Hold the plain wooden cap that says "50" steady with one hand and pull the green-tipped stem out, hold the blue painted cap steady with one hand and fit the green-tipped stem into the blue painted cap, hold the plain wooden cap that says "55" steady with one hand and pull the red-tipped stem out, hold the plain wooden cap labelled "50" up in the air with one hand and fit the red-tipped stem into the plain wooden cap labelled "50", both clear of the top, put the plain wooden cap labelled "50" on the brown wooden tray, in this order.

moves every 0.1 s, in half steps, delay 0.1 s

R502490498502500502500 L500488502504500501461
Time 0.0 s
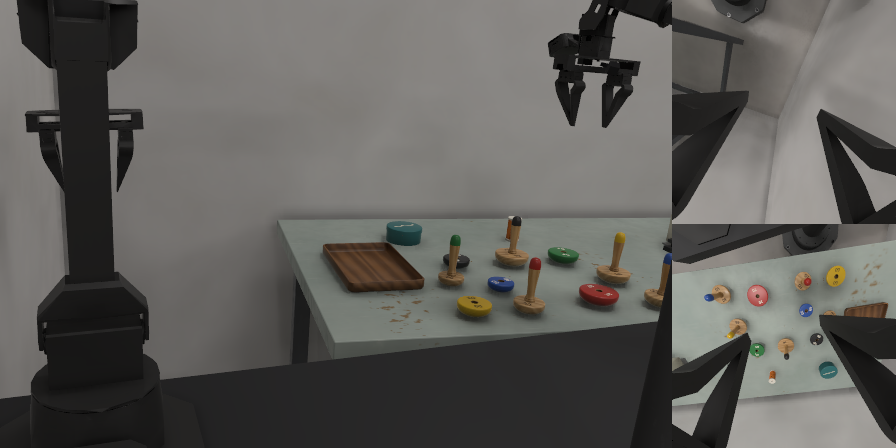C517 R609533532501600500406501467066 L417560478500600499406500467066

R498494500505494507500 L517484507510506500500
R491502503508484513500 L546476517518512499500
R482516510511470520500 L582476531527522496500
R476528515513462524500 L611476539535532493500
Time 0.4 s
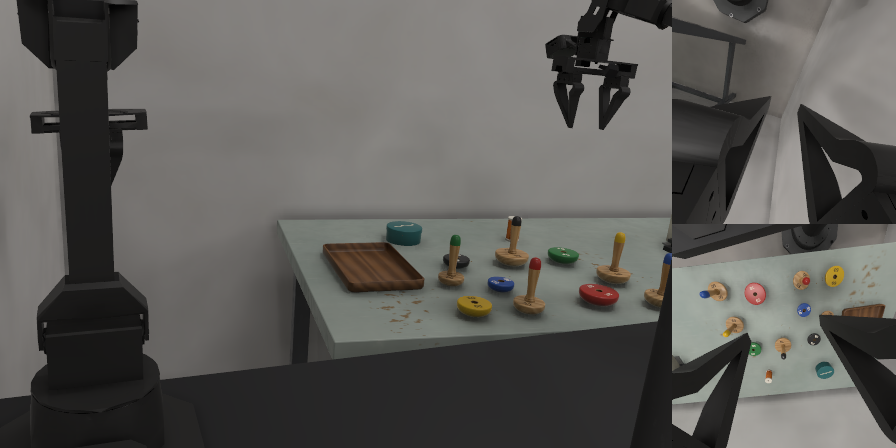C517 R608535533499600500407499462066 L420560480501600502405502470027

R471534518515456524500 L629484546538536491500
R468540522515454524500 L636494549538538489500
R465550521513452524500 L638508549536540489500
R463560521509452524500 L638522551532540487500
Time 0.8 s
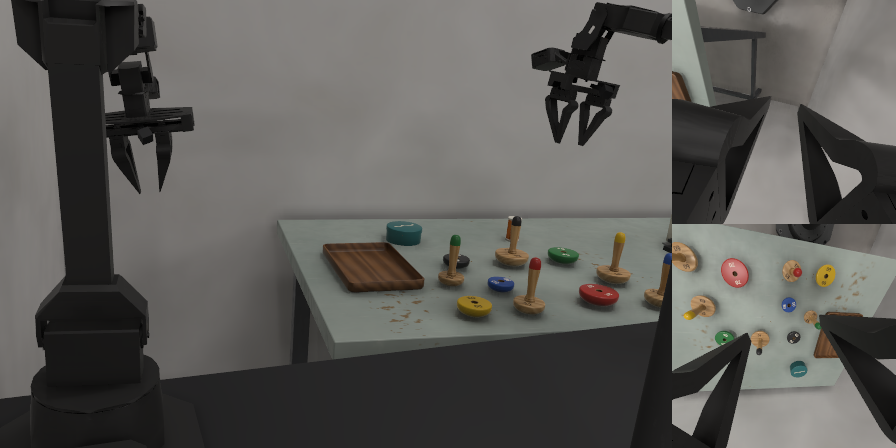C517 R603543536488599504420493440066 L438561487508598517401510488027

R461566520507454521500 L638526551532540487500
R463570521507454521500 L640524553532538487500
R460570522507454521500 L639526555530538488500
R460568522507454521500 L641524556530538488500
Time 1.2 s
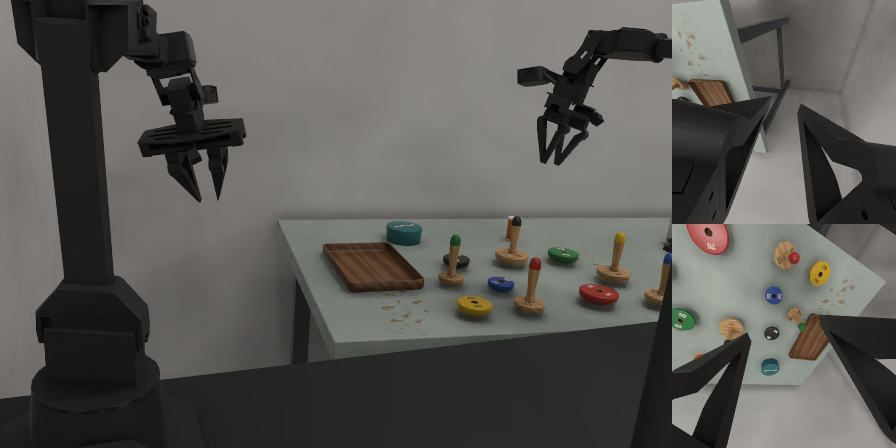C517 R597553539476597503440488421066 L459565496519593530402516512027

R458566522507454521500 L643522558532538487500
R461566520507454521500 L645522558534538487500
R461564518507454523500 L643522560534538487500
R461564518507454523500 L643520560534538487500
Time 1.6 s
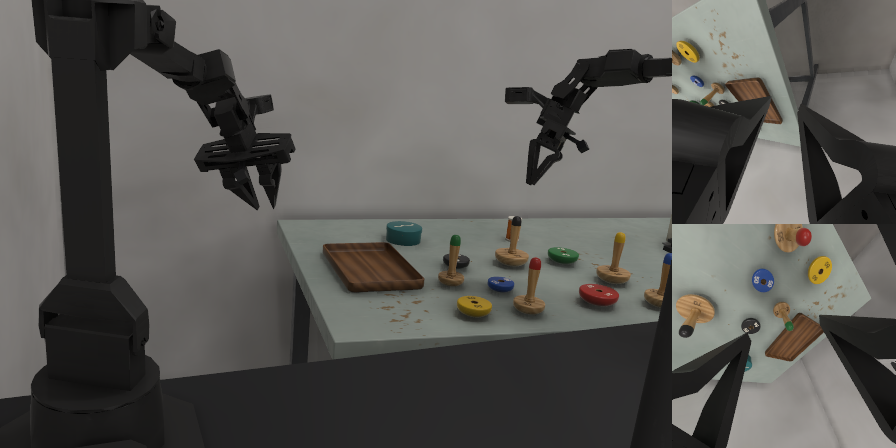C517 R591563542465594499465486407066 L480569504532586540408518534027

R461564518505456523500 L643516560534536487500
R463566521505456521500 L643512558535536485500
R460566522507456523500 L645512556535536485500
R458562524509456524500 L645512556535536485500
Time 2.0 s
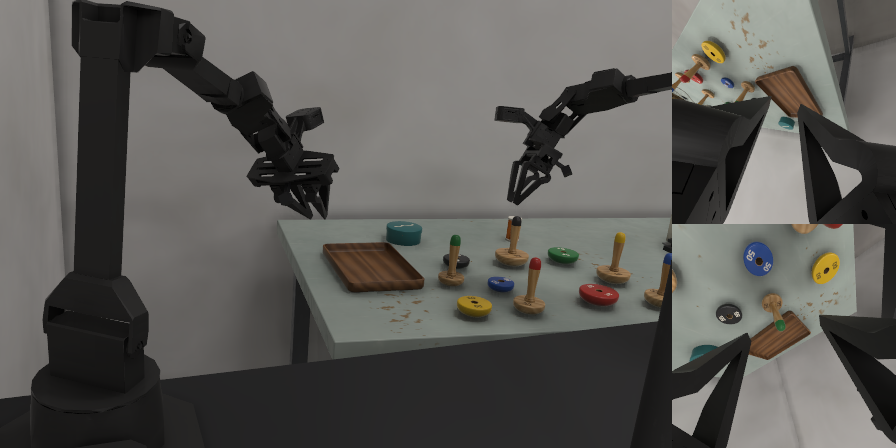C517 R585574545456589491493487401066 L501574512546577545419515556027

R456560526509456524500 L643512556533534485500
R457558528507456523500 L641512556533534485500
R457554530507456523500 L638510553533534485500
R461552531507456523500 L632506550533532485500
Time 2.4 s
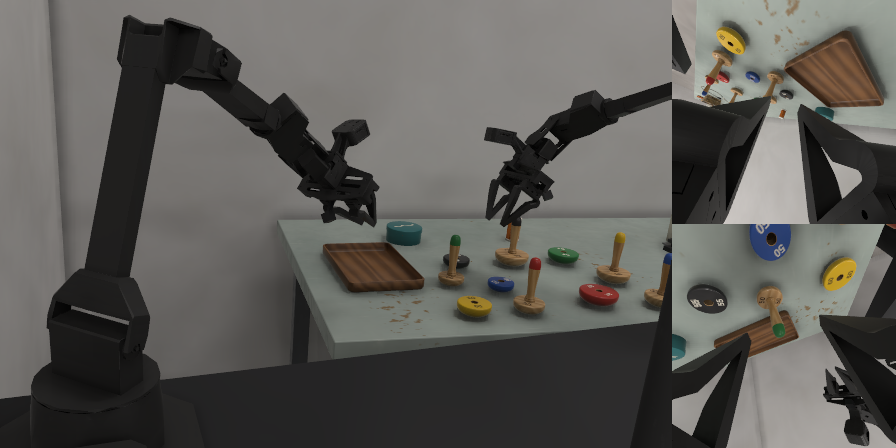C517 R579585548450584482521492402066 L523579520560566546433509574027

R462548527507458523500 L624506547528530486500
R462544523505460521500 L615508545524528485500
R461540516505468519500 L597514541520522489500
R458538508504476515500 L576520536
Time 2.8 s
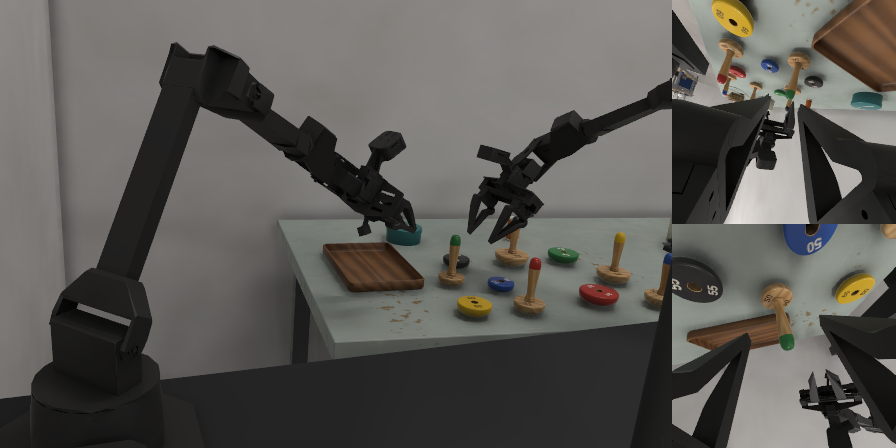C517 R574594551446580472544498410066 L541583527571556544447501585027

R460534500504484511500 L554518528509506493500
R462528494 L537512522
R470518496 L524500516
hold
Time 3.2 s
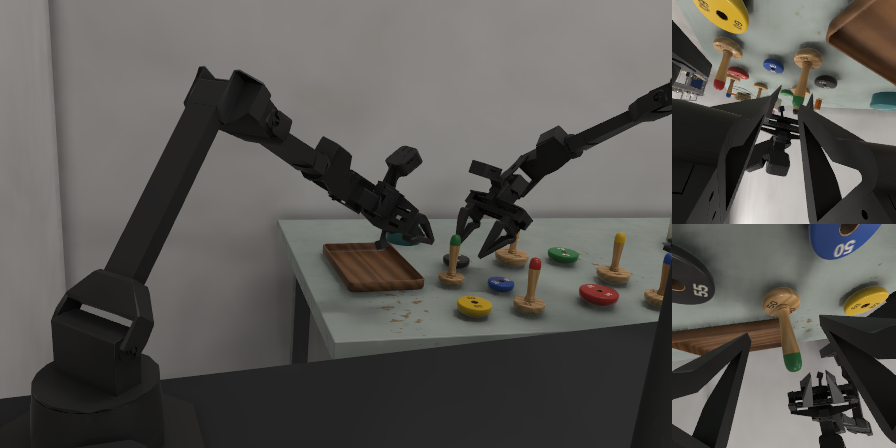C517 R569601550446578468552500414066 L548589530574553542451499587027

L511482510
hold
hold
hold
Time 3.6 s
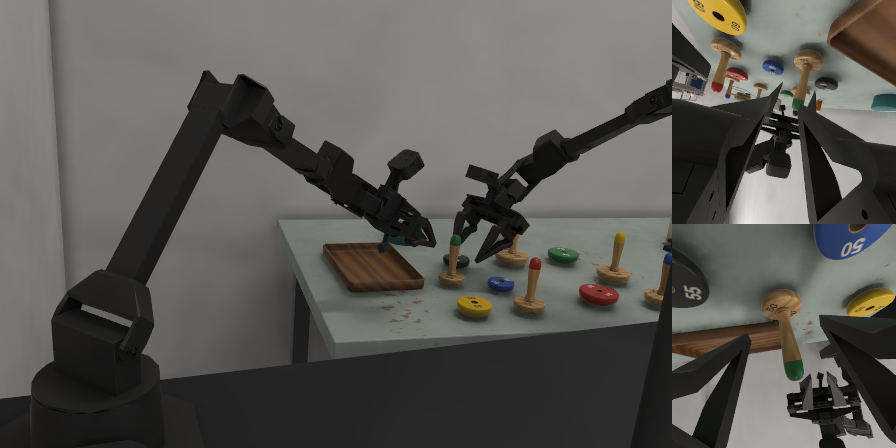C517 R568603550446578468552500414066 L549590531574553542451499587027

hold
R484502500
R479516495502502502500
R473528490
R474532486
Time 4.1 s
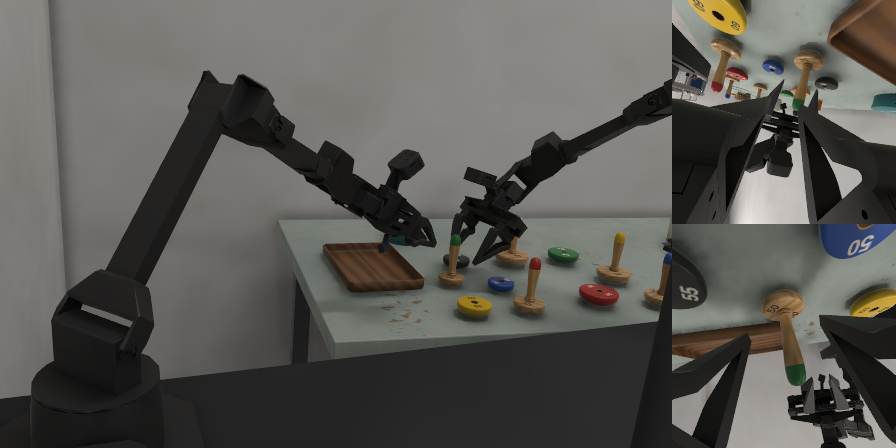C517 R567604550446578468551501414066 L549590531574553542451499587027

R474532486
R476528486
R475524490502500502500
R475516494
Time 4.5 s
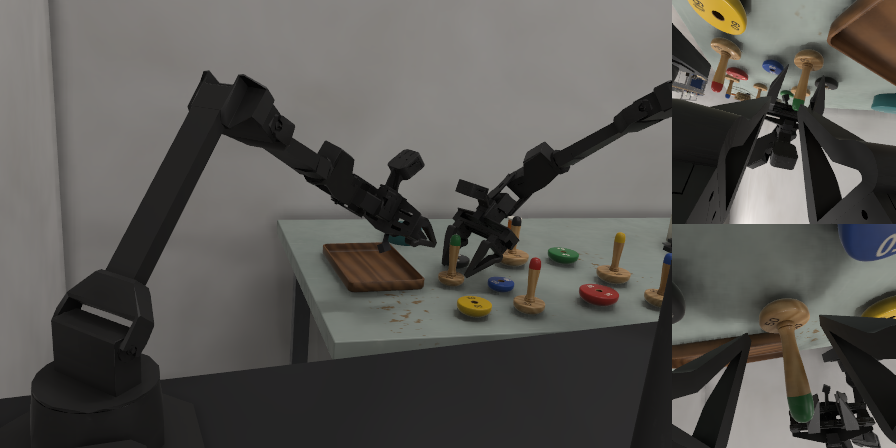C517 R564610548446578468551501414066 L549590531574553542451499587027

R476512496
R480504501503500505500
R483498504
R485492504503500505460
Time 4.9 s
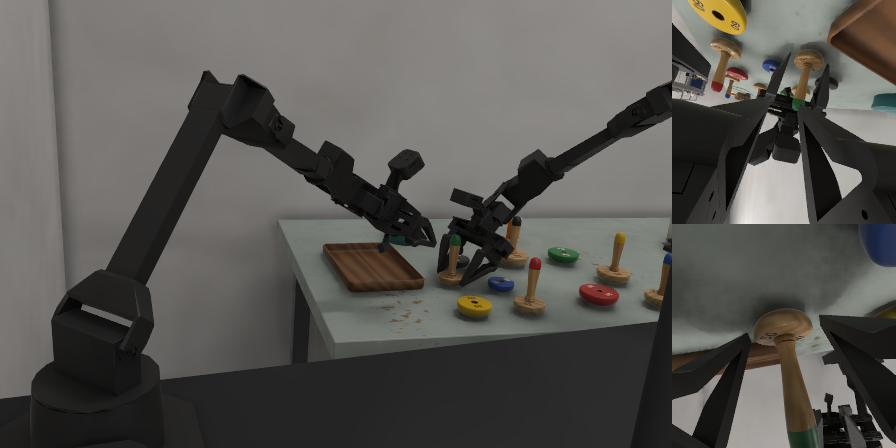C517 R562614546446578468552500414066 L549590531574553542451499587027

R487490504503500505460
R489490504502500502460
R489490504502500502490
R490484502503500505490
R487462494505500505490
R483438481507500507500
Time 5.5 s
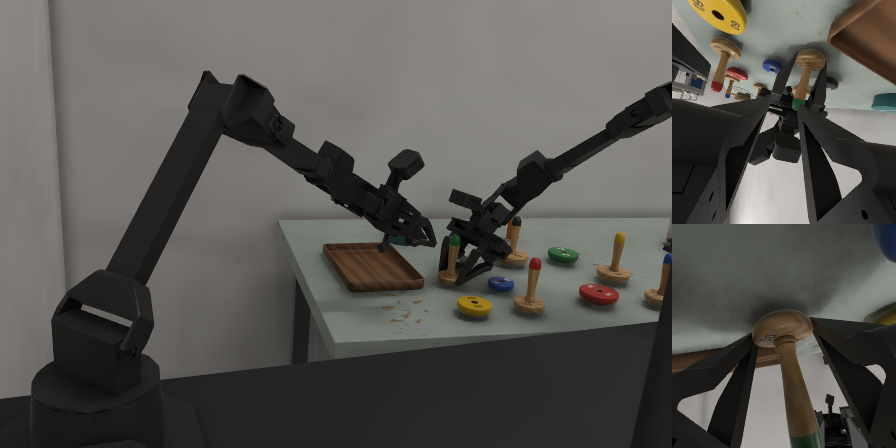C517 R561614546446578468551501414048 L549590531574553542451499587027

R477434462
R471438451509500509500
R469450449
R473466453
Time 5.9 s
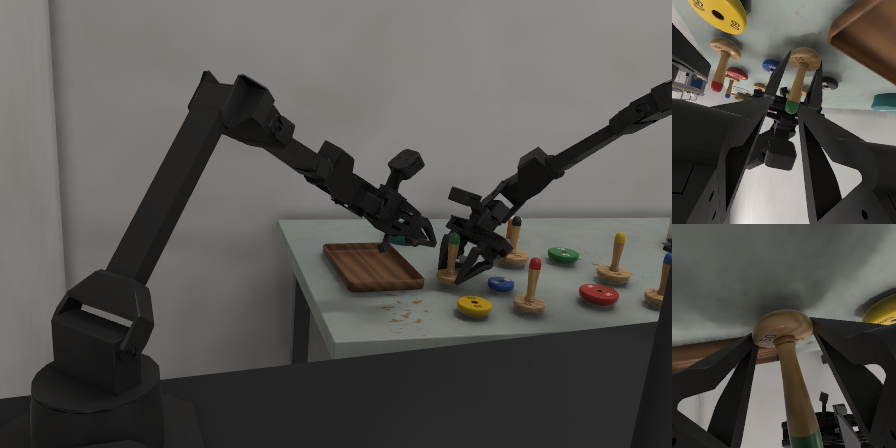C517 R560611541446578468552501414048 L549590531574553542451499587027

R481488467503500505500
R491508480500500502500
R497510491
R503510494
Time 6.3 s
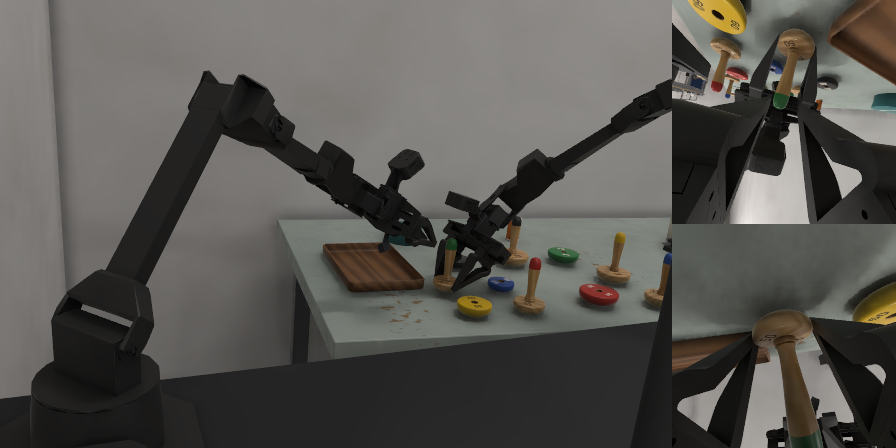C517 R557612534445578468552502415048 L549590531574553542451499587027

hold
R502500498500502500500
hold
hold
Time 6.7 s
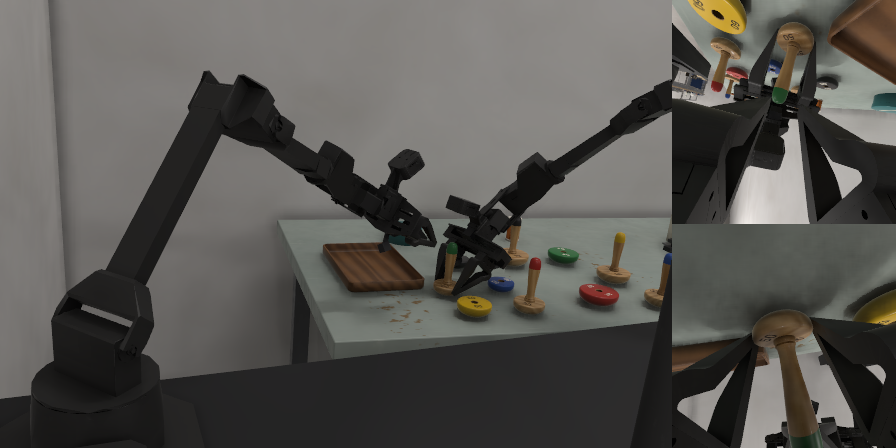C517 R558614534445577468552501414048 L549590531574553542451499587027

hold
L517496511504500499500
L528514514
L540530518506500501500
L544536519
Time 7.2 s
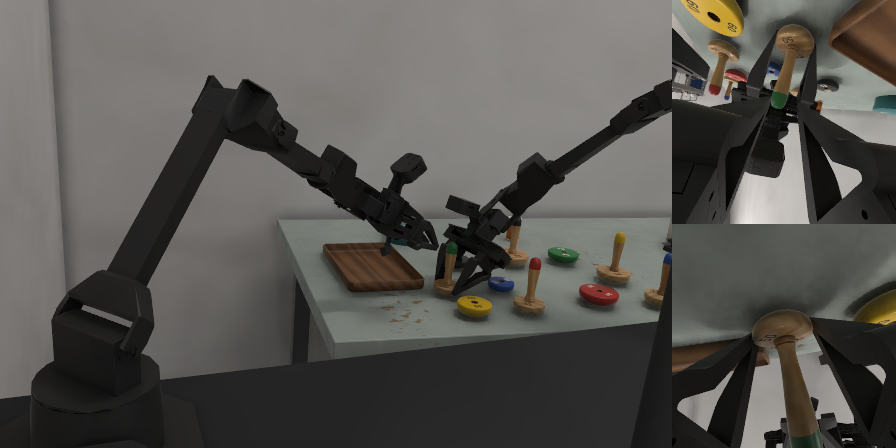C517 R558614534445577468551501414048 L551592531573553542451499587027

L545534523506498501500
L545530525
L545522527
L541514524
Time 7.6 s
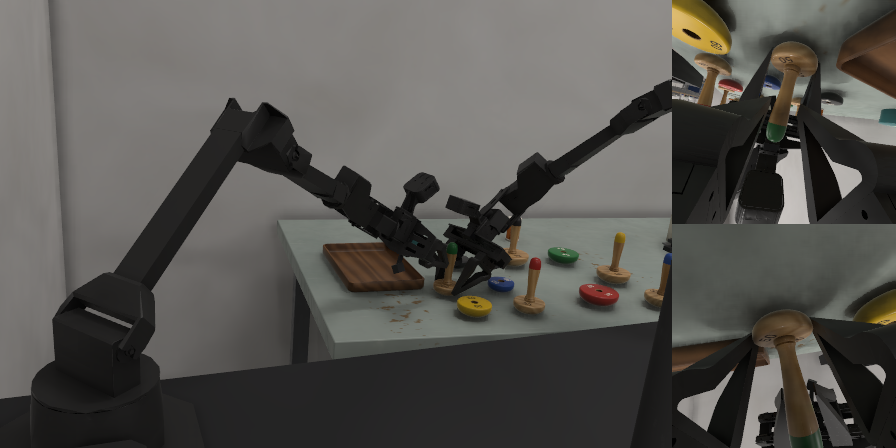C517 R558614534445577468551501414048 L557601534572554543450497587027

L535506521
L530498519
L522490515507500497500
L516486515507500497473
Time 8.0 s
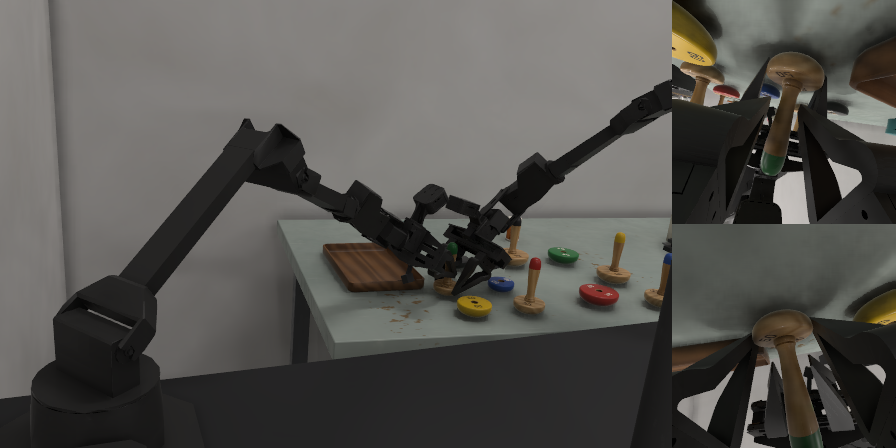C517 R558614534445577468551501414048 L561606536572554543450497587027

hold
R500498500
hold
L509472505
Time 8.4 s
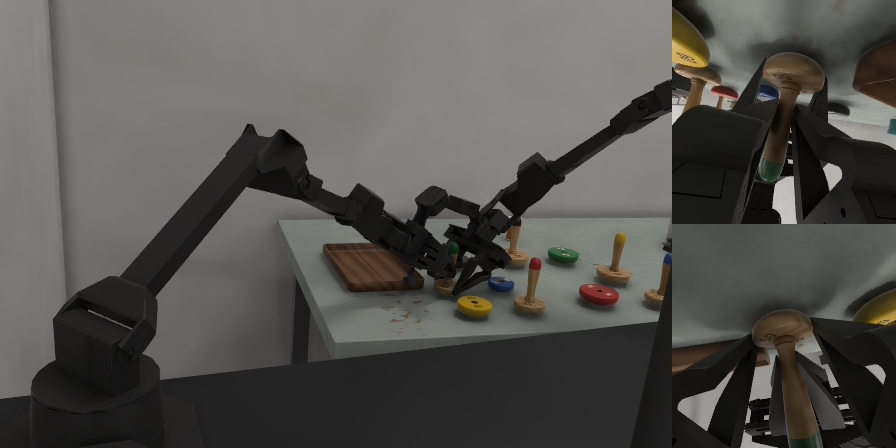C517 R558614534445577468551501414048 L562606537572554544450496587013

R497490504502498502500 L515440510509500493500
R495486505504498503500 L520406513512500490500
R500494502502498500500 L522386517514500486500
R502502500502498498500 L523368522517504484500
R505506497 L521356521519508483500
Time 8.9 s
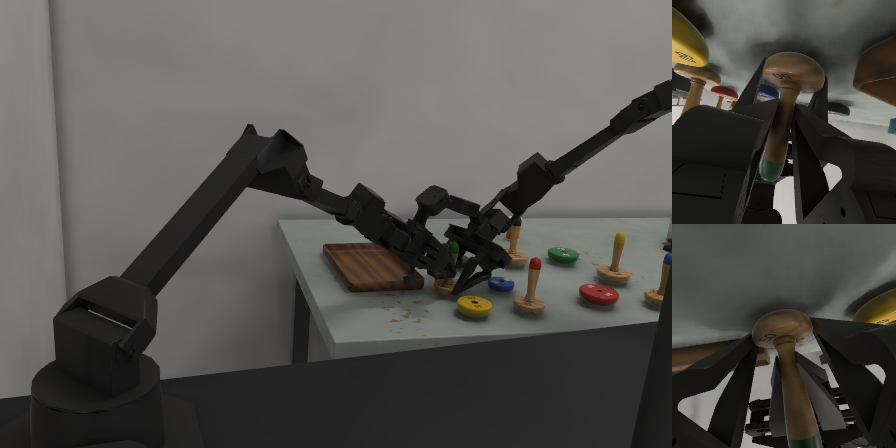C517 R558614534445577468551501414048 L562606537572554544450496587013

R505510495501496496500 L519348521519510483500
L513362518
L508380515514506488500
hold
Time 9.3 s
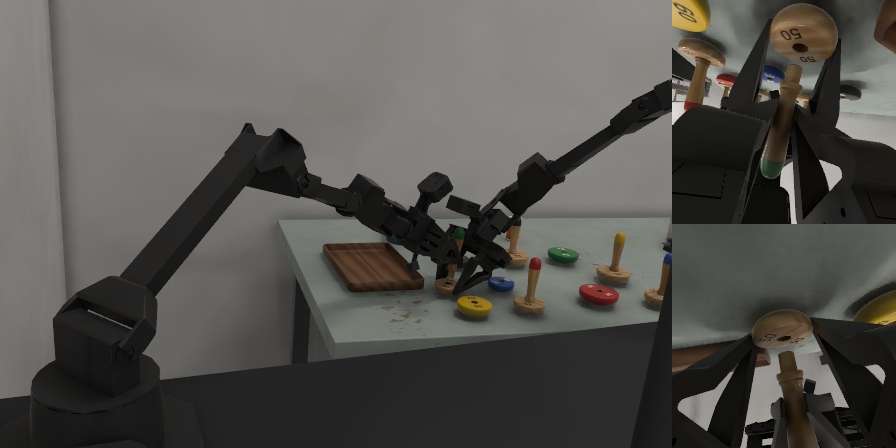C517 R558614534445577468551501414048 L564599538576550542454495589013

hold
hold
hold
hold
R496486501504498503500
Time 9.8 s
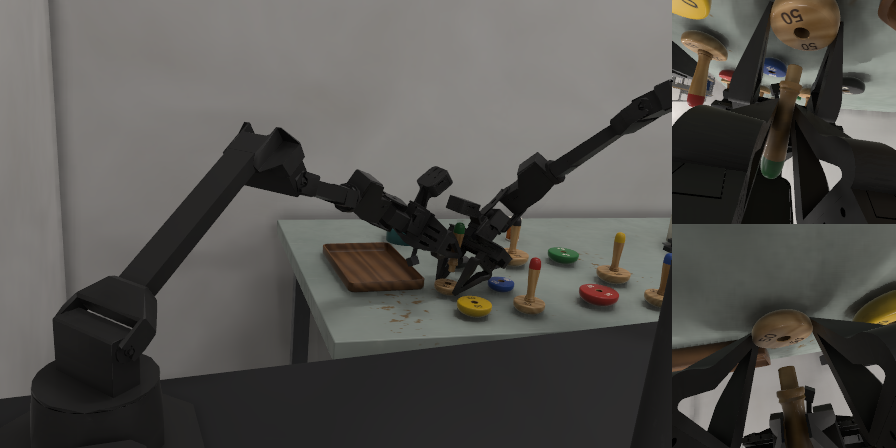C517 R558614534445577468551501414048 L564597539577550541456495589013

R489466508505500507518
R488462510
hold
hold
R490456513 L501410508
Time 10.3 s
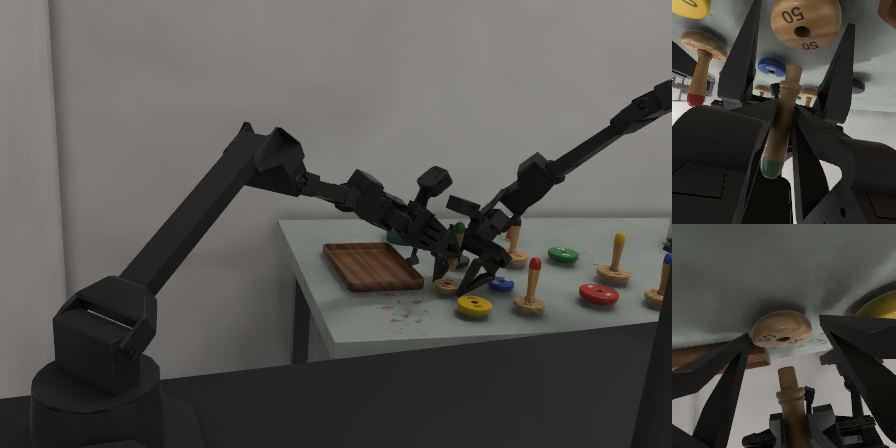C517 R558614534445577468551501414066 L564597539577550541456495589013

R507434521507502509500 L481410493511502492500
R531408533507504509500 L456408471511504492500
R569396541504508513500 L429408447509508491500
R605404542502512514500 L409408430508508489500
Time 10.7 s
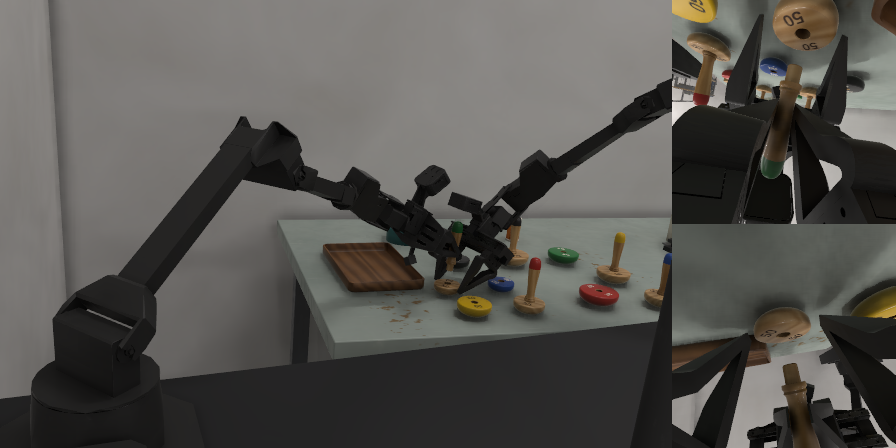C517 R560611535445577468551501414066 L562596537577549540457494590013

R628422539500516516500 L401410418506508487500
R634436538497518518500 L397414416504508486500
R628444535497518518500 L403420421504508486500
R612450535498518516500 L409428430506508489500
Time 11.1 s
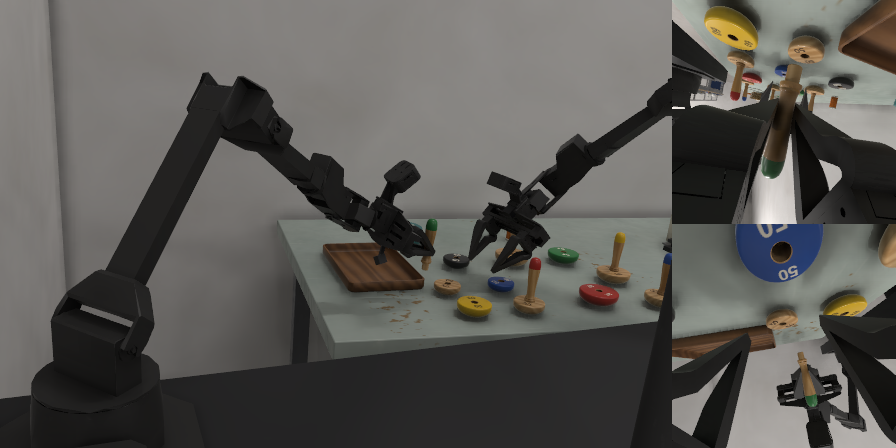C517 R577603541439574471545502411066 L548593524580548535462495592013

R585462527500514514500 L424432442506506489500
R556480518500512512500 L436436454
R525504508499508508500 L452438467507504491500
R504520501497504504500 L467440477
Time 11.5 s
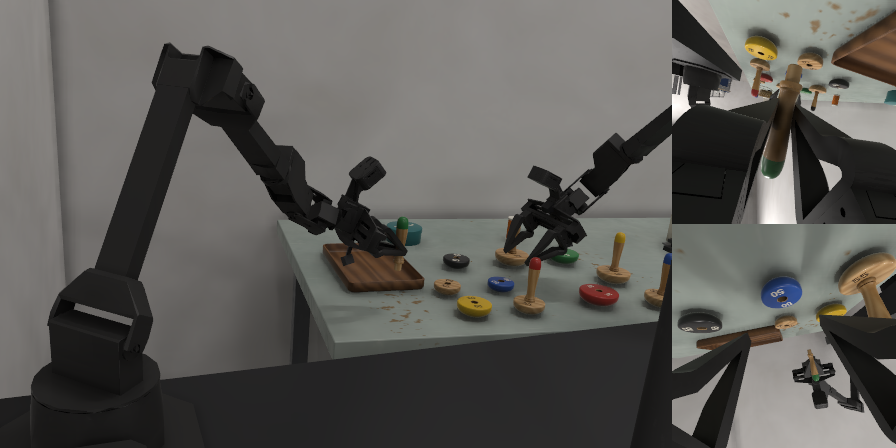C517 R593601545433569473538501408066 L535590514583546532466497594013

R496522497496502499500 L482444487
R496520497
hold
hold
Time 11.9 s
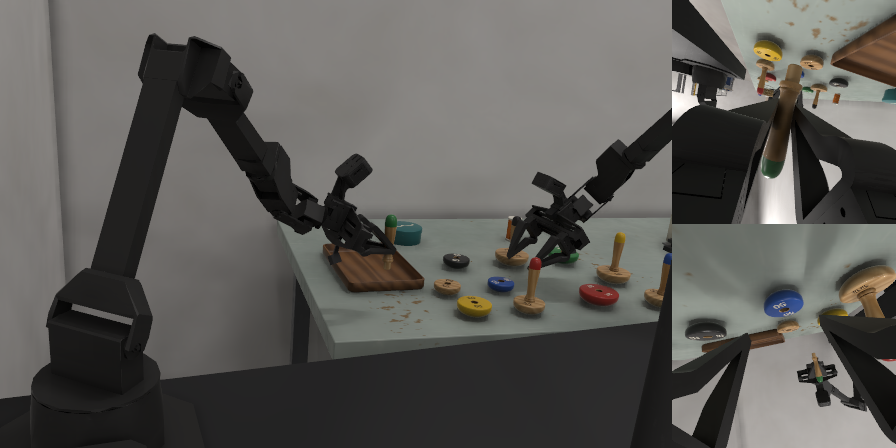C517 R594604545432568473537500407066 L531588511584545531467498594013

R496498501
hold
hold
R488506498
R479516493
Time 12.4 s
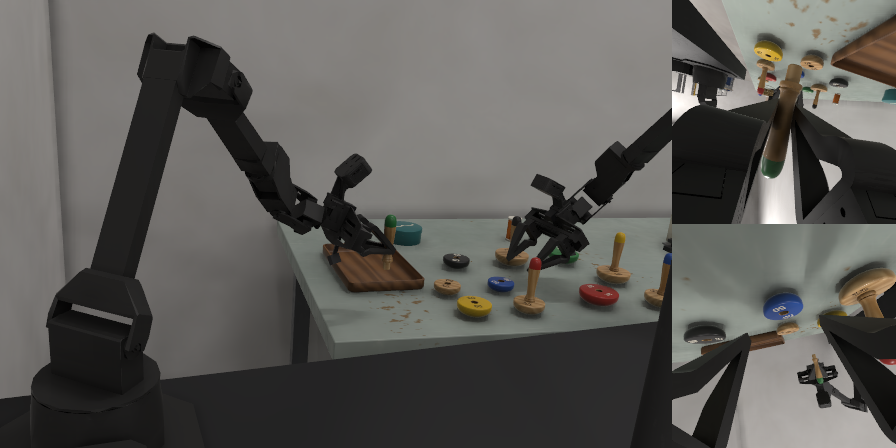C517 R594604545432568473537499407066 L531588511584545530467498594013

R470524487
R468528485
R467528489502500502500
R469526493
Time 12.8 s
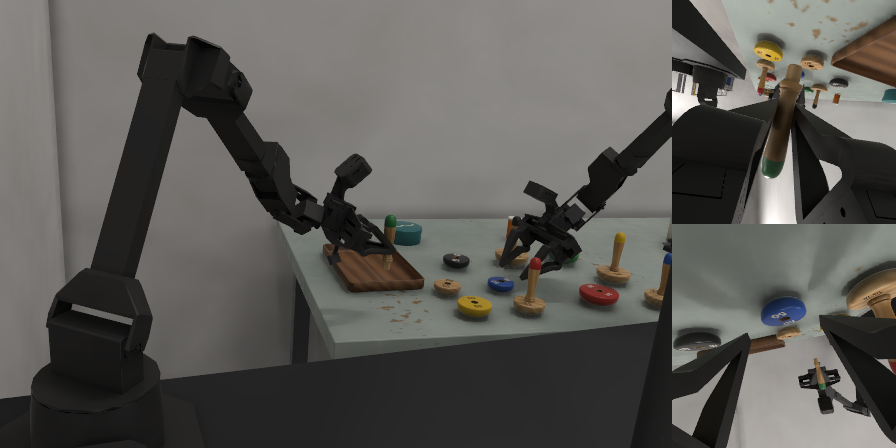C517 R590608543432568473537500407066 L531588511584545530467498594013

R472524496
R474518500502500502500
R475512502
R479506505
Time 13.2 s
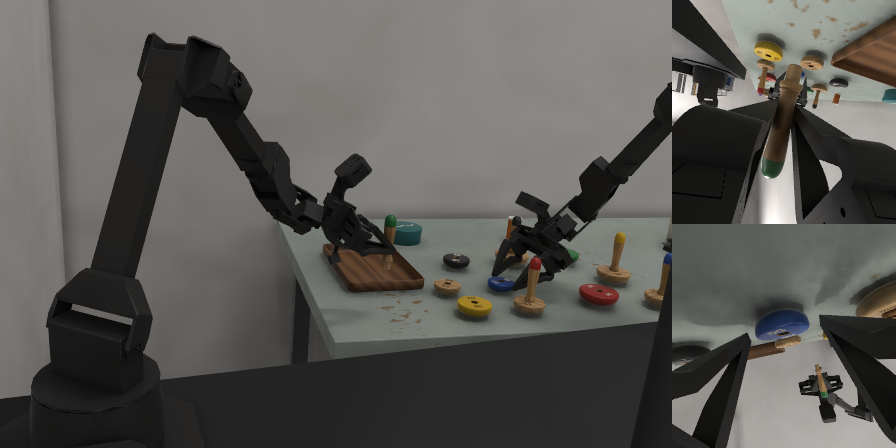C517 R586613541432568472537499407066 L531588511584545530467498594013

R483502506
R487498506504500503460
R489496506504500503460
R491494509504500503460
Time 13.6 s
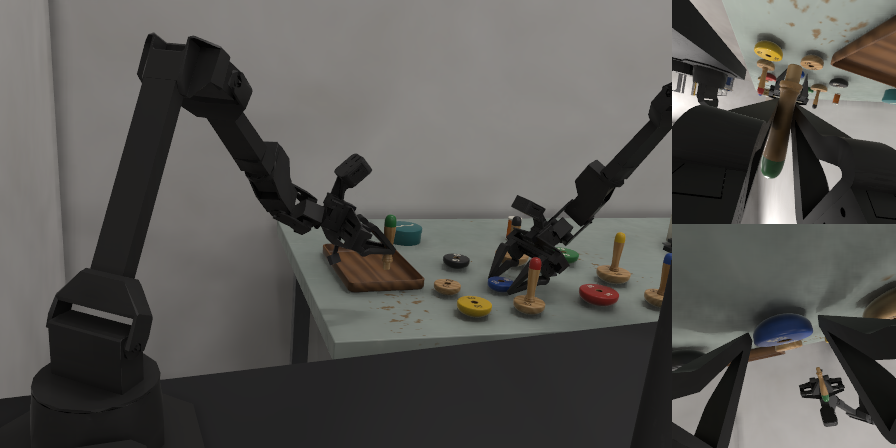C517 R585614541432568472537499407049 L531588511584545530467498594013

R491494509504500503490
R491486509504502503490
R478450513507502505490
R461408516509502505500
R429382512513500508500
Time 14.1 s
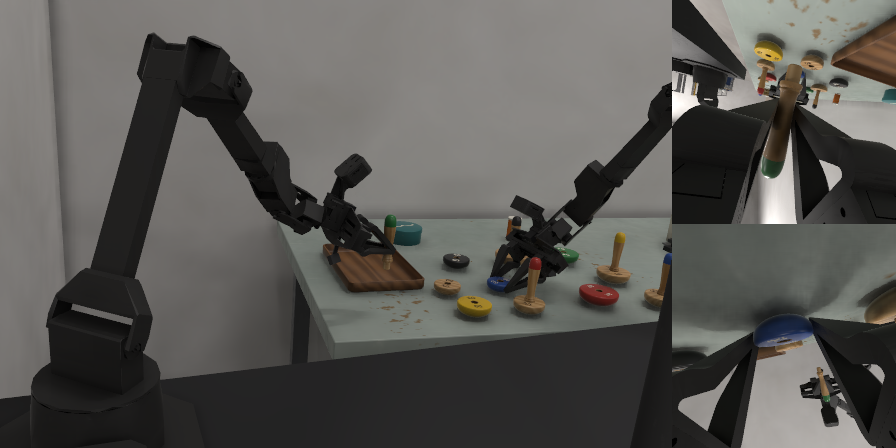C517 R584614541432568472536498407048 L531588511584545530467498594013

R398378505515500510500
R373420485511500508500
R357462470505500505500
R353482454
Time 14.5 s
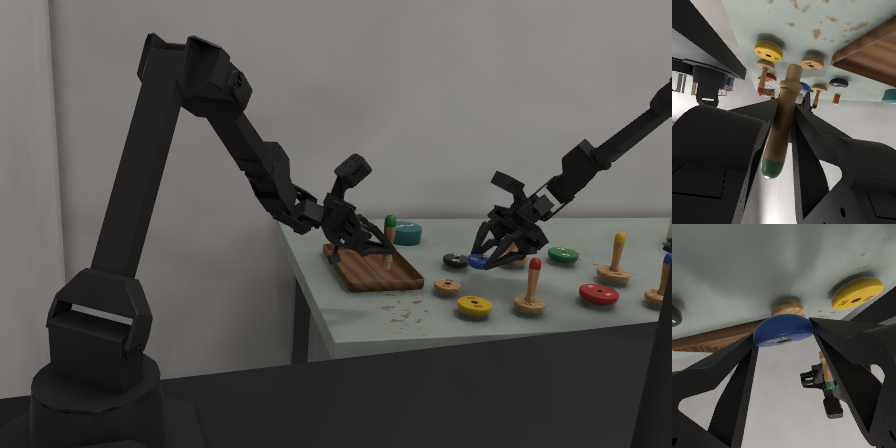C517 R571602540431568475535501406048 L531588511584545530467498594013

R354496436
R363494419
R369488406503500507500
R374488398
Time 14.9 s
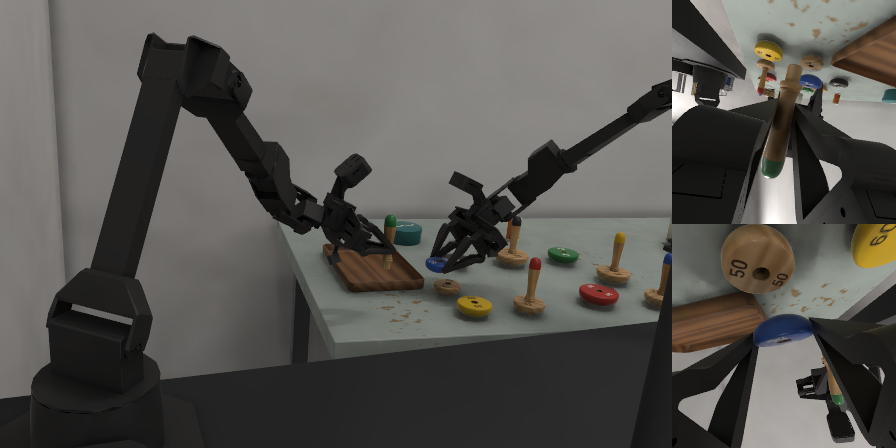C517 R550603530431568475535501406048 L531588511584545530467498594013

R380490397
R391500407
R404512423 L499458504507500495500
R427528447 L497488504502500498500
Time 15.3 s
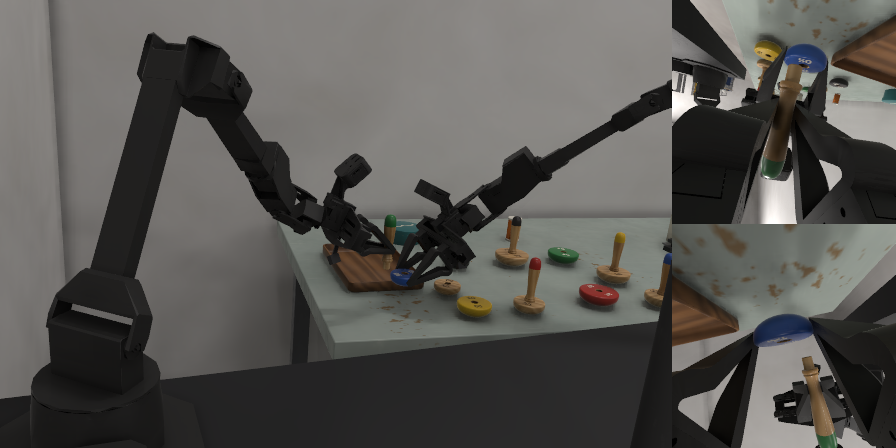C517 R533604514431568475535502407048 L531588510584545530467498594013

R448540466503500505500 L496520501500500500500
R466538483 L496544499498500502500
R477530492 L494560497496500501500
R484516500 L497554495496500501500
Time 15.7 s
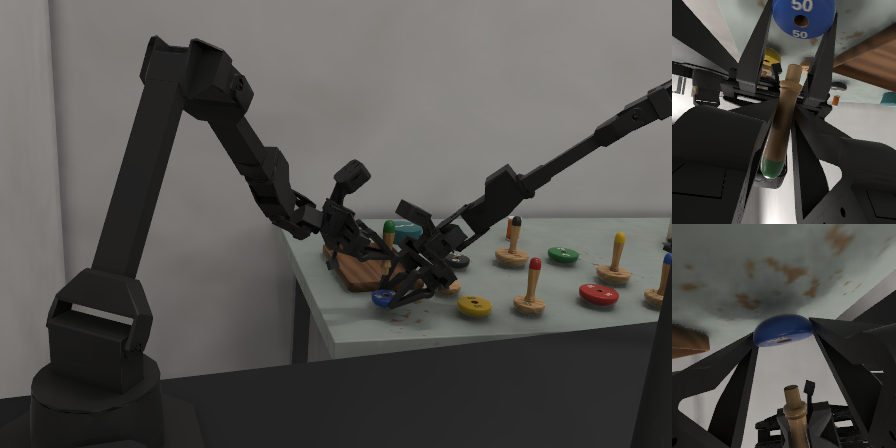C517 R527612508431568475536503407048 L530592511583546530467498594013

R490506502499502504500 L499542496
L500528498
L502516498498500498500
L502506498
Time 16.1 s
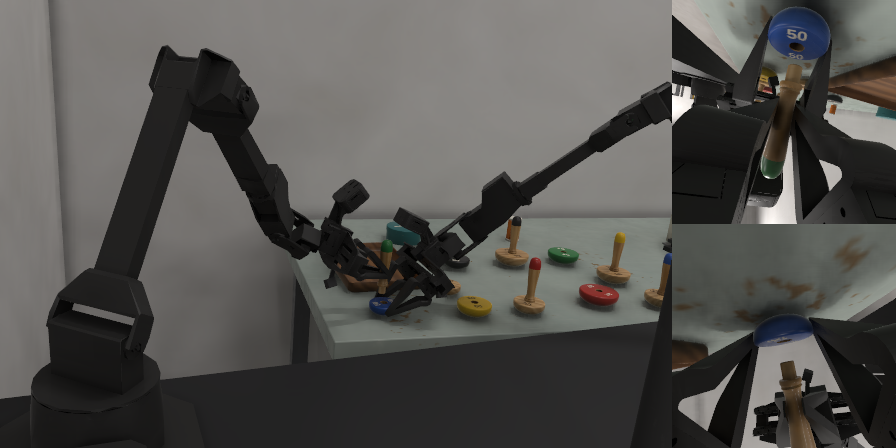C517 R526614508430567476535503407048 L530600510583548529467499594013

R493494503
hold
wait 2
L510490503503502496500
L515490506505502493500
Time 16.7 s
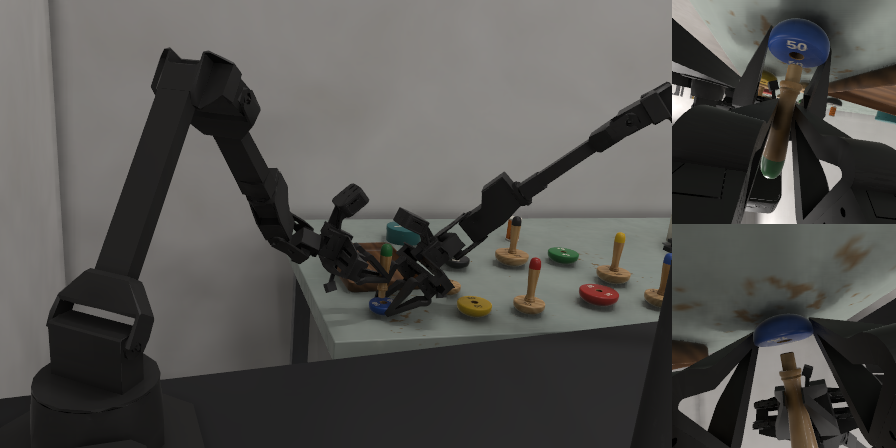C517 R526614508430567476535503406048 L530601510583548529467500594013

L515492506
L515490508
L511492508
L509492509
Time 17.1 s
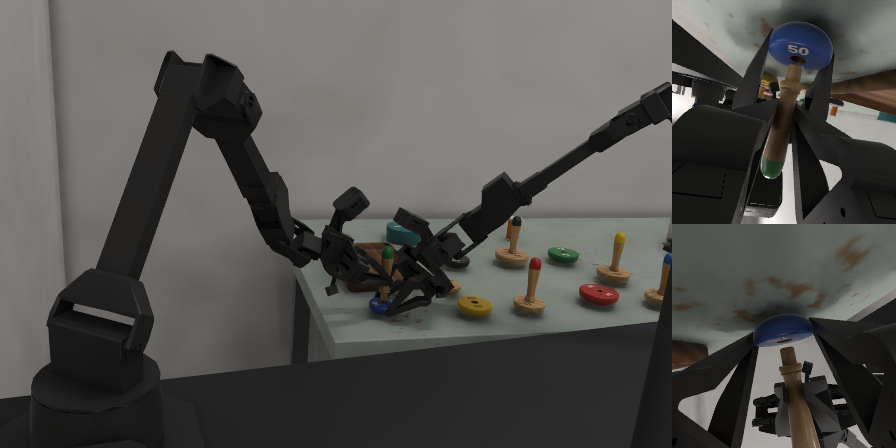C517 R526614508430567476535503406048 L531602510584546529468499595013

L509492509
L507492509
L507492507
L505492505502502498500
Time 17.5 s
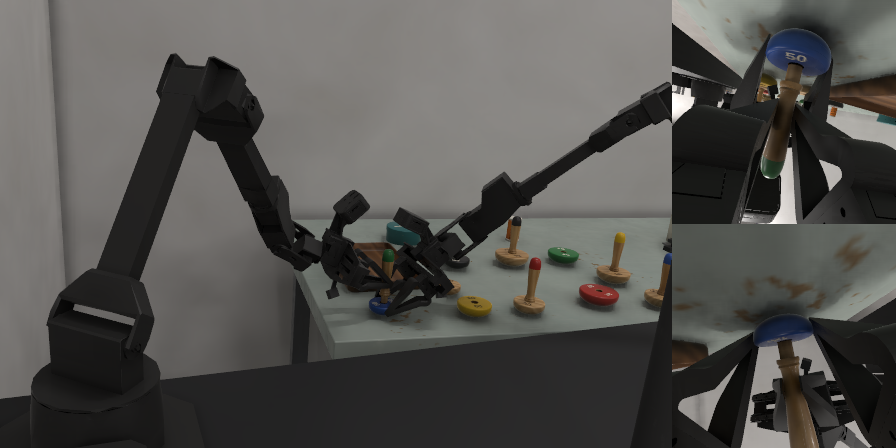C517 R526614508430567476535503406048 L531604510584546529468500595013

L505494505
hold
hold
hold
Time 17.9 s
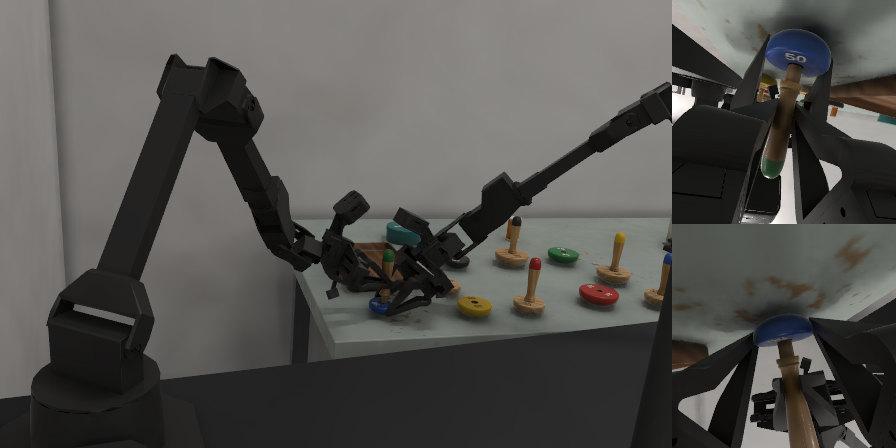C517 R526614508430567476535503406048 L531604510584546528468500595013

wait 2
L504498503
L502504502
L502518498502500500500
L501534496500500502500
L498550490495500505500
L494564485491502509500
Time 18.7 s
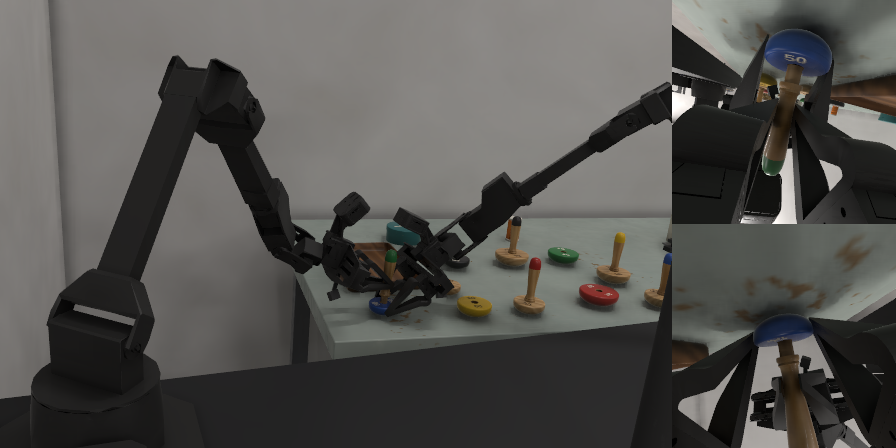C517 R526614508430567476535503406048 L531605510584545529468499595013

L492562483
L490566482
L489566480490502511500
L487568478
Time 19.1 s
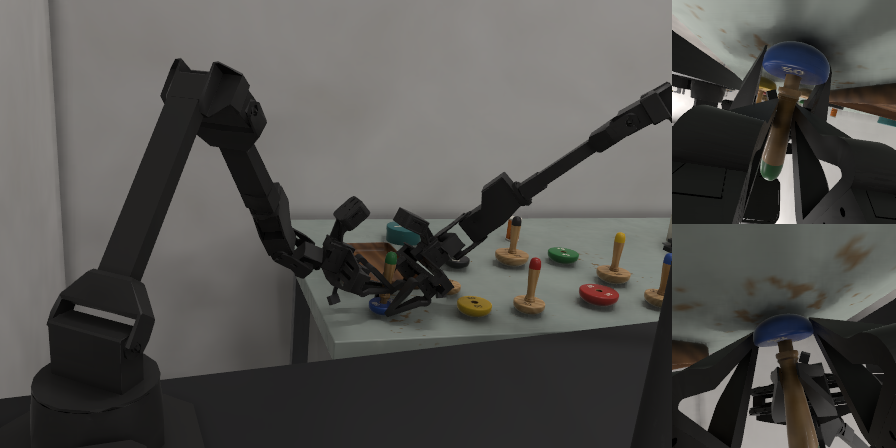C517 R526614508430567476535503406048 L531606510584545529468499595012

L487568478
hold
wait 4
L489576476490502502500
L490584474493502495500
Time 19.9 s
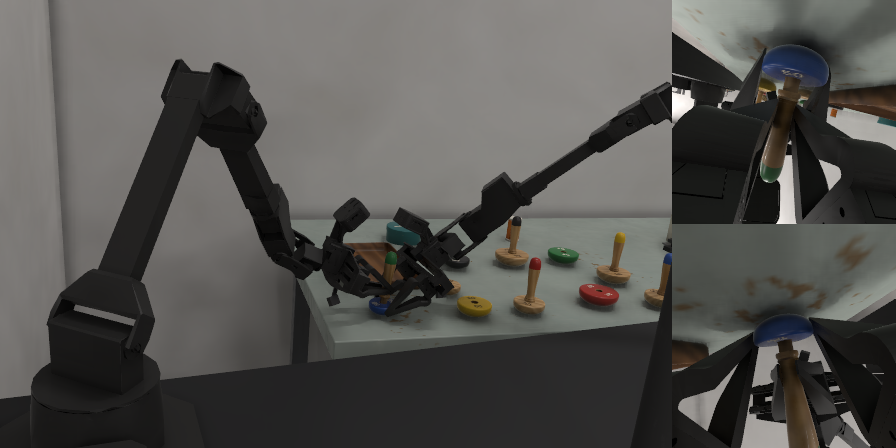C517 R526614508430567476535503406048 L531606510584545529468499595012

L488586474493502495500
hold
hold
hold
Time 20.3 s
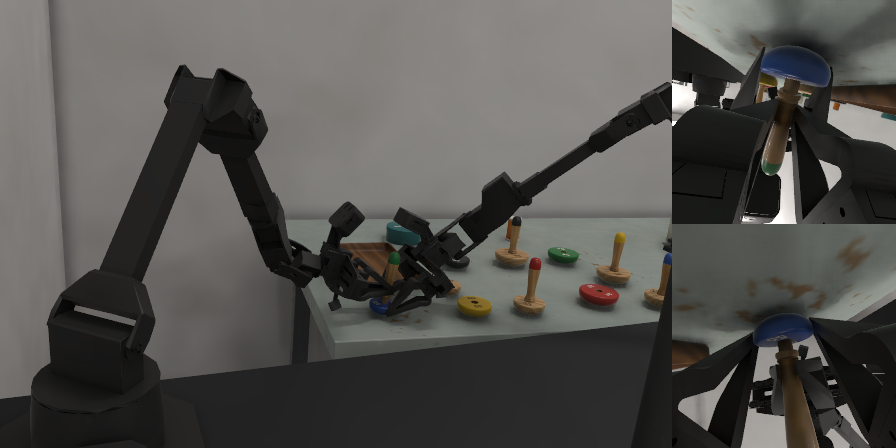C517 R526614508430567476535503406048 L532606510588537530469498595012

hold
hold
L484590469490502499500
L484594469494502485500
L482594469494502485500
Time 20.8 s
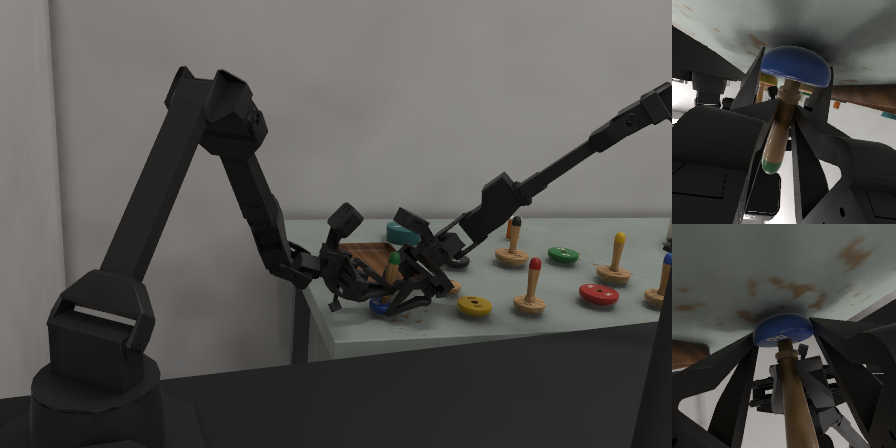C517 R526614508430567476535503406048 L532606510589535530469498595012

hold
hold
L480596471486500512500
hold
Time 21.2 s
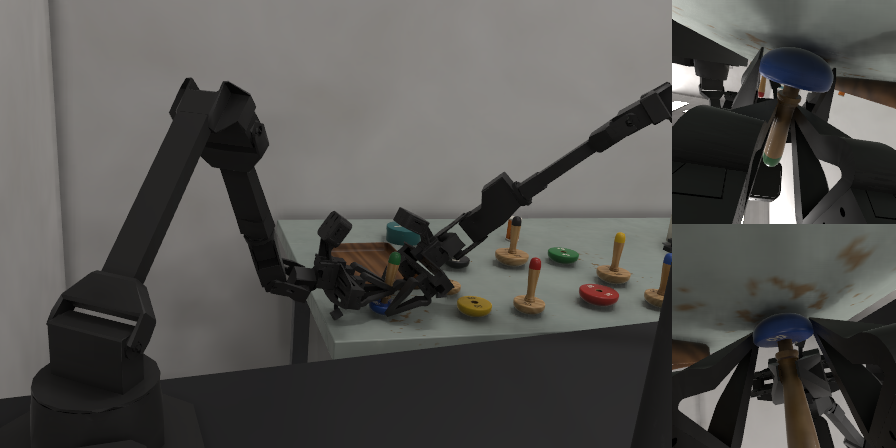C517 R526614508430567476535503406048 L532606510593522530469498595012

hold
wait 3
L480600469488502498500
L483604467490502484500
R491474503501500504500 L503476507504500499500
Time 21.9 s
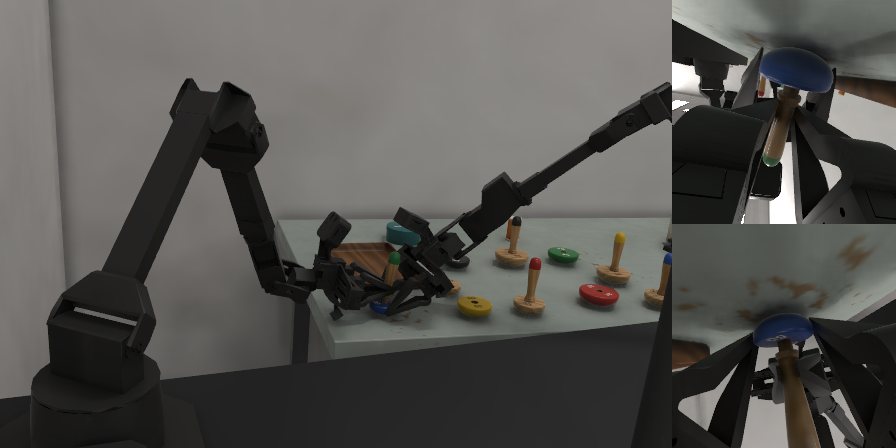C517 R526614508430567476535503406048 L532606510593521531469499595012

L507484505505500507500
L509490505
hold
hold
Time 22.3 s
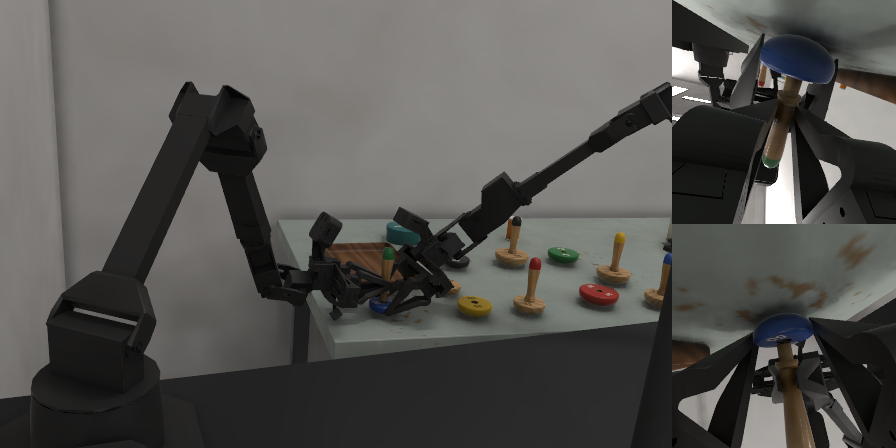C517 R526614508430567476535502406048 L532605510594516531469502595012

L503476507507500505500
L503474507507500507500
L505476509506500511500
L505478509504500513500
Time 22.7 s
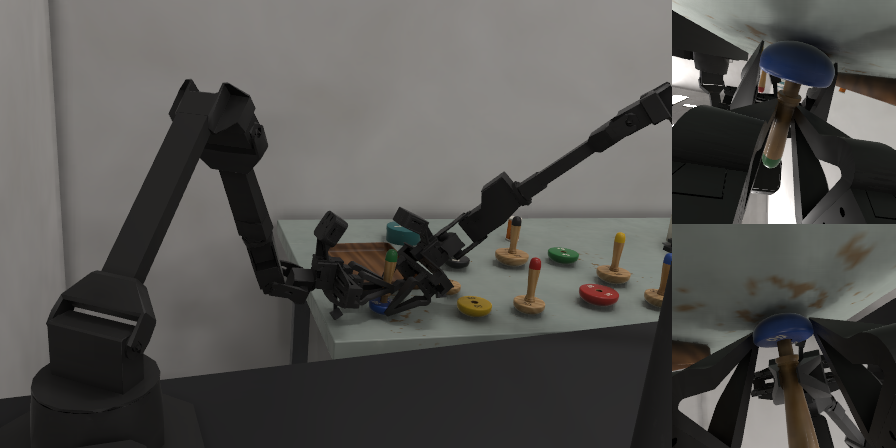C517 R526614508430567476534502406048 L532605510593519530469500595012

L505478509504498513500
L505480509502498510500
hold
L503478509
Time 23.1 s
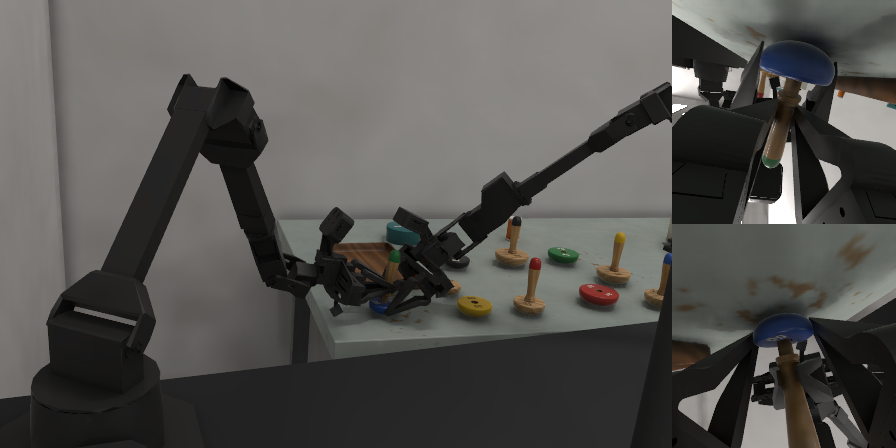C517 R526614508430567476534502406048 L533605510592526530469498595012

L503478509506500501500
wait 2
L501480506503500505500
L499482506503500509500
L497482506500500514500
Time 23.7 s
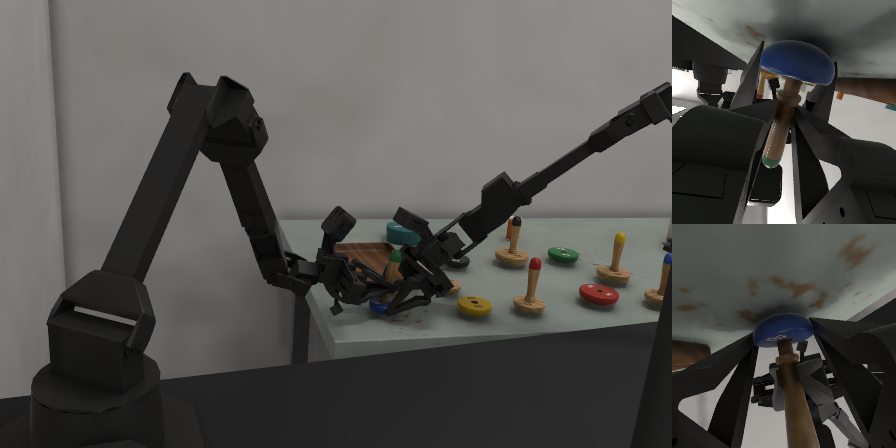C517 R526614508430567476534502406048 L533606510591527530469498595012

L495480505499498520500
L493482507499496522500
R491474505503500507500 L493482507498496524500
L491484507498494524500
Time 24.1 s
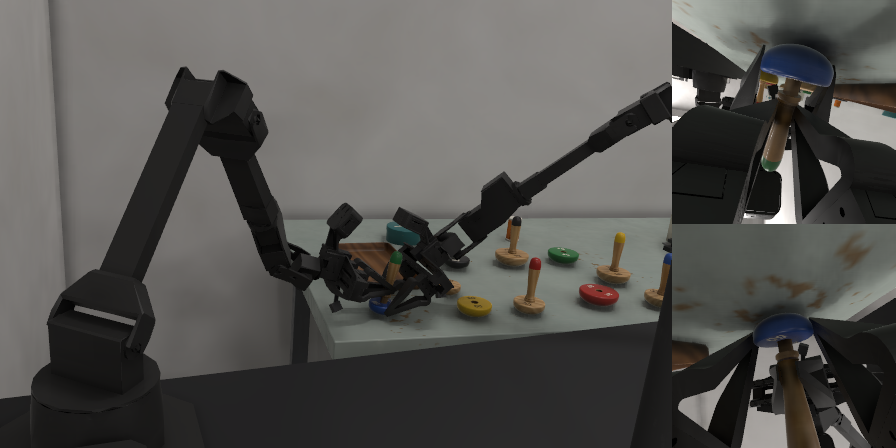C517 R526614508430567476535502406048 L532606510588536530468499595012

L491484507498494524500
L491486509499492520500
L491486509500492516500
L491486509502494512500
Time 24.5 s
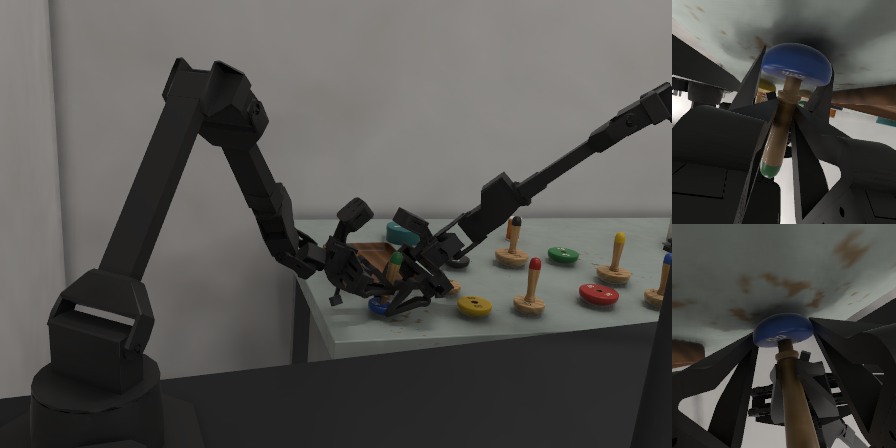C517 R526614507430567475536503407048 L532606510582548531466498594012

hold
hold
hold
hold
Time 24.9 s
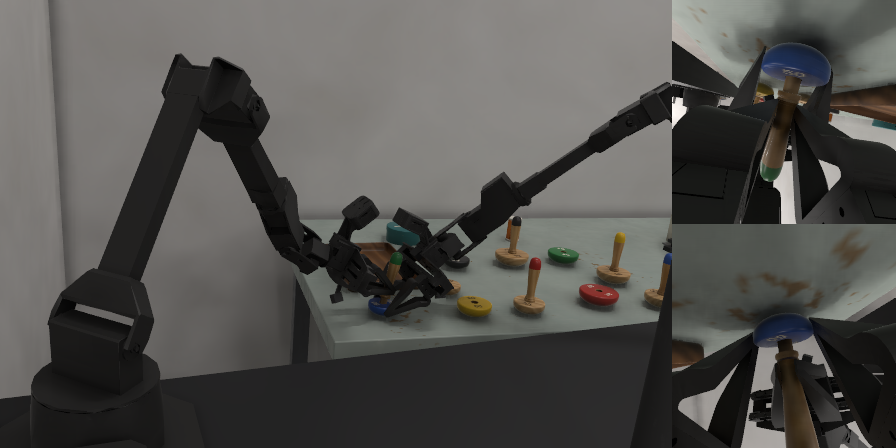C517 R526614507430567475536503407048 L532606510580552532465497594012

L491490507501498504500
L489494506501498506500
L487498506499496508500
L485502506499496510500
L483506506499496510500
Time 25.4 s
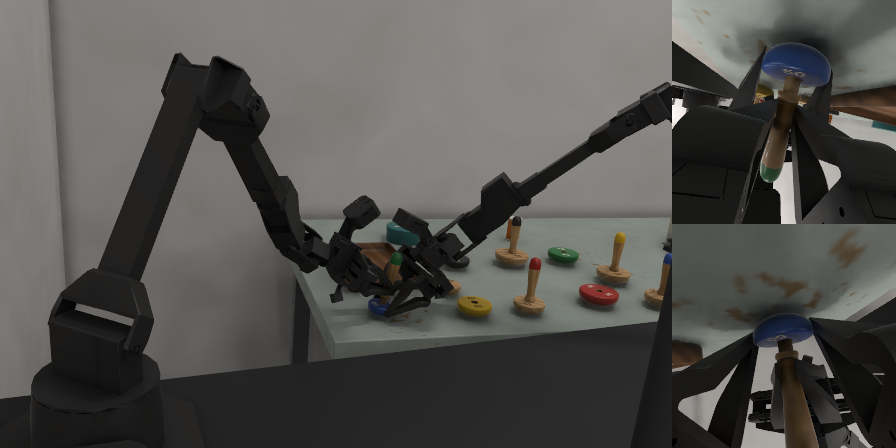C517 R526614507430567475536503407048 L532606510579553532465497593012

L483512506499498510500
R496476514 L485516504
R496478512501502504500 L488518502
R497478508 L488524500
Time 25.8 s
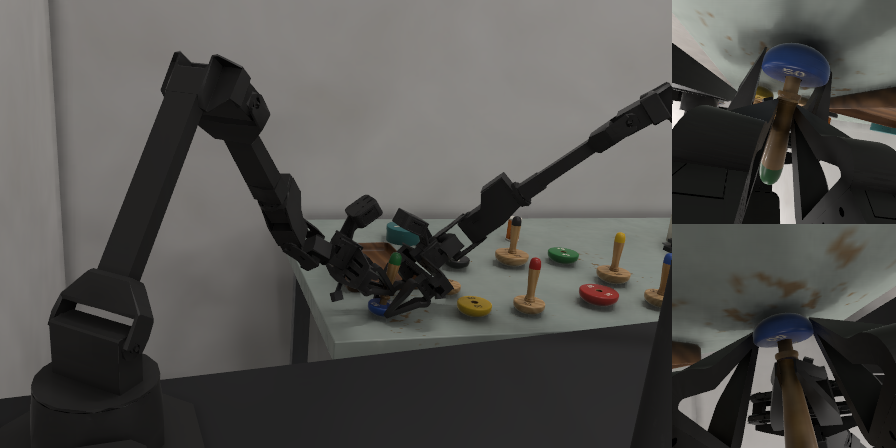C517 R526614507430567475536503407048 L532606509577555531464498593012

L490526499
R497480506 L490528499
L488528498497498506500
hold
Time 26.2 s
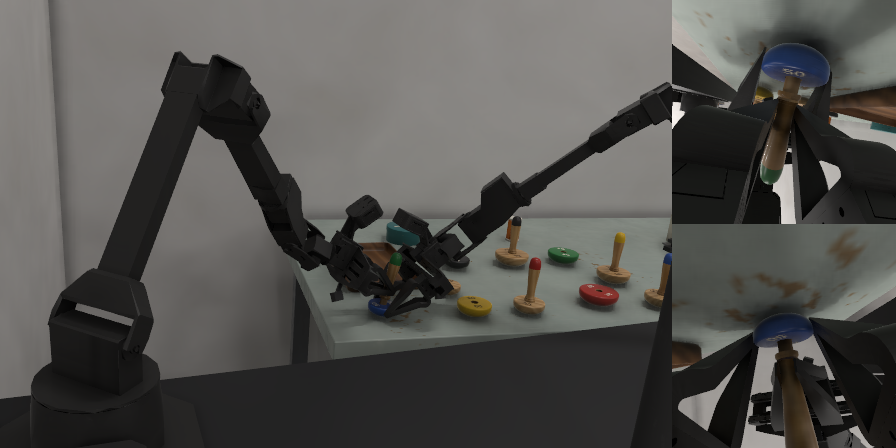C517 R526614507430567475536503407048 L532607510577555532464497593012

hold
hold
L491528495496502501500
L491526491497506495500
L494524489498510490500
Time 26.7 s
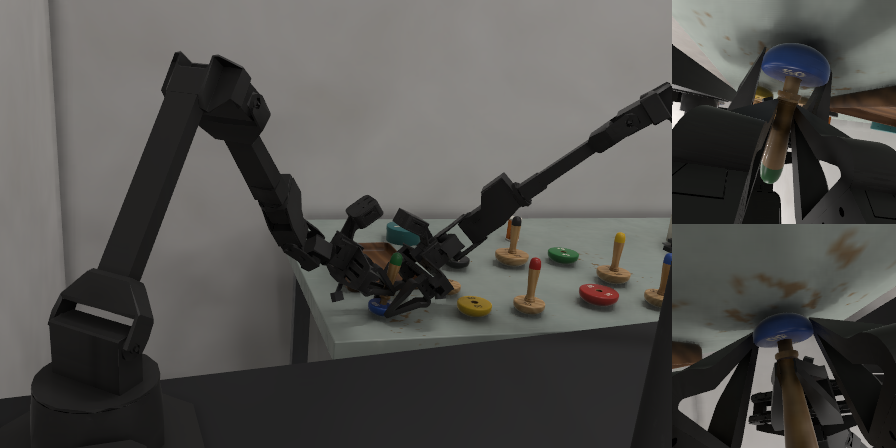C517 R526614507430567475536503407048 L532607510578554532464497593012

L496524487500514488500
L496528485500512488500
L496534485500510490500
L496540483497508493500
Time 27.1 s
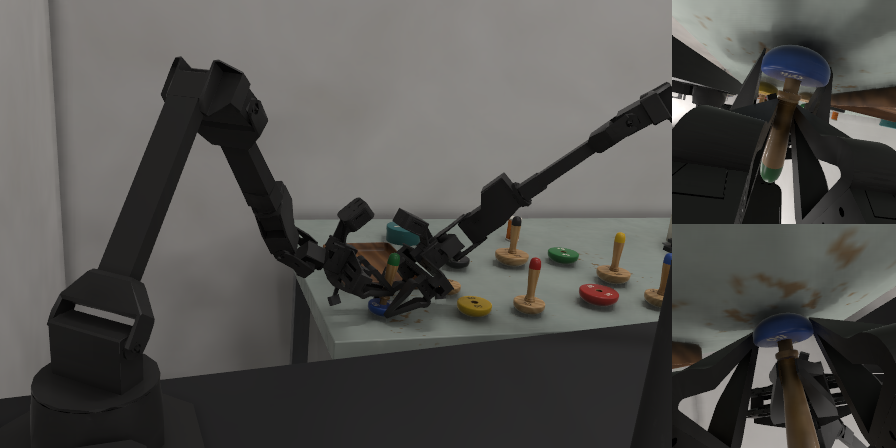C517 R526614507430567475536503407048 L532607509584547528469498595012

L494544483494506497500
L494546483
L494548483493504503500
hold
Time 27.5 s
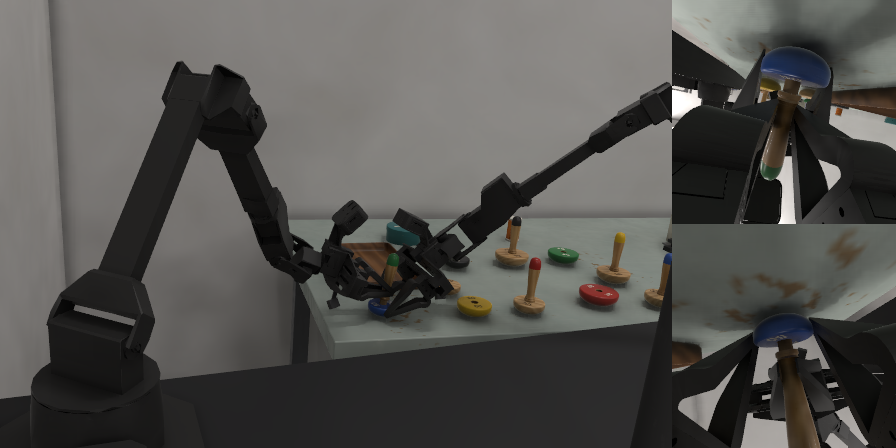C517 R526614507430567475536503407048 L532607509586543527471498596012

hold
hold
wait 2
R499480506 L492552485491502507500
R499482508 L490556484491502505500
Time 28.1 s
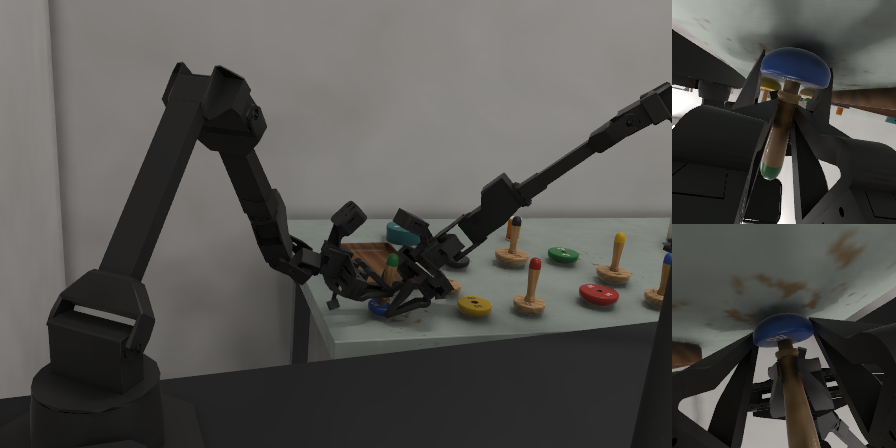C517 R526614507430567475536503407048 L532607509587542527472498596012

R501482508502502502500 L488560484
R500484510 L486556486491502505500
R502484512 L486552486
L484548487
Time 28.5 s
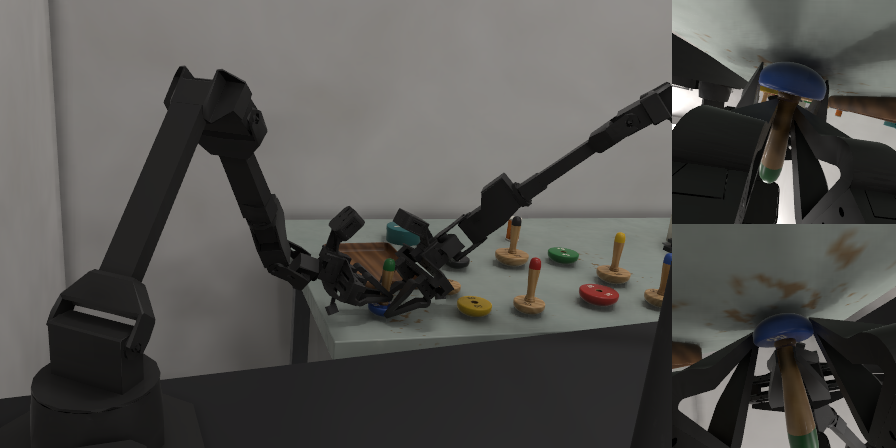C517 R526614507430567475536503407048 L531609508587541526472499596012

R504486515
L482550487
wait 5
R500478512501502504500 L489528492495500505500
R496472512501502506500 L494506497500502502500
R495470509 L502492502502502500500
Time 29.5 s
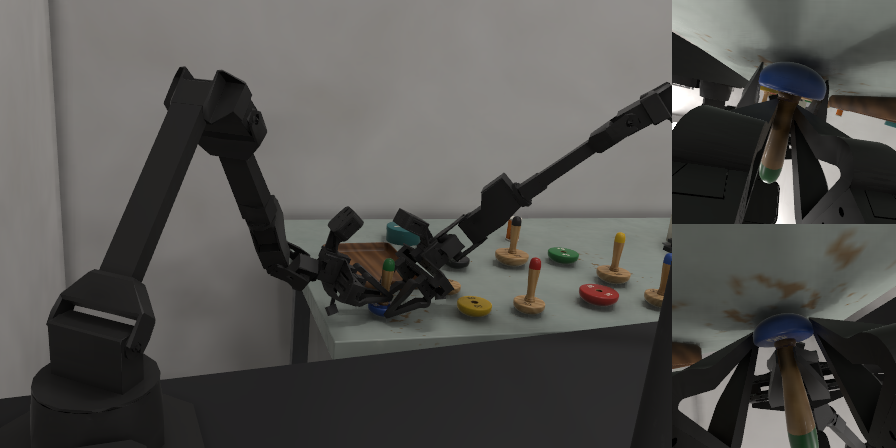C517 R526614507430567475536503407048 L531609508588540526472500596012

L505478507504502499500
R495468507 L508466511507502497500
L510458514509502495500
L510456514
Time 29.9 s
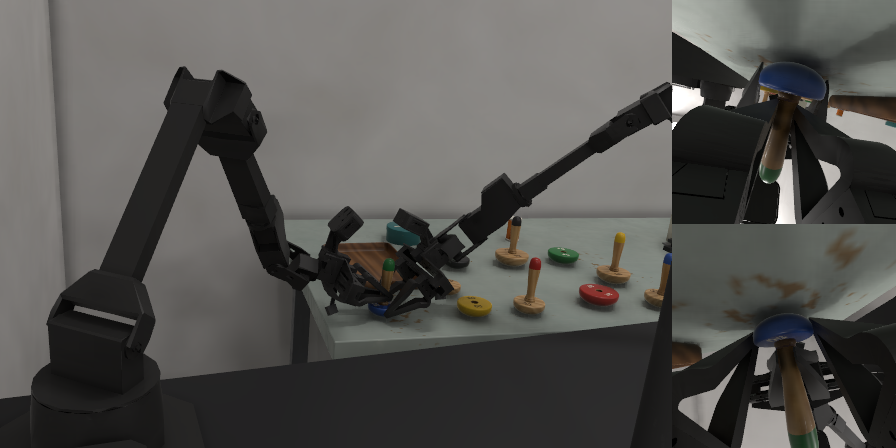C517 R526614507430566475536503407048 L531609508588541525473499596012

hold
hold
R491456509503502509500 L509464509507500497516
R487444508502502512518 L507470507507502497500
R487440508 L505472505506502499500
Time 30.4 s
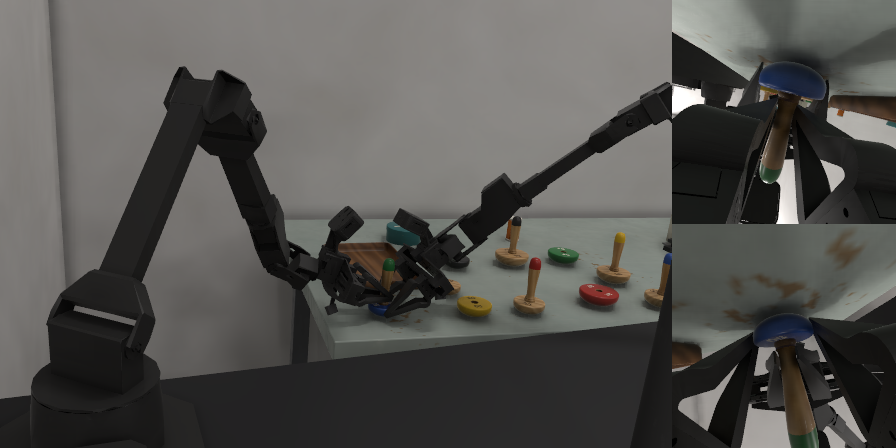C517 R526614507430566475536503407048 L531609508588541525473499596027

L505472507
hold
R493442509504500511500 L501468508
R510422514 L482456501
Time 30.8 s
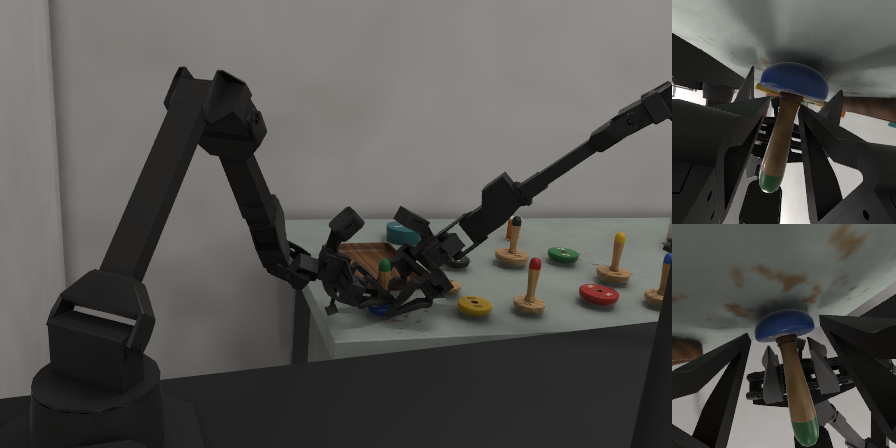C517 R525613507429566475535503406066 L531609508588541524474499597028

R531394521 L459442492507498497500
R553364524504502511500 L437420476506496499500
R567344526504504511500 L431396463508496499500
R579340524504506511500 L457380451508496501500
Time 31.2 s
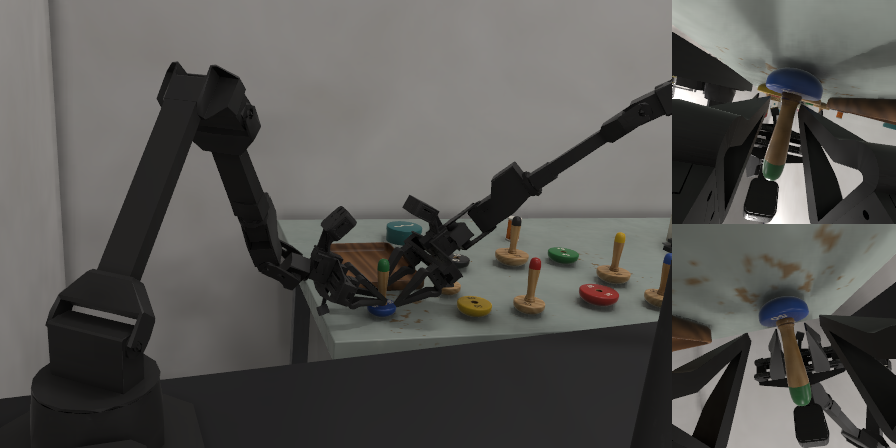C517 R530606509428565476535504406066 L527608506587543524473500596028

R588346523503508509500 L494372445508494501500
R604370524503508507500 L538374447
R620396522503508505500 L573382456508494499500
R634428524503508505500 L602394481509496497500
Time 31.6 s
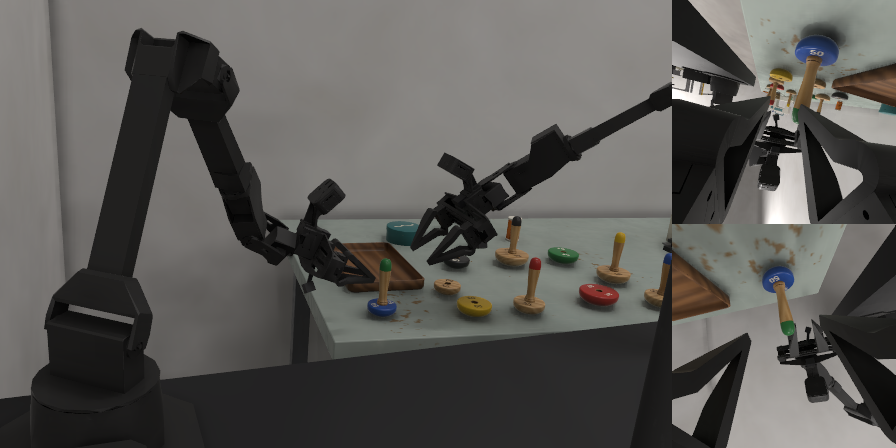C517 R543588512427565479531504405066 L523595498585545527470499596028

R642452523503510505500 L621408504511496496500
R644470524503510505500 L632434522509498495500
R644480522501512504500 L636460526507498497500
R646486522502512502500 L634490526
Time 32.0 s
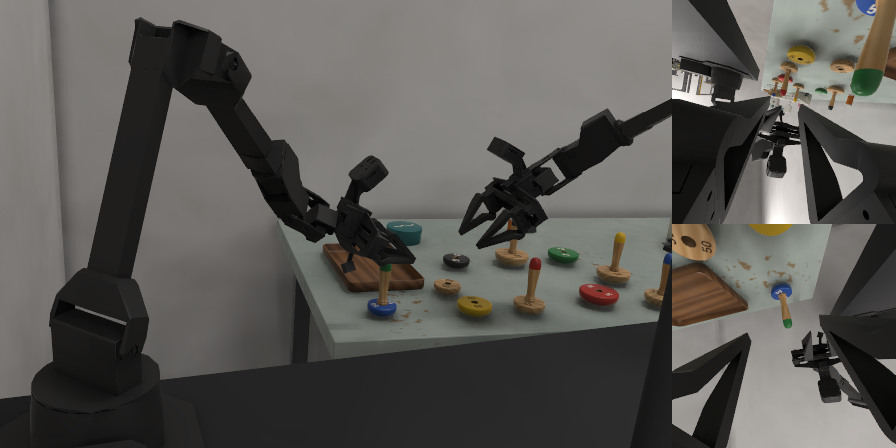C517 R564583515427566482527504404066 L538584496585544529469497595028

R646492522500512502500 L632502526
R640510521500510502500 L625502529
R631532518500508502500 L617500530
R612558511498506502500 L603502530505498497500
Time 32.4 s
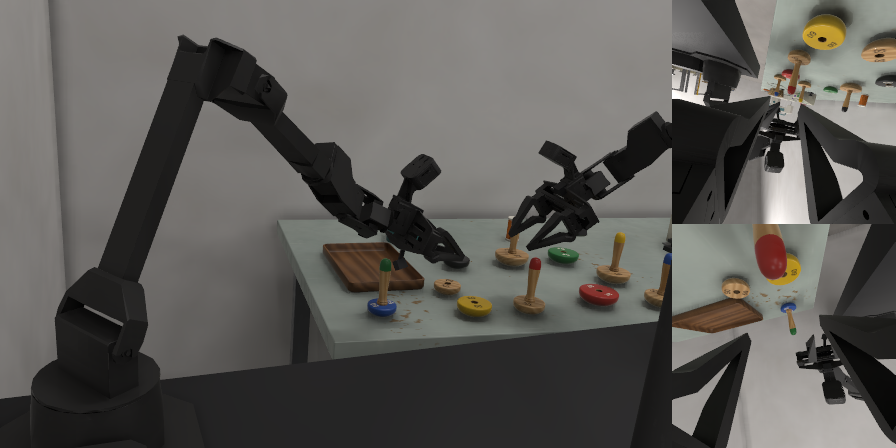C517 R587584519426566486522503402066 L558585499584545530468498595028

R586572505494506499500 L589506527
R553576498 L569514523
R523572493 L554518518
R499556492 L540516516
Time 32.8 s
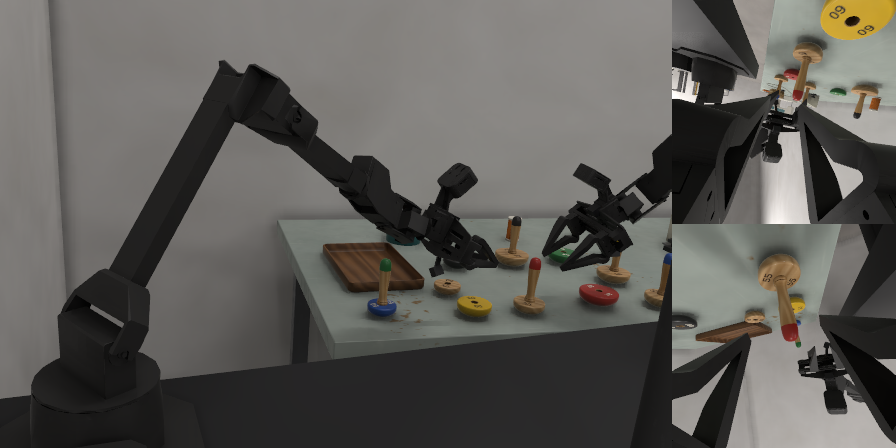C517 R602595520426566486520502402066 L572589503584545530467498594028

R487542494 L530508513
R487526494 L521498511
R491514495498500500500
hold
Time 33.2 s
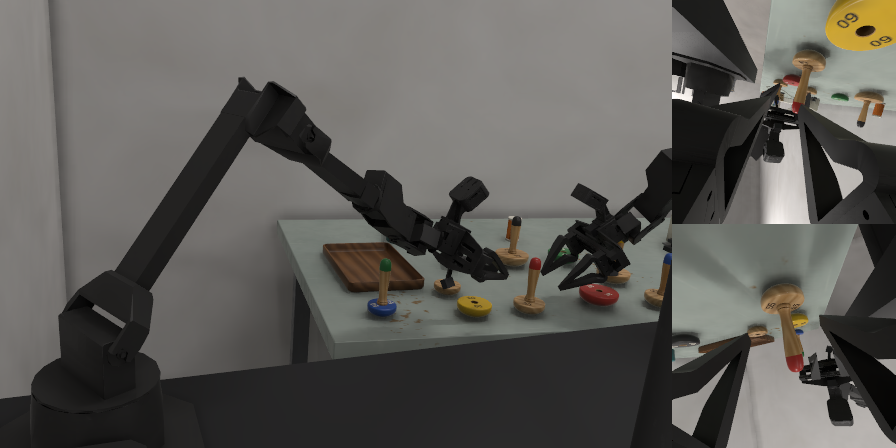C517 R601602519426566486519501402066 L576594505584545530467498594028

hold
hold
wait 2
R488508502502500500500
R475516502
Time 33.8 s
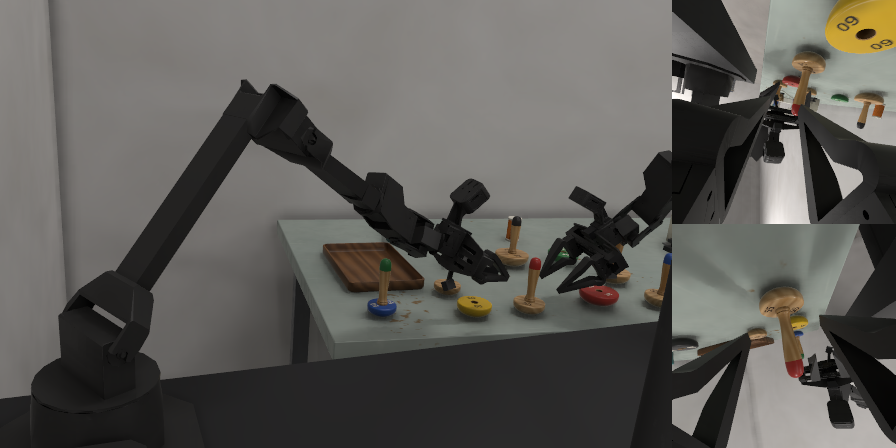C517 R601603519426566486519500402066 L576594505584545530467498594028

R470524500502498500500
R468528499
R465528501504498501500
R465528503
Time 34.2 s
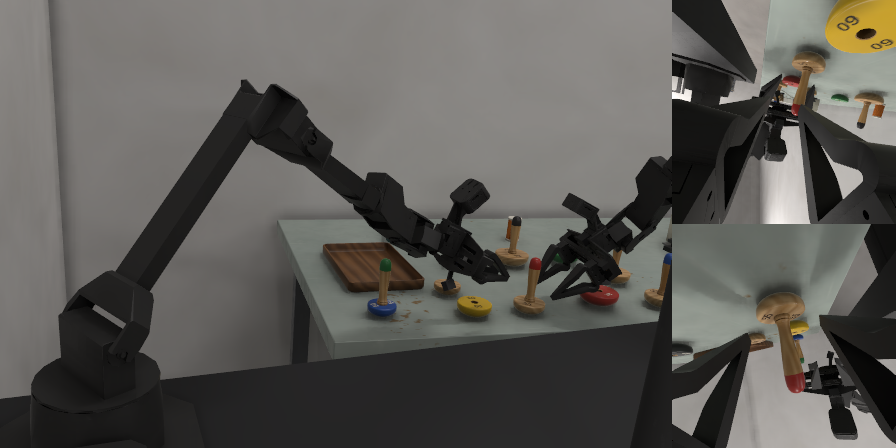C517 R598606518427566485520500402066 L576594505584545530467498594028

R467526503
R469522503502500500500
R475518504
R479512505
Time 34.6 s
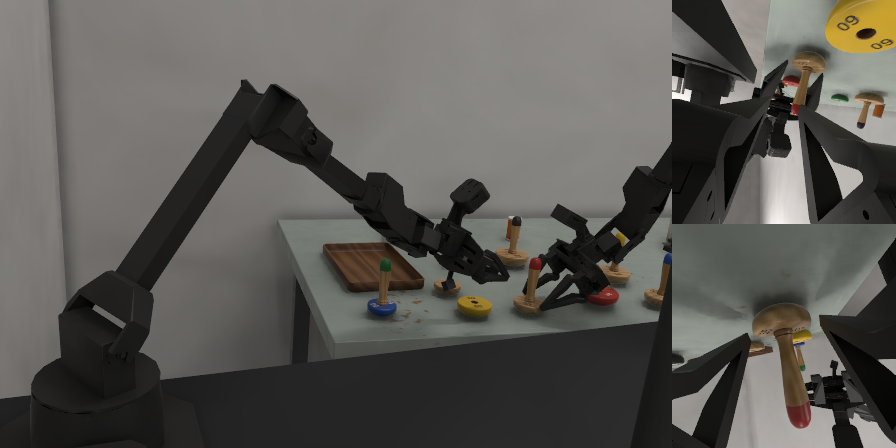C517 R594611517427567485521501402066 L576594505584545530467498594028

R483508506
R487502506502500502460
R489500504502500502460
R491498505502500502460
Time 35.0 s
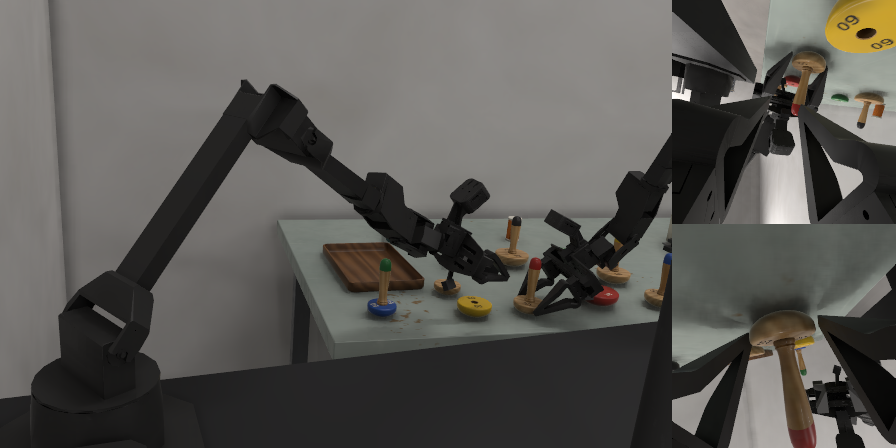C517 R592613517427567485521500402053 L576594505584545530467498594028

R493498505502500500490
R493494503502500500490
R488478496504500503490
R480462483
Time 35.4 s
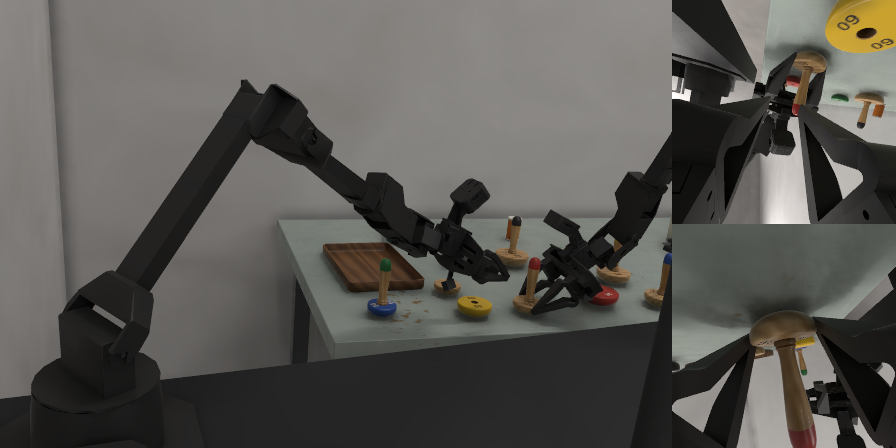C517 R591613517427567485520500402053 L576594505584545530467498594028

R469460467505498505500
R464466456
R467488453504498503500
R474506456500500500500
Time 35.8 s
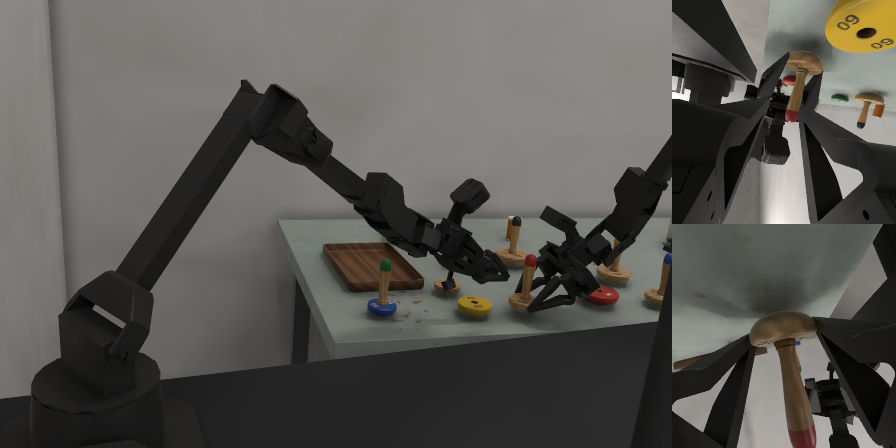C517 R588611512427567485521501402053 L576594505584545530467498594028

R483514467
R493518479
R497516491
R496508499
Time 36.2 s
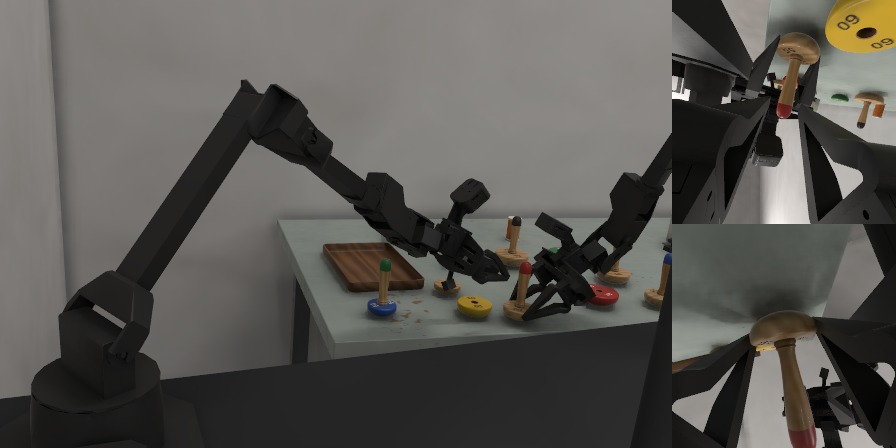C517 R585612507427567485521501402053 L576594505584545530467497594028

R496502501500500502500
hold
hold
hold
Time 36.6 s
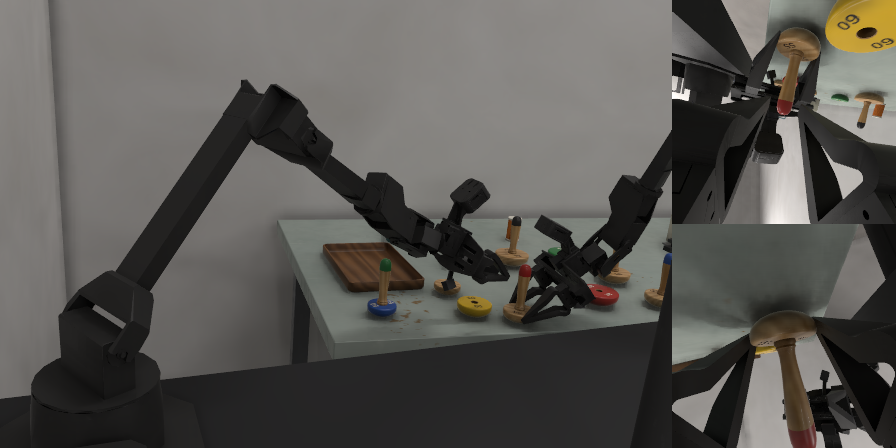C517 R585613507427567485521501402053 L576594505584545530467497594028

hold
L517492509
L528506514
L537518520
L543522521505500495500
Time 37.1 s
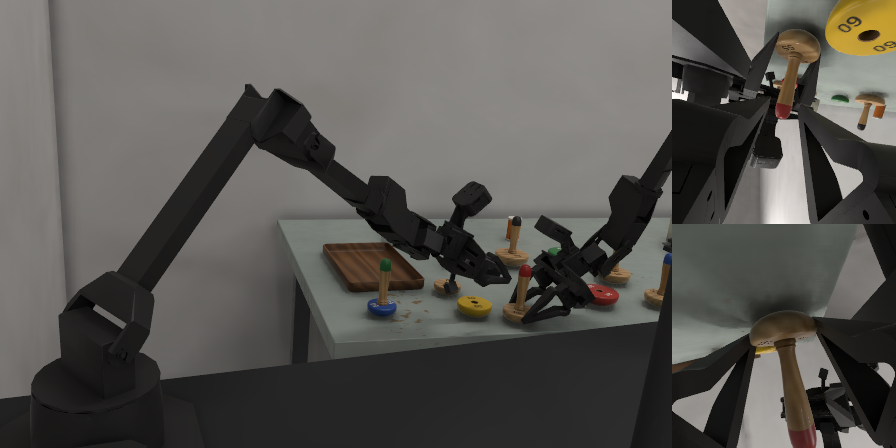C517 R585613507427567485521501402053 L578596506584545531467497594028

L543520521
L546516519
L542510516
L540504516
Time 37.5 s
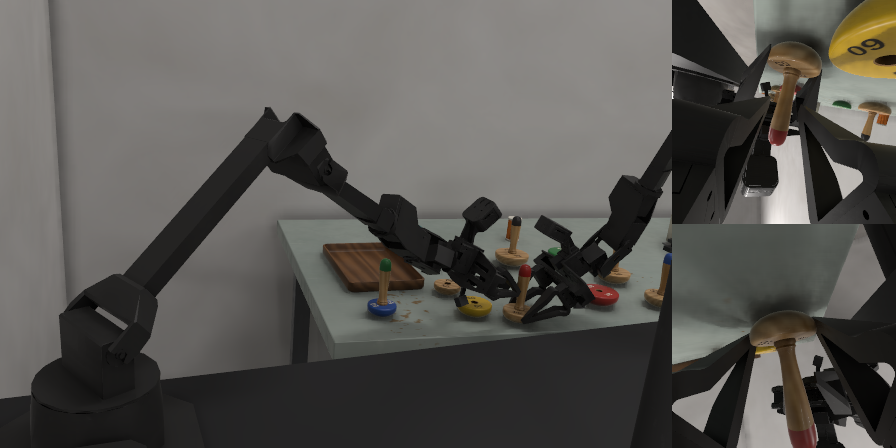C517 R585613507427567485521501402053 L583603508584544531467497594028

L534498515
L530492515
L525488512
L519484509505500497472
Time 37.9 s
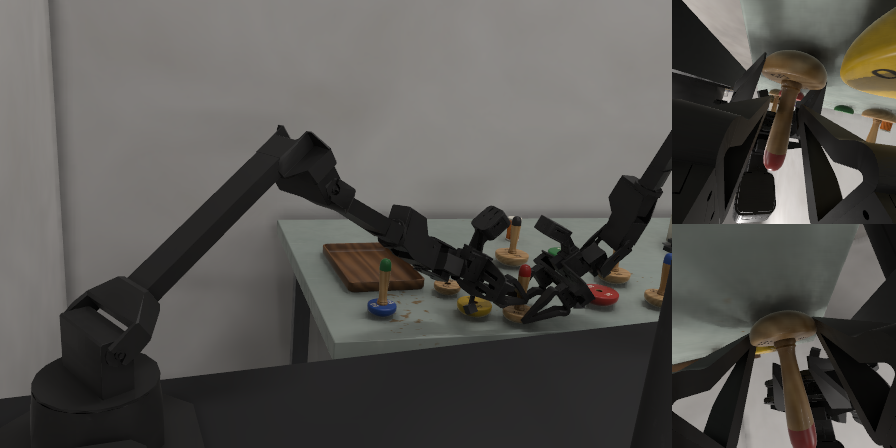C517 R585613507427567485521501402053 L588606510584544531467497594028

L515480506
hold
hold
L512472504505500495500
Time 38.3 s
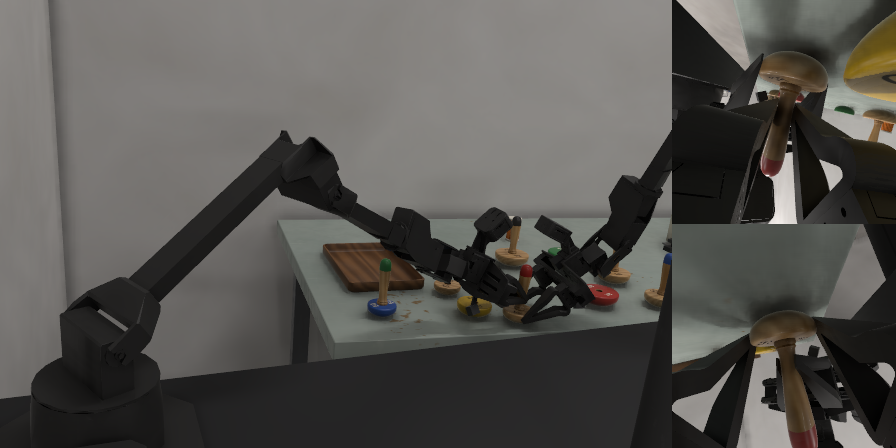C517 R585613507427567485521501402053 L588607511584544531467497594013

R497496504 L515442506507500491500
R499496504502500502500 L519410509510500485500
R502502500502500500500 L523388511511504481500
R504508499500500498500 L525370512513506478500
R507512495 L527356510514510476500
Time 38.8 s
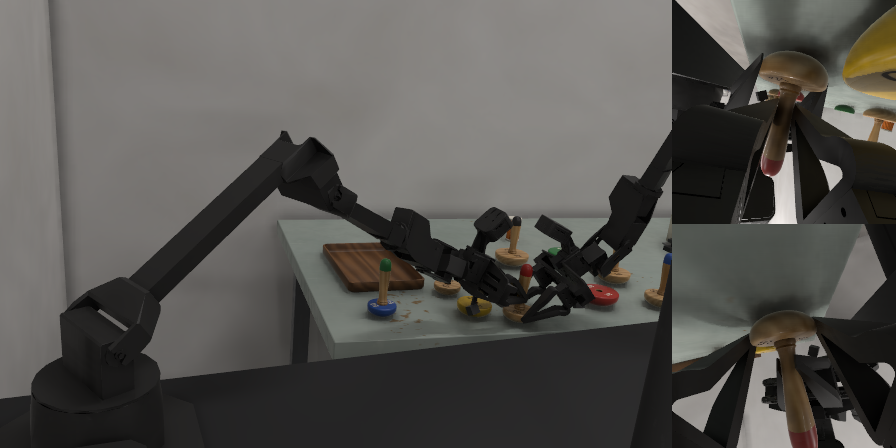C517 R585613508427566485521501402053 L589607511585543531467496594013

R509514491499498496500 L525348508514514474500
L521354509
hold
hold
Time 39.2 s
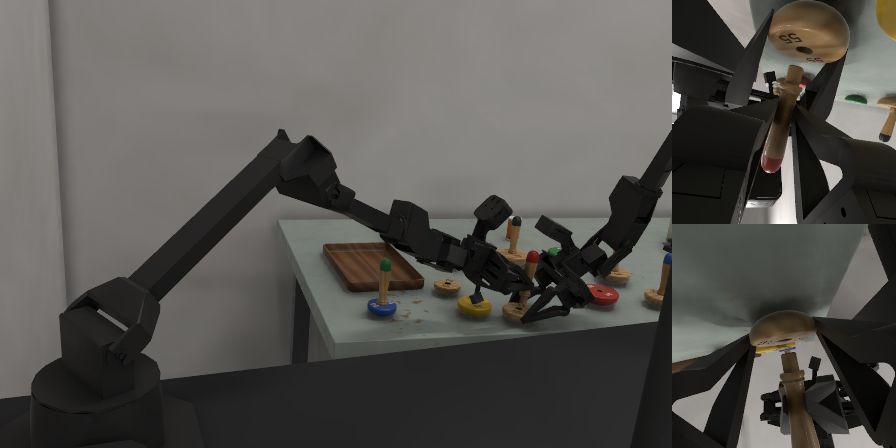C517 R585613508427566486521502402053 L591599511589537527472497596013

hold
hold
L509406509
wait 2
R500498498500500500500 L509406509
R493488503503500505513
R491484505
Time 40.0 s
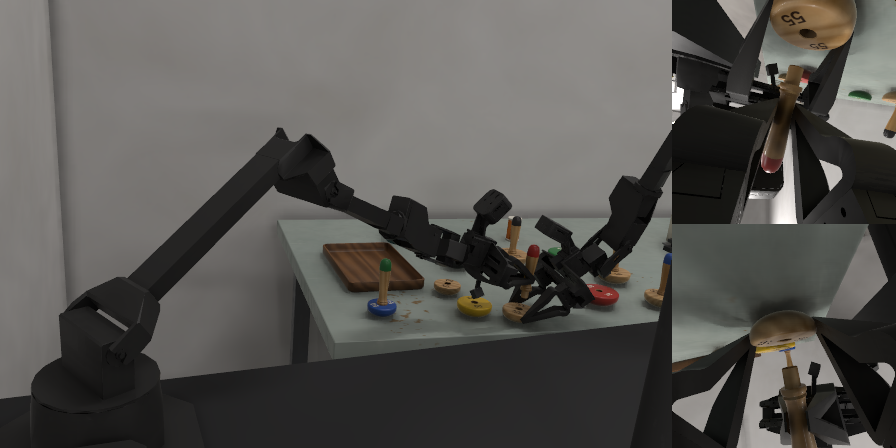C517 R585613508427566486521502402053 L591598511589537526473497596013

hold
R491484503503500505500
R495480505 L504404511
R515460510505500505500 L487394516510500489500
R532430519 L464376523507500491500
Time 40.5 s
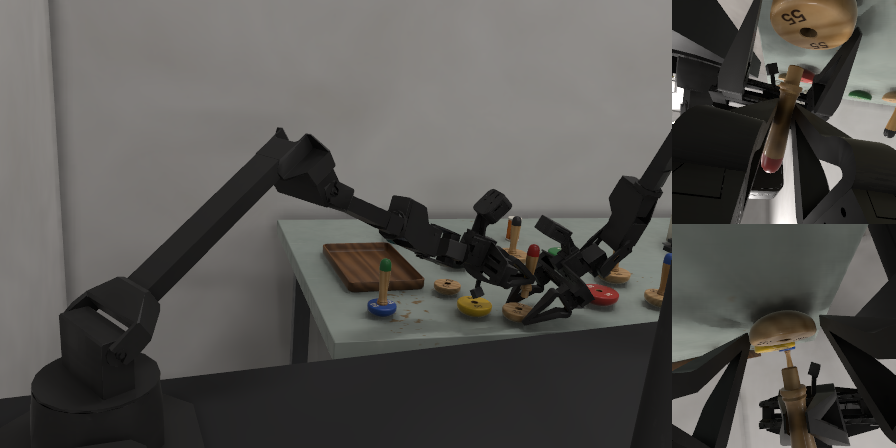C517 R585613508427566486521502402066 L591598511589536526473497596013

R527394534507500505500 L440352534507498491500
R505372549510498503500 L425334543507496491500
R473376575512492502500 L412324548510496489500
R442392603514486500500 L402328550510496489500
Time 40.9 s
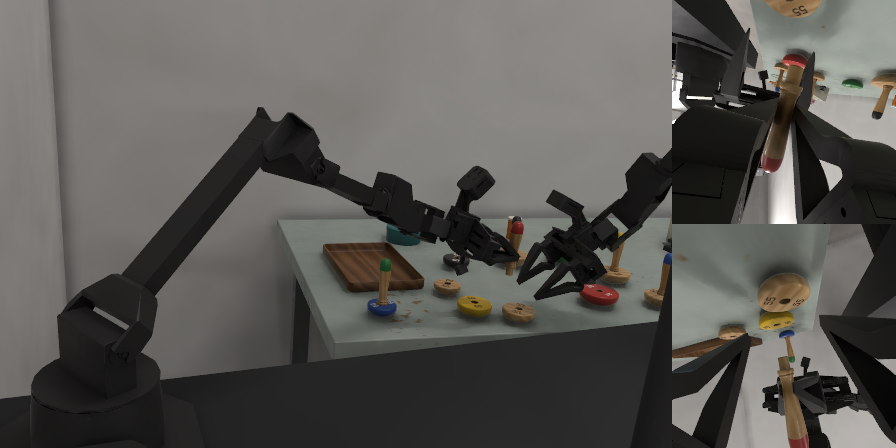C517 R588601512427567485521501402066 L582587515589536527472498596013

R424432618511482496500 L391344552510494489500
R415474623505480491500 L384364558
R420518613502482488500 L386388556509494491500
R427538596501484490500 L395410553
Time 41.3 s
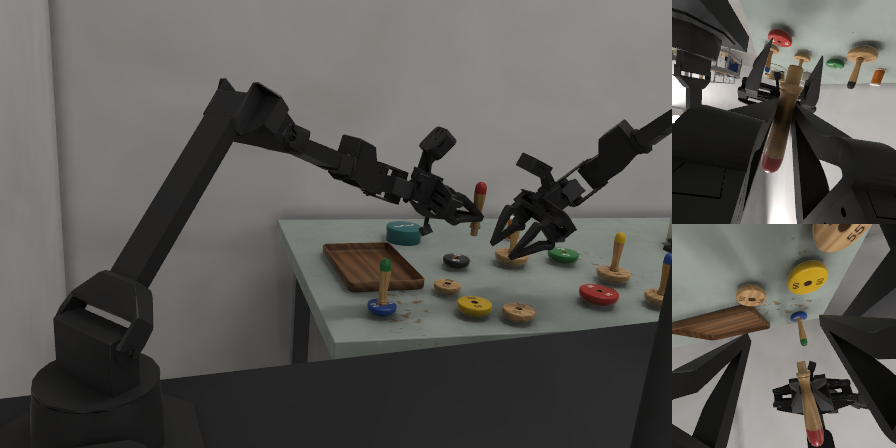C517 R577592528431570482529504404066 L566574524589534529470497595013

R437546569503488494500 L411426543509496491500
R445546540502490498500 L424434535
R455538518 L442434526509498491500
R463528507504498503500 L455432516
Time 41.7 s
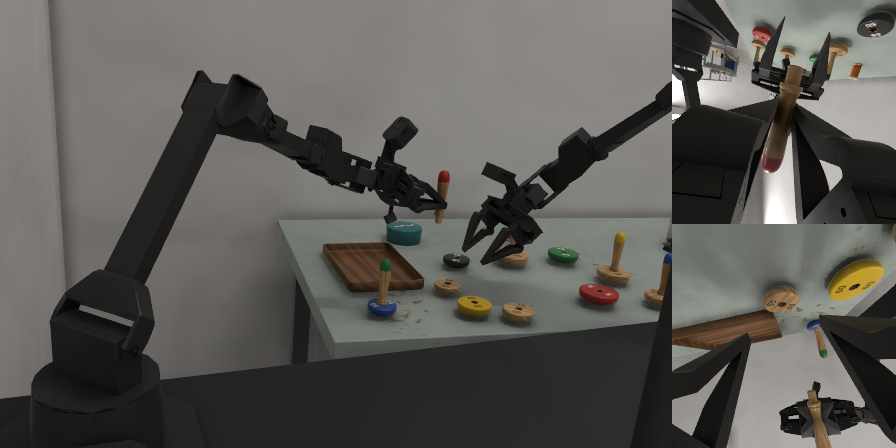C517 R569600538435573477535502406066 L553572531589534531468498595013

R473512506 L473430508
L484430502509498493500
R487494506
R489490506
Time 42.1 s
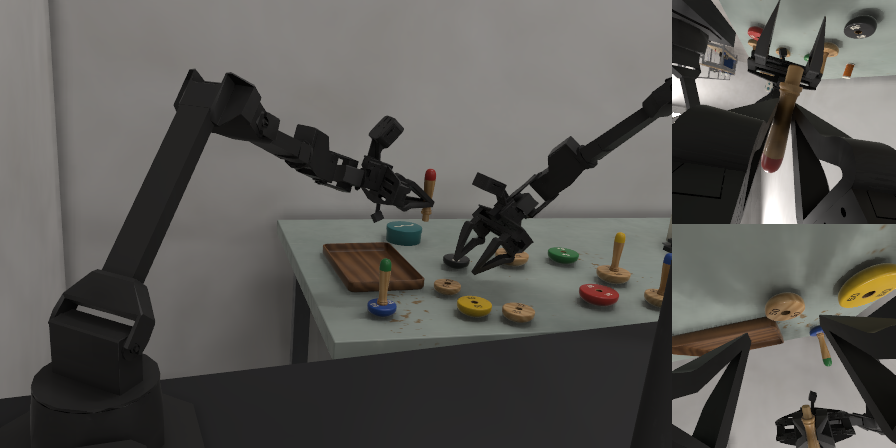C517 R566604538435573477536503407066 L548573533589533532467498594013

hold
L498432500
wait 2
R484498502501500504500
R476508498
R471518494
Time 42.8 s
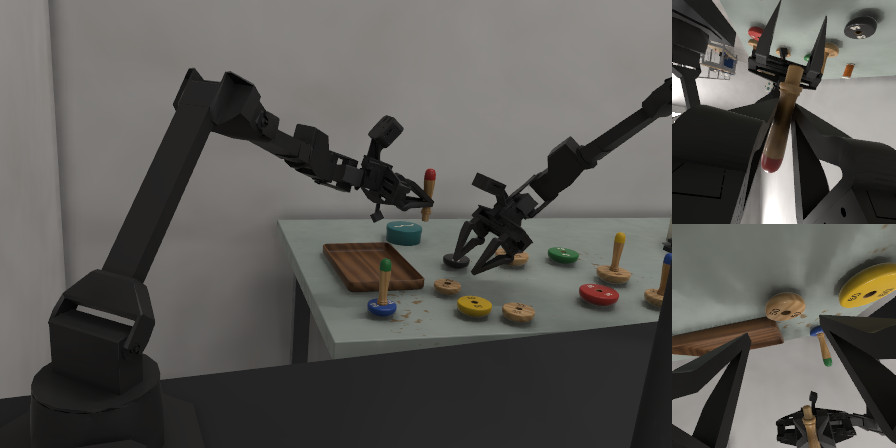C517 R566604538435573477536503407066 L548572532589533532467499594013

R467522493502500502500
R465524493
R465522493
R466520495502500502500
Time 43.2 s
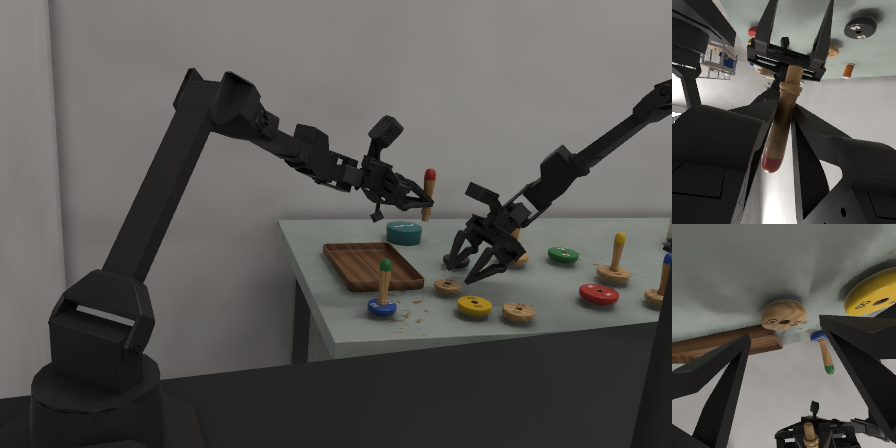C517 R563609536435573477536502407066 L548572532589533532467499594013

R470514498
R474510500
R477504503
R481500503
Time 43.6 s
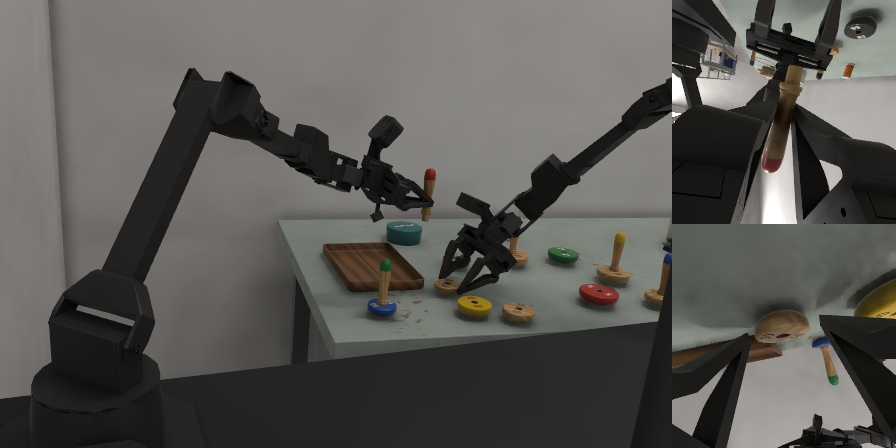C517 R559613534436573476536501407066 L548572532589533532467499594013

R483494506503500505460
R487492506503500505460
R489490506503500505460
R489490506501500504490
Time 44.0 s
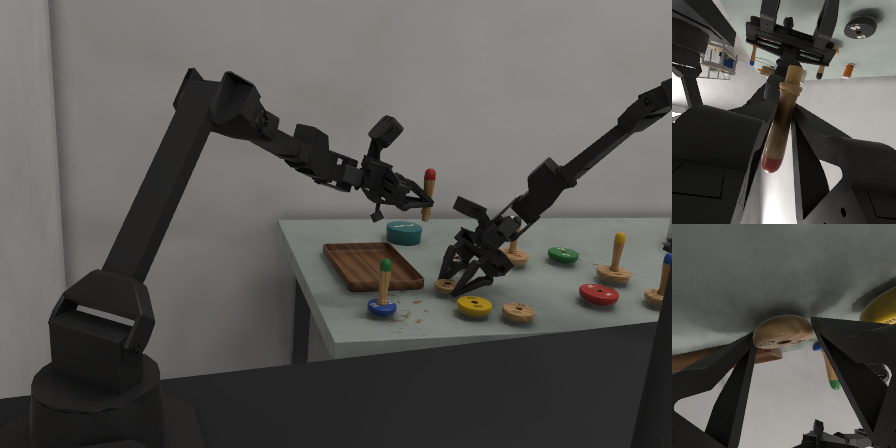C517 R558614534436573476536502407048 L548572532589533532467499594013

R489480506501500504490
R487440506505500507490
R487390506507500509500 L502436500
R485342506 L523452509509500495500
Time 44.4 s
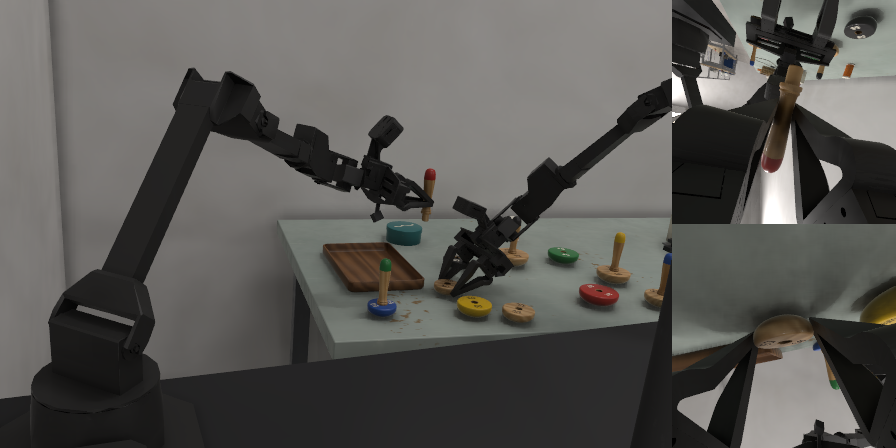C517 R558614534436573476536501407048 L548572532589533532467499594013

R485310506510500512500 L548468519507500495500
R489312506 L571474527
R491332507511500510500 L581490528503498496500
R495376509 L571494523
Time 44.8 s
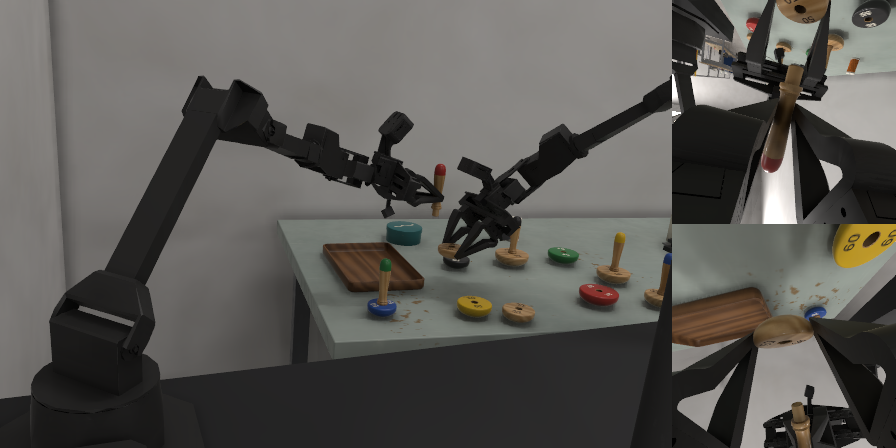C517 R558594534435572477535501406048 L554571535589532532467498594013

R496426512 L556496516
R499482510505500505500 L537500510
R499518508502500502500 L521502507505500497500
R499524506500502500500 L512496504
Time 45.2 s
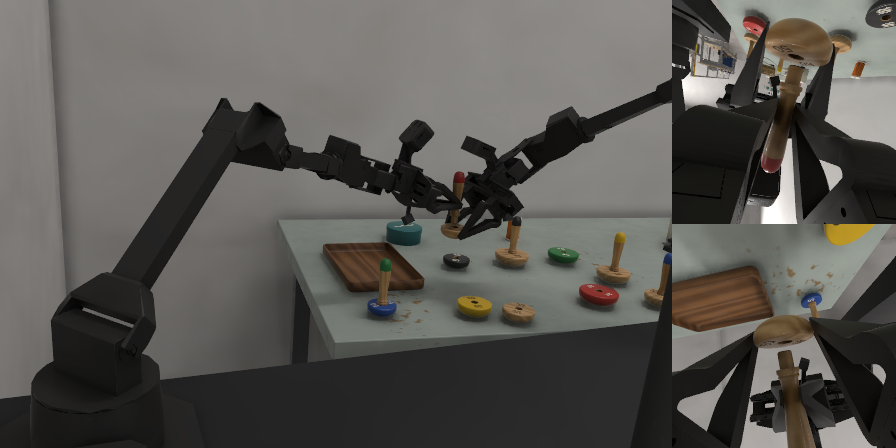C517 R558587535435572478535504407049 L562574537589532533466498594013

L506488503
R500510502498502500500
hold
hold
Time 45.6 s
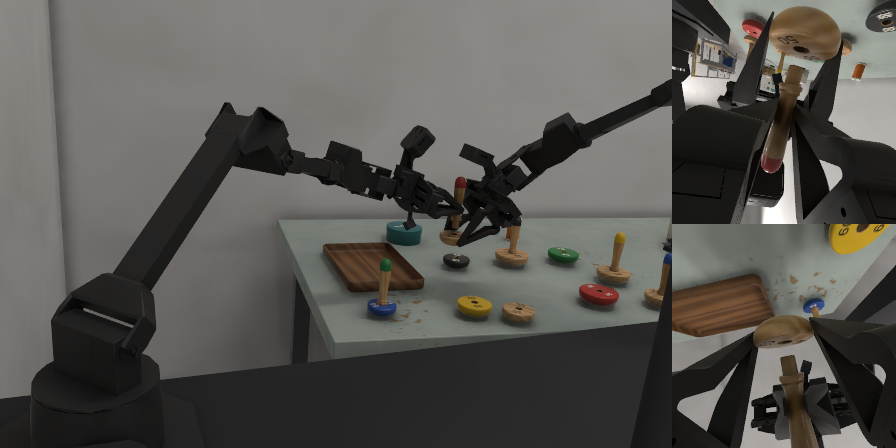C517 R558591535435573478535503406049 L563576537589532532466498594013

hold
hold
R495482503501500504500 L500490500501500496500
R493472503503500507500 L498498498499502496500
R493470505 L496502497499504496500
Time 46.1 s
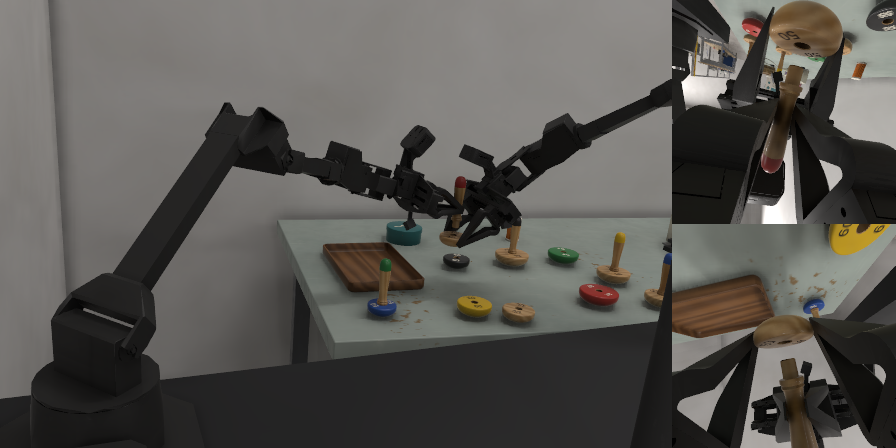C517 R558591535435573477535502406049 L563576537589531533466498594013

L496504497
L496500501
L498498502
L498498500
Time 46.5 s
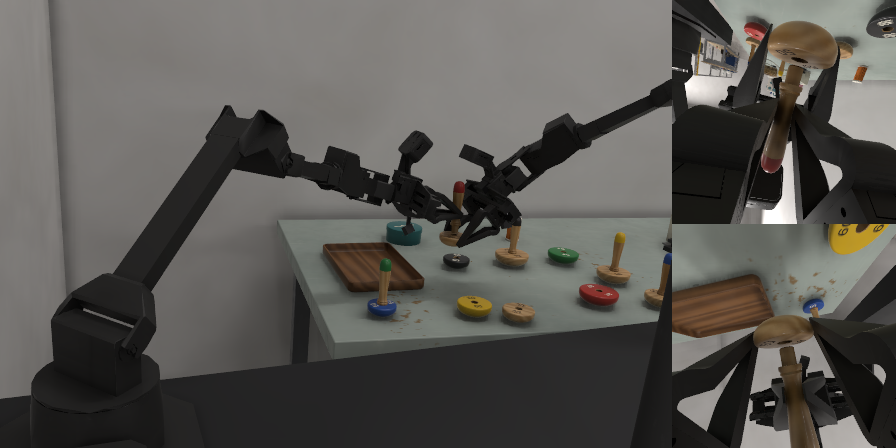C517 R558591535435573477535502407049 L563578537590531531468499595013

R493468507505500507500 L498500500
R493466507 L498502500500502500500
R493464507 L498504500
hold
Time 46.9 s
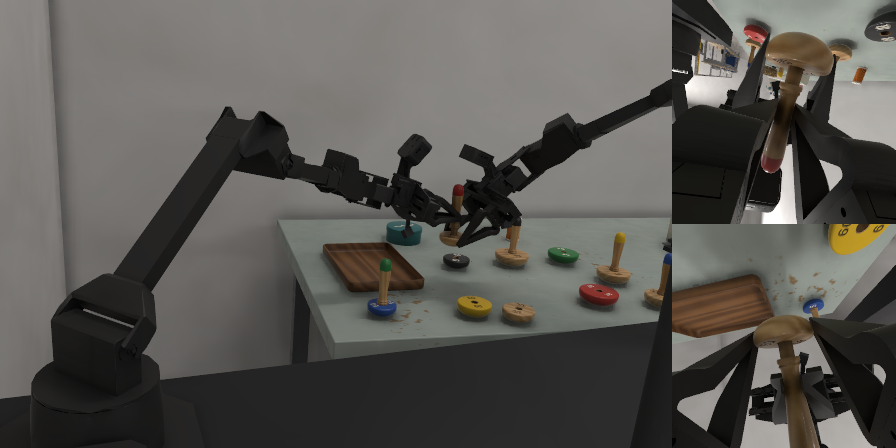C517 R558591535435573477536502407049 L562580537590531531468499595013

hold
L500498500
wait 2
L498508500500496502500
L494518497497494504500
R491460507505500509500 L495534495495494507500
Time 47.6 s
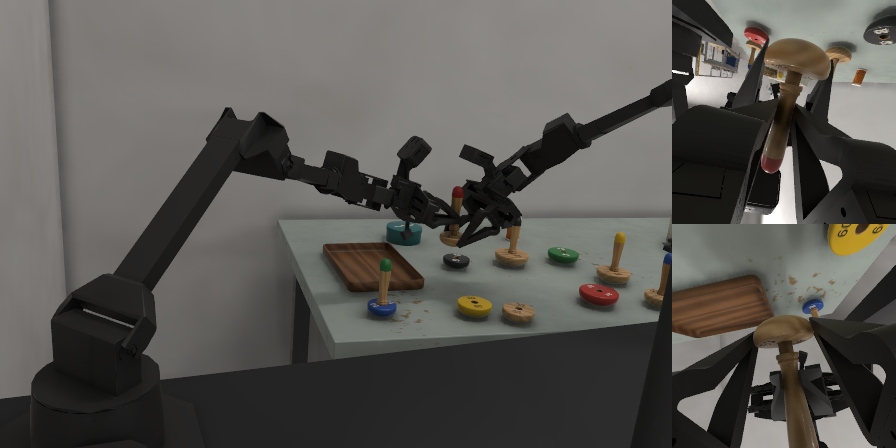C517 R558591535436573477536503407048 L562581537590531531468500595013

R489456506504502511500 L495542493495496507500
R487454508 L493560491493498509500
R487452508 L491576491490500511500
R486448510504502513500 L491584491
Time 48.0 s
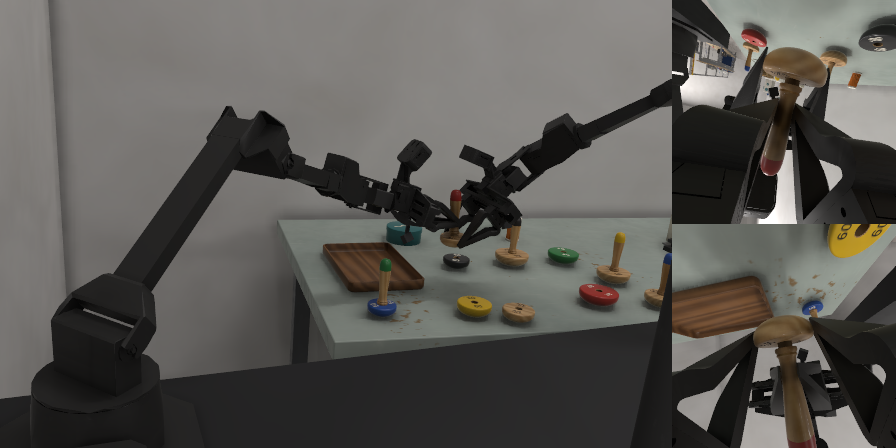C517 R558591535436573477537503407049 L562582537589532532466501594013

L491592491490500513500
R486446510 L492594489
hold
hold
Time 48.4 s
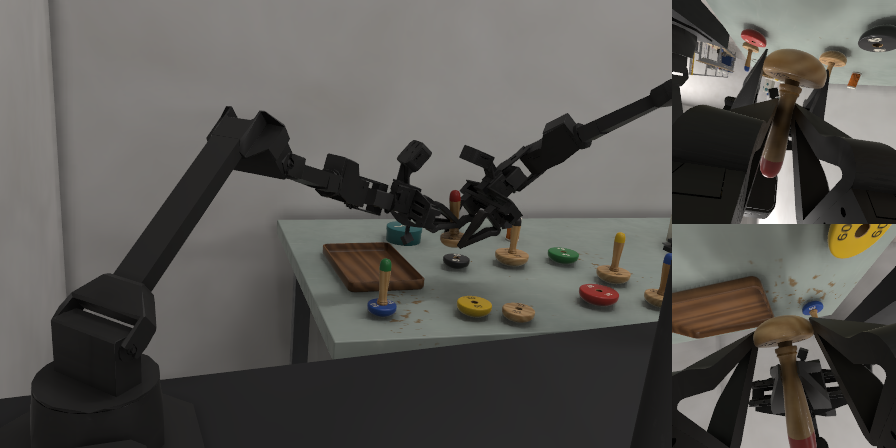C517 R558591535436573477537503407049 L562583537589532533465500594013

hold
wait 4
R483442508 L494596487488502512500
R481440505506502515500 L494606483486502514500
R479436505 L495614481
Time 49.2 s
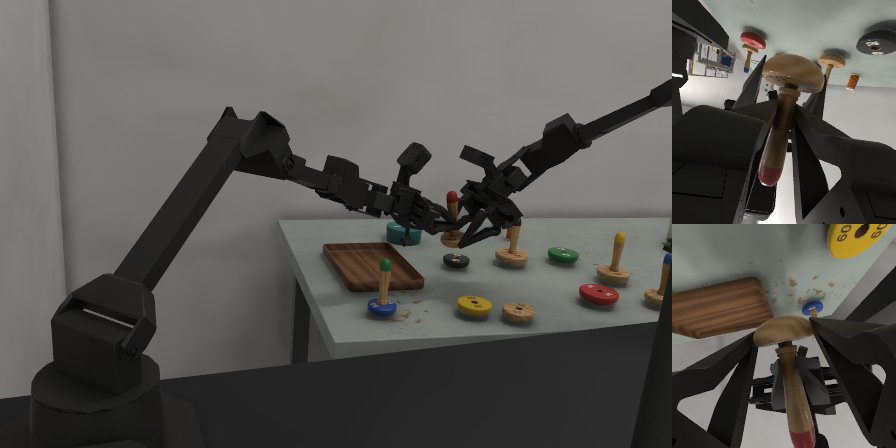C517 R558591535436573477537503407049 L562584537589532533465500594012

R477434505 L495620479485504516500
R477434505506502517500
hold
L495614479
R479434507506504517490
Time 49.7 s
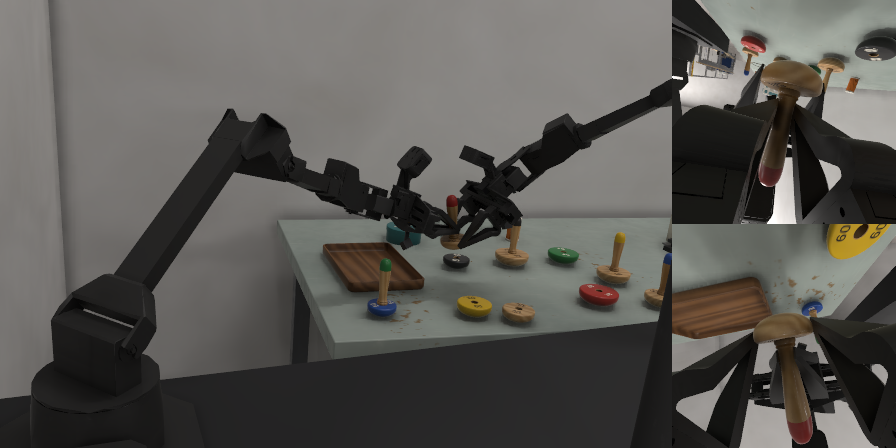C517 R558591534436573477537503407050 L562586536589533532465501594012

R479434507506504517490
R482436511506504515490 L501576478490504511500
R488446510508502511460
hold
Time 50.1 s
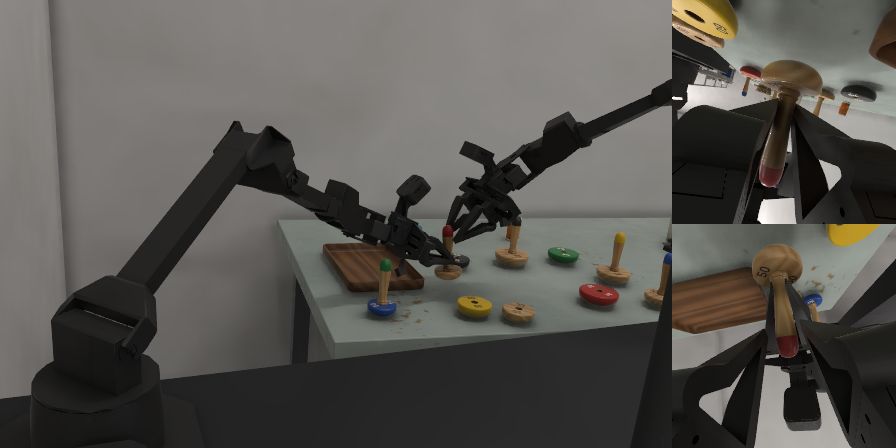C517 R557589534434571477536503407032 L561600534586541529466505594012

hold
R495480503503500505500 L503460507505500497500
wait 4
R495480503503500505540
R495480503503500505540
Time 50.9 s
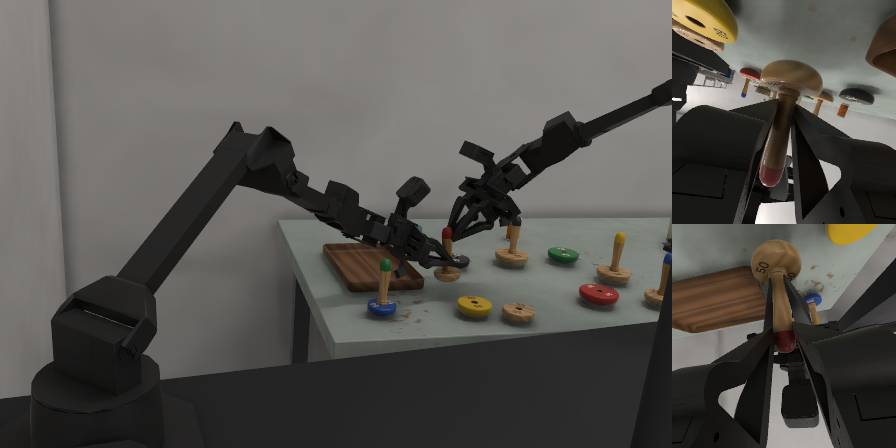C517 R557589534434571476536503407018 L561601534586541529466505594012

R495480503503500505540
R495480503501500504511 L505458507507500495500
hold
hold
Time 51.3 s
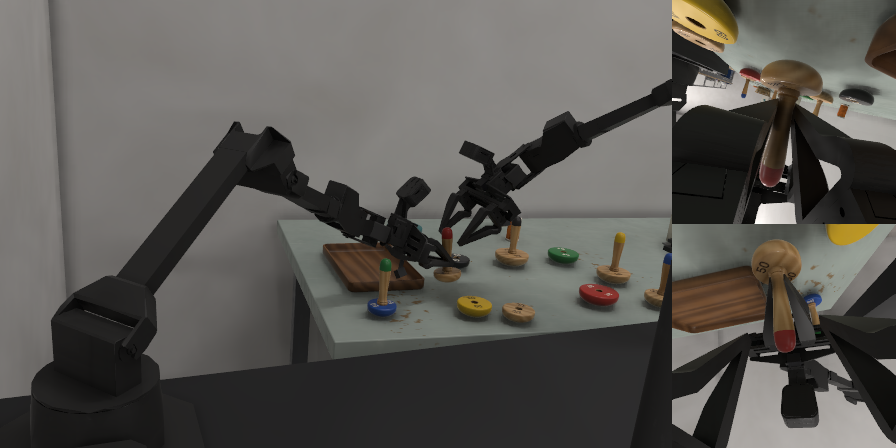C517 R557589534434571476536503407066 L561601534586542529466505594012

L505456507
R497490504502502502500 L506422511511498496500
R499502504500502498500 L508376515516496498500
R501510504 L507348519520494501500
R503512505501504496500 L509322520524494502500
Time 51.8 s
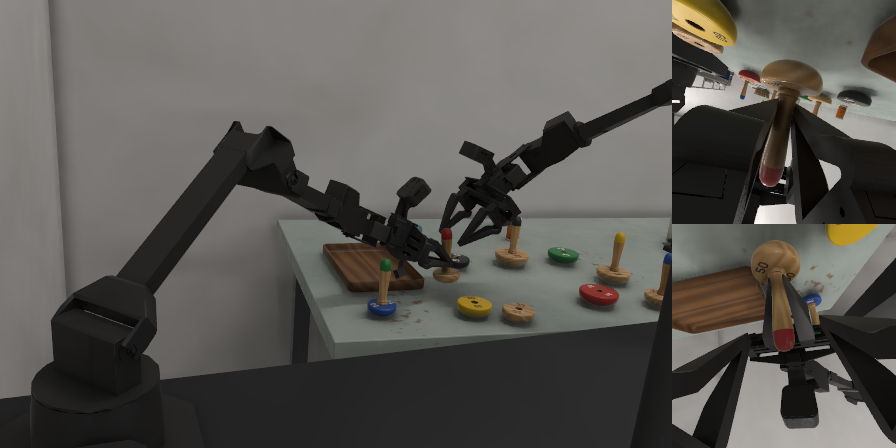C517 R557589534434572476536502407066 L560600534585544530465505593012

R501510504 L510326518524496502500
R502508502 L506348513522496501500
L504372511
R500502502 L505386509
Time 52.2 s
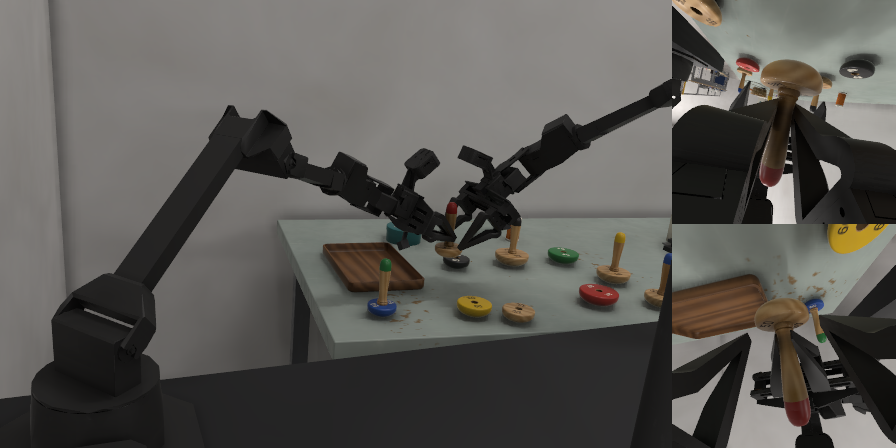C517 R557591534435573477535502406066 L561588536582546534463498593012

R500498502500500500500 L505396509
R498498502 L505400507515500492500
hold
R498494502
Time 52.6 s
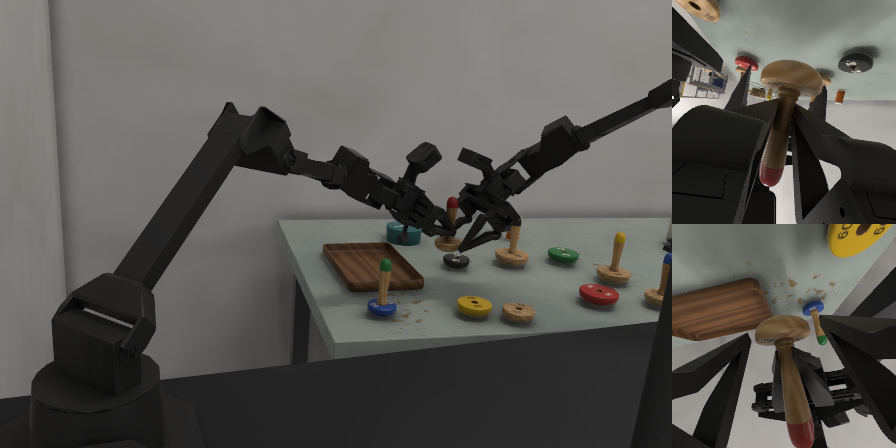C517 R558592534436573477535502406066 L560586536581547535462497593012

hold
hold
R488490502 L503420505511500494500
R479490503501500504500 L503430505509500493500
R475488502 L503432505
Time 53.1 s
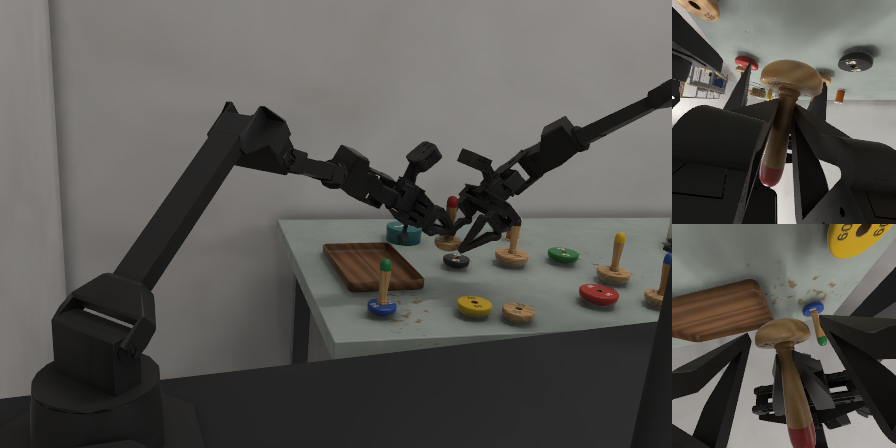C517 R557593534436573477535501406066 L560586536581547535462497593012

R477488503 L503432505
R483486506503502505460
R487486506503502505460
R489486506501502504460
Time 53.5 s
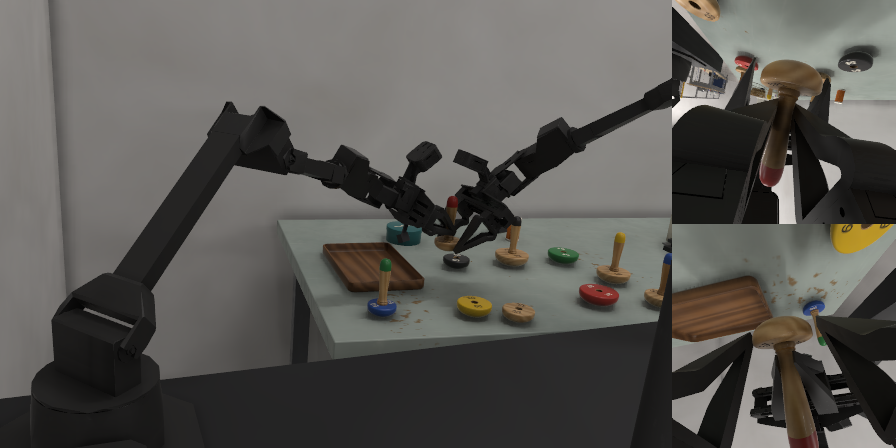C517 R556593534436573477535501406049 L560586536581547535462497593012

R489486504501500504490
R489486504501500504490
R489486504501500504490
R491486503 L505426505
R494484501 L505414507512500490500
R496484501502500502500 L507408507
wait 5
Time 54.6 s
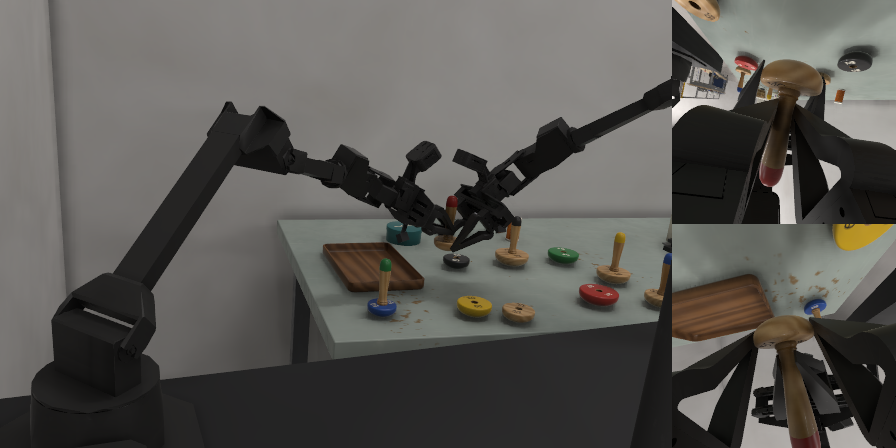C517 R555593534435573477535501406048 L560586536581547534463497593012

R494476501503500505500 L505420507511500492500
R492470501 L503430507509500493515
R492468501 L501432506
hold
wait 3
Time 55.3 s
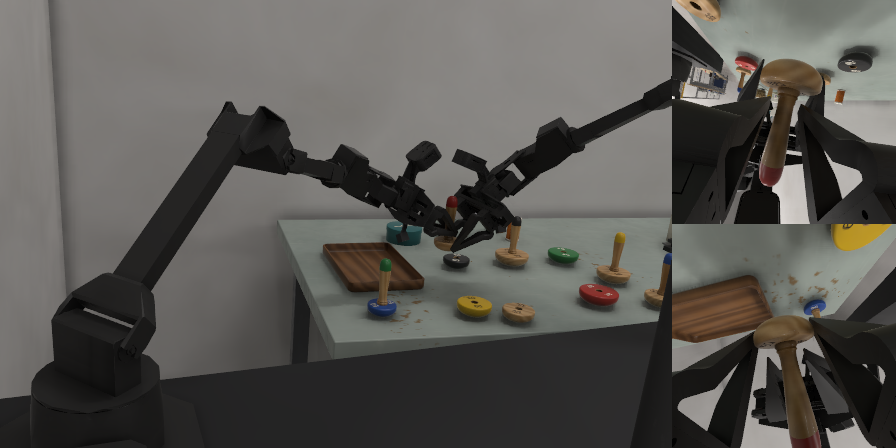C517 R555593534436573477534501406048 L560586536581548534463497593027

L497430504
L475410492
R489468504 L445390478
R478478515503500507500 L416370465
R462488527501500504500 L402364455
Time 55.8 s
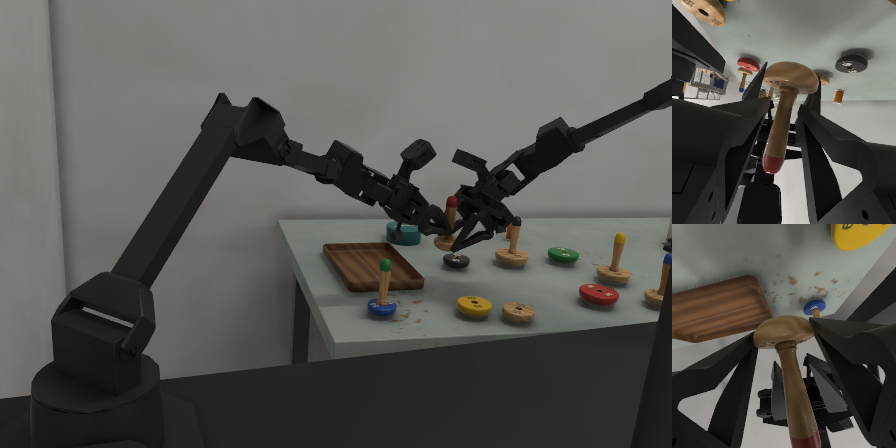C517 R555593534436573477535501406048 L556584534581548534463497593027

R436500547 L402374449
R416510560 L415388447507500495539
R398510572 L428402451
R389508576501500504500 L441412459
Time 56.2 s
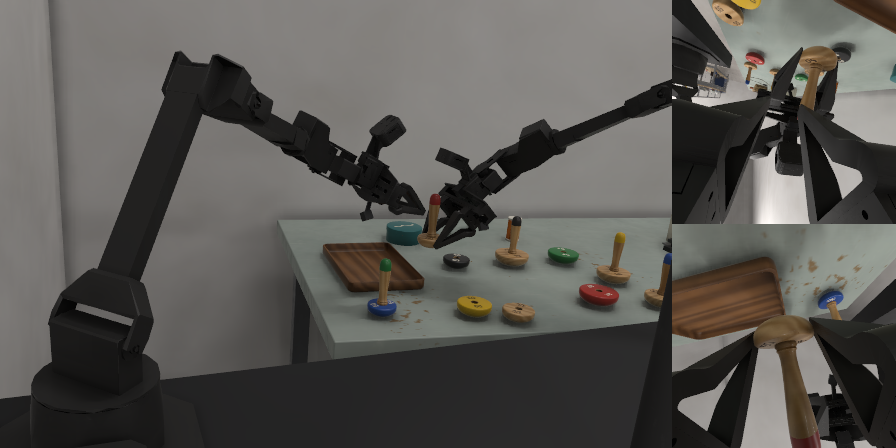C517 R547594541435573477534501406048 L542574527581548534463497593027

R389506578 L454422467
R396506575 L467430477
R406508571 L480436483
R422512561503500505500
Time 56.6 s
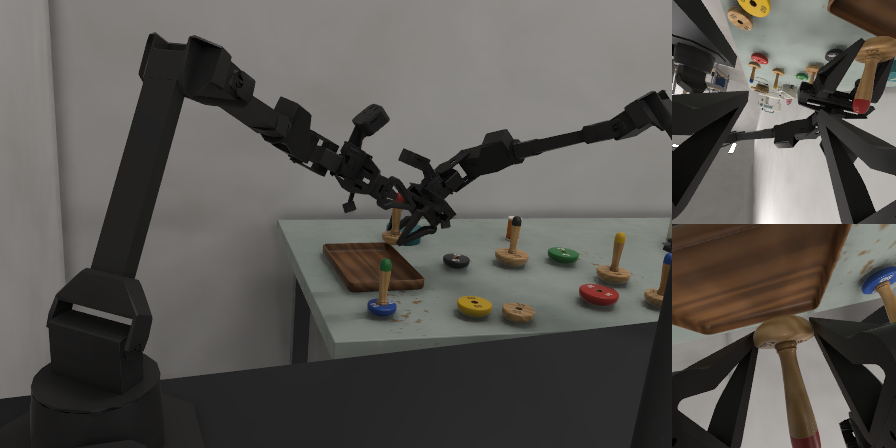C517 R531598553435572477533500406048 L535570523581548534463497593066

R443522542
R464528525 L497446495
R476524511 L496446497
R483516506
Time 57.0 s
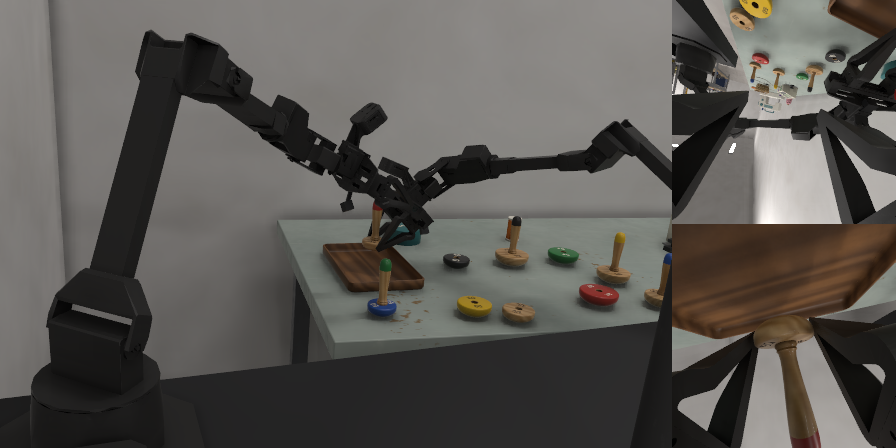C517 R523604559435572478533500406048 L534569522581548534463497593066

R485500504503500507500
hold
hold
hold
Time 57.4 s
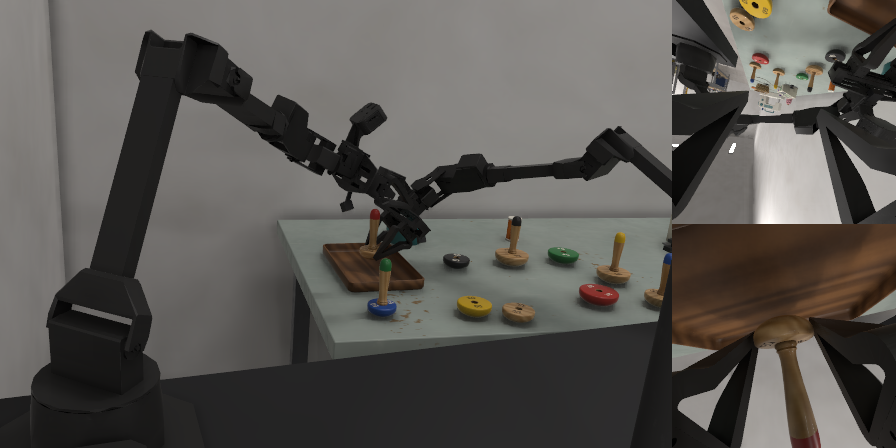C517 R523608559435572477533501406048 L534569522581548534463497593066

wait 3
R493494503502500502500
R495506503
R495514503
R495512503504500503500
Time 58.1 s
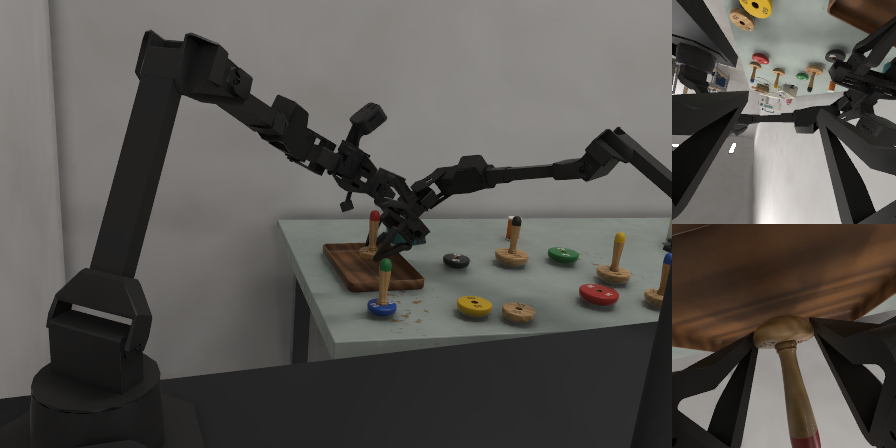C517 R523609559435572477533500406048 L534569522581548534463497593066

R493506503
R494500501
R496498499
R496498499500500502500
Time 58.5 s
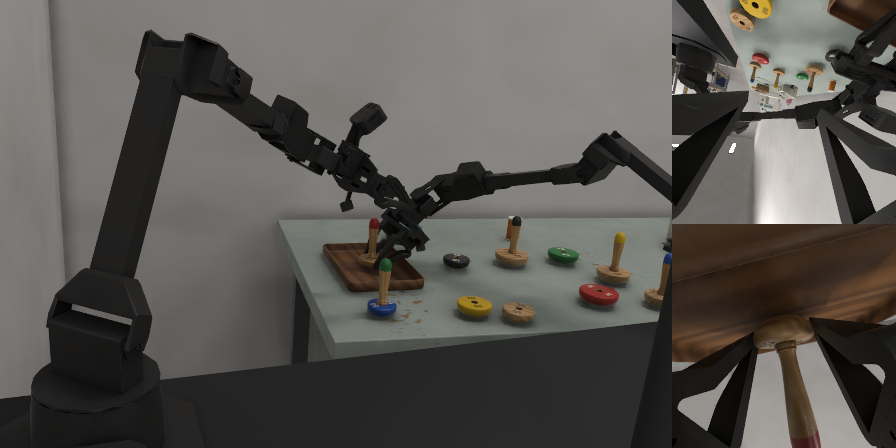C517 R523613560435573478533501406048 L534569522581548534463497593066

hold
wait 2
R493464505503500505500
R493440509505500507518
R492434511507500509500
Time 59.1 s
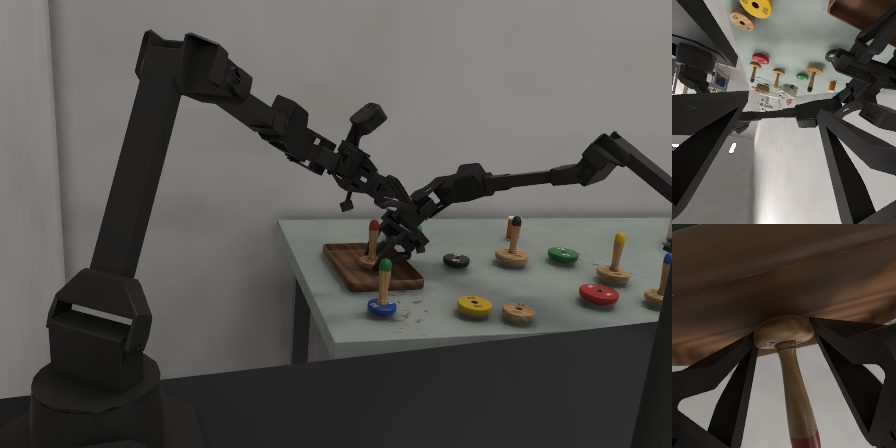C517 R523614560435573478533501406048 L534569522581548534463497593066

hold
R490432513
R492428513
R510400518
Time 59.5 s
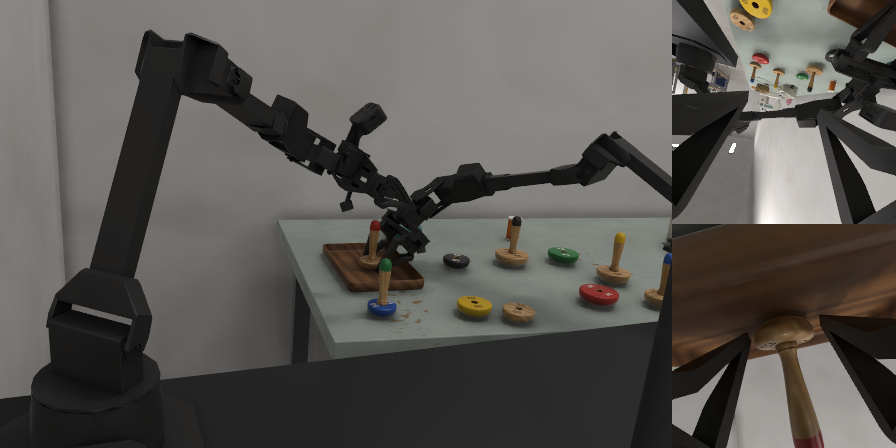C517 R523614560435573478534501406066 L534569522581548534463497593066

R529370523
R548342519
R559330513
R566340504
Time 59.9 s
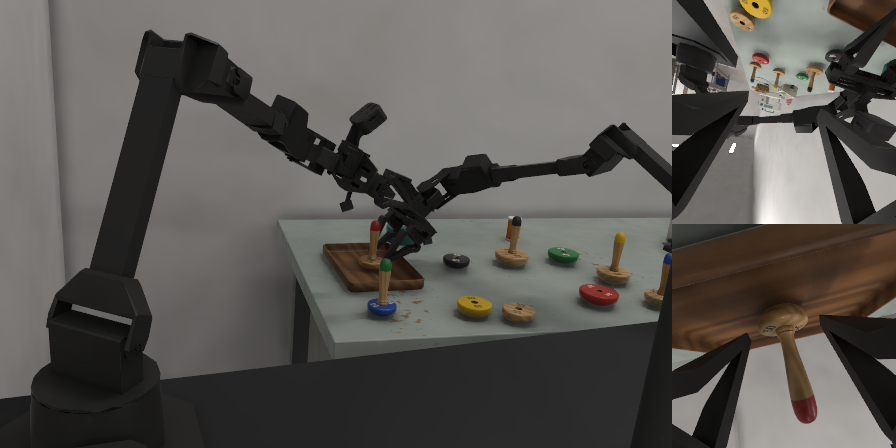C517 R527607561436573477534501406066 L534569522581548534463497593066

R569360498
R569388498
R567414500
R556432502
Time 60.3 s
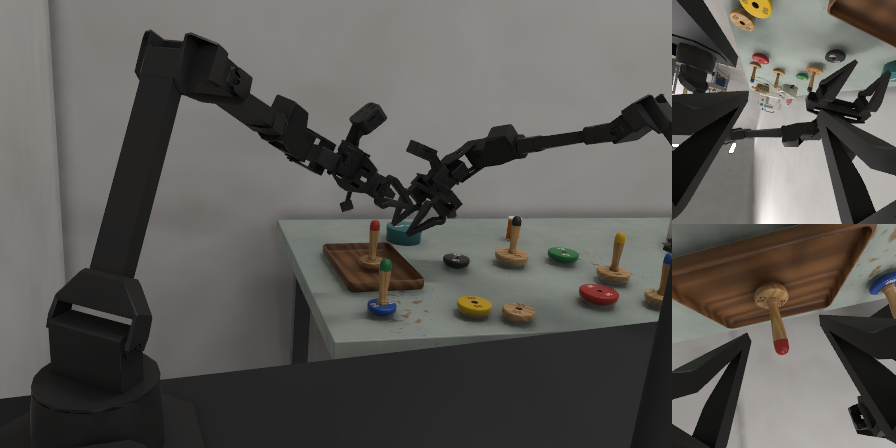C517 R538593561435573478534501406066 L534569522581548534463497593066

R542442504
R524446504507502507500
R512446504
hold
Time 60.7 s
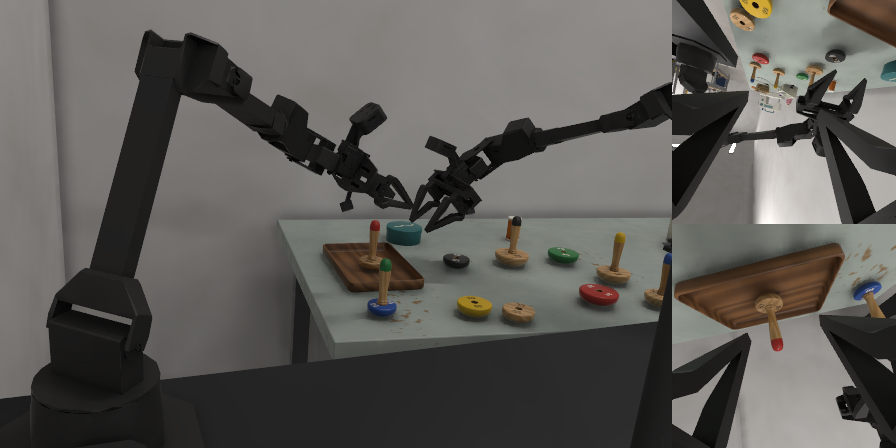C517 R546592560435573477534501406066 L534569522581548534463497593066

hold
hold
hold
hold
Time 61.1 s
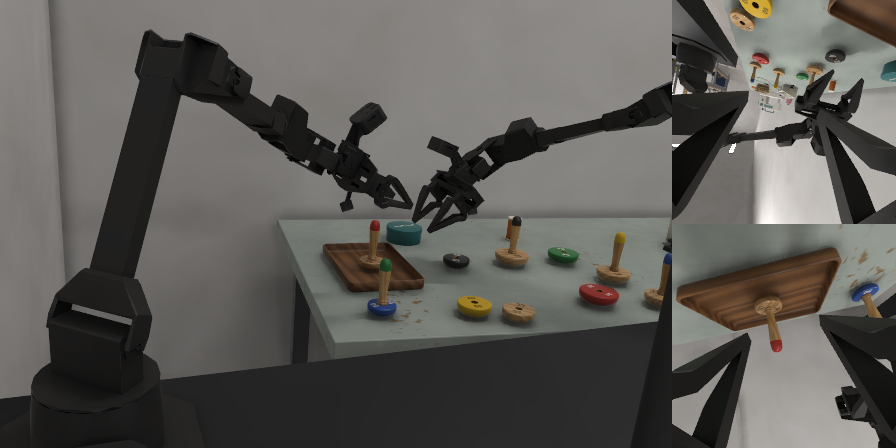C517 R547592560435573478533501406066 L534569522581548534463497593066

hold
hold
hold
hold
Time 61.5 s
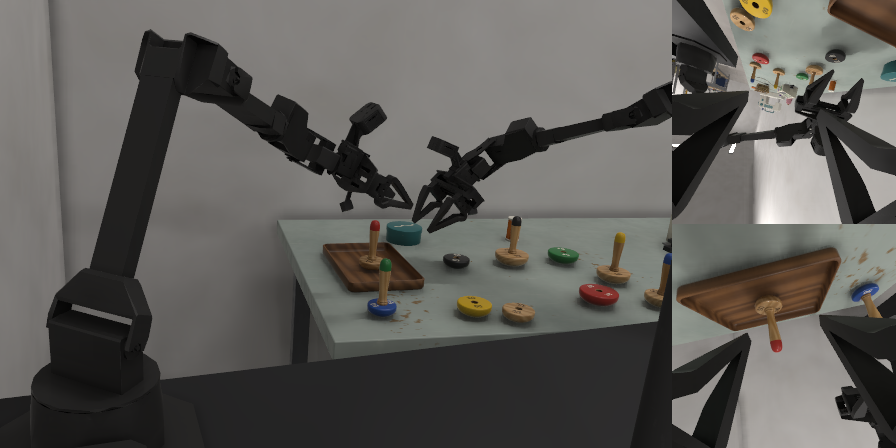C517 R547592560435573478533501406066 L534569522581548534463497593066

hold
hold
hold
hold
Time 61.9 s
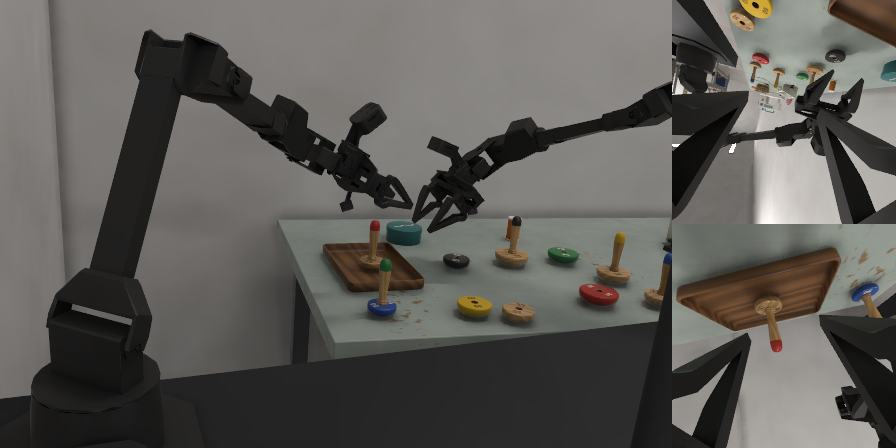C517 R547592560435573478533501406066 L534569522581548534463497593066

done
